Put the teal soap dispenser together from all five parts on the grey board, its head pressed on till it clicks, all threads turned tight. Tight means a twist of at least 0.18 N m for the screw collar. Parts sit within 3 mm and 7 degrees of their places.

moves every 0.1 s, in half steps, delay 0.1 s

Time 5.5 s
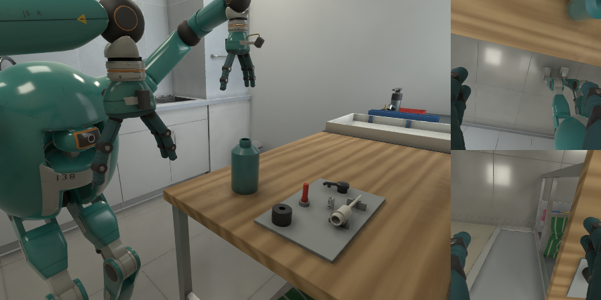C518 R459541359501600500559499581126t500425646i512574647m488574647e395493322 L509512454501600500441500419126t500575645i512426647m488426647e465469513

hold
R500492500e501506498 L500492500
R500476500498500499500e505512499 L497478501498500499500e488472500
R500458500e508506502 L496458502e482450499
R497444501499500497500e505494508 L496444502499500497500e479436496
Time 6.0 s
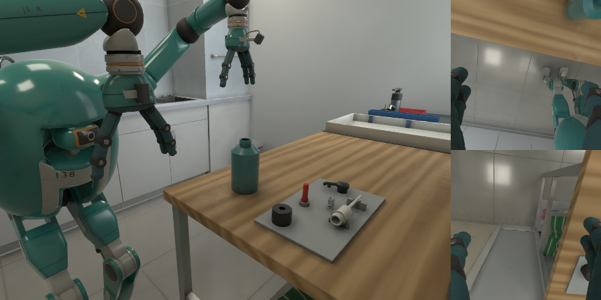C518 R459535359502600500559499581126t500425646i512574647m488574647e396494322 L509507454501600499441500419126t500575645i512426647m488426647e463464513

R497438501e502482513 L497438501e477430491
R499442502498500499500e501476517 L497442501e476430490
R500454500e499472518 L499454502e477436491
R500464500e496476518 L502462501e480442490
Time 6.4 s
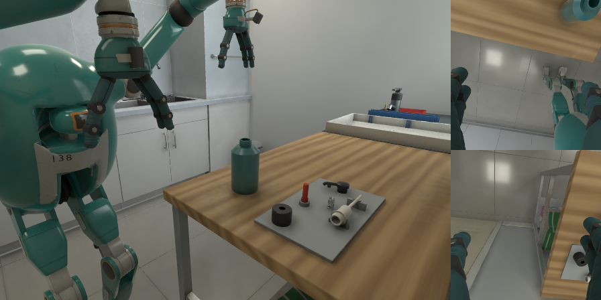C518 R459523360503600499559499581126t500425646i512574647m488574647e396491324 L508495454502600499441500419126t500575645i512426647m488426647e459452511

R500470500502500501500e496482521 L503468499e482446487
R501482498e494488525 L504480498e484448483
R502502497502500504500e496506521 L506500494501500503500e494466482
R503512499e503514511 L505510496
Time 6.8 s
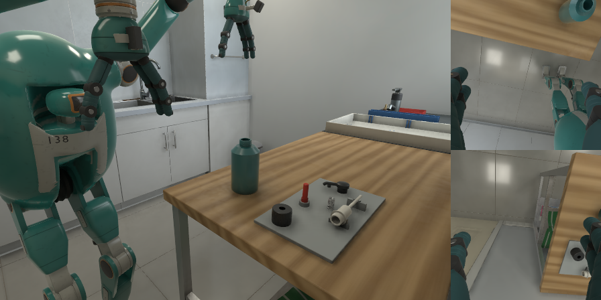C518 R459518359502600500559499581126t500425646i512574647m488574647e395486329 L508489454502600499441500419126t500575645i512426647m488426647e456440508

hold
hold
hold
R497496501 L497496501
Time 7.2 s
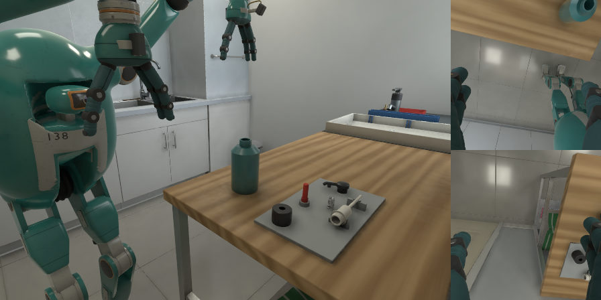C518 R460520359501600500559499581126t500425646i512574647m488574647e395488330 L509491454501600499441500419126t500575645i512426647m488426647e456439507

B501502498
B503507495
B506513490
B508519486
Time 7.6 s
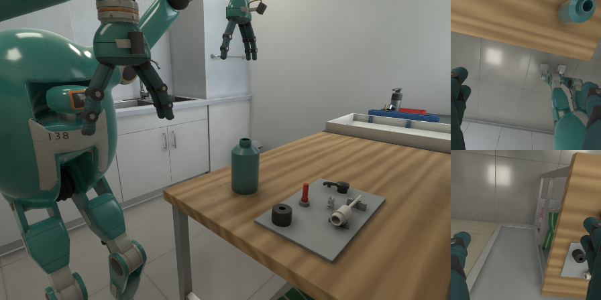C518 R460519359501600500560499580126t500425646i512574647m488574647e395488330 L510491453501600499440500420126t500575645i512426647m488426647e458439507

B510524482
B512528478
B514532476
B515534474
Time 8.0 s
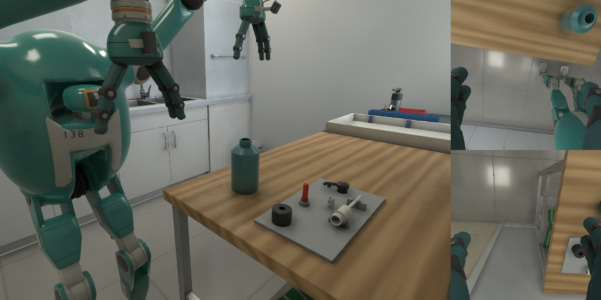C518 R465519360501600500564499577126t500425646i512574647m488574647e399488334 L521491450501600499436500423126t500575645i512426647m488426647e470439507

B516535473
B516536472
B515535473
B515533475
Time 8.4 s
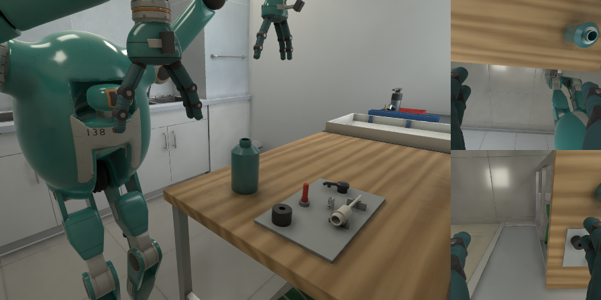C518 R473519360501600500570499571126t500425646i512574647m488574647e404488340 L536491446501600499430500429126t500575645i512426647m488426647e489439506

B514530477
B512527479
B509522483
B507517487
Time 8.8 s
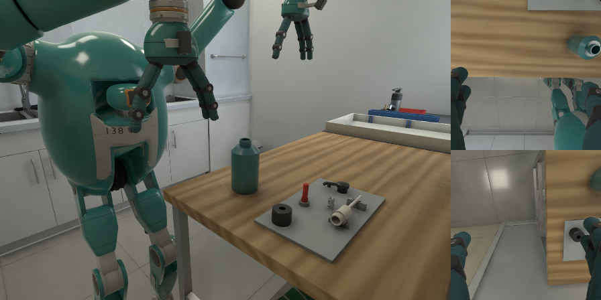C518 R480520360501600500575499566126t500425646i512574647m488574647e410488344 L548491441501600499425500434126t500575645i512426647m488426647e506439505

B505511491
B502506495
hold
B500500500
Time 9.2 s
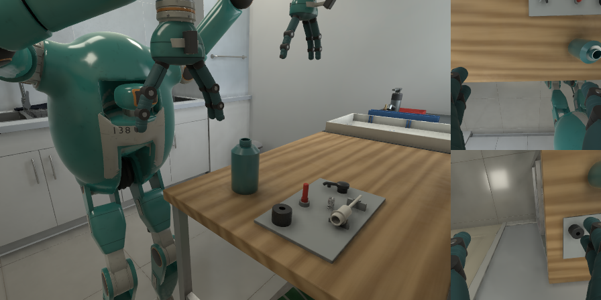C518 R482519359501600500576499565126t500425646i512574647m488574647e412488346 L552491439501600499423500436126t500575645i512426647m488426647e513439503

B501501499
B502503498
B502504497
B502505497
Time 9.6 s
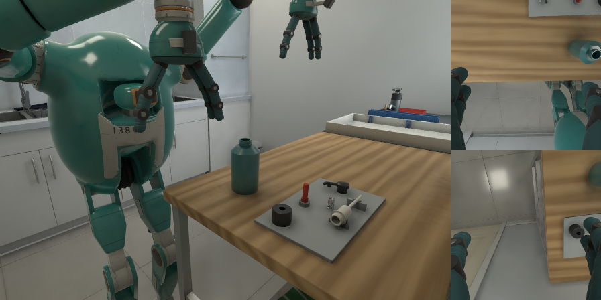C518 R482519359501600500577499564126t500425646i512574647m488574647e412488346 L552491439501600499423500436126t500575645i512426647m488426647e513439503

B502506496
B502506495
B503506495
B503507495
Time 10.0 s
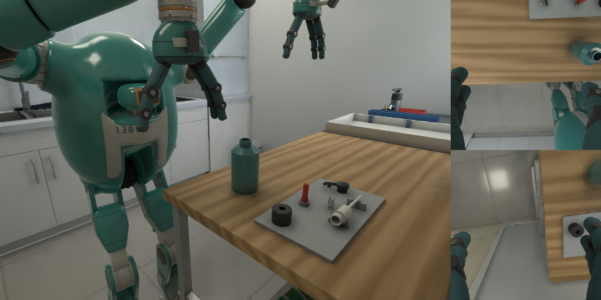C518 R483519359501600500577499563126t500425646i512574647m488574647e413488347 L555491438501600499422500437126t500575645i512426647m488426647e517439503

B503508494
R500500500 B503509493
B504509493
B504509493
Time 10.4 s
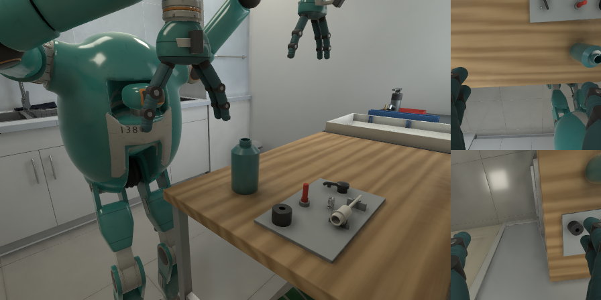C518 R484519359501600500579499562126t500425646i512574647m488574647e414488348 L557491436501600499421500438126t500575645i512426647m488426647e520439502

B504509493
B504510493
B505510492
B505510492
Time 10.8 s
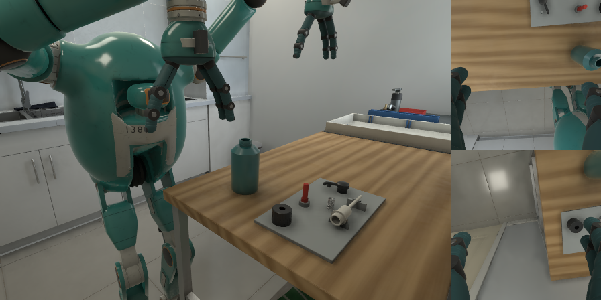C518 R486519359501600500580499560126t500425646i512574647m488574647e416488349 L561491434501600499420500440126t500575645i512426647m488426647e525439501

B504510492
B504510493
B504510493
B504510493
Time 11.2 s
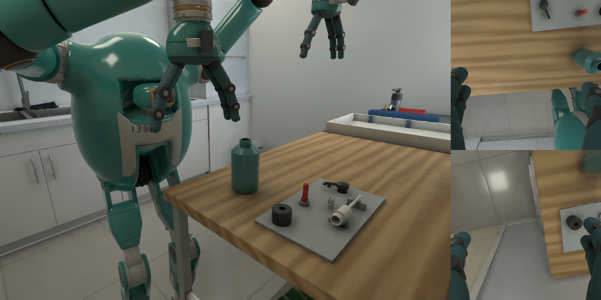C518 R488519358501600500581499558126t500425646i512574647m488574647e418488350 L565491432501600499419500442126t500575645i512426647m488426647e531439499

B504509493
B504509493
B504508493
B503508494
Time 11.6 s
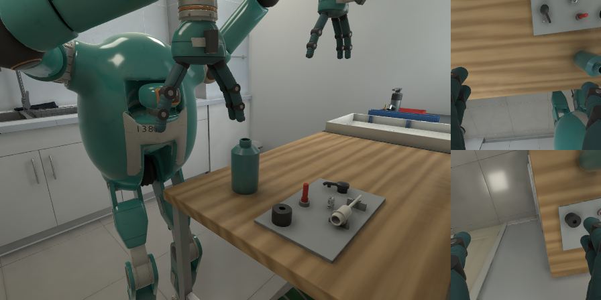C518 R490519358501600500582499557126t500425646i512574647m488574647e420488351 L568491430501600499417500444126t500575645i512426647m488426647e536439498

B503508494
B503507495
B503506495
B502505496
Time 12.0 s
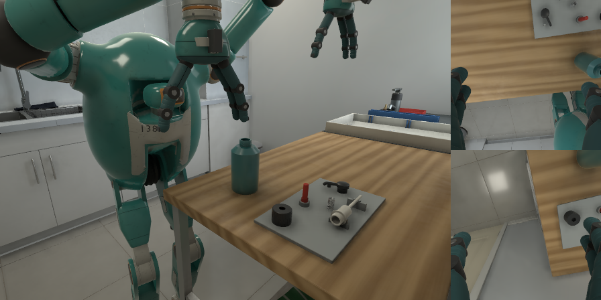C518 R492519357501600500583499555126t500425646i512574647m488574647e421488352 L572491428501600499416500445126t500575645i512426647m488426647e540439497

B502505496
B501504497
B501503498
hold
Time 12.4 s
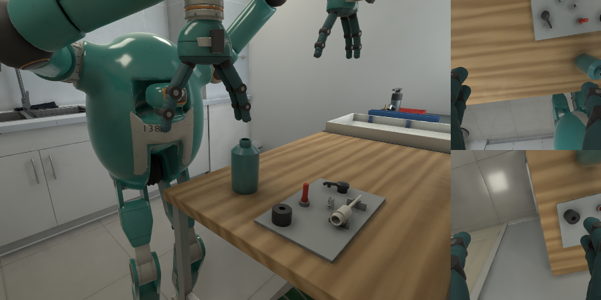C518 R493519357501600500584499554126t500425646i512574647m488574647e422488353 L573491427501600499416500446126t500575645i512426647m488426647e542439496

B501501499
hold
hold
hold
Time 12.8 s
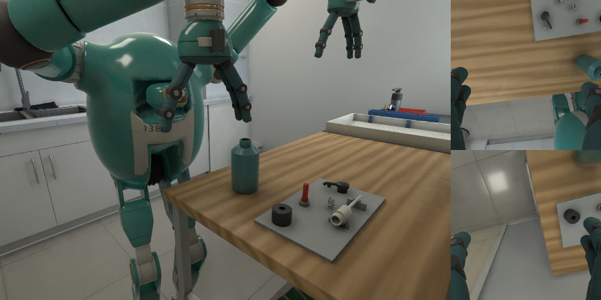C518 R493519357501600500584499554126t500425646i512574647m488574647e422488353 L573491427501600499416500446126t500575645i512426647m488426647e543439496

hold
hold
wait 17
L503500502
L506498509498500499500
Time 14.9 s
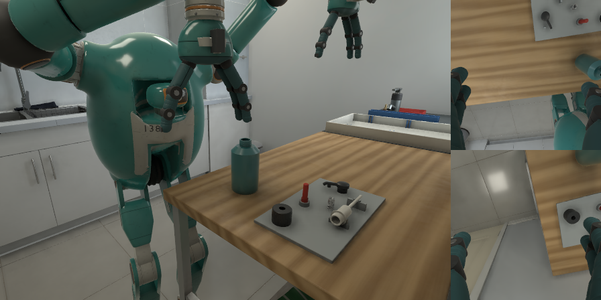C518 R493519357501600500584499554126t500425646i512574647m488574647e422488353 L573491427501600499416500446126t500575645i512426647m488426647e543439496

L514496516497498498500
L520494524494498499500e503502525
L525494532494498499500e502502532
L529496537494498499500e504506540
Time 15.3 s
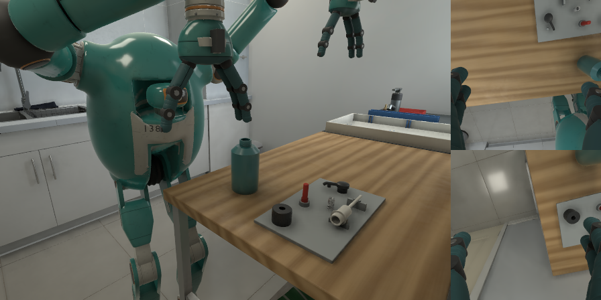C518 R493519357501600500584499554126t500425646i512574647m488574647e422488353 L576490430502600496416499445126t500575645i512426647m488426647e544440500

L533500541492498498500e508512545
L536504548491500499500e509518550
L535512550490500501500e512524554
L535518547487502502500e513530555
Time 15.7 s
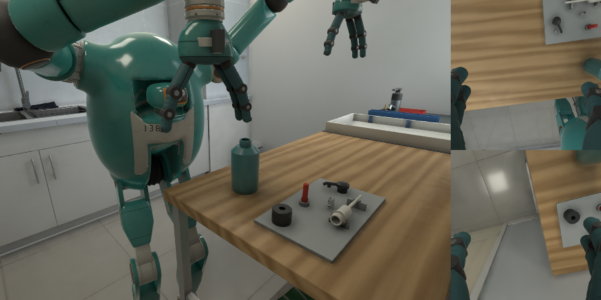C518 R493520357501600500584499554126t500425646i512574647m488574647e422488353 L584490440502599489417496445126t500575645i512426647m488426647e546444512

L532526543487504502500e517534553
L528538538489506503500e520542547
L523544528488508504500e522546544
L516556517489512507500
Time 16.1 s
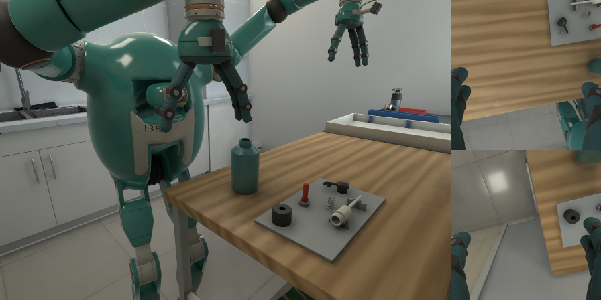C518 R493519357501600500584499554126t500425646i512574647m488574647e422488353 L590495448501598481415490447126t500575645i512426647m488426647e549450521

L508558502489516507500
L499566490490520505500e530560516
L491566476490522505500e534566506
L482564464490526505500e532562494
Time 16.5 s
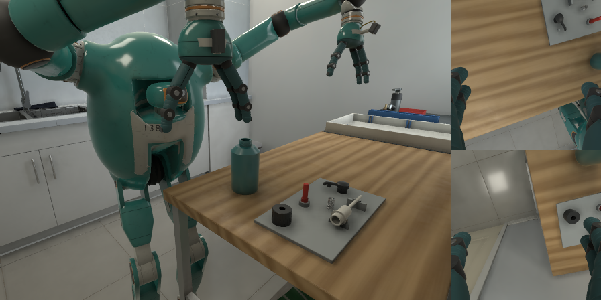C518 R493519357501600500584499554126t500425646i512574647m488574647e422488353 L591510449492596472410481461126t500575645i512426647m488426647e557465527

L474560454490528505500e531554484
L466554444491530504500e531550477
L459552440492532502500e531544465
L455540435493532500500e526534462
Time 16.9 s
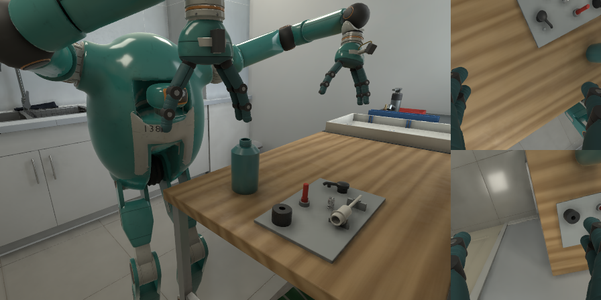C518 R493519357501600500584499554126t500425646i512574647m488574647e422488353 L586521440483594469405476479126t500575645i512426647m488426647e562474524

L450540439495532501500e524536461
L452526440494530499500e518524459
L453524446495528497500e516518463
L456520452495526497500e513514463
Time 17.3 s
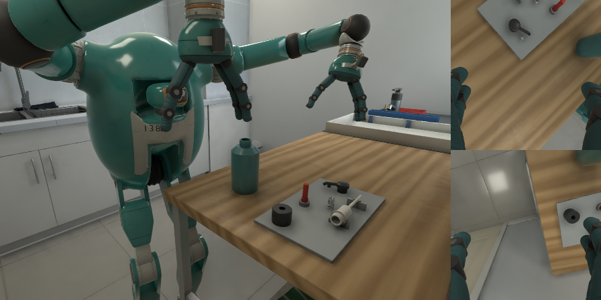C518 R493519357501600500584499554126t500425646i512574647m488574647e422488353 L576529426476592469403476503126t500575645i512426647m488426647e567481515

L459514459496524495500e510508464
L466506468496520495500e507504469
L471508475498516496500e506504475
L478508482498510499500e504504482
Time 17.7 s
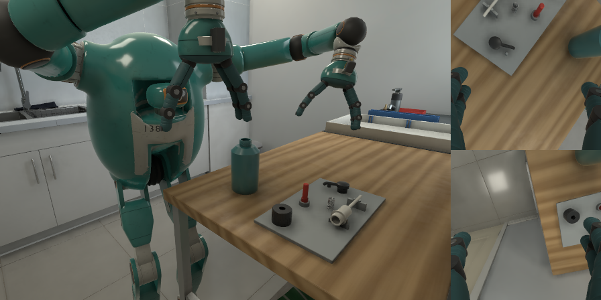C518 R493519357501600500584499554126t500425646i512574647m488574647e422488353 L567532417474592471404480521126t500575645i512426647m488426647e569483507

L488504488500506500500e503502488
L496498495
L498500499
hold
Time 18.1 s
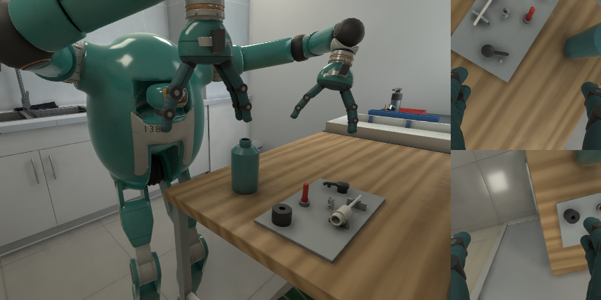C518 R493519357501600500584499554126t500425646i512574647m488574647e422488353 L564533414473592472406480527126t500575645i512426647m488426647e570484504

hold
R502504504507502504500t500501500i500499500m500499500e504490505 L497506482502508497500t500498500i500502500m500502500
R504508509515502509500t500510500i500490500m500490500e510482506 L493512461503516495500t500490500i500510500m500510500
R505512515522504514500t500512500i500488500m500488500e519482511 L490518440507524492500t500488500i500512500m500512500
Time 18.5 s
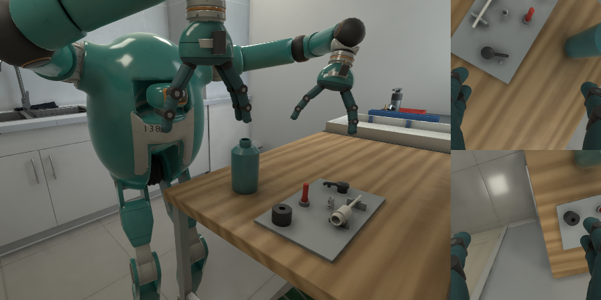C518 R493520358499600503585499553126t500426646i512573647m488573647e423488353 L563534412473593474407482530126t500574646i512428647m488428647e570485502

R505520519527508517500t500511499i500490499m500490499e528492512 L486526426509530489500t500489500i500511500m500511500
R508516521530508516500t500508502i500495501m500495501e530492516 L485524416508534486500t500492500i500511500m500511500
R505522522532510517500t500497500i500499500m500499500e533500515 L484528418508534486500t500494500i500511500m500511500
R505520522532512517500t500498500i500499500m500499500e530504516 L484524415507534485500t500495500i500511500m500511500
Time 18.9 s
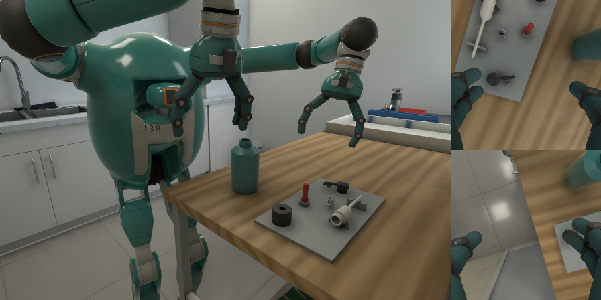C518 R494524363486595527588499548105t500439647i512561647m488561647e429485357 L560540394477596487416486552096t500559646i512445647m488445647e570492475

R505520522532512517500t500500498e530516516 L483526417505532484500t500494500i500511500m500511500
R505522522531514514500t500511501i500492501m500492501e529528513 L483528417505534484500t500493500i500511500m500511500
R507524523531516514500t500528501i500479501m500479501e523534512 L484528418504534486500t500492500i500511500m500511500
R505526522530516511500t500499499i500502499m500502499e520534510 L484528418502534485500t500492500i500512500m500512500
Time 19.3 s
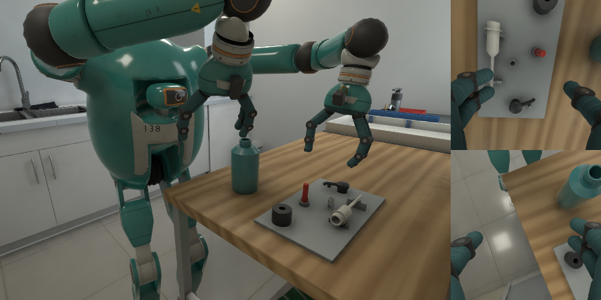C518 R495528368480584550592499538086t500448647i512552648m488552648e435490360 L557545376485599496430492571076t500551646i512458647m488458647e562494453

R504530524530518511500 L484536422500532484500t500491500i500512500m500512500
R504524524530520509500t500485498 L483536424499532483500t500491500i500512500m500512500
R504530524530520509500 L485544432500532484500t500491500i500512500m500512500
R504530521528522508500 L488538446498526487500t500489500i500506500m500506500
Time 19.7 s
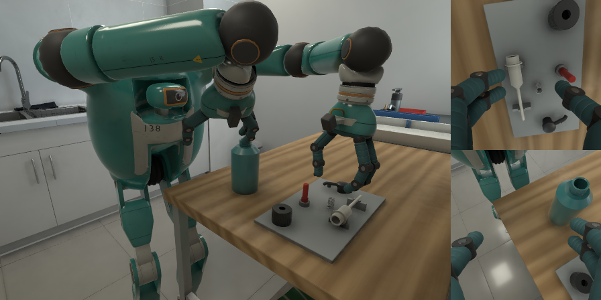C518 R496533373482571568596499527102t500440645i512559647m488559647e437496361 L554553362494600500447497584054t500542646i512470647m488470647e552496439

R505532522527524505500 L493528465498518492500t500488500i500505500m500505500
R504532521526526504500 L498516485t500487500
R504532521527528502500 L500506496499502497500t500495499i500506499m500506499
R504532521525530501500 Lt500484495i500514496m500514496
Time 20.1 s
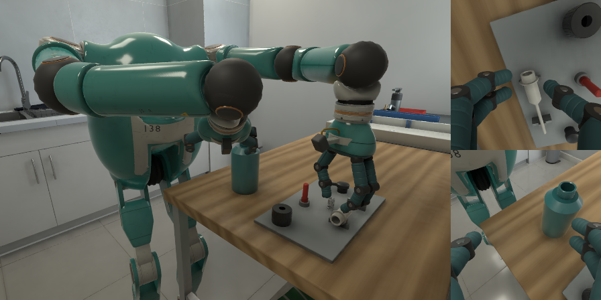C518 R497539378493555583600500509104t500439645i512560646m488560646e433507359 L553558356500600500456500590034t500528646i512477647m488477647e544498430

R502534520522530499500 L500500500500500500500t500497500i500499500m500499500
R503534518520530498500e441550485 Lt500500501i500496501m500496501
R501534517518532497500e437548488
R502534515518534497500
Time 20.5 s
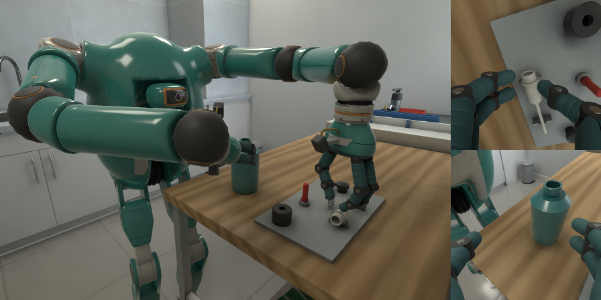C518 R499547383516539591599500483104t500439645i512560646m488560646e419521356 L553558356500600500456500590028t500524646i512478647m488478647e544498430

R502532515516534496500
R501536514512534496500 Li500499500m500499500
R502534513510536495500
R503534511509536496500
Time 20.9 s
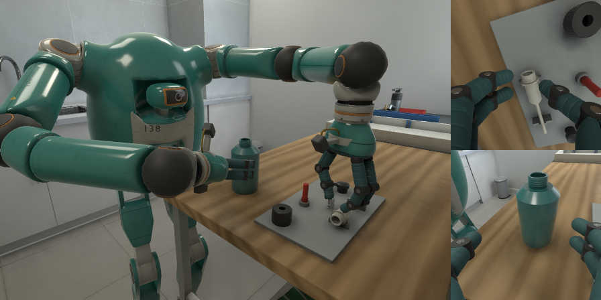C518 R500554386540529587591500458104t500439645i512560646m488560646e404532356 L553558356500600500456500590029t500524646i512477647m488477647e544498430

R503534511509534496500
R501530510505524496500
R502528508502514497500e479518508
R502518504
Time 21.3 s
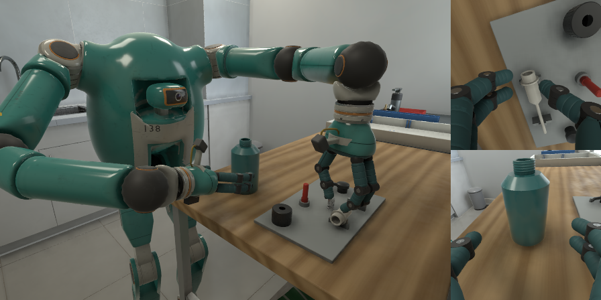C518 R501560388556524579582500442104t500439645i512560646m488560646e395539359 L553558356500600500456500590030t500524646i512477647m488477647e544498430

hold
hold
hold
R515504518t500507500i500494500m500494500 L499514502
R528508538 L497528505500502500500
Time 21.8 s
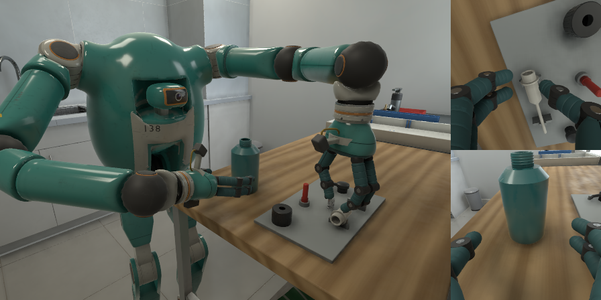C518 R501561388557524579581499442104t500439645i512560646m488560646e395539359 L553558356500600500456500590030t500524646i512477647m488477647e544498430

R540512557502500501500t500505500i500494500m500494500 L497540505
R544512562 L498542503
R540512557t500501500 L497540501
R531508542t500500501i500497501m500497501 L500530500
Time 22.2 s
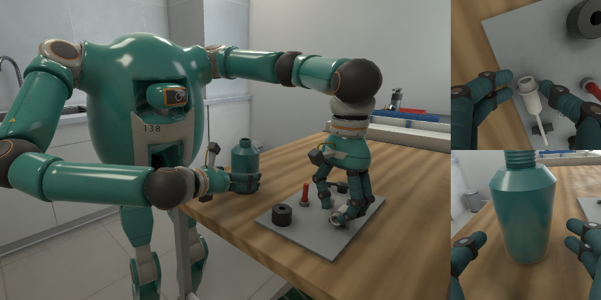C518 R508564399556524579581500442092t500445645i512554646m488554646e401543362 L553565356500600500457500590030t500524646i512477647m488477647e544502431

R516504524t500508501i500492501m500492501 L500514500
Rt500501500i500500501m500500501 L500506500
R500500500i500502500m500502500
hold
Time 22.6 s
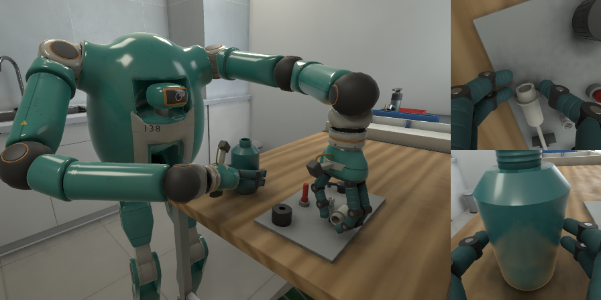C518 R512565405556524579581500442083t500449646i512549647m488549647e404544363 L553569356500600500457500590030t500524646i512477647m488477647e544505431

hold
hold
Rt500506500i500496500m500496500 Lt500494500i500505500m500505500
hold
Ri500496500m500496500 Lt500494500i500505500m500505500
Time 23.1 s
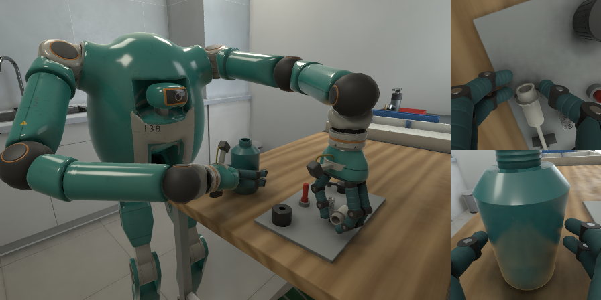C518 R512565405556524579581500442087t500447646i512552647m488552647e404544363 L553569356500600500457500590028t500523646i512478647m488478647e544505431

Ri500496500m500496500 Lt500494500i500505500m500505500
Ri500496500m500496500 Lt500494500i500505500m500505500
Rt500501500i500496500m500496500 Lt500499500i500505500m500501500
Rt500502500i500496500m500496500 Lt500500499i500505500
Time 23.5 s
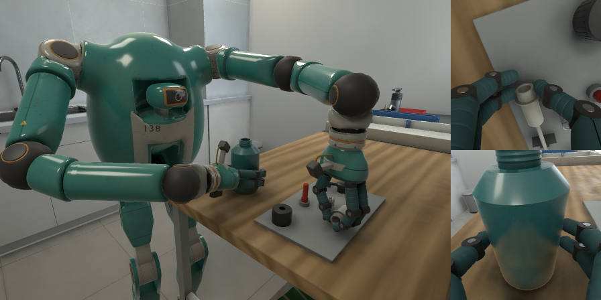C518 R512565405557524579581500442078t500452646i512547647m488547647e404544363 L553569356500600500457500590016t500517646i512484647m488483647e544505431

Rt500503500i500496500m500496500 L500500500i500505500
Rt500503500i500495500m500495500 Li500506500
Rt500503500i500495500m500495500 Li500506500
Rt500499500i500500499m500500499 Li500506500
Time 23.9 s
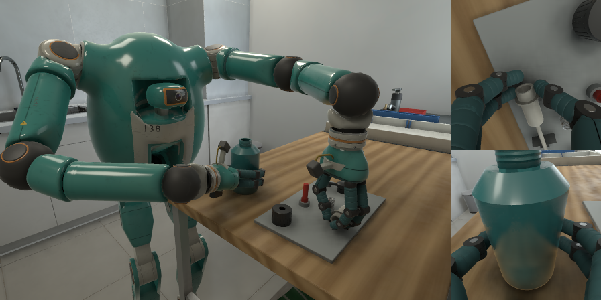C518 R512565404557524579581500442071t500454646i512542647m488543647e404544363 L553569356500600500457500590014t500518646i512490647m488482647e544505431

Rt500511499i500493499m500492499 Lt500494498i500504498m500506498
Rt500523497i500484498m500484498 Lt500483493i500510494m500514495
Rt500532493i500477496m500477496 Lt500474487i500516490m500522491
Rt500530494m500477496 L500488500499502502500t500474486i500515491m500524489
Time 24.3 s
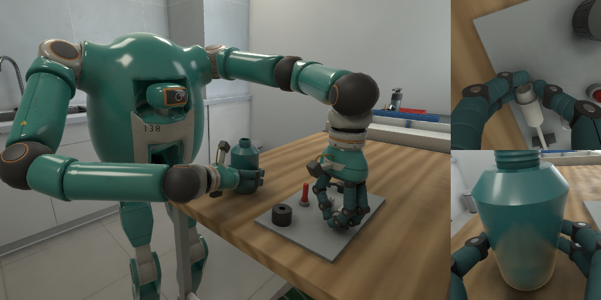C518 R512565405556524579581500442068t500456645i512541646m488541646e404544363 L553569357500600500457500590008t500515645i512497645m488483647e544505431

Rt500532492i500474495m500474495 L500468500498502503500t500477488i500510495m500527488
Rt500531493 L500444500492504509500t500479489m500529487
L500426504482508517500e543468538
L497416510477512526500e550470552
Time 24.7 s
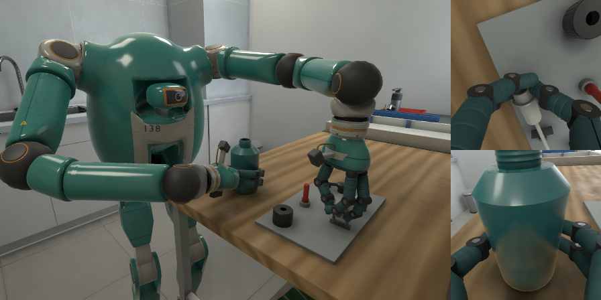C518 R512565404557524579581500442067t500457645i512541646m488541646e404544363 L552563356497600497459501591001t500511643i512505641m488481648e546502433

L493416515476514528500e548478552
L489418519478514529500
L485420524480512530500
L481422531479512531500
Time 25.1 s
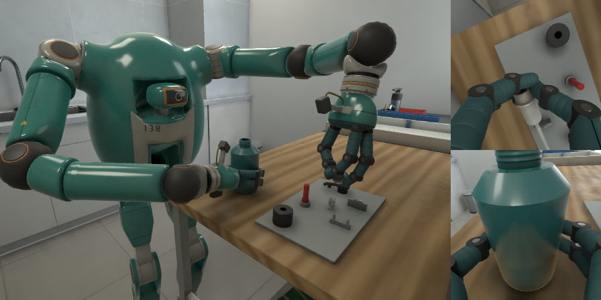C518 R512565405557524579581500442067t500457645i512540646m488541646e404544363 L550542359474595480467511594001t500511643i512506641m488481648e558496446

L475428537479514531500
L471430541481514531500
L467438543483514532500
L465440546483512532500
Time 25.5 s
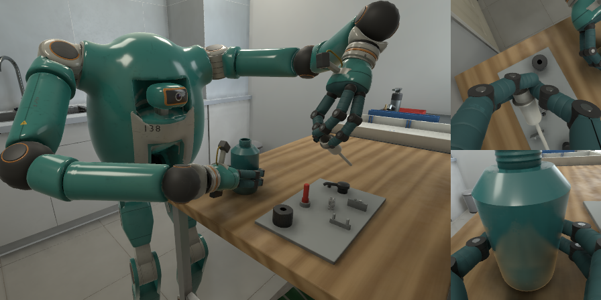C518 R512565405557524579581500442067t500457645i512540646m488541646e404544363 L545528366455584471473518594001t500511643i512506641m488481648e563497455

L463446550483512532500m500530486e522512556
L462446552482514534500
L461448553484514535500
L461450553486514534500
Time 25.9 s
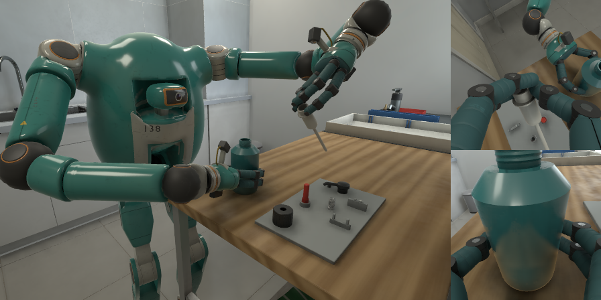C518 R512565405557524579581500442067t500457645i512540646m488541646e404544363 L536516377434567466477525594001t500511643i512506641m488481648e568500467

L458454554486514534500
L454462556486514534500
L454470561488514535500e505534550
L450482563488514535500t500480490
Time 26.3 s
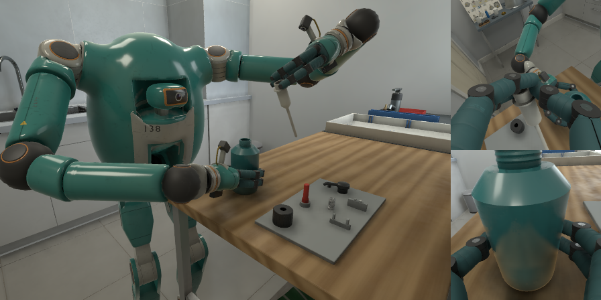C518 R512565404557524579581500442067t500457645i512540646m488541646e404544363 L526505388417545467479530593001t500511643i512506641m488481648e570506477

L449494565490514536500e493564547
L454502556493512531500e485578533
L465506542494508525500e481574519
L478508524496506514500e485554510
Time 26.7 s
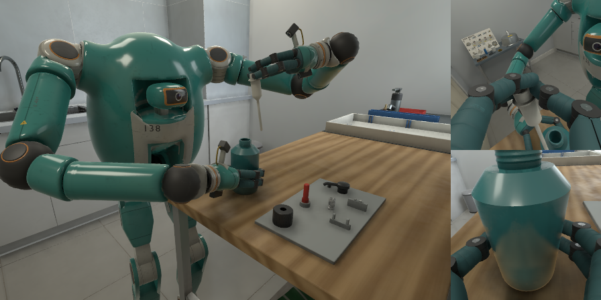C518 R512565404557524579581500442067t500457645i512540646m488541646e404544363 L515503403405518473480532593001t500512644i512506641m488481648e568522488

L491504511
L499500502499502502500
hold
Lm500531485
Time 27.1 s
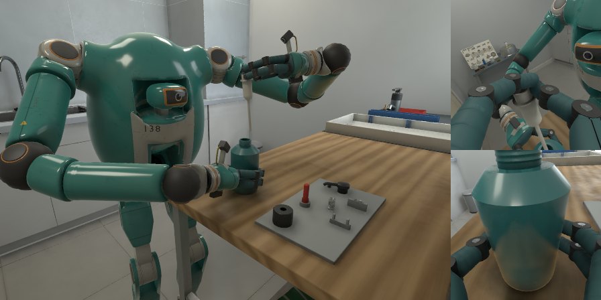C518 R512565405557524579581500442067t500457645i512540646m488541646e404544363 L513503405404514475481532593001t500512644i512506641m488481648e567525488

hold
hold
L500502500499506502500
L501506498497516505500
L503508499498524508500
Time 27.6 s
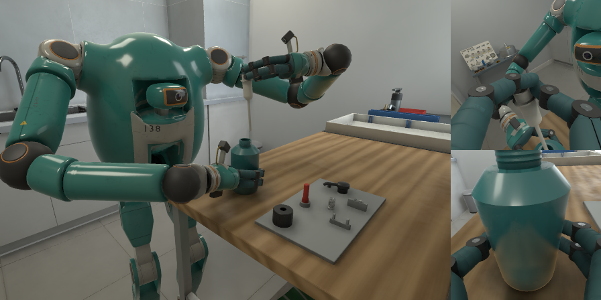C518 R512565405557524579581500442067t500457645i512540646m488541646e404544363 L513503405404513477482533593001t500512644i512506641m488481647e567526487

L504510498497530510500
L504512498494534510500
L503520499494532510500
L501542498496524507500
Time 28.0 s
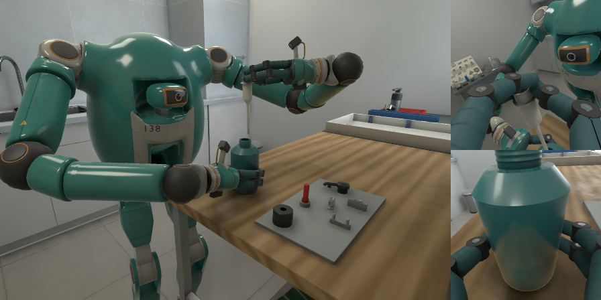C518 R512565405556524579581500442067t500457645i512540646m488541646e404544363 L514505405400506497500535594001t500512644i512506641m488481647e564529476

L500562500498514503500
L500576500
L502576501
L500562500e492518509
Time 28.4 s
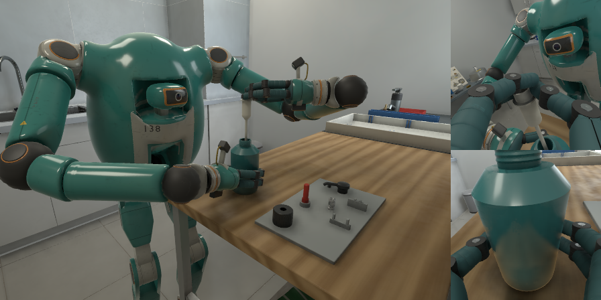C518 R512565404557524579581500442066t500457645i512540646m488541646e404544363 L514517406400502509509537592001t500512644i512506641m488481647e559535472

L500548500
L500540500t500480491m500531484
L500538500
L500536500
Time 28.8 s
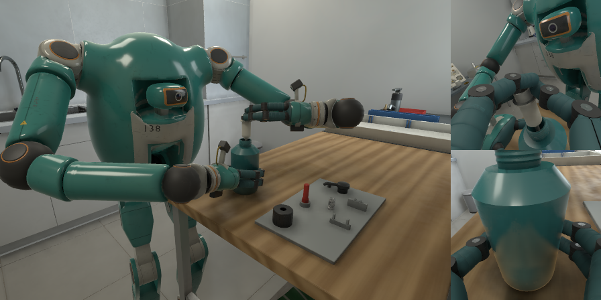C518 R512565404557524579581500442066t500457645i512540646m488541646e404544363 L514529406400503509509537592001t500512644i512506641m488482647e558539473

L500536500
L500534500
L500530500
L500518500
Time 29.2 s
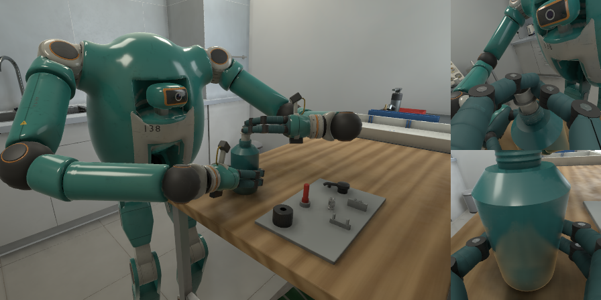C518 R512565404557524579581500442066t500457645i512540646m488541646e404544363 L514537406400503509509537592001t500513645i512506641m488482647e556542473

hold
hold
hold
Lt500489495i500504498m500516494
Lt500499500i500501500m500501500
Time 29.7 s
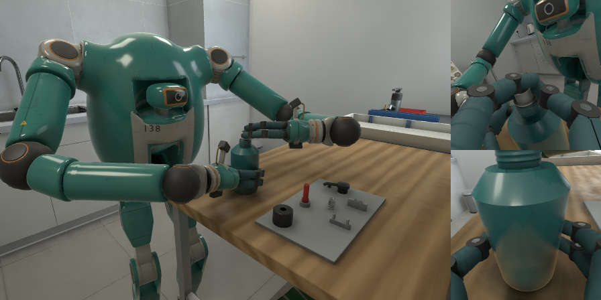C518 R512565404557524579581500442066t500457645i512540646m488541646e404544363 L514539406400503509509537592001t500513645i512506641m488482647e555543473

Lt500501500i500498500m500499500
L500496500t500502500i500497500m500498500
L500482500499500497500t500503500i500496500m500497500
L501468498498500492500t500508499i500486502m500493499
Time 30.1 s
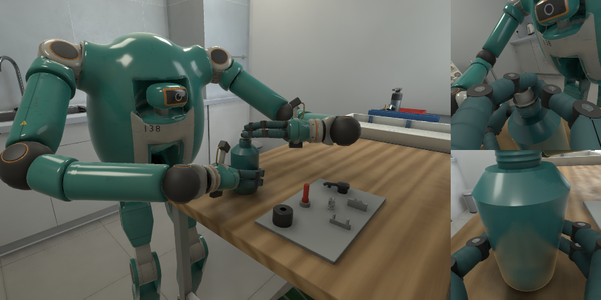C518 R512565405557524579581500442066t500457645i512540646m488541646e404544363 L514538406400503509510537593006t500515645i512504641m488479647e555543473

L508466495496500479500t500512500i500476504m500490499
L515476490496498467500t500508500i500477504m500495499
L523492486495498462500i500484504m500501500
L527506483495498462500i500491502
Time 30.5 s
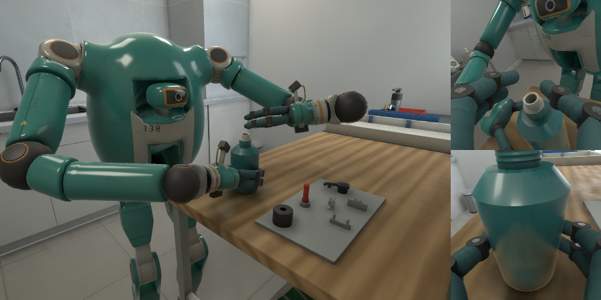C518 R512565404557524579581500442066t500457645i512540646m488541646e404544363 L516533404403521508516537592031t500525645i512482645m488472646e559536472

L528512482493498461500
L528512482493498461500
L528512482495498462500
L530514481495498462500i500499500e512458491
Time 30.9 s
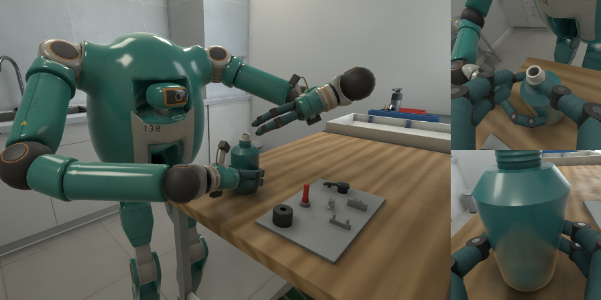C518 R512565405557524579581500442066t500457645i512540646m488541646e404544363 L522536400412548505525535590033t500526645i512476646m488475647e562527469

L531514479494498459500
L531514479494496459500
L531518479495496462500
L535518477495496462500
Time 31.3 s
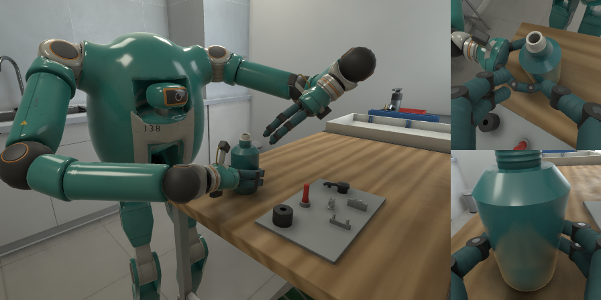C518 R512565404557524579581500442066t500457645i512540646m488541646e404544363 L530540395432574501533529590033t500526645i512475646m488475647e565518466

L536518475496494460500
L536520475496494460500
L540522473498494461500
L544524470498494461500
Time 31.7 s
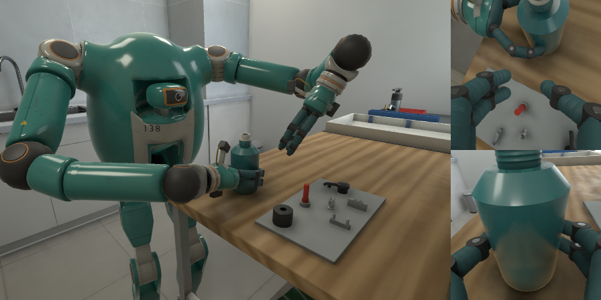C518 R512565405557524579581500442066t500457645i512540646m488541646e404544363 L538544390453588497536522590033t500526645i512475646m488475647e565514464

L546528467497492463500
L549534466497490463500
L555542463500488462500
L556548462500486465500
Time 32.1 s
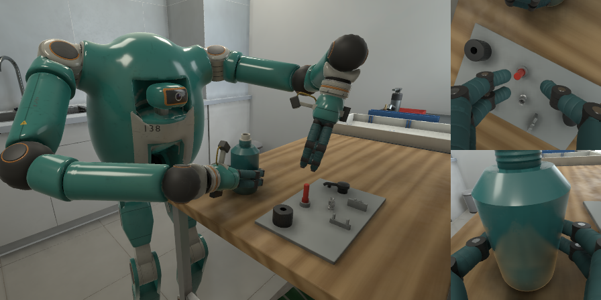C518 R512565405557524579581500442066t500457645i512540646m488541646e404544363 L549551383480598494535513593033t500526645i512475646m488475647e564511460

L548548468499488474500
L535540477500490481500
L516522489
L505508496499498497500
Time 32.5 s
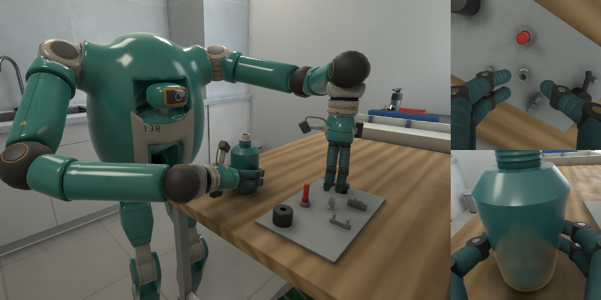C518 R512565404557524579581500442066t500457645i512540646m488541646e404544363 L559560377498600494529507595033t500526645i512475646m488475647e562512455

hold
L499500502
hold
L500502500t500497500i500504500m500504500
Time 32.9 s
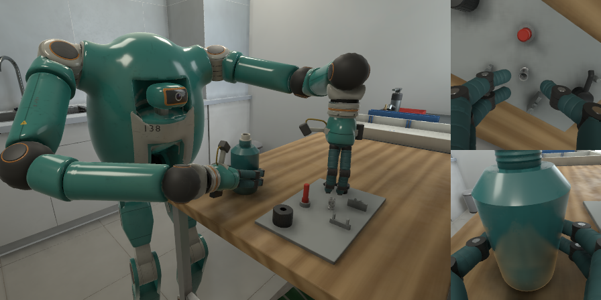C518 R512565404557524579581500442066t500457645i512540646m488541646e404544363 L559560377498600493529507595033t500526645i512475646m488475647e561512455

L499518497t500496500i500505500m500505500
L499534495t500496500m500505500
L500540496t500496500i500505500m500505500
L499536497t500501500i500501500m500501500
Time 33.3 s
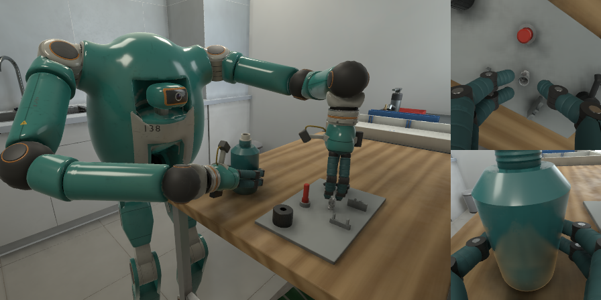C518 R512565405557524579581500442066t500457645i512540646m488541646e404544363 L559565376498600494529507595025t500522645i512480646m488479647e561514455

L500522500t500493498i500505498m500506498
Lt500497500i500502500m500502500
Lt500492497i500506498m500507498
Lt500484493i500514495m500514495
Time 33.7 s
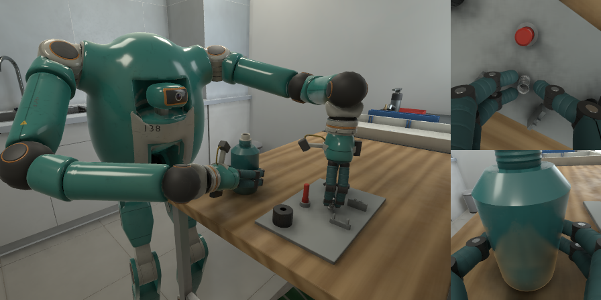C518 R512565405557524579581500442066t500457645i512540646m488541646e404544363 L559569376498600494529507595016t500517644i512483646m488484646e560516455

Lt500501500i500499500m500500501
Lt500507503i500495502
Lt500505503i500496502m500498501
Lt500498500i500502500m500502499
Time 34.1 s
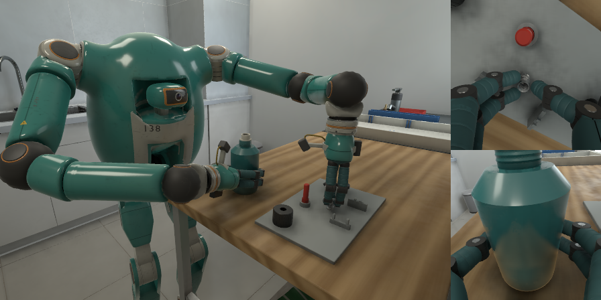C518 R512565404557524579581500442066t500457645i512540646m488541646e404544363 L559569376498600493529507595013t500516644i512485645m488486646e560516455

Lt500493498i500505499m500505498
Lt500498501i500503501m500503501
Lt500499502i500502501
Lt500505502i500497501m500502501
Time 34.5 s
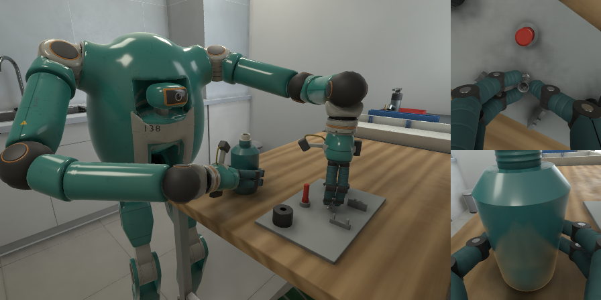C518 R512565404557524579581500442066t500457645i512540646m488541646e404544363 L559569376498600493529507595007t500513644i512488646m488489646e560516455

Lm500504500
Lt500503500m500505500
Lm500505500
Lt500497499i500502499m500500499
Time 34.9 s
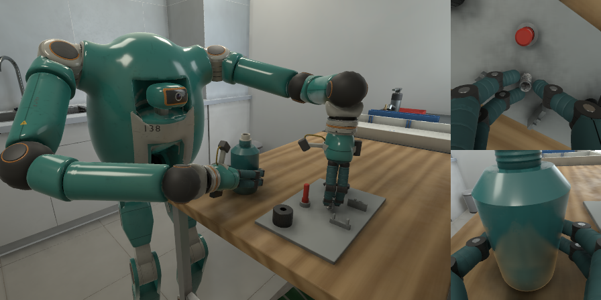C518 R512565405557524579581500442066t500457645i512540646m488541646e404544363 L559569376498600493529507595010t500517646i512485647m488493647e560516455

Lt500494498i500505499m500502498
Lt500495500i500504500m500502500
Li500503501
Lt500501500i500500499m500499500
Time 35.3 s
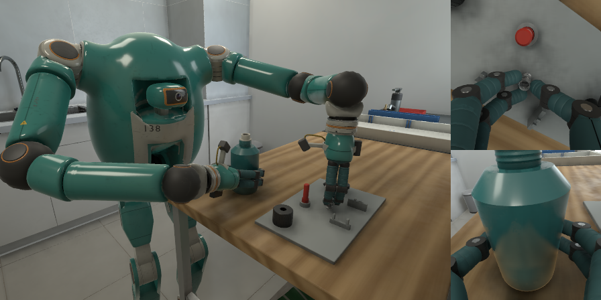C518 R512565405557524579581500442066t500457645i512540646m488541646e404544363 L559569376498600493529507595004t500513645i512487646m488495646e560516455

Lt500497498i500503498m500501499
Lt500494496i500505497m500503497
L500498500t500494497m500503498
L500480500t500494498i500506498m500503499
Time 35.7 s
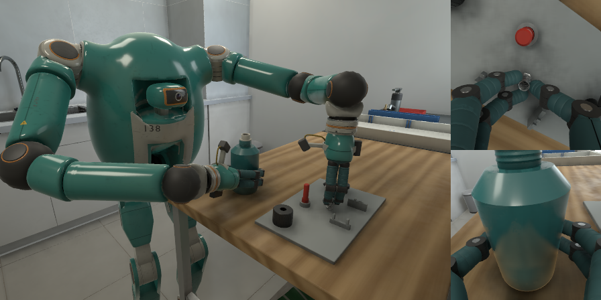C518 R512565404557524579581500442066t500457645i512540646m488541646e404544363 L559569376498600493529507595002t500511644i512488646m488496645e560516455

L499456502500504500500t500495499
L491430506500514500500e511462502
L480416514500522500500i500507498
L460416523500524500500t500497499
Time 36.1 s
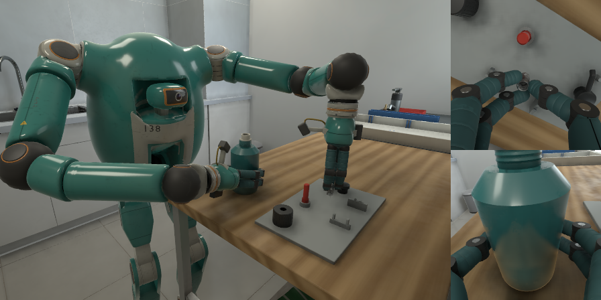C518 R512565404556524579581500442066t500457645i512540646m488541646e404544363 L558558377498600493535507593001t500511644i512488646m488498644e561512455

L444426534500524500500t500498499i500506498m500499500
L437436541502524501500t500497499m500499501
L432438543502526501500t500496499i500506498m500500501e513456517
L432442543500526500500t500495498i500507498m500501500e513440517
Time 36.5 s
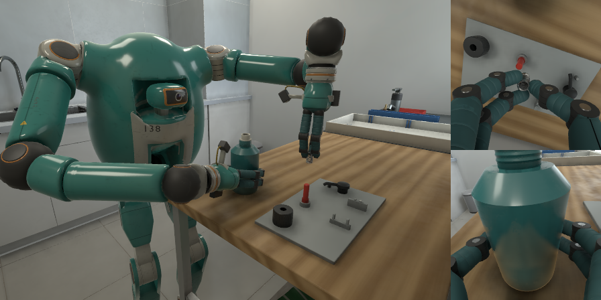C518 R512565404557524579581500442066t500457645i512540646m488541646e404544363 L546542385497600494552507585001t500511644i512488646m488497645e564505458

L428444545500524500500m500502499e510442515
Re500492496 L424452548502524501500t500494498i500508497m500503499e502462508
L422464548502524501500e501466505
L419478549501524503500m500502500e500466504
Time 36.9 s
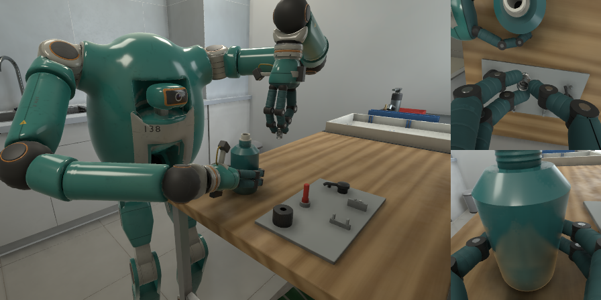C518 R512565404557524579581500442066t500457645i512540646m488541646e404543363 L527530396496600494568507573000t500511645i512488646m488498645e566492461

L423494549502522501500i500509497e498480499
L438500540502518501500
L457506525501514503500
L478504513
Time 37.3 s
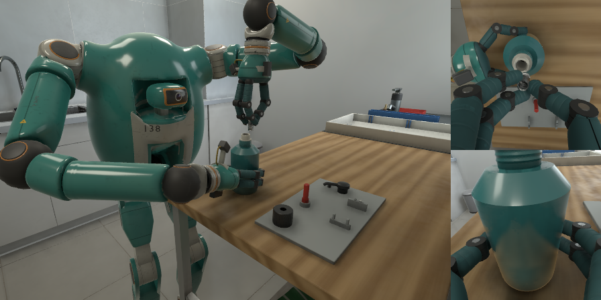C518 R512565404557524579581500442066t500457645i512540646m488541646e404543363 L515530404495600495577507563000t500511645i512488646m488498645e566490461

L492502505t500493497
hold
hold
L500504496504500500500
L500508496509500501500
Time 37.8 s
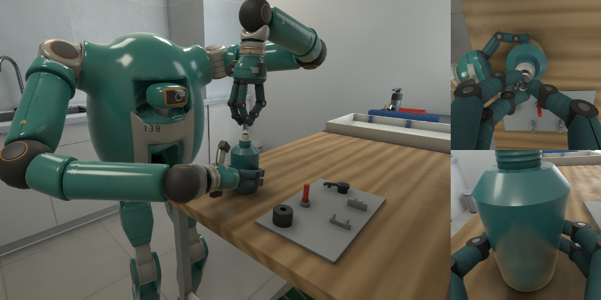C518 R512565405556524579581500442066t500457645i512540646m488541646e404543363 L513530405494600495578507562000t500510645i512488647m488498645e566490461

L500512496
L499516497
L500518500502500501500
L500516500
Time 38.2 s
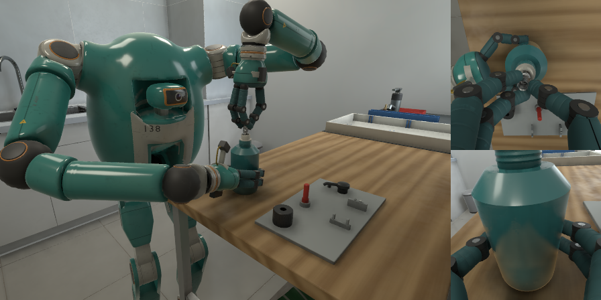C518 R512565404557524579581500442066t500457645i512540646m488541646e404543363 L513533404494600499578505562000t500510645i512488647m488498645e565492459

L500510500
Li500510496
hold
hold
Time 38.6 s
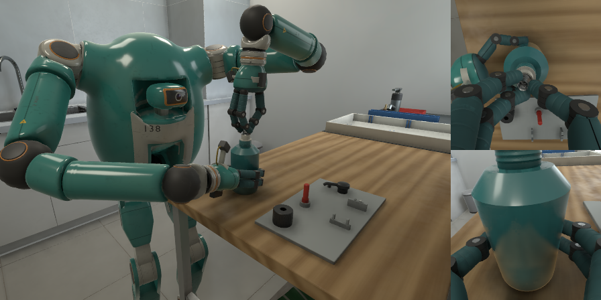C518 R512565404557524579581500442066t500457645i512540646m488541646e404543363 L513535404494600500578505562000t500510645i512488647m488498645e565493459

Lt500497499i500505498m500501500
L500500500500502500500t500499500i500500501m500501500
Lt500502500i500498500m500498500
L500496500500498500500t500503500i500497500m500497500
L501478498500496500500t500504500i500497499m500495500
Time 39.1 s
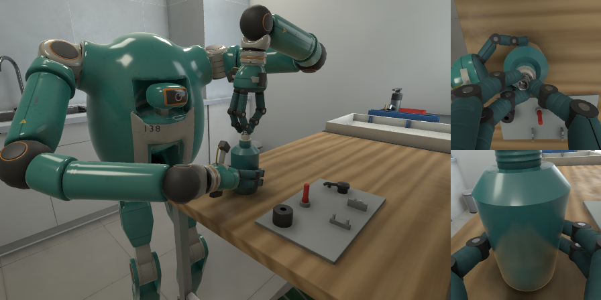C518 R512565404557524579581500442066t500457645i512540646m488541646e404543363 L513535404494600500579505561002t500512645i512487647m488498646e565493459

L508464495499494502500t500508500i500493499m500486500
L532484478500484504500t500506500i500495500m500485501
L561514457500474507500i500497500
L574536447499470509500
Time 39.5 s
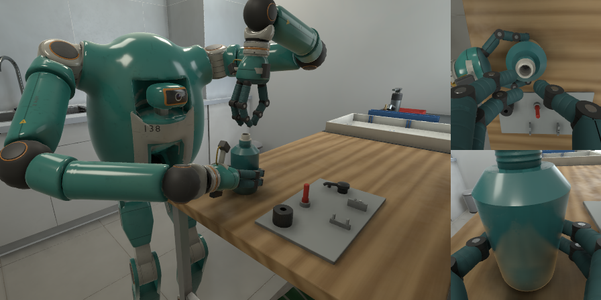C518 R512565404557524579581500442066t500457645i512540646m488541646e404543363 L517531401491600499572507569019t500519645i512481647m488485646e566492460

L577544446498470508500
L575548445496470507500
L575552445496470507500
L571556449496470507500e499524497
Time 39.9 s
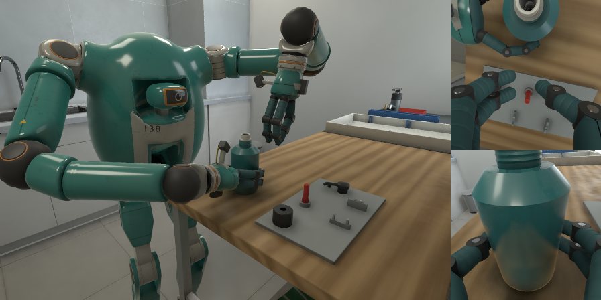C518 R512565405557524579581500442066t500457645i512540646m488541646e404543363 L532539390486599496557512581021t500520645i512481647m488481646e566497461

L565558455496470507500e498522496
L546550467495476504500
R500500500 L530538478496484502500
L512524491
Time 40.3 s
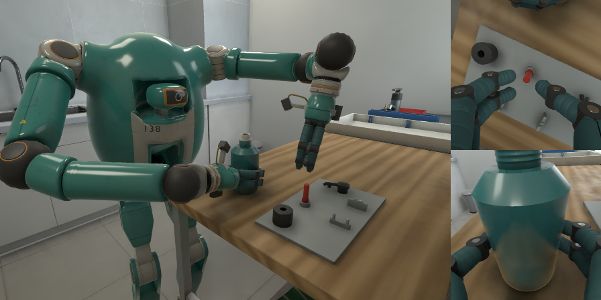C518 R512565404557524579581500442066t500457645i512540646m488541646e404543363 L545551381482598490538516591021t500520645i512481647m488481646e565502460

L504508498
hold
hold
L501522498
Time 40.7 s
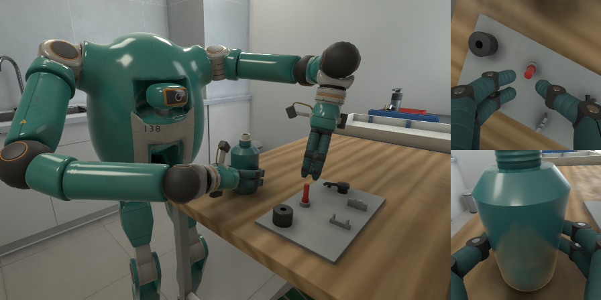C518 R512565405557524579581500442066t500457645i512540646m488541646e404543363 L547554380482598489536517592021t500520645i512481647m488481646e565503460

L501544498
L501554498
L501544498
L500528500
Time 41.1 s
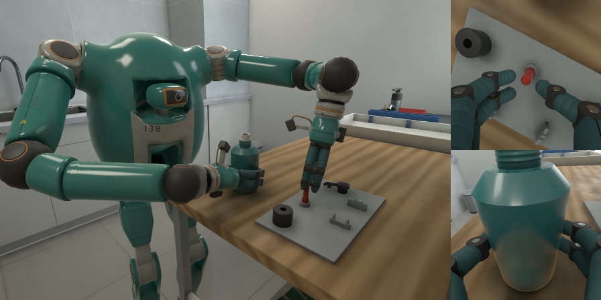C518 R512565405556524579581500442066t500457645i512540646m488541646e404543363 L547562379482598489536517592021t500520645i512481647m488481646e565507460

hold
hold
hold
Lt500496500i500505500m500505500
hold
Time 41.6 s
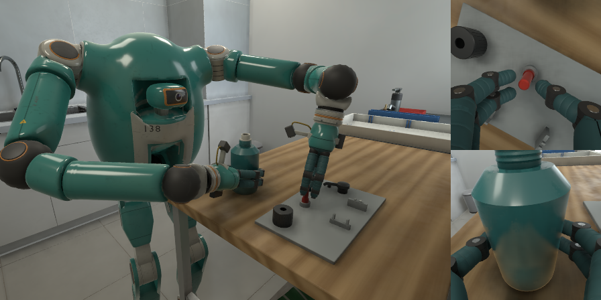C518 R512565405557524579581500442066t500457645i512540646m488541646e404543363 L547565379482598489536517592021t500520645i512481647m488481646e565509460

Lt500496500i500505500m500505500
Lt500496500i500505500m500505500
Lt500496500i500505500m500505500
Lt500496500i500505500m500505500
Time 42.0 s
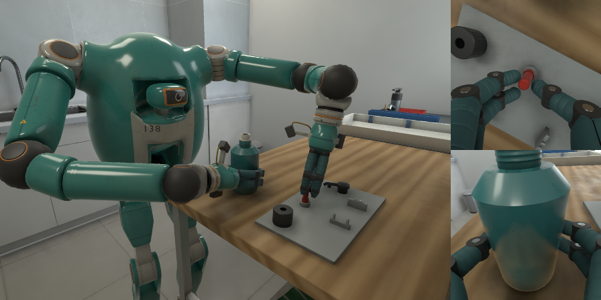C518 R512565405557524579581500442066t500457645i512540646m488541646e404543363 L547565379482598489536517592010t500514645i512487647m488487647e565509460

Lt500496500i500505500m500505500
Lt500501500i500500499m500505500
Lt500499500i500502499m500502500
Lt500491496i500509496m500506497
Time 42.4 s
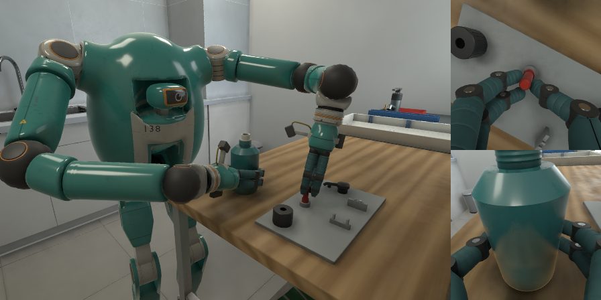C518 R512565405557524579581500442066t500457645i512540646m488541646e404543363 L547564379482598489536517592005t500513646i512488647m488493647e565509460

Lt500481491i500516494m500512494
Lt500476487i500521491m500516491
L500488500500496500500t500479488i500522490
L500466500500494500500i500524488
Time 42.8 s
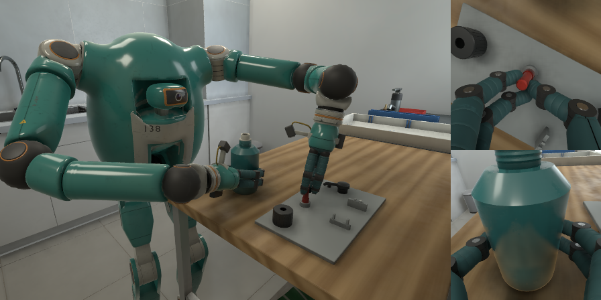C518 R512565405557524579581500442066t500457645i512540646m488541646e404543363 L547564379482598489535517592000t500508644i512488647m488501642e565509460

L495438504498486499500t500481489
L487418511500474500500t500481490i500525488
L473410521500466500500
L460412532500462500500e512452523
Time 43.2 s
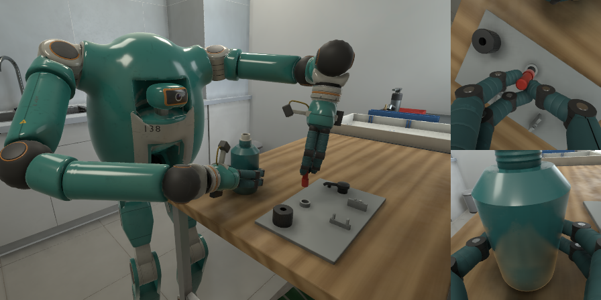C518 R512565405557524579581500442066t500457645i512540646m488541646e404543363 L545550381484598486522517596000t500508644i512488647m488502642e566504462

L449420542500462500500e510452525
L444424546502464501500
L438432549502464501500
L432442550500462500500
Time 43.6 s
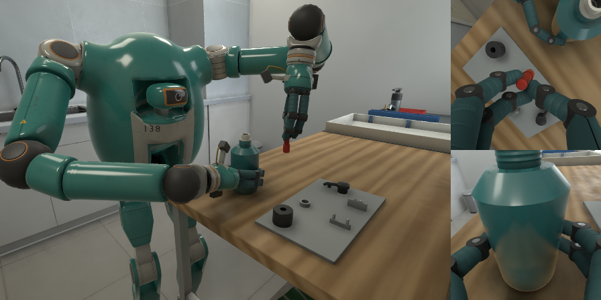C518 R512565405556524579581500442066t500457645i512540646m488541646e404543363 L532531391490598481492518598000t500508644i512488647m488502642e568492468

L428458557502462501500
L424476559502462501500
L430492553502468501500
L447502541500476500500
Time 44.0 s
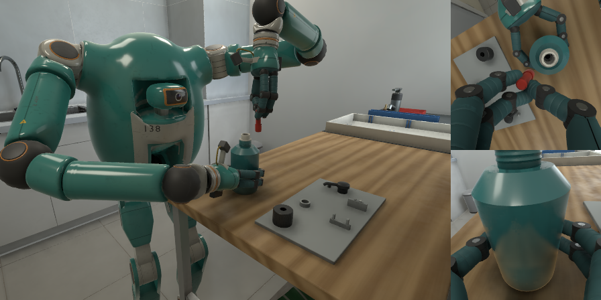C518 R512565405556524579581500442066t500457645i512540646m488541646e404543363 L519525402494598480469518593000t500508644i512488647m488502642e568488469

L468506525499484502500
L487504511
hold
L501500498502500501500
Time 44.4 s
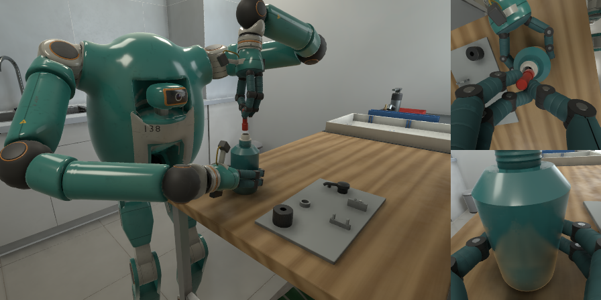C518 R512565405556524579581500442066t500457645i512540646m488541646e404543363 L513526406496598478460518590000t500508644i512488647m488502642e568487468

L501500498
hold
L501502498499500502500
L505508496494500506500t500482490i500526487
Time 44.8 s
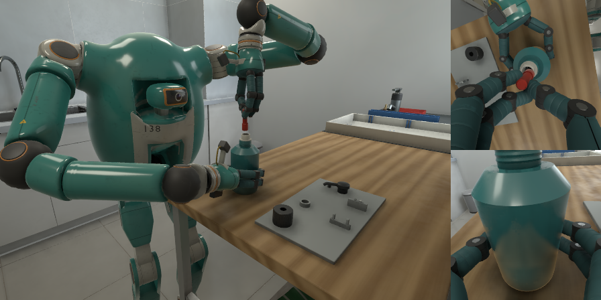C518 R512565405557524579581500442066t500457645i512540646m488541646e404543363 L513526406495598479460517590000t500508644i512488647m488502642e568487468

L507516497492500505500
L503520499
L500520500499500502500
L500522500
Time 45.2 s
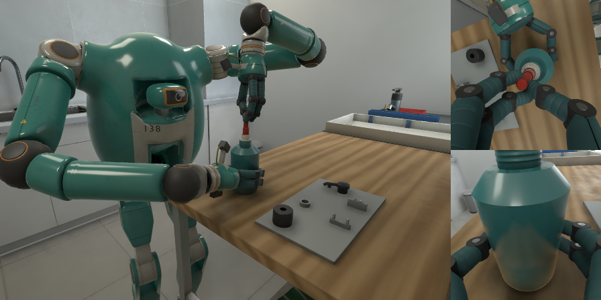C518 R512565405557524579581500442066t500457645i512540646m488541646e404543363 L513529405493597476459520589000t500508644i512488647m488502642e569489471

L500520500
L500514500
hold
hold
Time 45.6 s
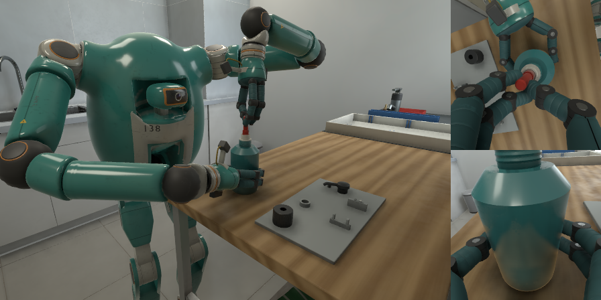C518 R512565405557524579581500442066t500457645i512540646m488541646e404543363 L513531405492597475459520589000t500507643i512488647m488502642e569490472

Lt500487494i500520491m500507497
L500508500501502498500t500496498i500507497m500502499
Lt500501500i500499500m500499500
L500508500502500501500t500502500i500498500m500498500
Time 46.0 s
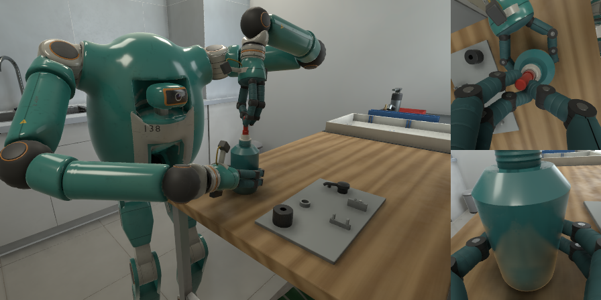C518 R512565405556524579581500442066t500457645i512540646m488541646e404544363 L513531405493597475460520589000t500508643i512486647m488501643e569490472

Lt500503500i500498500m500497500
L500502500501500498500t500504500i500497500m500496500
L498504499508502495500t500513501i500490499m500482502
L496510495515502495500t500522502i500483499m500473504
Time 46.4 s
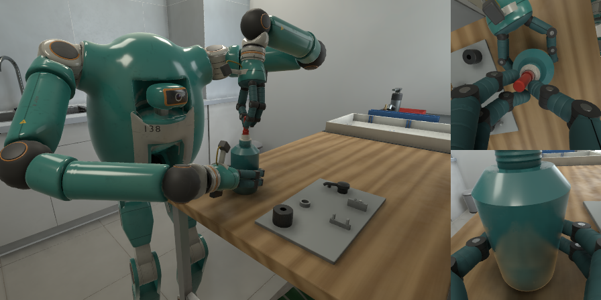C518 R512565405557524579581500442066t500457645i512540646m488541646e404543363 L513532405493597476460519590004t500512644i512483648m488497643e569491471

L494516491526500492500t500527501i500477499m500467503
L492524493530500490500t500529501i500475500m500467502
L492540493526500492500t500524500i500478499m500473500
L496554495518500494500i500485500m500482500
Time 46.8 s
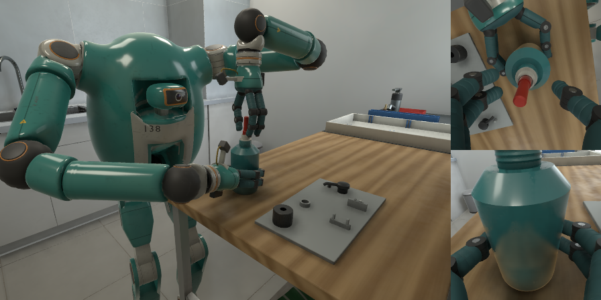C518 R512565404556524579581500442066t500457645i512540646m488541646e404543363 L512536404498600494461504592067t500544646i512458647m488460647e566491461

L498562499509500496500e493524484
L499562502i500497500
L499548502
L500534500
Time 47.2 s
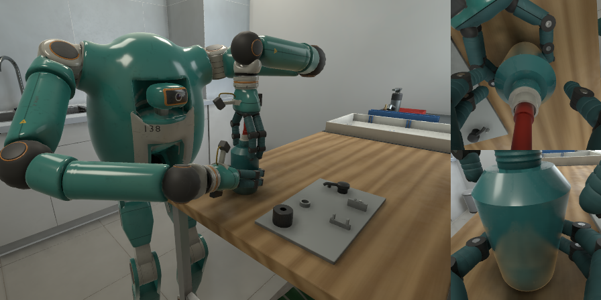C518 R512565405556524579581500442066t500457645i512540646m488541646e404543363 L512549404500600501461499592089t500554645i512447647m488447647e564496456

L500526500
L499532502
L499534502
L502532501
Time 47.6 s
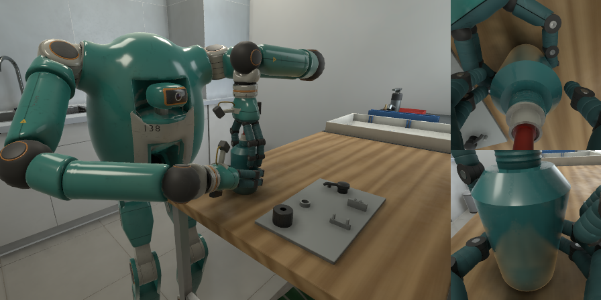C518 R512565405556524579581500442066t500457645i512540646m488541646e404543363 L511554404501600500461500592090t500554645i512447647m488447647e564499457

L502524501
hold
hold
L503500502t500489500i500508500m500508500
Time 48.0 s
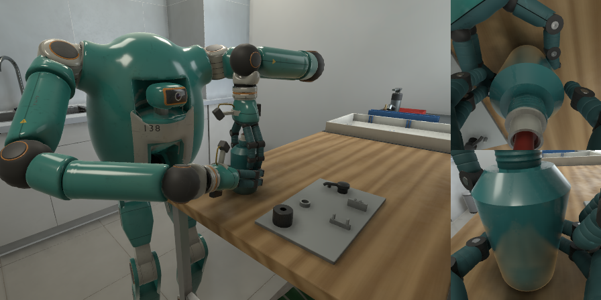C518 R512565405557524579581500442066t500457645i512540646m488541646e405543363 L511554404501600499461501592090t500554645i512447647m488447647e564500457

L503472502t500486500i500511500m500512500
R501500498499500502500 L501432498502498501500i500511500m500512500
L501402498500492500500i500512500m500512500
L501406498500480500500t500509500i500512500m500512500
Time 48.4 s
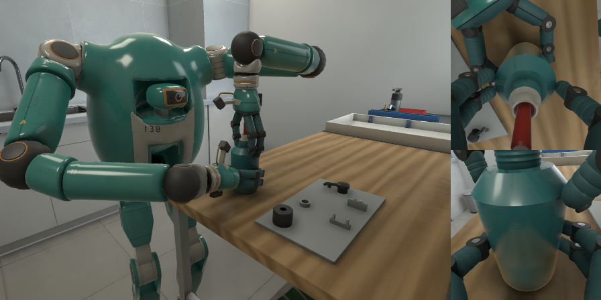C518 R512565405556524579581500442066t500457645i512540646m488541646e405543362 L512542404500600500459500591064t500541645i512459647m488460647e564494456

L502424497503468499500t500503500i500503499m500503499
L505438489503462499500t500486498i500512498m500513498
L509448477500462500500t500491500i500504500m500503500
L516482463500462500500t500493500i500500501m500500501
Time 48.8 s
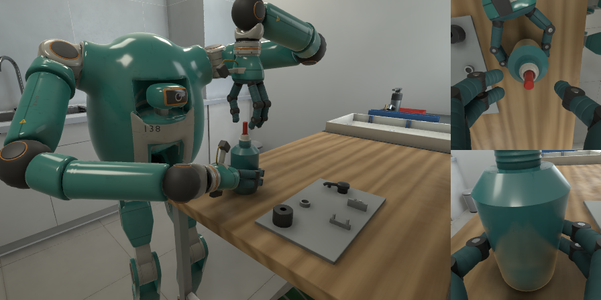C518 R512565405556524579581500442066t500457645i512540646m488541646e404543363 L512529402500600501440499580051t500538645i512469646m488470646e563487455

L520516451501462498500t500491499i500507499m500506499
L522536445501460498500t500497500i500500501m500499500
L521538447500460500500t500494499i500505499m500504499
L521538450500462500500t500501501i500497501m500497501e489512479
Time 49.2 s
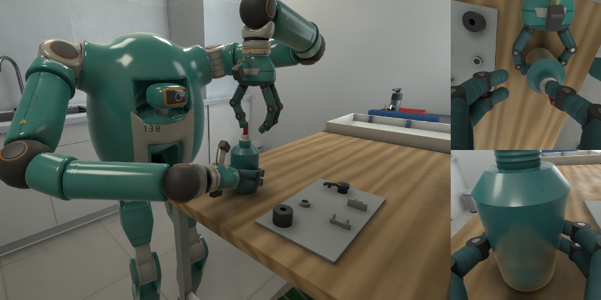C518 R512565405556524579581500442066t500457645i512540646m488541646e404543363 L517532392500600502419499559042t500531645i512472646m488472646e561487451

L521538450498462499500
L520540449498462499500
L520542449498462499500i500498500
L521542450498460499500m500499500
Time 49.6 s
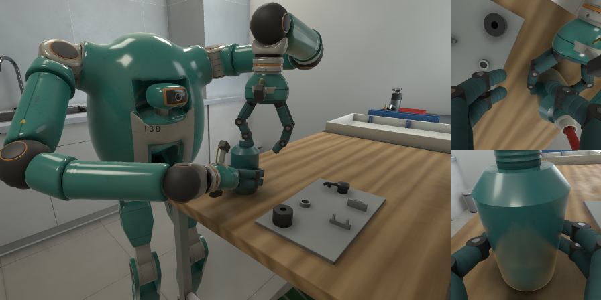C518 R512565405556524579581500442066t500457645i512540646m488541646e404543363 L521540381500600502406499533045t500532646i512470647m488470647e558490446

L520542451500460500500
L519544453500462500500
L518544455498462499500
L517548457499462497500
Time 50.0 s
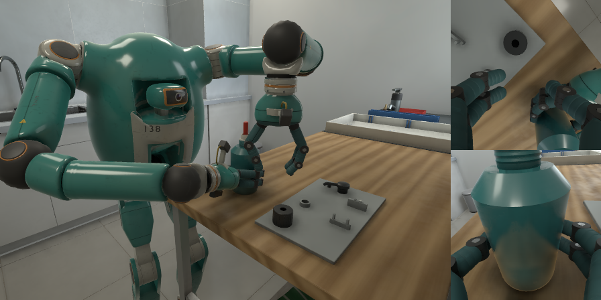C518 R512565405556524579581500442066t500457645i512540646m488541646e404543363 L525549371499600502400499505046t500532646i512469647m488469647e554495440

L515548460499464497500
L510542471500470500500
L508530484500478500500
L505518491
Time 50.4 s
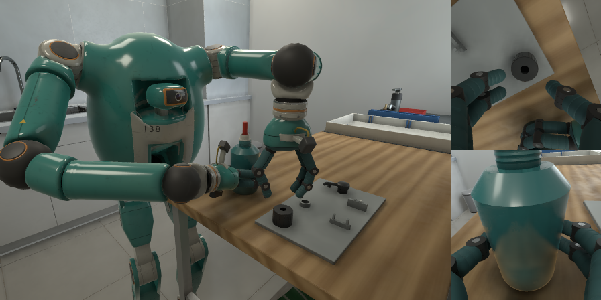C518 R512565405556524579581500442066t500457645i512540646m488541646e404543363 L528558364499600502402500480046t500532646i512469647m488469647e549500435

L502506497
hold
hold
L498518499497500501500
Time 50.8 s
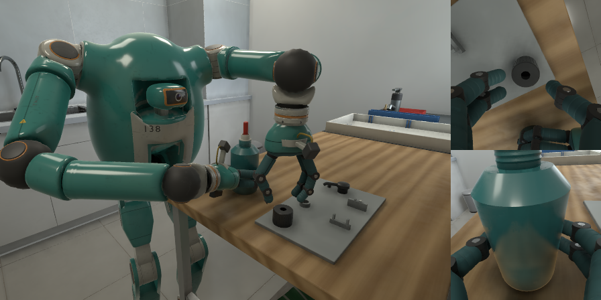C518 R512565405556524579581500442066t500457645i512540646m488541646e404543363 L529560363499600502403500478046t500532646i512469647m488469647e548501434

L497538498496500500500
L498546499e501516503
L500538500498500499500
L500522500
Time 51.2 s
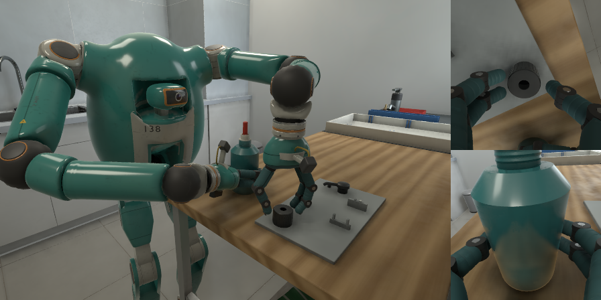C518 R512565405556524579581500442066t500457645i512540646m488541646e404543363 L528567362500600500403500478046t500532646i512469647m488469647e548504435

hold
hold
hold
Lt500495500i500505500m500505500
hold
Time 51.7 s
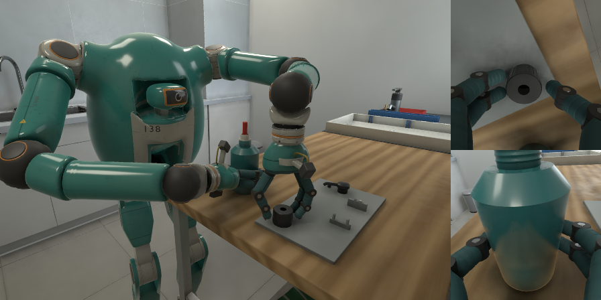C518 R512565405556524579581500442066t500457645i512540646m488541646e404543363 L528569363500600499403500478045t500532646i512469647m488469647e548505435

Lt500495500i500506500m500505500
Lt500495500i500506500m500505500
Lt500495500i500505500m500505500
Lt500499500i500501500m500502500
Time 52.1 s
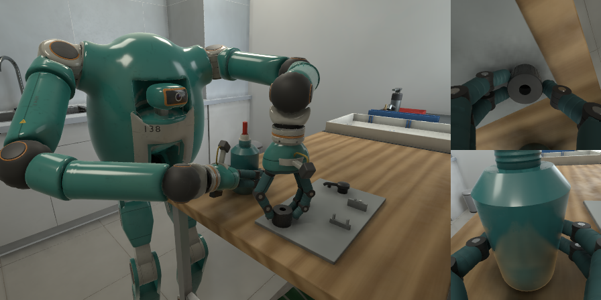C518 R512565405556524579581500442066t500457645i512540646m488541646e404543363 L528569363500600499403500478034t500526646i512475647m488475647e548505435

Lt500490497i500508498m500507498
Lt500480492i500515495m500515495
Lt500472488i500522492m500521492
hold
L500488500i500522492m500521493
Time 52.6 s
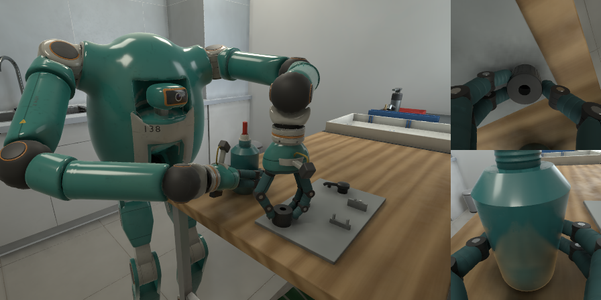C518 R512565405556524579581500442066t500457645i512540646m488541646e404543363 L528569363500600499403500478030t500524645i512476647m488476646e548505435

L500468500
L498442503500496500500
L494418513500494500500
L490408529500494500500
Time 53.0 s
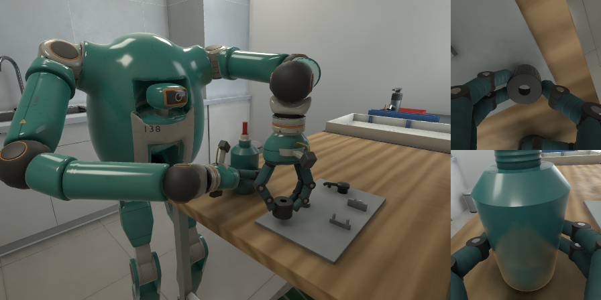C518 R512565405556524579581500442066t500457645i512540646m488541646e404543363 L528562363500600499403500477030t500524645i512476647m488477646e549502435

L482412545502494501500
L479418558502492501500e525454532
L476422563502492501500
L474422566502494501500
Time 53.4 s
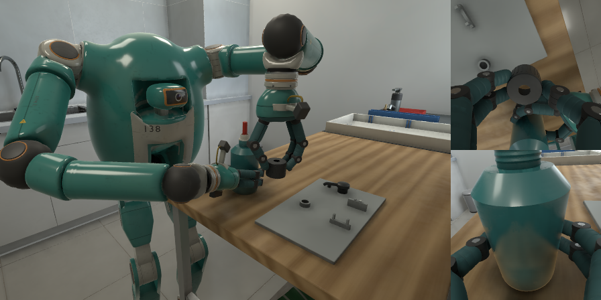C518 R512565404556524579581500442066t500457645i512540646m488541646e404543363 L524541373500600499404500471030t500524645i512476647m488477646e555490442

L474426566503494499500
L472430569503494499500e518448536
L469438577502492501500e516440543
L468456584502492501500e519452546
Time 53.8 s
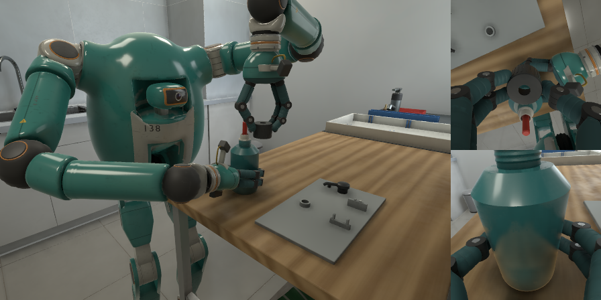C518 R512565405556524579581500442066t500457645i512540646m488541646e404543363 L519527386500600500406500467030t500524645i512476647m488477646e558483448

L465474589502494501500e517454550
L467494578502494501500e513466543
L474500562
L484506537502496501500
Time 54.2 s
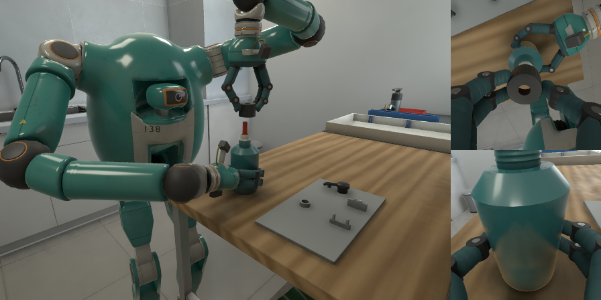C518 R512565405556524579581500442066t500457645i512540646m488541646e404543362 L511521404500600499407500462030t500524645i512476647m488477646e562473458

hold
L499500502
hold
hold
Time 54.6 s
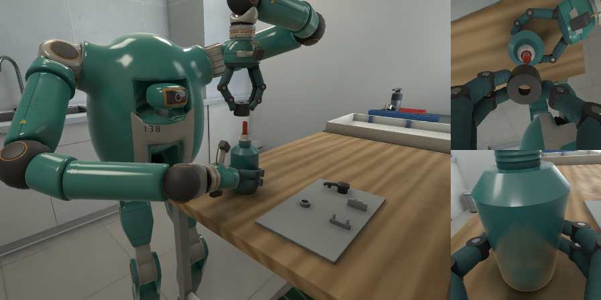C518 R512565405556524579581500442066t500457645i512540646m488541646e404543362 L509521409500600500408500461030t500524645i512476647m488477646e563473461

L506508483
L511518467501502498500
L509534470
L505546484
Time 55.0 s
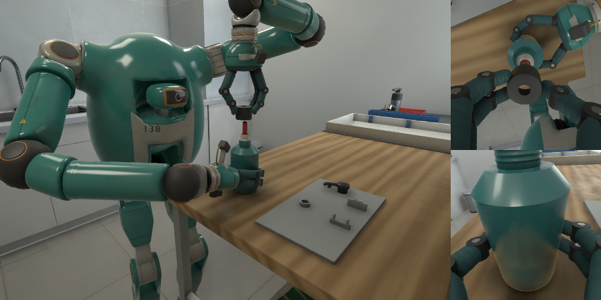C518 R512565405556524579581500442066t500457645i512540646m488541646e404543362 L511524405501600501408501461030t500524645i512476647m488477646e562474458

L503544495
L500532500
L499524502
L501520503
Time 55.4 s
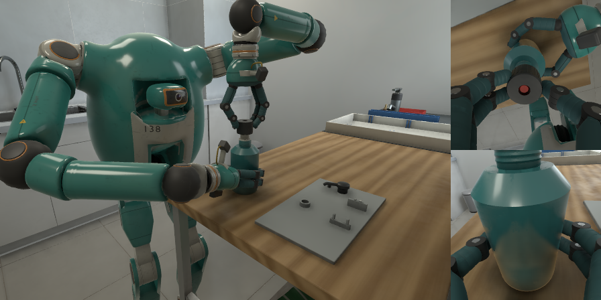C518 R512565405556524579581500442066t500457645i512540646m488541646e404543362 L511532404501600501408501461030t500524645i512476647m488477646e562478457

L501512503
hold
hold
L500506500
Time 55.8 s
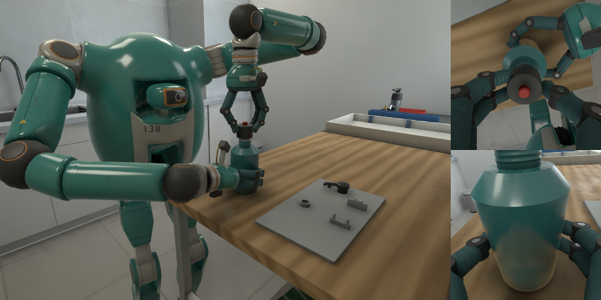C518 R512565405556524579581500442066t500457645i512540646m488541646e404543362 L511534404501600501408501461030t500524645i512476647m488477646e563480457

L500512500
L500514500
L500512500500506500500
L500508500500542500500
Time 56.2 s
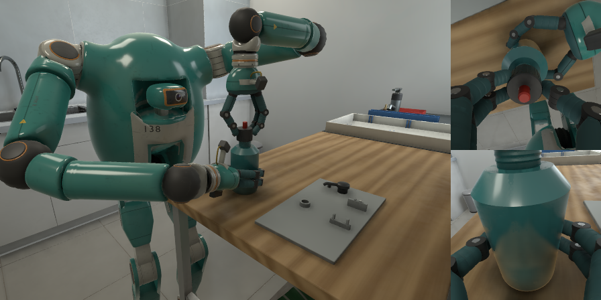C518 R512565405556524579581500442066t500457645i512540646m488541646e404543362 L511537404501600501408501462030t500524645i512476646m488477646e563481457

L500504500500582500500
L497500501499602502500
L497500501499606502500e501506503
L499500502500606500500
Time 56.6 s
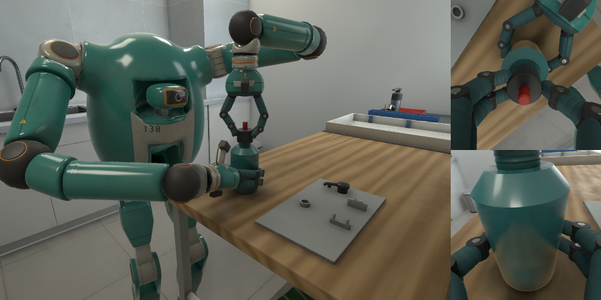C518 R512565405556524579581500442066t500457645i512540646m488541646e404543362 L511537404501600500402501520030t500524645i512476646m488476646e563483457

L499500502500606500500
L499500502502606501500
L499500502502606501500
L500500500502604501500
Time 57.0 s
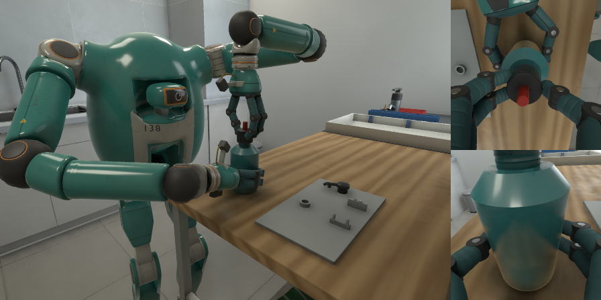C518 R512565405556524579581500442066t500457645i512540646m488541646e404543363 L511537404501600499444501583030t500524645i512476646m488476646e564485457

L500500500502606501500e503504502
L500500500499606502500
L500500500499606502500
L502500501500606500500
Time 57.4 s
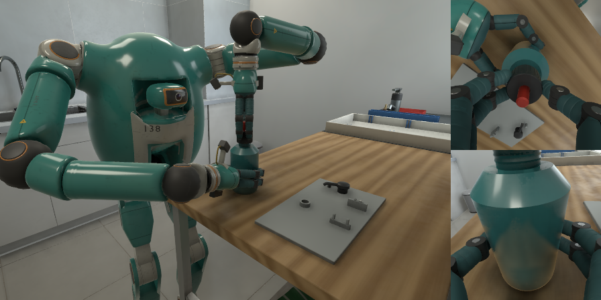C518 R512565405556524579581500442066t500457645i512540646m488541646e404543363 L511537405500600498519501598030t500524645i512476646m488476646e564487457

L501500498502606501500
L499500497502606501500
L500500500500606500500e500504500
L500500500500606500500
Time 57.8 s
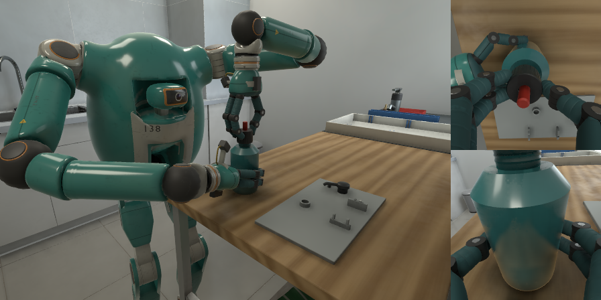C518 R512565405557524579581500442066t500457645i512540646m488541646e404543363 L512538404500600499583501556030t500524645i512477646m488477646e564489457

L498500499500606500500
L499500497500606500500
L498500499500606500500
L498500499502606501500
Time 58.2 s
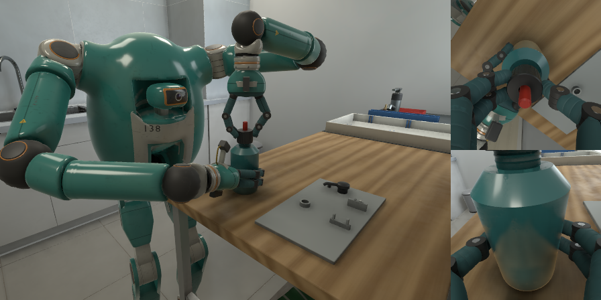C518 R512565405557524579581500442066t500457645i512540646m488541646e404543363 L512538404500600499598500482030t500524645i512477646m488477646e564491457

L498500499502606501500e499504497
L498500499500606500500
L498500499500606500500
L498500499502606501500
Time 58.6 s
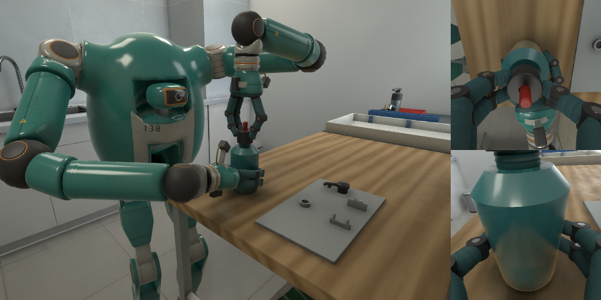C518 R512565405557524579581500442066t500457645i512540646m488541646e404543363 L512538404500600500557500418030t500524645i512477646m488477646e564492456

L498500499502606501500
L497500501499606502500
L497500501499606502500e499502497
L497500501500606500500
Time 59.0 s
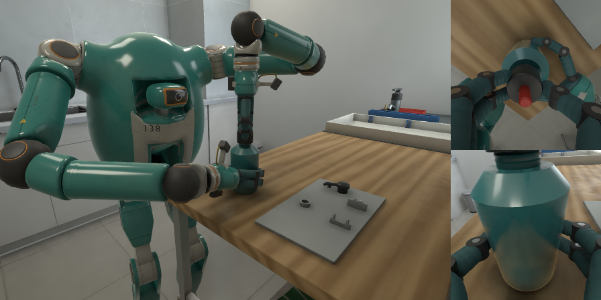C518 R512565405556524579581500442066t500457645i512540646m488541646e404543363 L512538404500600500483500402030t500524645i512476646m488477646e563495455

L497500501500598500500
L497500501500564500500
L498500499500524500500
hold
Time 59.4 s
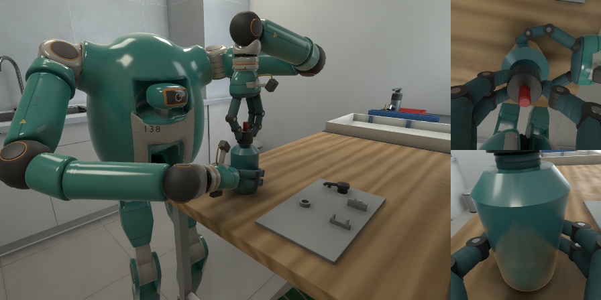C518 R512565405556524579581500442066t500457645i512540646m488541646e404543362 L511538404501600501432501426030t500524645i512476646m488477646e563496455

hold
Lt500481493i500517494m500516494
L497500501500500500500t500493498i500506498m500506498
Lt500501500i500499500m500499500
L500500500500492500500t500502500i500498500m500498500
L500500500500454500500t500503500i500498500m500497500
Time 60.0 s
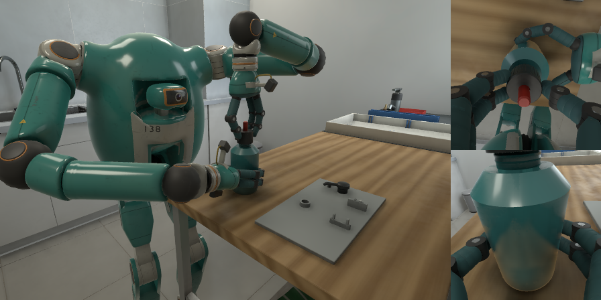C518 R512565405556524579581500442066t500457645i512540646m488541646e404543362 L511538404501600501432501427032t500525645i512475647m488475646e563496454

L500500500500414500500t500504500i500497500m500497500
L501500498500394500500t500504500i500496500m500497500
L503500499500392500500e501488505
L503500499500392500500
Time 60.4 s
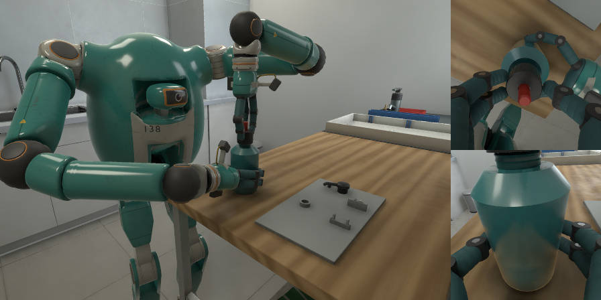C518 R512565405556524579581500442066t500457645i512540646m488541646e404543362 L511538404500600501477501403040t500529645i512471647m488472647e563495455

L502500501500392500500m500499500
L502502501501392498500t500501500i500501500
L502500501501390498500i500501500
L502500501500390500500
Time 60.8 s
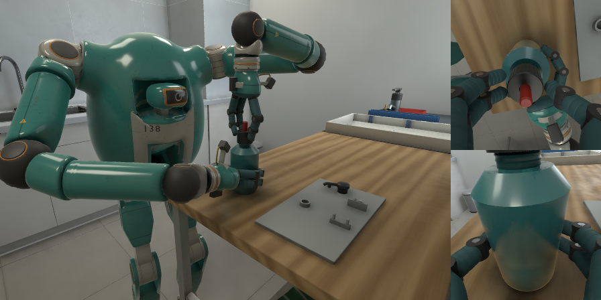C518 R512565405556524579581500442066t500457645i512540646m488541646e404543363 L512538404500600501562501421043t500531645i512470647m488470647e564493456

L501500503500392500500e503488507
L501500503500392500500
L500500500500392500500
L500500500500392500500
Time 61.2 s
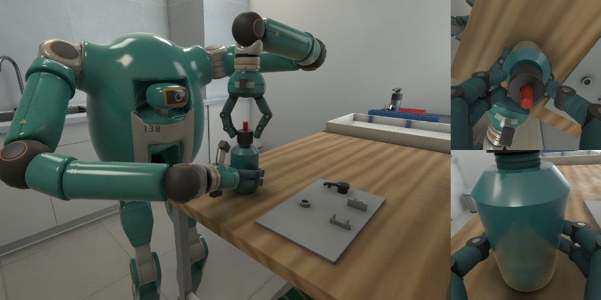C518 R512565405556524579581500442066t500457645i512540646m488541646e404543363 L512538404499600500598501480043t500531645i512470647m488470647e564491457

L500500500500392500500
L499500502500390500500e500486504
L499500502502392501500
L500500500500392500500
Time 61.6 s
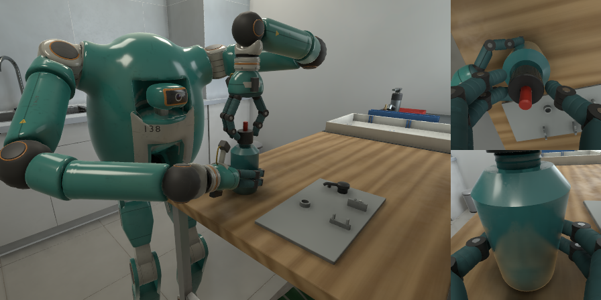C518 R512565405556524579581500442066t500457645i512540646m488541646e404543363 L511538404499600499582501556043t500531645i512470647m488470647e564490458

L500502500501392498500
L500500500501392498500
L498500499500392500500
L498500499500392500500e498486499
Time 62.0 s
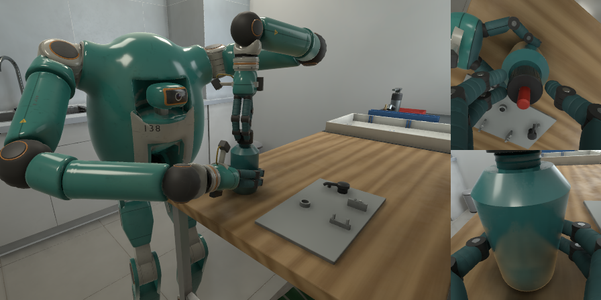C518 R512565405556524579581500442066t500457645i512540646m488541646e404543363 L511538405500600499517501599043t500531645i512470647m488470647e564488458

L500500500500392500500
L500500500500390500500
L498500499500390500500
L498500499500392500500
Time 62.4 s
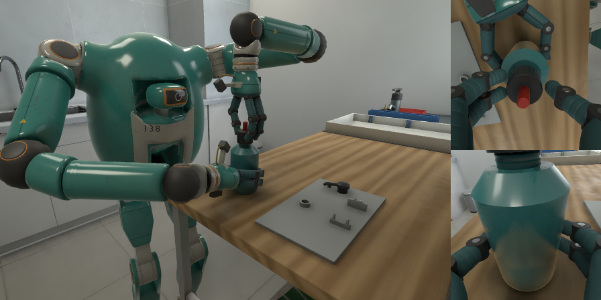C518 R512565405556524579581500442066t500457645i512540646m488541646e404543363 L511538404500600499441501581043t500531645i512470647m488470647e564485458

L498500499500392500500
L501500498501392498500e497484498
L501500498501392498500
L501500498500392500500
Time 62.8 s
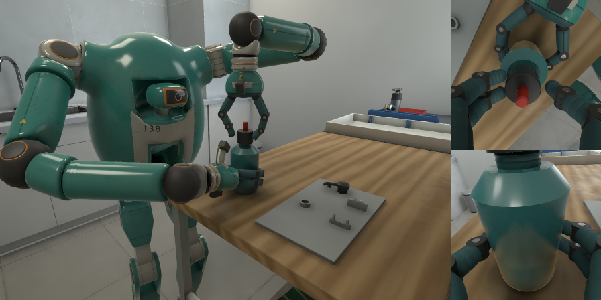C518 R512565405556524579581500442066t500457645i512540646m488541646e404543363 L511538404501600500400501504043t500531645i512470647m488470647e563482457

L501500498500398500500
L501498498500436500500
hold
hold
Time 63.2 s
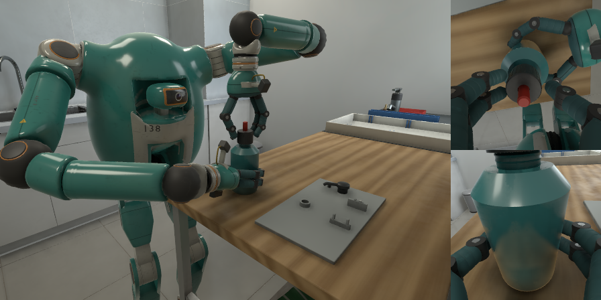C518 R512565405556524579581500442066t500457645i512540646m488541646e404543363 L511538404501600500414501449043t500531645i512470647m488470647e563482457

hold
Lt500496500i500505500m500505500
hold
Lt500496500i500505500m500505500
Lt500496501i500501500m500501500
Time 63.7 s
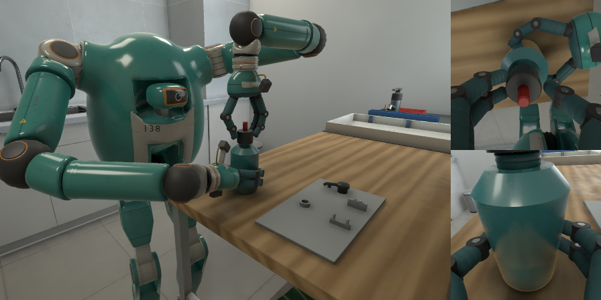C518 R512565405556524579581500442066t500457645i512540646m488541646e404543363 L511538404500600500414501448038t500528645i512473647m488473647e563482457

Lt500496501m500499500
L498502499500508500500t500495500m500499500
L497502501500546500500t500495499i500505499m500505499
L499502502500586500500t500486495i500514496m500514496
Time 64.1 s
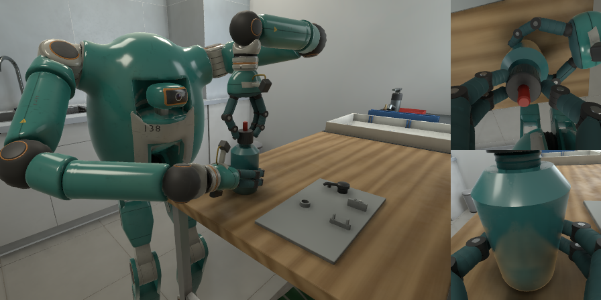C518 R512565405556524579581500442066t500457645i512540646m488541646e404543363 L511538404500600500413501450034t500525646i512473647m488473647e563482457

L502500501500604500500t500478490i500522493m500521493e502506501
R500500500 L500500500499608502500t500475489i500523492m500522493
L500500500499608502500t500475489i500523492m500522493
L499500502500608500500
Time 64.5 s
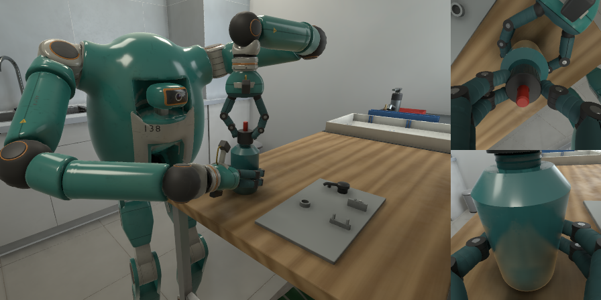C518 R512565405556524579581500442066t500457645i512540646m488541646e404543363 L511538404501600499404501528030t500523645i512475646m488475646e564484457

L499500502500608500500
L500500500502608501500e502504501
L500500500502608501500
L500500500500608500500
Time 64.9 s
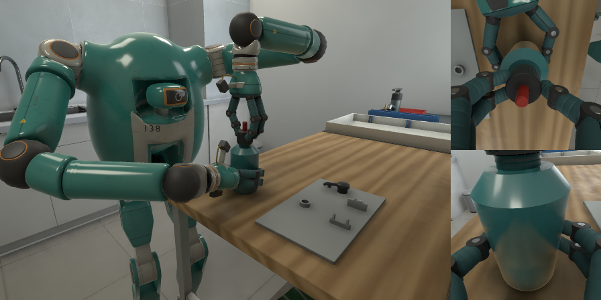C518 R512565405556524579581500442066t500457645i512540646m488541646e404543363 L511538405501600499444501583030t500523645i512475646m488476646e564486457

L500500500499610502500
L502500501501610503500
L500502500502608501500
L500500500500608500500e499504497
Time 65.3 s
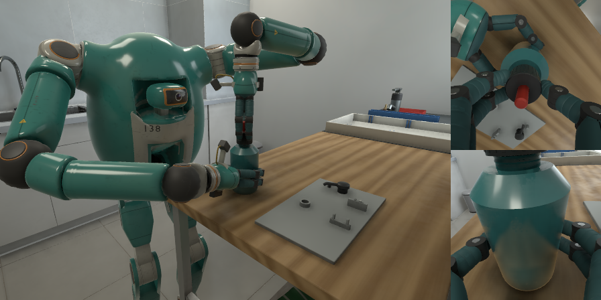C518 R512565405556524579581500442066t500457645i512540646m488541646e404543363 L512538405500600499521501598030t500523645i512475646m488476646e564488458

L498500499500608500500
L500500500500608500500
L499500497501610503500
L498500499502610501500
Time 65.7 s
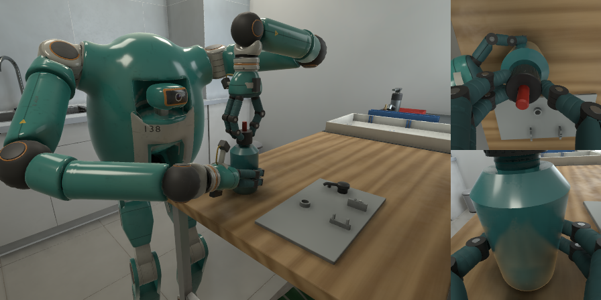C518 R512565405557524579581500442066t500457645i512540646m488541646e404543363 L512538404500600499584500554030t500523645i512476646m488476646e564490457

L498500499500608500500
L498500499499610502500e498504499
L498500499502610501500
L498500499502610501500
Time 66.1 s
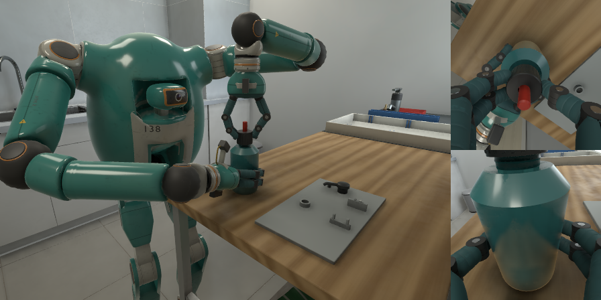C518 R512565405557524579581500442066t500457645i512540646m488541646e404543363 L512538404500600500597500477030t500523645i512476646m488476646e564492457

L497500501502608501500
L497500501499608502500
L497500501499608502500e499502497
L497500501500610500500
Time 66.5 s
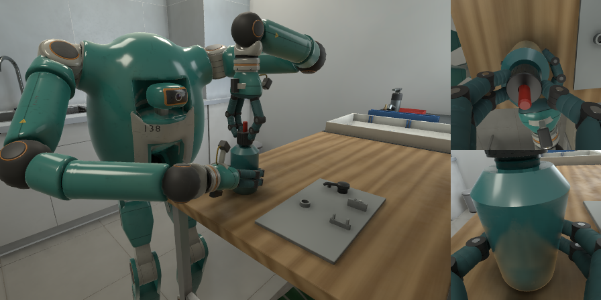C518 R512565405556524579581500442066t500457645i512540646m488541646e404543363 L512539404500600500551500414030t500523645i512476646m488476646e564494456

L497500501500608500500
L497500501500608500500
L497500501502608501500
L499500502502602501500
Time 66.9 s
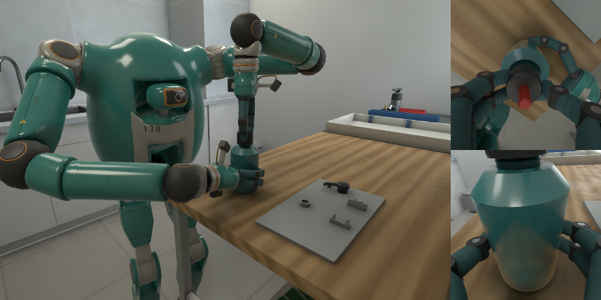C518 R512565404557524579581500442066t500457645i512540646m488541646e404543362 L511539404500600500474500404030t500523645i512476646m488476646e563495455

L499500502500566500500
hold
hold
hold
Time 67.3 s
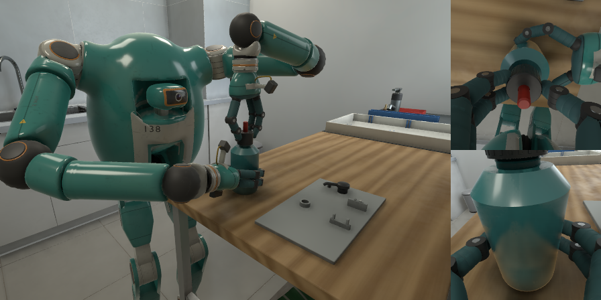C518 R512565404556524579581500442066t500457645i512540646m488541646e404543362 L511539404501600500432501427030t500523645i512476646m488476646e563496455

L500500500500502500500t500486495i500511497m500510497
Lt500501500i500501500m500501500
Lt500501500i500499500m500499500
L500500500500490500500t500502500i500498500m500498500
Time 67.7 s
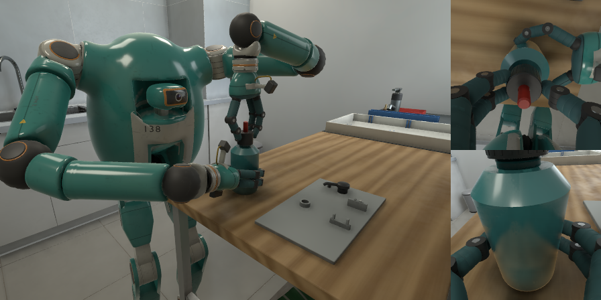C518 R512565404556524579581500442066t500457645i512540646m488541646e404543362 L511539404501600500431501428033t500525645i512475647m488475646e563496455

L500500500500454500500t500503500i500497500m500497500e501490503
L500500500500416500500t500505500i500496500m500496500
L501500498500396500500i500496500m500496500
L503500499500392500500i500498500m500498500
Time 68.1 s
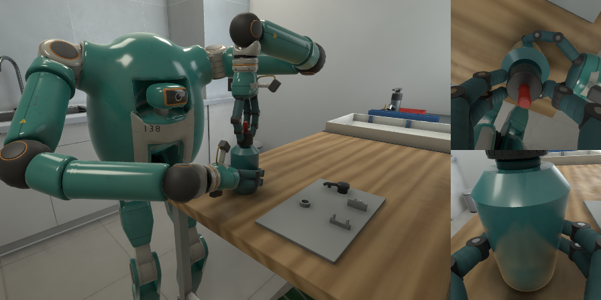C518 R512565405556524579581500442066t500457645i512540646m488541646e404543363 L511539404500600500467501406041t500529645i512471647m488471647e563495455

L502500501501392498500
L502500501501392498500
L500500500501390498500
L502500501500392500500e501488505
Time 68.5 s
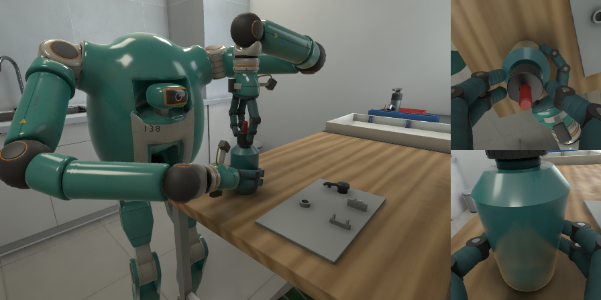C518 R512565405556524579581500442066t500457645i512540646m488541646e404543363 L512539404500600501544501410043t500531645i512470647m488470647e563494455

L502500501500392500500
L502500501501392498500
L499500502501390498500
L499500502500392500500
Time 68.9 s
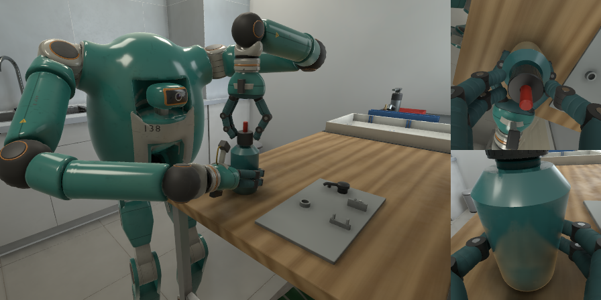C518 R512565405556524579581500442066t500457645i512540646m488541646e404543363 L512539404499600501595501470043t500531645i512470647m488470647e564492456

L501500503500392500500
L502500501501390498500
L500500500501392498500e501486503
L498500499500392500500
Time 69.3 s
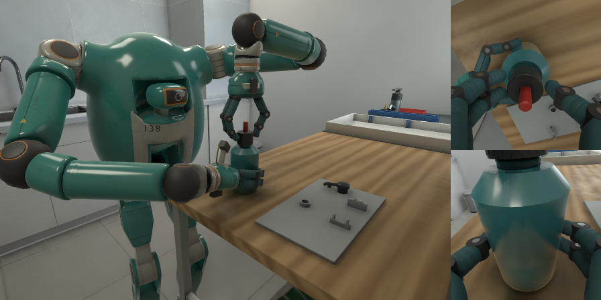C518 R512565405556524579581500442066t500457645i512540646m488541646e404543363 L512539405499600501583500556043t500531645i512470647m488470647e564490457

L497500501498392499500
L499502502501390498500
L500500500501392498500
L498500499500392500500
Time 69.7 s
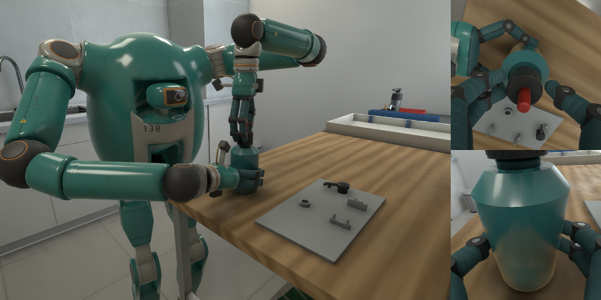C518 R512565405556524579581500442066t500457645i512540646m488541646e404543363 L511539405500600500518500598043t500531645i512470647m488470647e564488457

L498500499498392499500e499486502
L500500500501390498500
L500498500500392500500
L498500499500392500500
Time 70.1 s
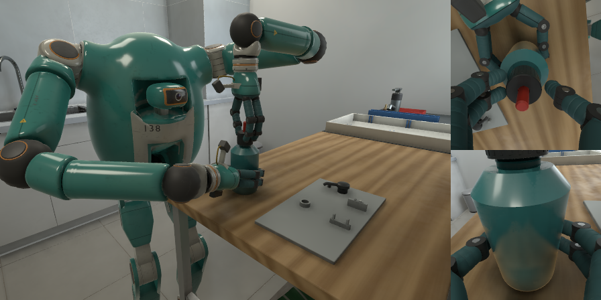C518 R512565405556524579581500442066t500457645i512540646m488541646e405543363 L511539404500600500441500581043t500531645i512470647m488470647e564486457

L499500497501392498500
L499500497501392498500e496486495
L500500500500392500500
L500500500498392499500
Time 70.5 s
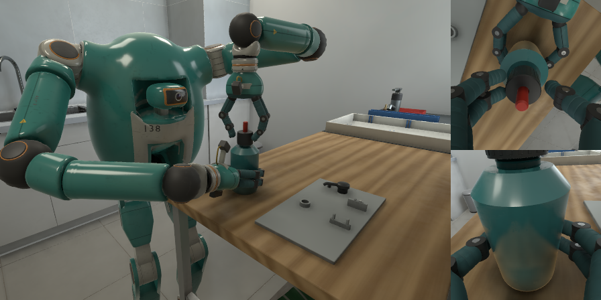C518 R512565405556524579581500442066t500457645i512540646m488541646e404543363 L511539404500600500403500525043t500531645i512470647m488470647e563484457

L501500498499392497500
L501500498501400498500
L501500498500436500500
L500500500500476500500
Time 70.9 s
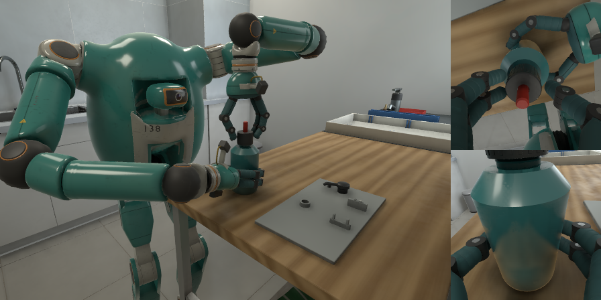C518 R512565405556524579581500442066t500457645i512540646m488541646e404543363 L511539404501600500412501453043t500531645i512470647m488470647e563483457

hold
L500500500
Lt500496500i500505500m500504500
Lt500495500m500505500
L500500500500502500500t500495500i500505500m500505500
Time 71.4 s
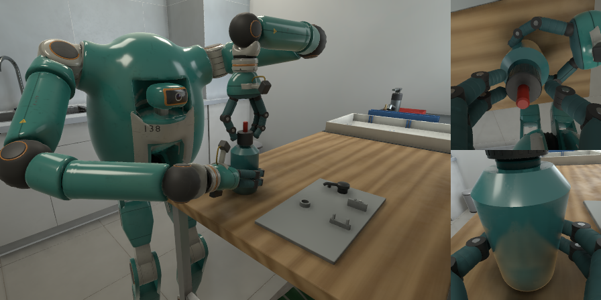C518 R512565405556524579581500442066t500457645i512540646m488541646e404543363 L511539404501600500414501449042t500530645i512470647m488471647e563482457

Lt500495500i500506500m500505500
L500500500500500500500t500495500i500501500m500499500
Lt500496499i500504499m500504499
L498500499500508500500t500486495i500512496m500512497
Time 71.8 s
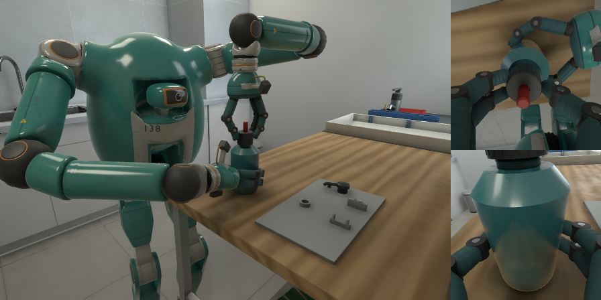C518 R512565405556524579581500442066t500457645i512540646m488541646e405543363 L511539404501600500414501449034t500525646i512474647m488474647e563482457

L500502500499546502500t500477490i500520493m500520494
L500500500499584502500t500475489i500522492m500521493e501502503
L499500502500604500500t500475489i500523493m500521493
L499500502500608500500
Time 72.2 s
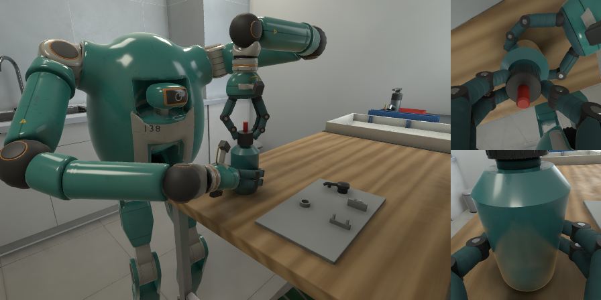C518 R512565404556524579581501442066t500457645i512540646m488541646e404543363 L511539404501600500402501479030t500523645i512475646m488476646e563483457

L499500502499608502500
L500500500499608502500
L500500500500608500500
L500500500502608501500e502504501
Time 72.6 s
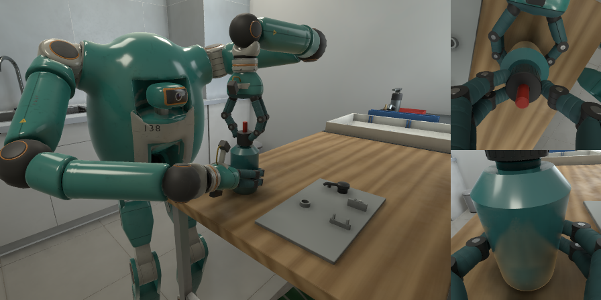C518 R512565405556524579581500442066t500457645i512540646m488541646e404543363 L511539404501600499417501555030t500523645i512475647m488476646e564485457

L500502500502608501500
L500502500499608502500
L500502500499608502500
L500502500500610500500
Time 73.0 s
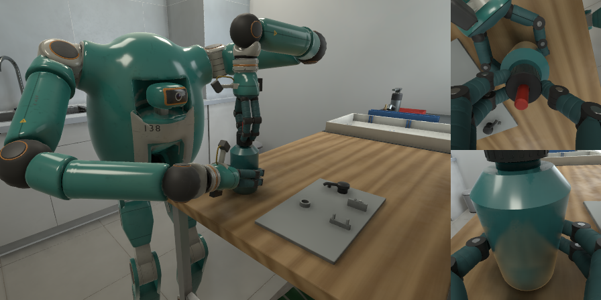C518 R512565405556524579581500442066t500457645i512540646m488541646e404543363 L511539404500600499481501598030t500523645i512475647m488476646e564487458

L500502500500610500500
L500502500502608501500
L500502500502608501500e499504497
L498500499500610500500
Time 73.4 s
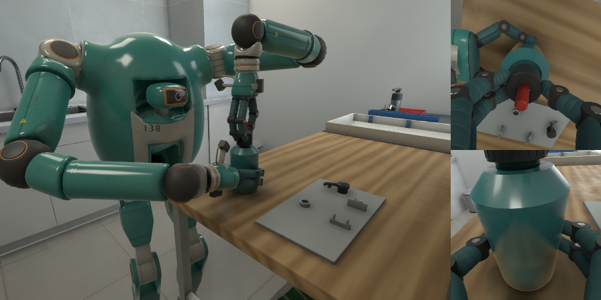C518 R512565405557524579581500442066t500457645i512540646m488541646e404543363 L512539404499600499557501582030t500523645i512475647m488476646e564490458

L498500499500608500500
L498502499502608501500
L498502499502608501500
L497500501500610500500
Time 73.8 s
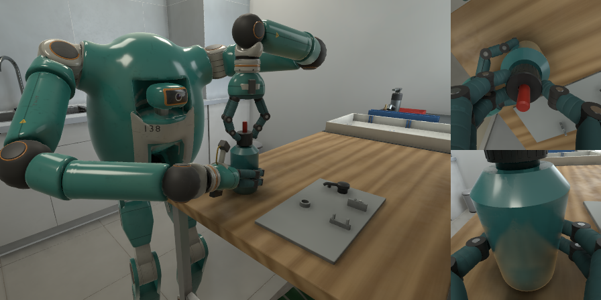C518 R512565405557524579581500442066t500457645i512540646m488541646e404543363 L512539404499600500599501516030t500523645i512476647m488476646e564491457

L497500501499610502500e499502497
L497500501500608500500
L500500500500608500500
L497500501500610500500
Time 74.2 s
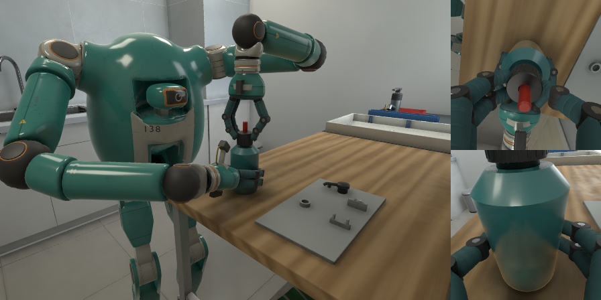C518 R512565405557524579581500442066t500457645i512540646m488541646e404543362 L512539404499600500580501441030t500524645i512476647m488477646e564492456

L497500501500610500500
L497500501500608500500
L499500502500608500500e498502499
L499500502500608500500
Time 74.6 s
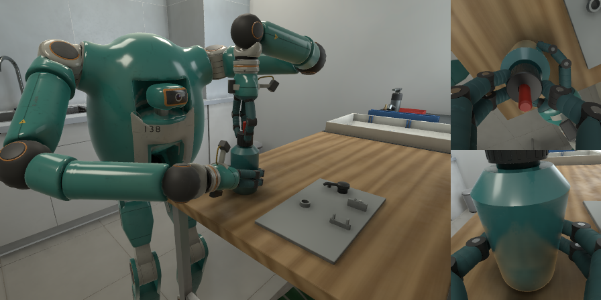C518 R512565404557524579581500442066t500457645i512540646m488541646e404543362 L511539404500600500513500401030t500524645i512476647m488477646e564495455

L499500502500608500500
L498500499502602501500
L500500500500564500500
L500500500
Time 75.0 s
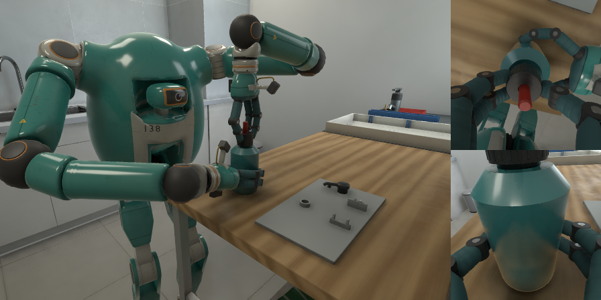C518 R512565404556524579581500442066t500457645i512540646m488541646e404543363 L511540404501600501439501421030t500523645i512476647m488477646e563496455

L500500500500504500500
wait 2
Lt500480493i500517495m500515496
Lt500493498i500506499m500505499
Lt500501500i500499500m500499500
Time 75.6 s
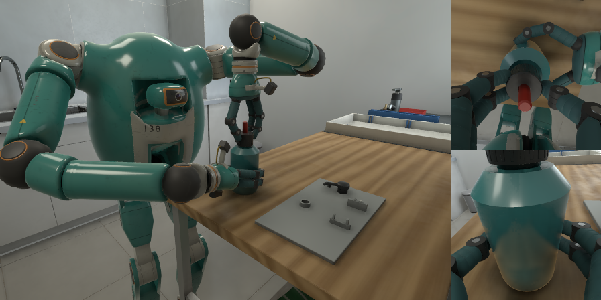C518 R512565405556524579581501442066t500457645i512540646m488541646e404543363 L511540404501600501431501427030t500523645i512476647m488476646e563496455

L500500500499494502500t500502500i500498500m500498500
L501500498500460500500t500503500i500497500m500497500
L501500498500424500500t500504500i500496500m500497500
L500500500500408500500t500505500i500496499m500497499e502490504
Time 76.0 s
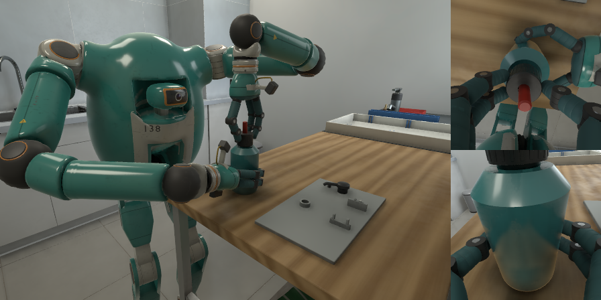C518 R512565405556524579581500442066t500457645i512540646m488541646e404543363 L511539404500600501447501415037t500527645i512472647m488473647e563496455

L502500501500406500500t500503500i500498499
L502500501500404500500m500498500
L502502501500404500500
L502502501501406498500
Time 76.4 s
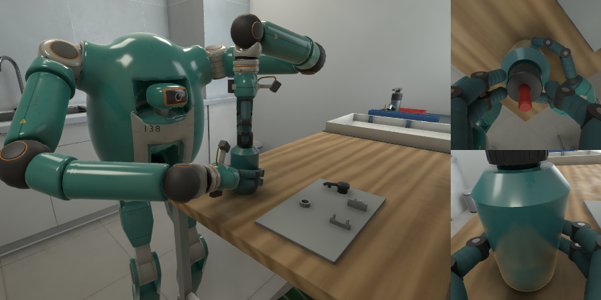C518 R512565405556524579581500442066t500457645i512540646m488541646e404543363 L511539404500600500505500400043t500530645i512470646m488471646e564494456

L502500501501404498500t500501500
L500500500500404500500
L500500500500406500500e501488505
L502500501500406500500
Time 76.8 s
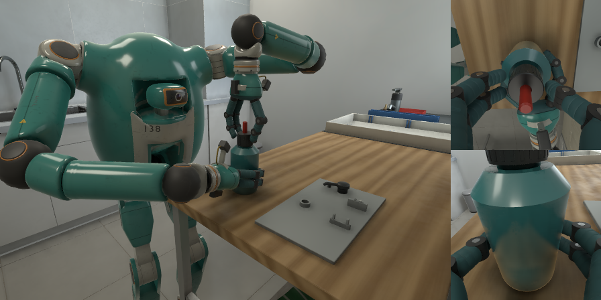C518 R512565405556524579581500442066t500457645i512540646m488541646e404543363 L512540404499600500569501427044t500531645i512470646m488470647e564494456

L502498501500410500500
L500502500502442501500
hold
L500500500500498500500
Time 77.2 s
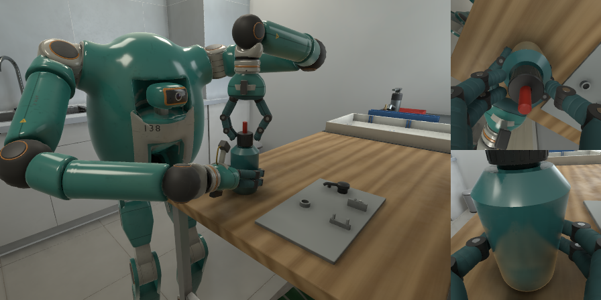C518 R512565405556524579581500442066t500457645i512540646m488541646e405543363 L512540404499600500598501479044t500531645i512470646m488470647e564492457

hold
Lt500496500i500504500m500504500
Lm500505500
Lt500496500i500505500m500505500
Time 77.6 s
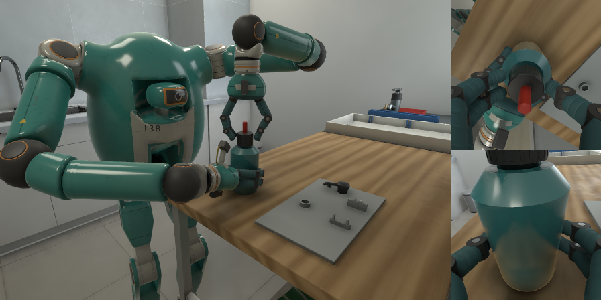C518 R512565405556524579581500442066t500457645i512540646m488541646e404543363 L512540404499600500598501479043t500531645i512470646m488470647e564492457

Lt500496500i500504500m500505500
Lt500501500i500504500m500505500
Li500504500m500505500
L500500500500508500500i500504500m500500499
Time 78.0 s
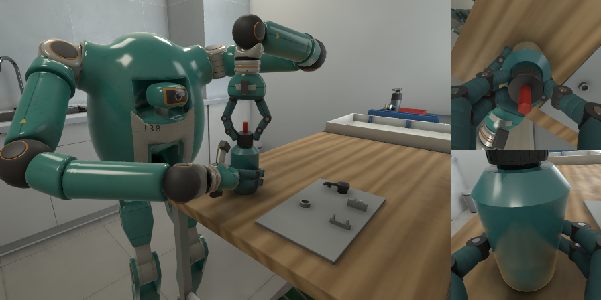C518 R512565405556524579581500442066t500457645i512540646m488541646e405543363 L512540404499600500598501479035t500528645i512475646m488476647e564492457

L500500500500540500500t500493499m500504499
L501500498500572500500t500482495i500509497m500511497
L501500498500590500500t500475491i500515494m500518494
L498500499500594500500i500516494
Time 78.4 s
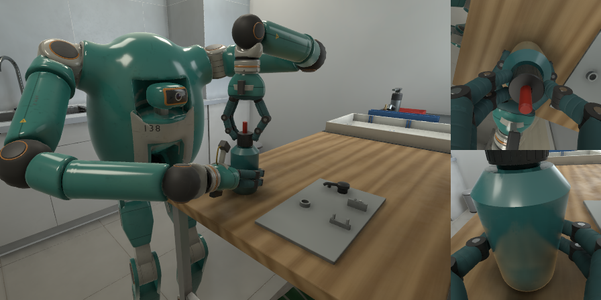C518 R512565405556524579581501442066t500457645i512540646m488541646e405543363 L512540404499600501588501453032t500527645i512477647m488477646e564493457

L498500499500592500500i500517495m500519494e498500496
L498500499500590500500
L498500499500570500500t500478492
L498500499500548500500t500477492i500517494
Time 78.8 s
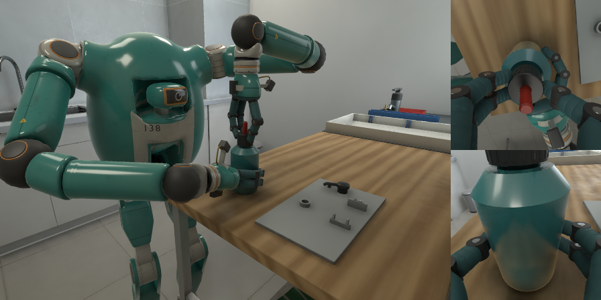C518 R512565404556524579581500442066t500457645i512540646m488541646e404543363 L512540404500600501539501408030t500526645i512478646m488478646e564493456

L498500499500538500500
L498500499500536500500t500476491i500518493m500520493
L500500500499536502500
L500500500499536502500t500474489i500520492m500522492
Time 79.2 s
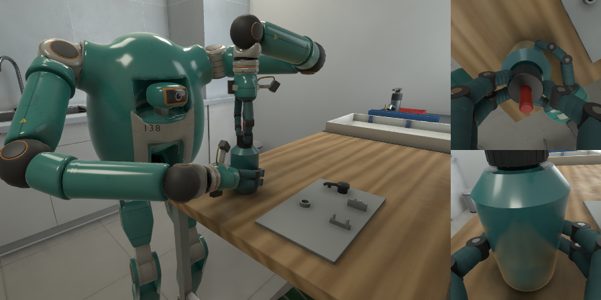C518 R512565405556524579581500442066t500457645i512540646m488541646e404543363 L511540404500600501504501400030t500525645i512478646m488477646e563494455

L498500499500536500500i500520493
L498500499500536500500
L498500499500536500500
L498500499500536500500
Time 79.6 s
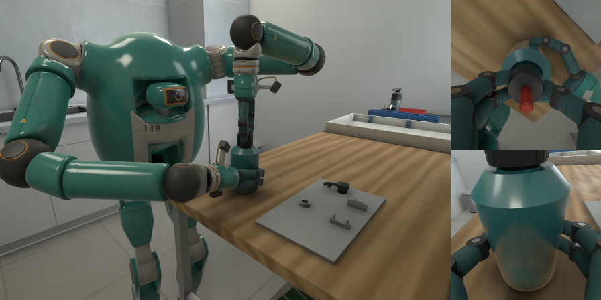C518 R512565405557524579581500442066t500457645i512540646m488541646e404543363 L511540404500600501481501402030t500525645i512478646m488478646e563495455

L498500499498538499500
L498500499498536499500
R500500500500500500500 L500500500500492500500
hold
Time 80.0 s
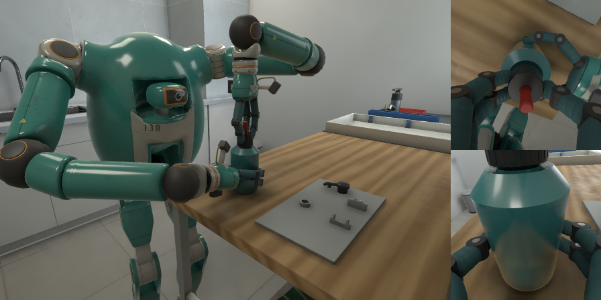C518 R512565404557524578581500441066t500457645i512540646m488541646e404543363 L511540404501600501456501410030t500525645i512477646m488478646e563495455

hold
hold
hold
Lt500482493i500515495m500515495
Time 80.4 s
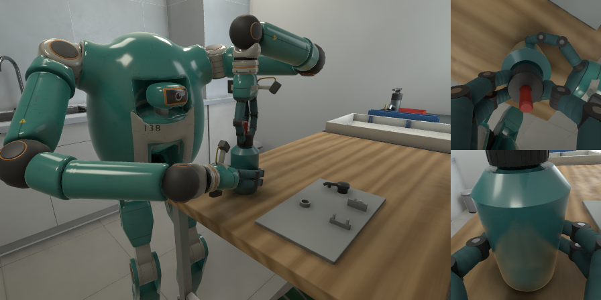C518 R512565404557524578581500441066t500457645i512540646m488541646e404543363 L511540404501600501465501406030t500525645i512477646m488478646e563495455

L500500500500502500500t500495499i500504499m500505499
Lt500501500i500499500m500499500
L500496500500498500500t500502500i500498500m500498500
L498476499t500503500i500497500m500497500e500472500
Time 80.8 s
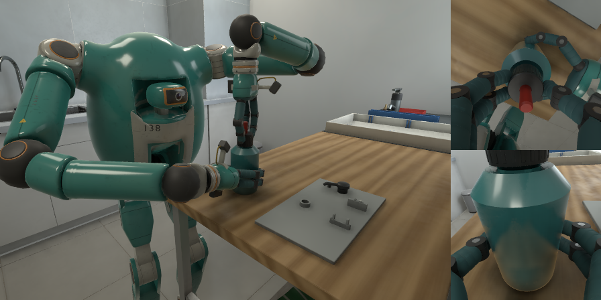C518 R512565405557524579581500441066t500457645i512540646m488541646e404543363 L511540404501600501464502407034t500527645i512476647m488476647e563495455

L499456497500498500500t500503500i500497500m500497500e499448502
L501448498500488500500i500497500m500497500e498450503
L503452499500474500500t500501500i500497500m500496500
L507462500500466500500t500501500
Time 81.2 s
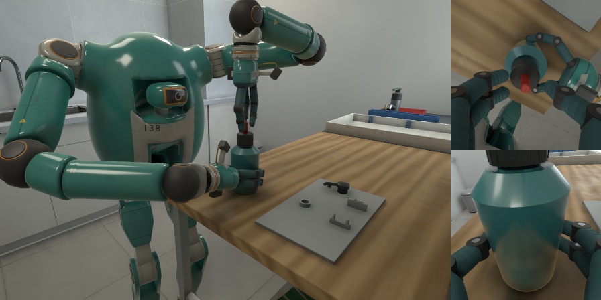C518 R512565404557524578581500441066t500457645i512540646m488541646e404543363 L511531404501600501471501404040t500530645i512472647m488473647e563487455

L514472499502464501500
L524486498502464501500i500499500
L530498497500462500500
L531508495501462498500
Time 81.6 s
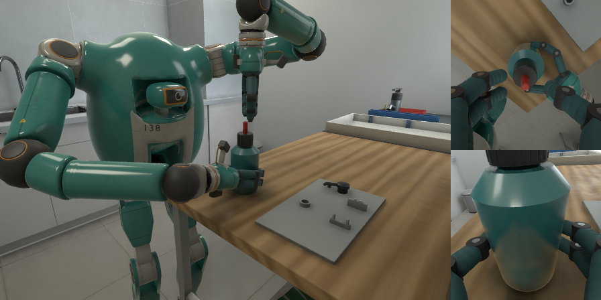C518 R512565405557524579581500441066t500457645i512540646m488541646e404543363 L515526403500600502497502400043t500531645i512470647m488470647e563484457

L531512495501462498500
L528514496500462500500
L528514496500462500500
L528516496500464500500
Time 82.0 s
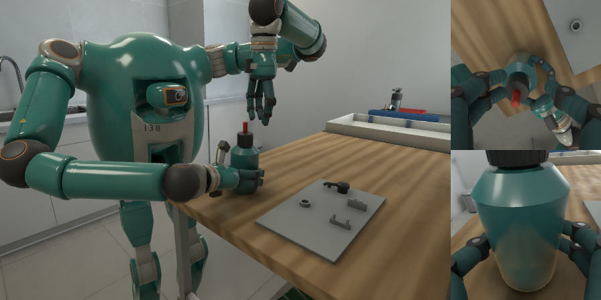C518 R512565405557524579581500441066t500457645i512540646m488541646e404543363 L522529402500600502529502404043t500531645i512470647m488470647e565485461

L528516496500464500500
L528514496500462500500
L530514497500462500500e505496515
L530516497501462498500
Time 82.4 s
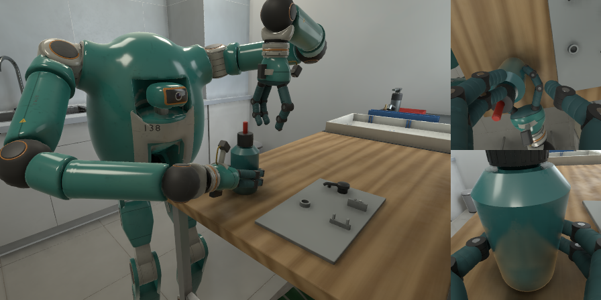C518 R512565404557524579581500441066t500457645i512540646m488541646e404543363 L528531402499600502552502415043t500531645i512470647m488470647e566486463

L528514496500464500500
L528514496500462500500
L530514497500462500500
L530514497500462500500
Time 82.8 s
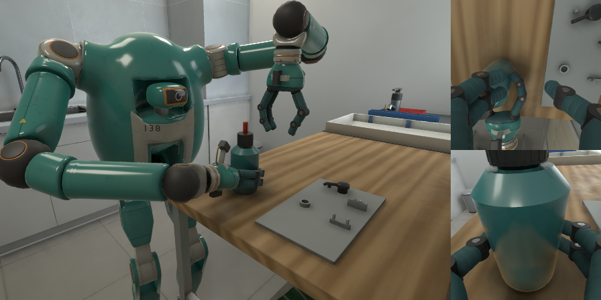C518 R512565404557524579581500441066t500457645i512540646m488541646e404543363 L534535401498600502574503432043t500531645i512470647m488470647e567486466

L528514496500462500500
L528516496500464500500
L528516496500464500500
L530514497501462498500
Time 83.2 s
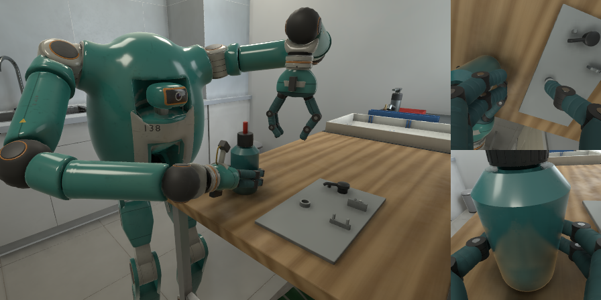C518 R512565404557524579581500441066t500457645i512540646m488541646e404543363 L541538400497600501589503455043t500531645i512470647m488470647e568488469

L528514496501462498500
L528516496500462500500
L528516496500462500500
L530514497500462500500
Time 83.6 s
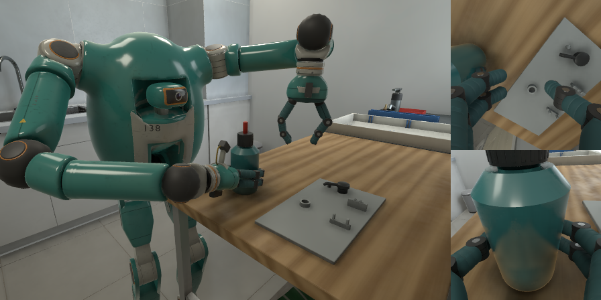C518 R512565404557524579581500441066t500457645i512540646m488541646e404543363 L547541399497600501598503482043t500531645i512470647m488470647e569489470

L530514497500464500500e502498508
L530516497500462500500
L528514496498462499500
L527516498500464500500
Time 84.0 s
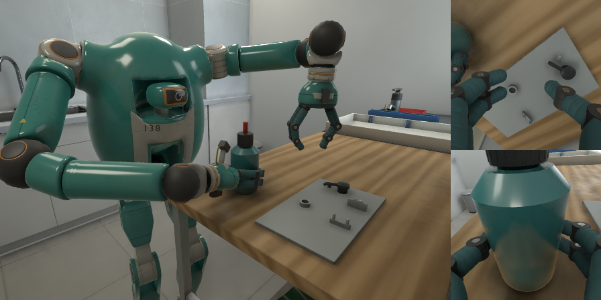C518 R512565404557524579581500441066t500457645i512540646m488541646e404543363 L553544399497600500599503511043t500531645i512470647m488470647e569489472

L527516498500464500500
L526516495500462500500
L528516496500462500500
L527518498500462500500
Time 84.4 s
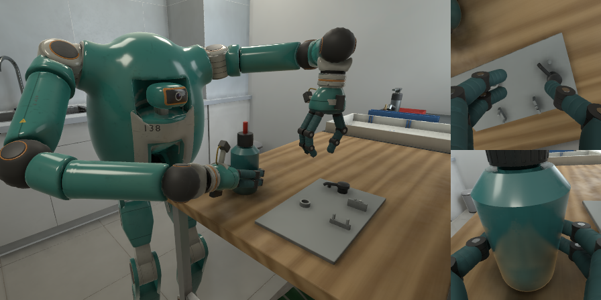C518 R512565404557524579581500441066t500457645i512540646m488541646e404543363 L559548398496600499593504538043t500531645i512470647m488470647e569491473

L525518497501462498500
L526518495501462498500
L526520495498464499500
L525520497498464499500
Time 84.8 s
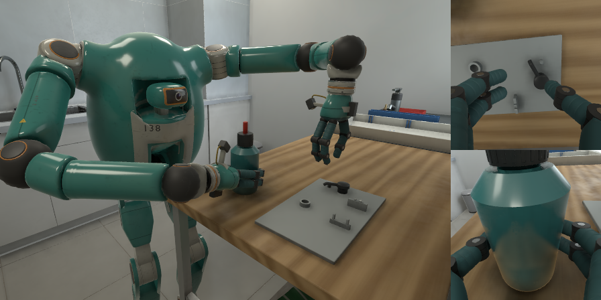C518 R512565404557524579581500441066t500457645i512540646m488541646e404543363 L566552397497600498576503565043t500531645i512470647m488470647e570493473

L524520498500462500500
L523522497500462500500
L524522498500462500500
L523522497500464500500
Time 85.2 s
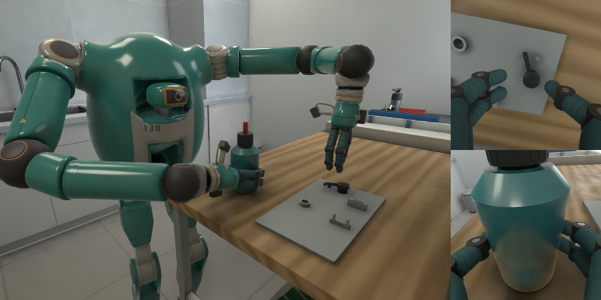C518 R512565404557524579581500441066t500457645i512540646m488541646e404543363 L570556397498600498558503581043t500531645i512470647m488470647e570495473

L518524497500466500500
L513520498500472500500
L510514499498480499500
L505506499499490497500
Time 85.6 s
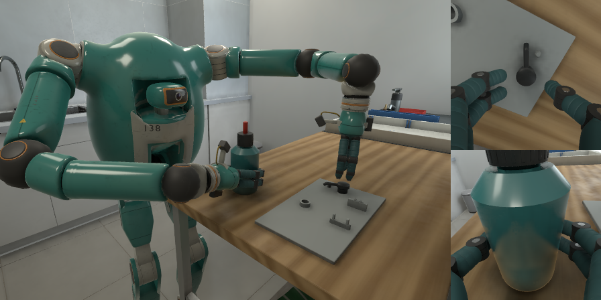C518 R512565404557524579581500441066t500457645i512540646m488541646e404543363 L574561396498600497538504593043t500531645i512470647m488470647e569498472

hold
L498500499500500500500
hold
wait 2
L502520501t500498500i500502500m500502500
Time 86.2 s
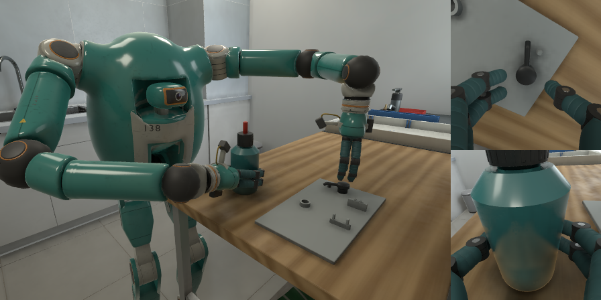C518 R512565404557524579581500441066t500457645i512540646m488541646e404543363 L574561396499600497535504594043t500531645i512470647m488470647e569498472

L502538501t500490498i500508498m500509498
L501544503t500498500i500502500m500503500
L502536501t500489497i500510498m500510498
L502522501t500503501i500499501m500498501
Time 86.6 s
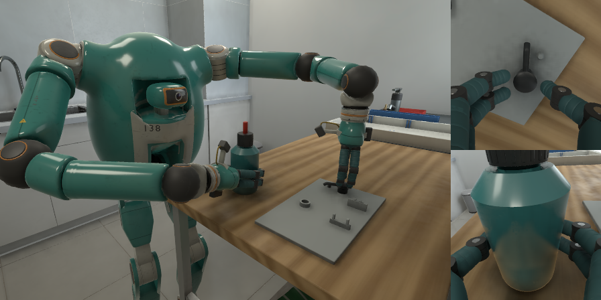C518 R512565405557524579581500441066t500457645i512540646m488541646e404543363 L574567396499600497535504594033t500525644i512475646m488475646e569501472

L500508500
hold
Lm500498500
Lt500497501i500504500m500505500
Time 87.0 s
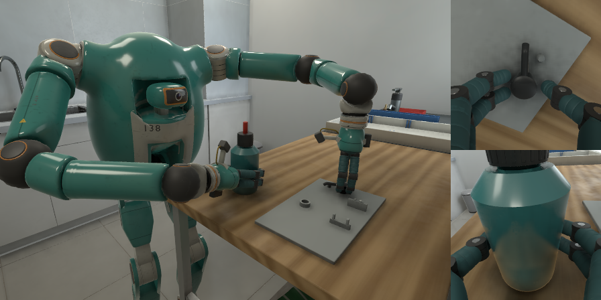C518 R512565404557524579581500441066t500457645i512540646m488541646e404543363 L575570396499600497535503594036t500527645i512474647m488474647e569502472

Lt500496500i500505500
Lt500495500i500505500m500505500
Lt500495500i500505500m500505500
Lt500495500i500505500m500505500
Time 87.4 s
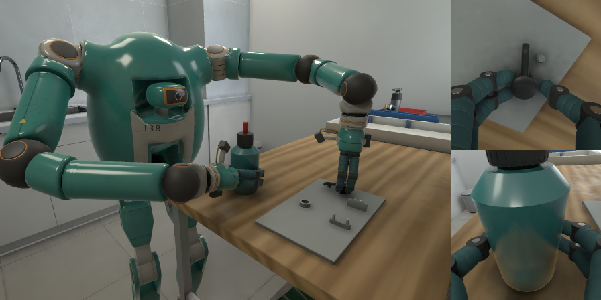C518 R512565404557524579581500441066t500457645i512540646m488541646e404543363 L575570396499600497535503594025t500522645i512480647m488479647e569502472

Lt500495500i500505500m500505500
Lt500494498i500505498m500505498
Lt500480491i500515494m500515494
Lt500468483i500524489m500524489
Lt500466480i500527487m500527487
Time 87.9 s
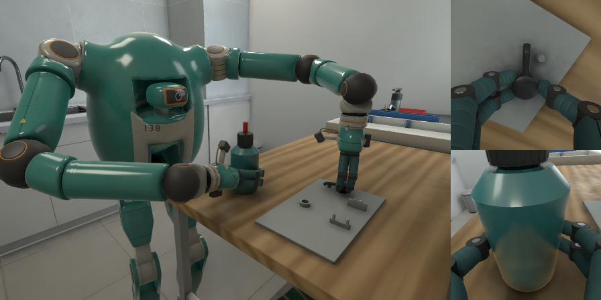C518 R512565404557524579581500441066t500457645i512540646m488541646e404543363 L575570396499600497535503594021t500520645i512482646m488482646e569502472

L500496500t500466481i500528487m500528487
L500474500
L496448500t500468482
L485422502
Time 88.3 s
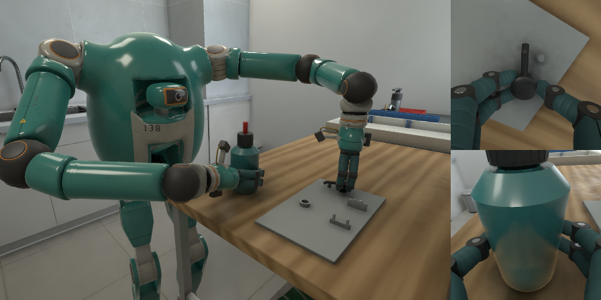C518 R512565405557524579581500441066t500457645i512540646m488541646e404543363 L574567396499600497535504594019t500518644i512482646m488482646e569500472

L469408505
L446406504e501452505
L429418509
L417424510
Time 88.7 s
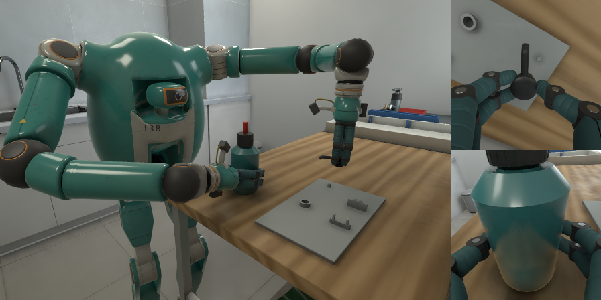C518 R512565404557524579581500441066t500457645i512540646m488541646e404543363 L568550397499600496535504594019t500518644i512482646m488482646e570493474

L417426510
L415426509
L415430509
L409436510
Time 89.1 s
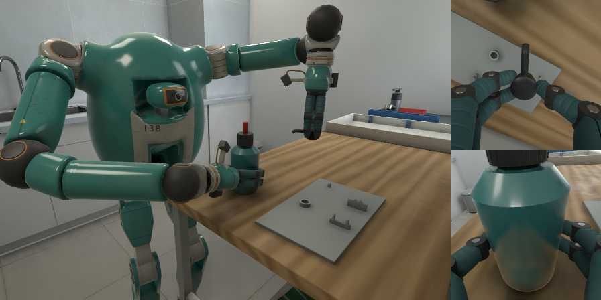C518 R512565405557524579581500441066t500457645i512540646m488541646e404543363 L550534399499600496535504594019t500518644i512482646m488482646e569486473

L404446512
L399466511e484474465
L399484511
L415496509
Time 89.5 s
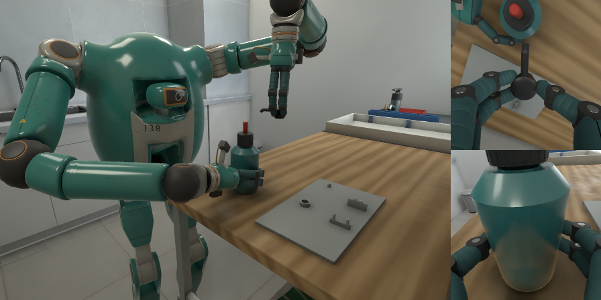C518 R512565404557524579581500441066t500457645i512540646m488541646e404543363 L529523401499600496535504594019t500518644i512482646m488482646e567480467

L440504506
L470504503
L492502502
hold
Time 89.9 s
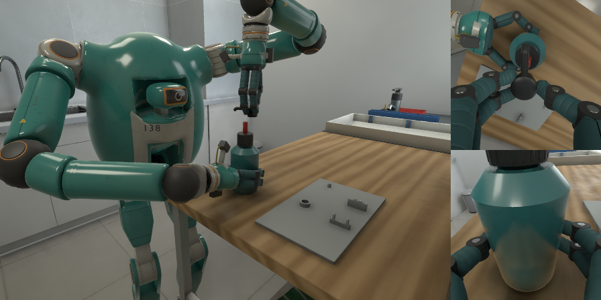C518 R512565404557524579581500441066t500457645i512540646m488541646e404543363 L516523403499600497535504594019t500518644i512482646m488482646e564479461

hold
L488506504
L478512510
L480516509
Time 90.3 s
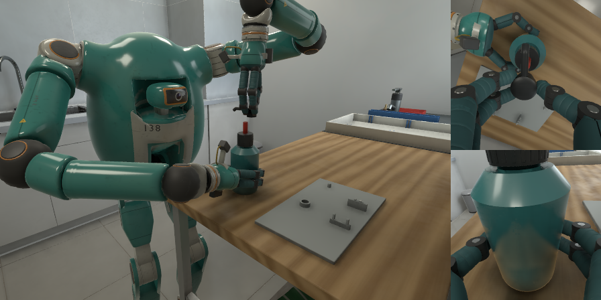C518 R512565404557524579581500441066t500457645i512540646m488541646e404543363 L515523403498600497535504594019t500518644i512482646m488482646e564479460

L490518505499500502500
L496518502
L499516502
L500516500
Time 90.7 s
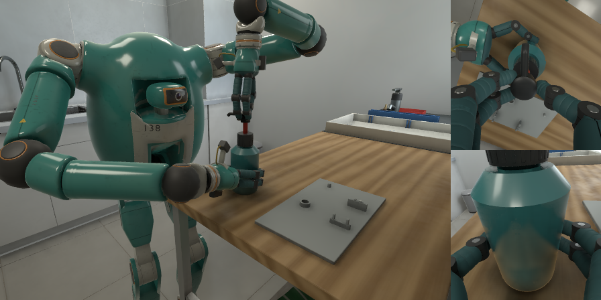C518 R512565404557524579581500441066t500457645i512540646m488541646e404543363 L512527405498600496535504594019t500518644i512482646m488482646e564481460

L500518500
L500516500
hold
hold
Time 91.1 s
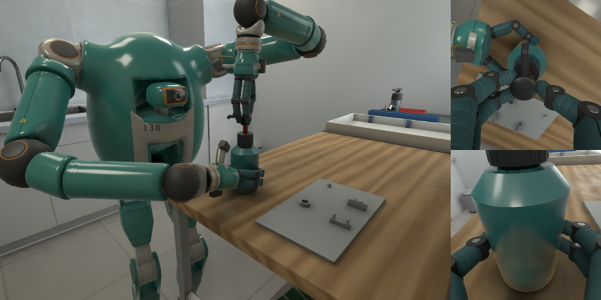C518 R512565405557524579581500441066t500457645i512540646m488541646e404543363 L512528405498600496535505594019t500518644i512482646m488482646e564482460

hold
Lt500483493i500515494m500515494
L500514500t500500501i500501500m500501500
Lt500501500i500499500m500499500
L500516500t500502500i500497500m500497500
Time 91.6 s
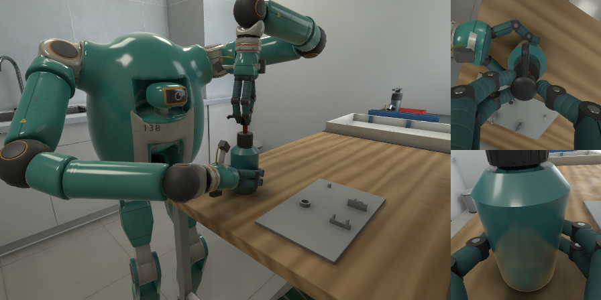C518 R512565405557524579581500441066t500457645i512540646m488541646e404543363 L512529405498600496535505594022t500520645i512481646m488481646e564482460

L501508498t500503499i500496500m500496500
L500504500t500509500i500490500m500490500
L499518497504500498500t500518501i500483500m500483500
L499536497508500495500t500524501i500477500m500477500
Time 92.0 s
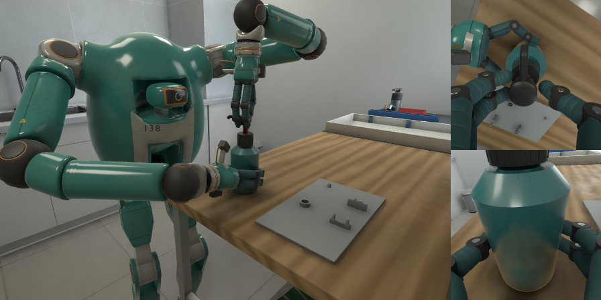C518 R512565404557524578581500441066t500457645i512540646m488541646e404543363 L512532405498600497535503594040t500529645i512472646m488472646e564484459

L499552497t500526501i500475500m500475500
L498560499504500498500t500517500
L500562500
L500556500
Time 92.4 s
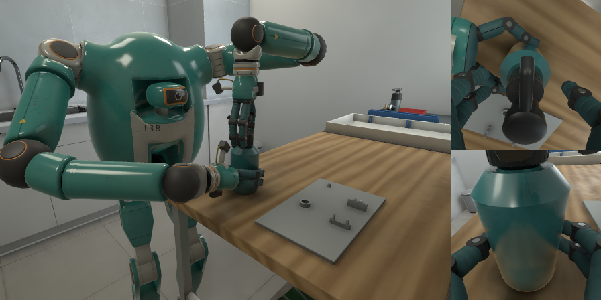C518 R512565404557524578581500441066t500457645i512540646m488541646e404543363 L512542404500600501535499594086t500552646i512449647m488449647e564488457

L500542500i500499500
L500530500
L500524500
L501528503
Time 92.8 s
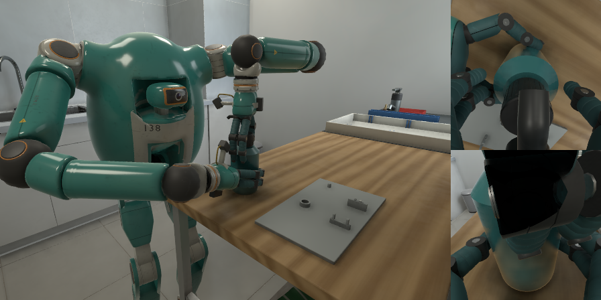C518 R512565405557524578581500441066t500457645i512540646m488541646e404543363 L512550404500600500535500594089t500554645i512447647m488447646e564493457

L501536503
L501534503e500512500
L501534503e500510500
Le501514498
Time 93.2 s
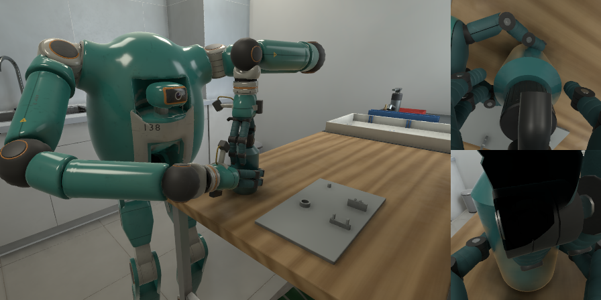C518 R512565405557524578581500441066t500457645i512540646m488541646e404543363 L512551404500600499535501594089t500554645i512447647m488447646e564494457

L501534505
hold
Rt500524495i500481498m500480498 L502532504i500501500m500501500
Rt500508499i500493500m500493500 L502514504
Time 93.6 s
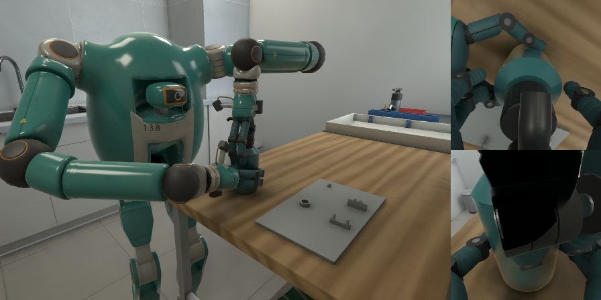C518 R512565405557524579581500441066t500457645i512540646m488541646e404543363 L512551404500600499535501594089t500554645i512447647m488447646e564493457

Rt500499500i500501500m500501500 L502490504
Rt500498500i500501500m500502500 L502454501
Rt500497500i500503500m500503500 L501416498
Rt500497500i500504500m500504500 L498398499
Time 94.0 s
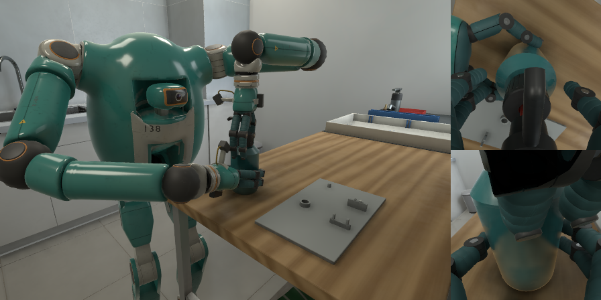C518 R512565404557524579581500441071t500454645i512542647m488543647e404543363 L512545404500600500535499594089t500554645i512448647m488448646e564492457

R498500499502500501500t500489500i500512500m500511500 L498398499
R491496488t500485500i500516500m500515500 L500402500
R482490472t500488500 L499404506
R467482454t500494500 L491418530e497450517
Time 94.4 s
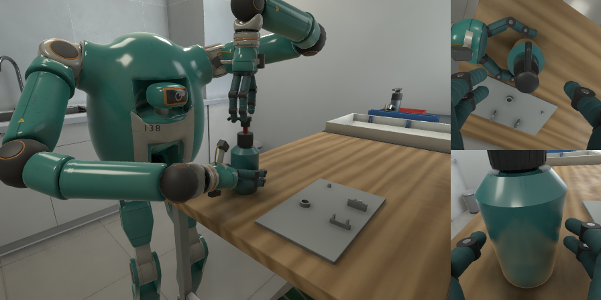C518 R511564403557524579581501441096t500442645i512555647m488556647e404543362 L512523404500600500535500594089t500554645i512448647m488448646e563480457

R457476443 L487436553
R455474440 L487458555
R456474441 L490474543
R465482453 L495490520
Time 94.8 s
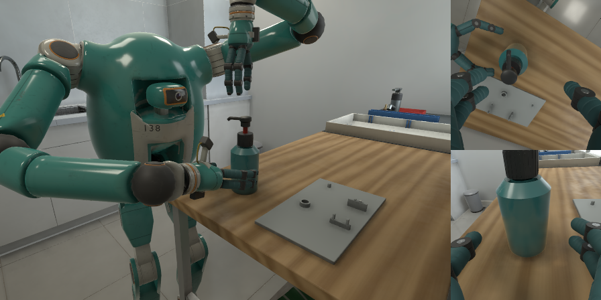C518 R501558389557524579581501441103t500439645i512559647m488559647e394538358 L509510415500600500535500594089t500554645i512448647m488448646e563471463

R478488468
R490494485
hold
R500502500
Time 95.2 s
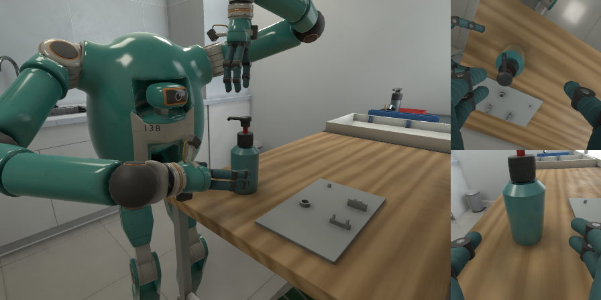C518 R498556385557524579581501441104t500439645i512559647m488559647e392537358 L509510416500600501535499594089t500554645i512448647m488448646e563471463

hold
hold
hold
hold
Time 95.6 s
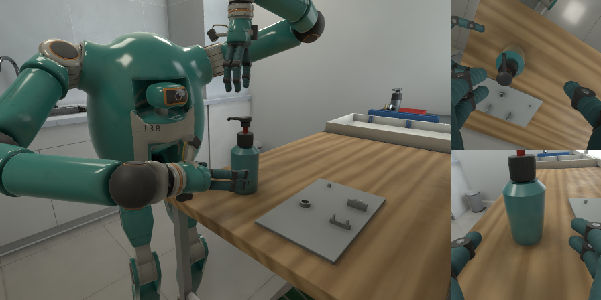C518 R498556385557524579581501441104t500439645i512559647m488559647e392537358 L509510416500600501535499594089t500554645i512448647m488448646e563471463

R500502500
hold
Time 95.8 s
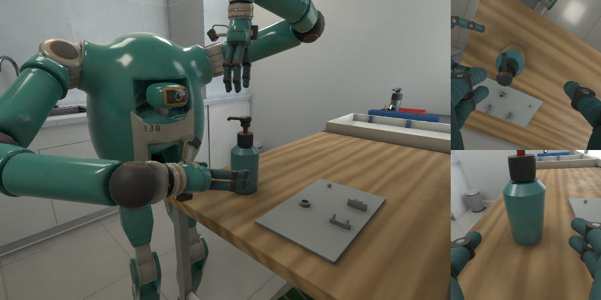C518 R498556385557524579581501441104t500439645i512559647m488559647e392537358 L509510416500600501535499594089t500554645i512448647m488448646e563471463

R500502500
hold
hold
hold
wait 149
done
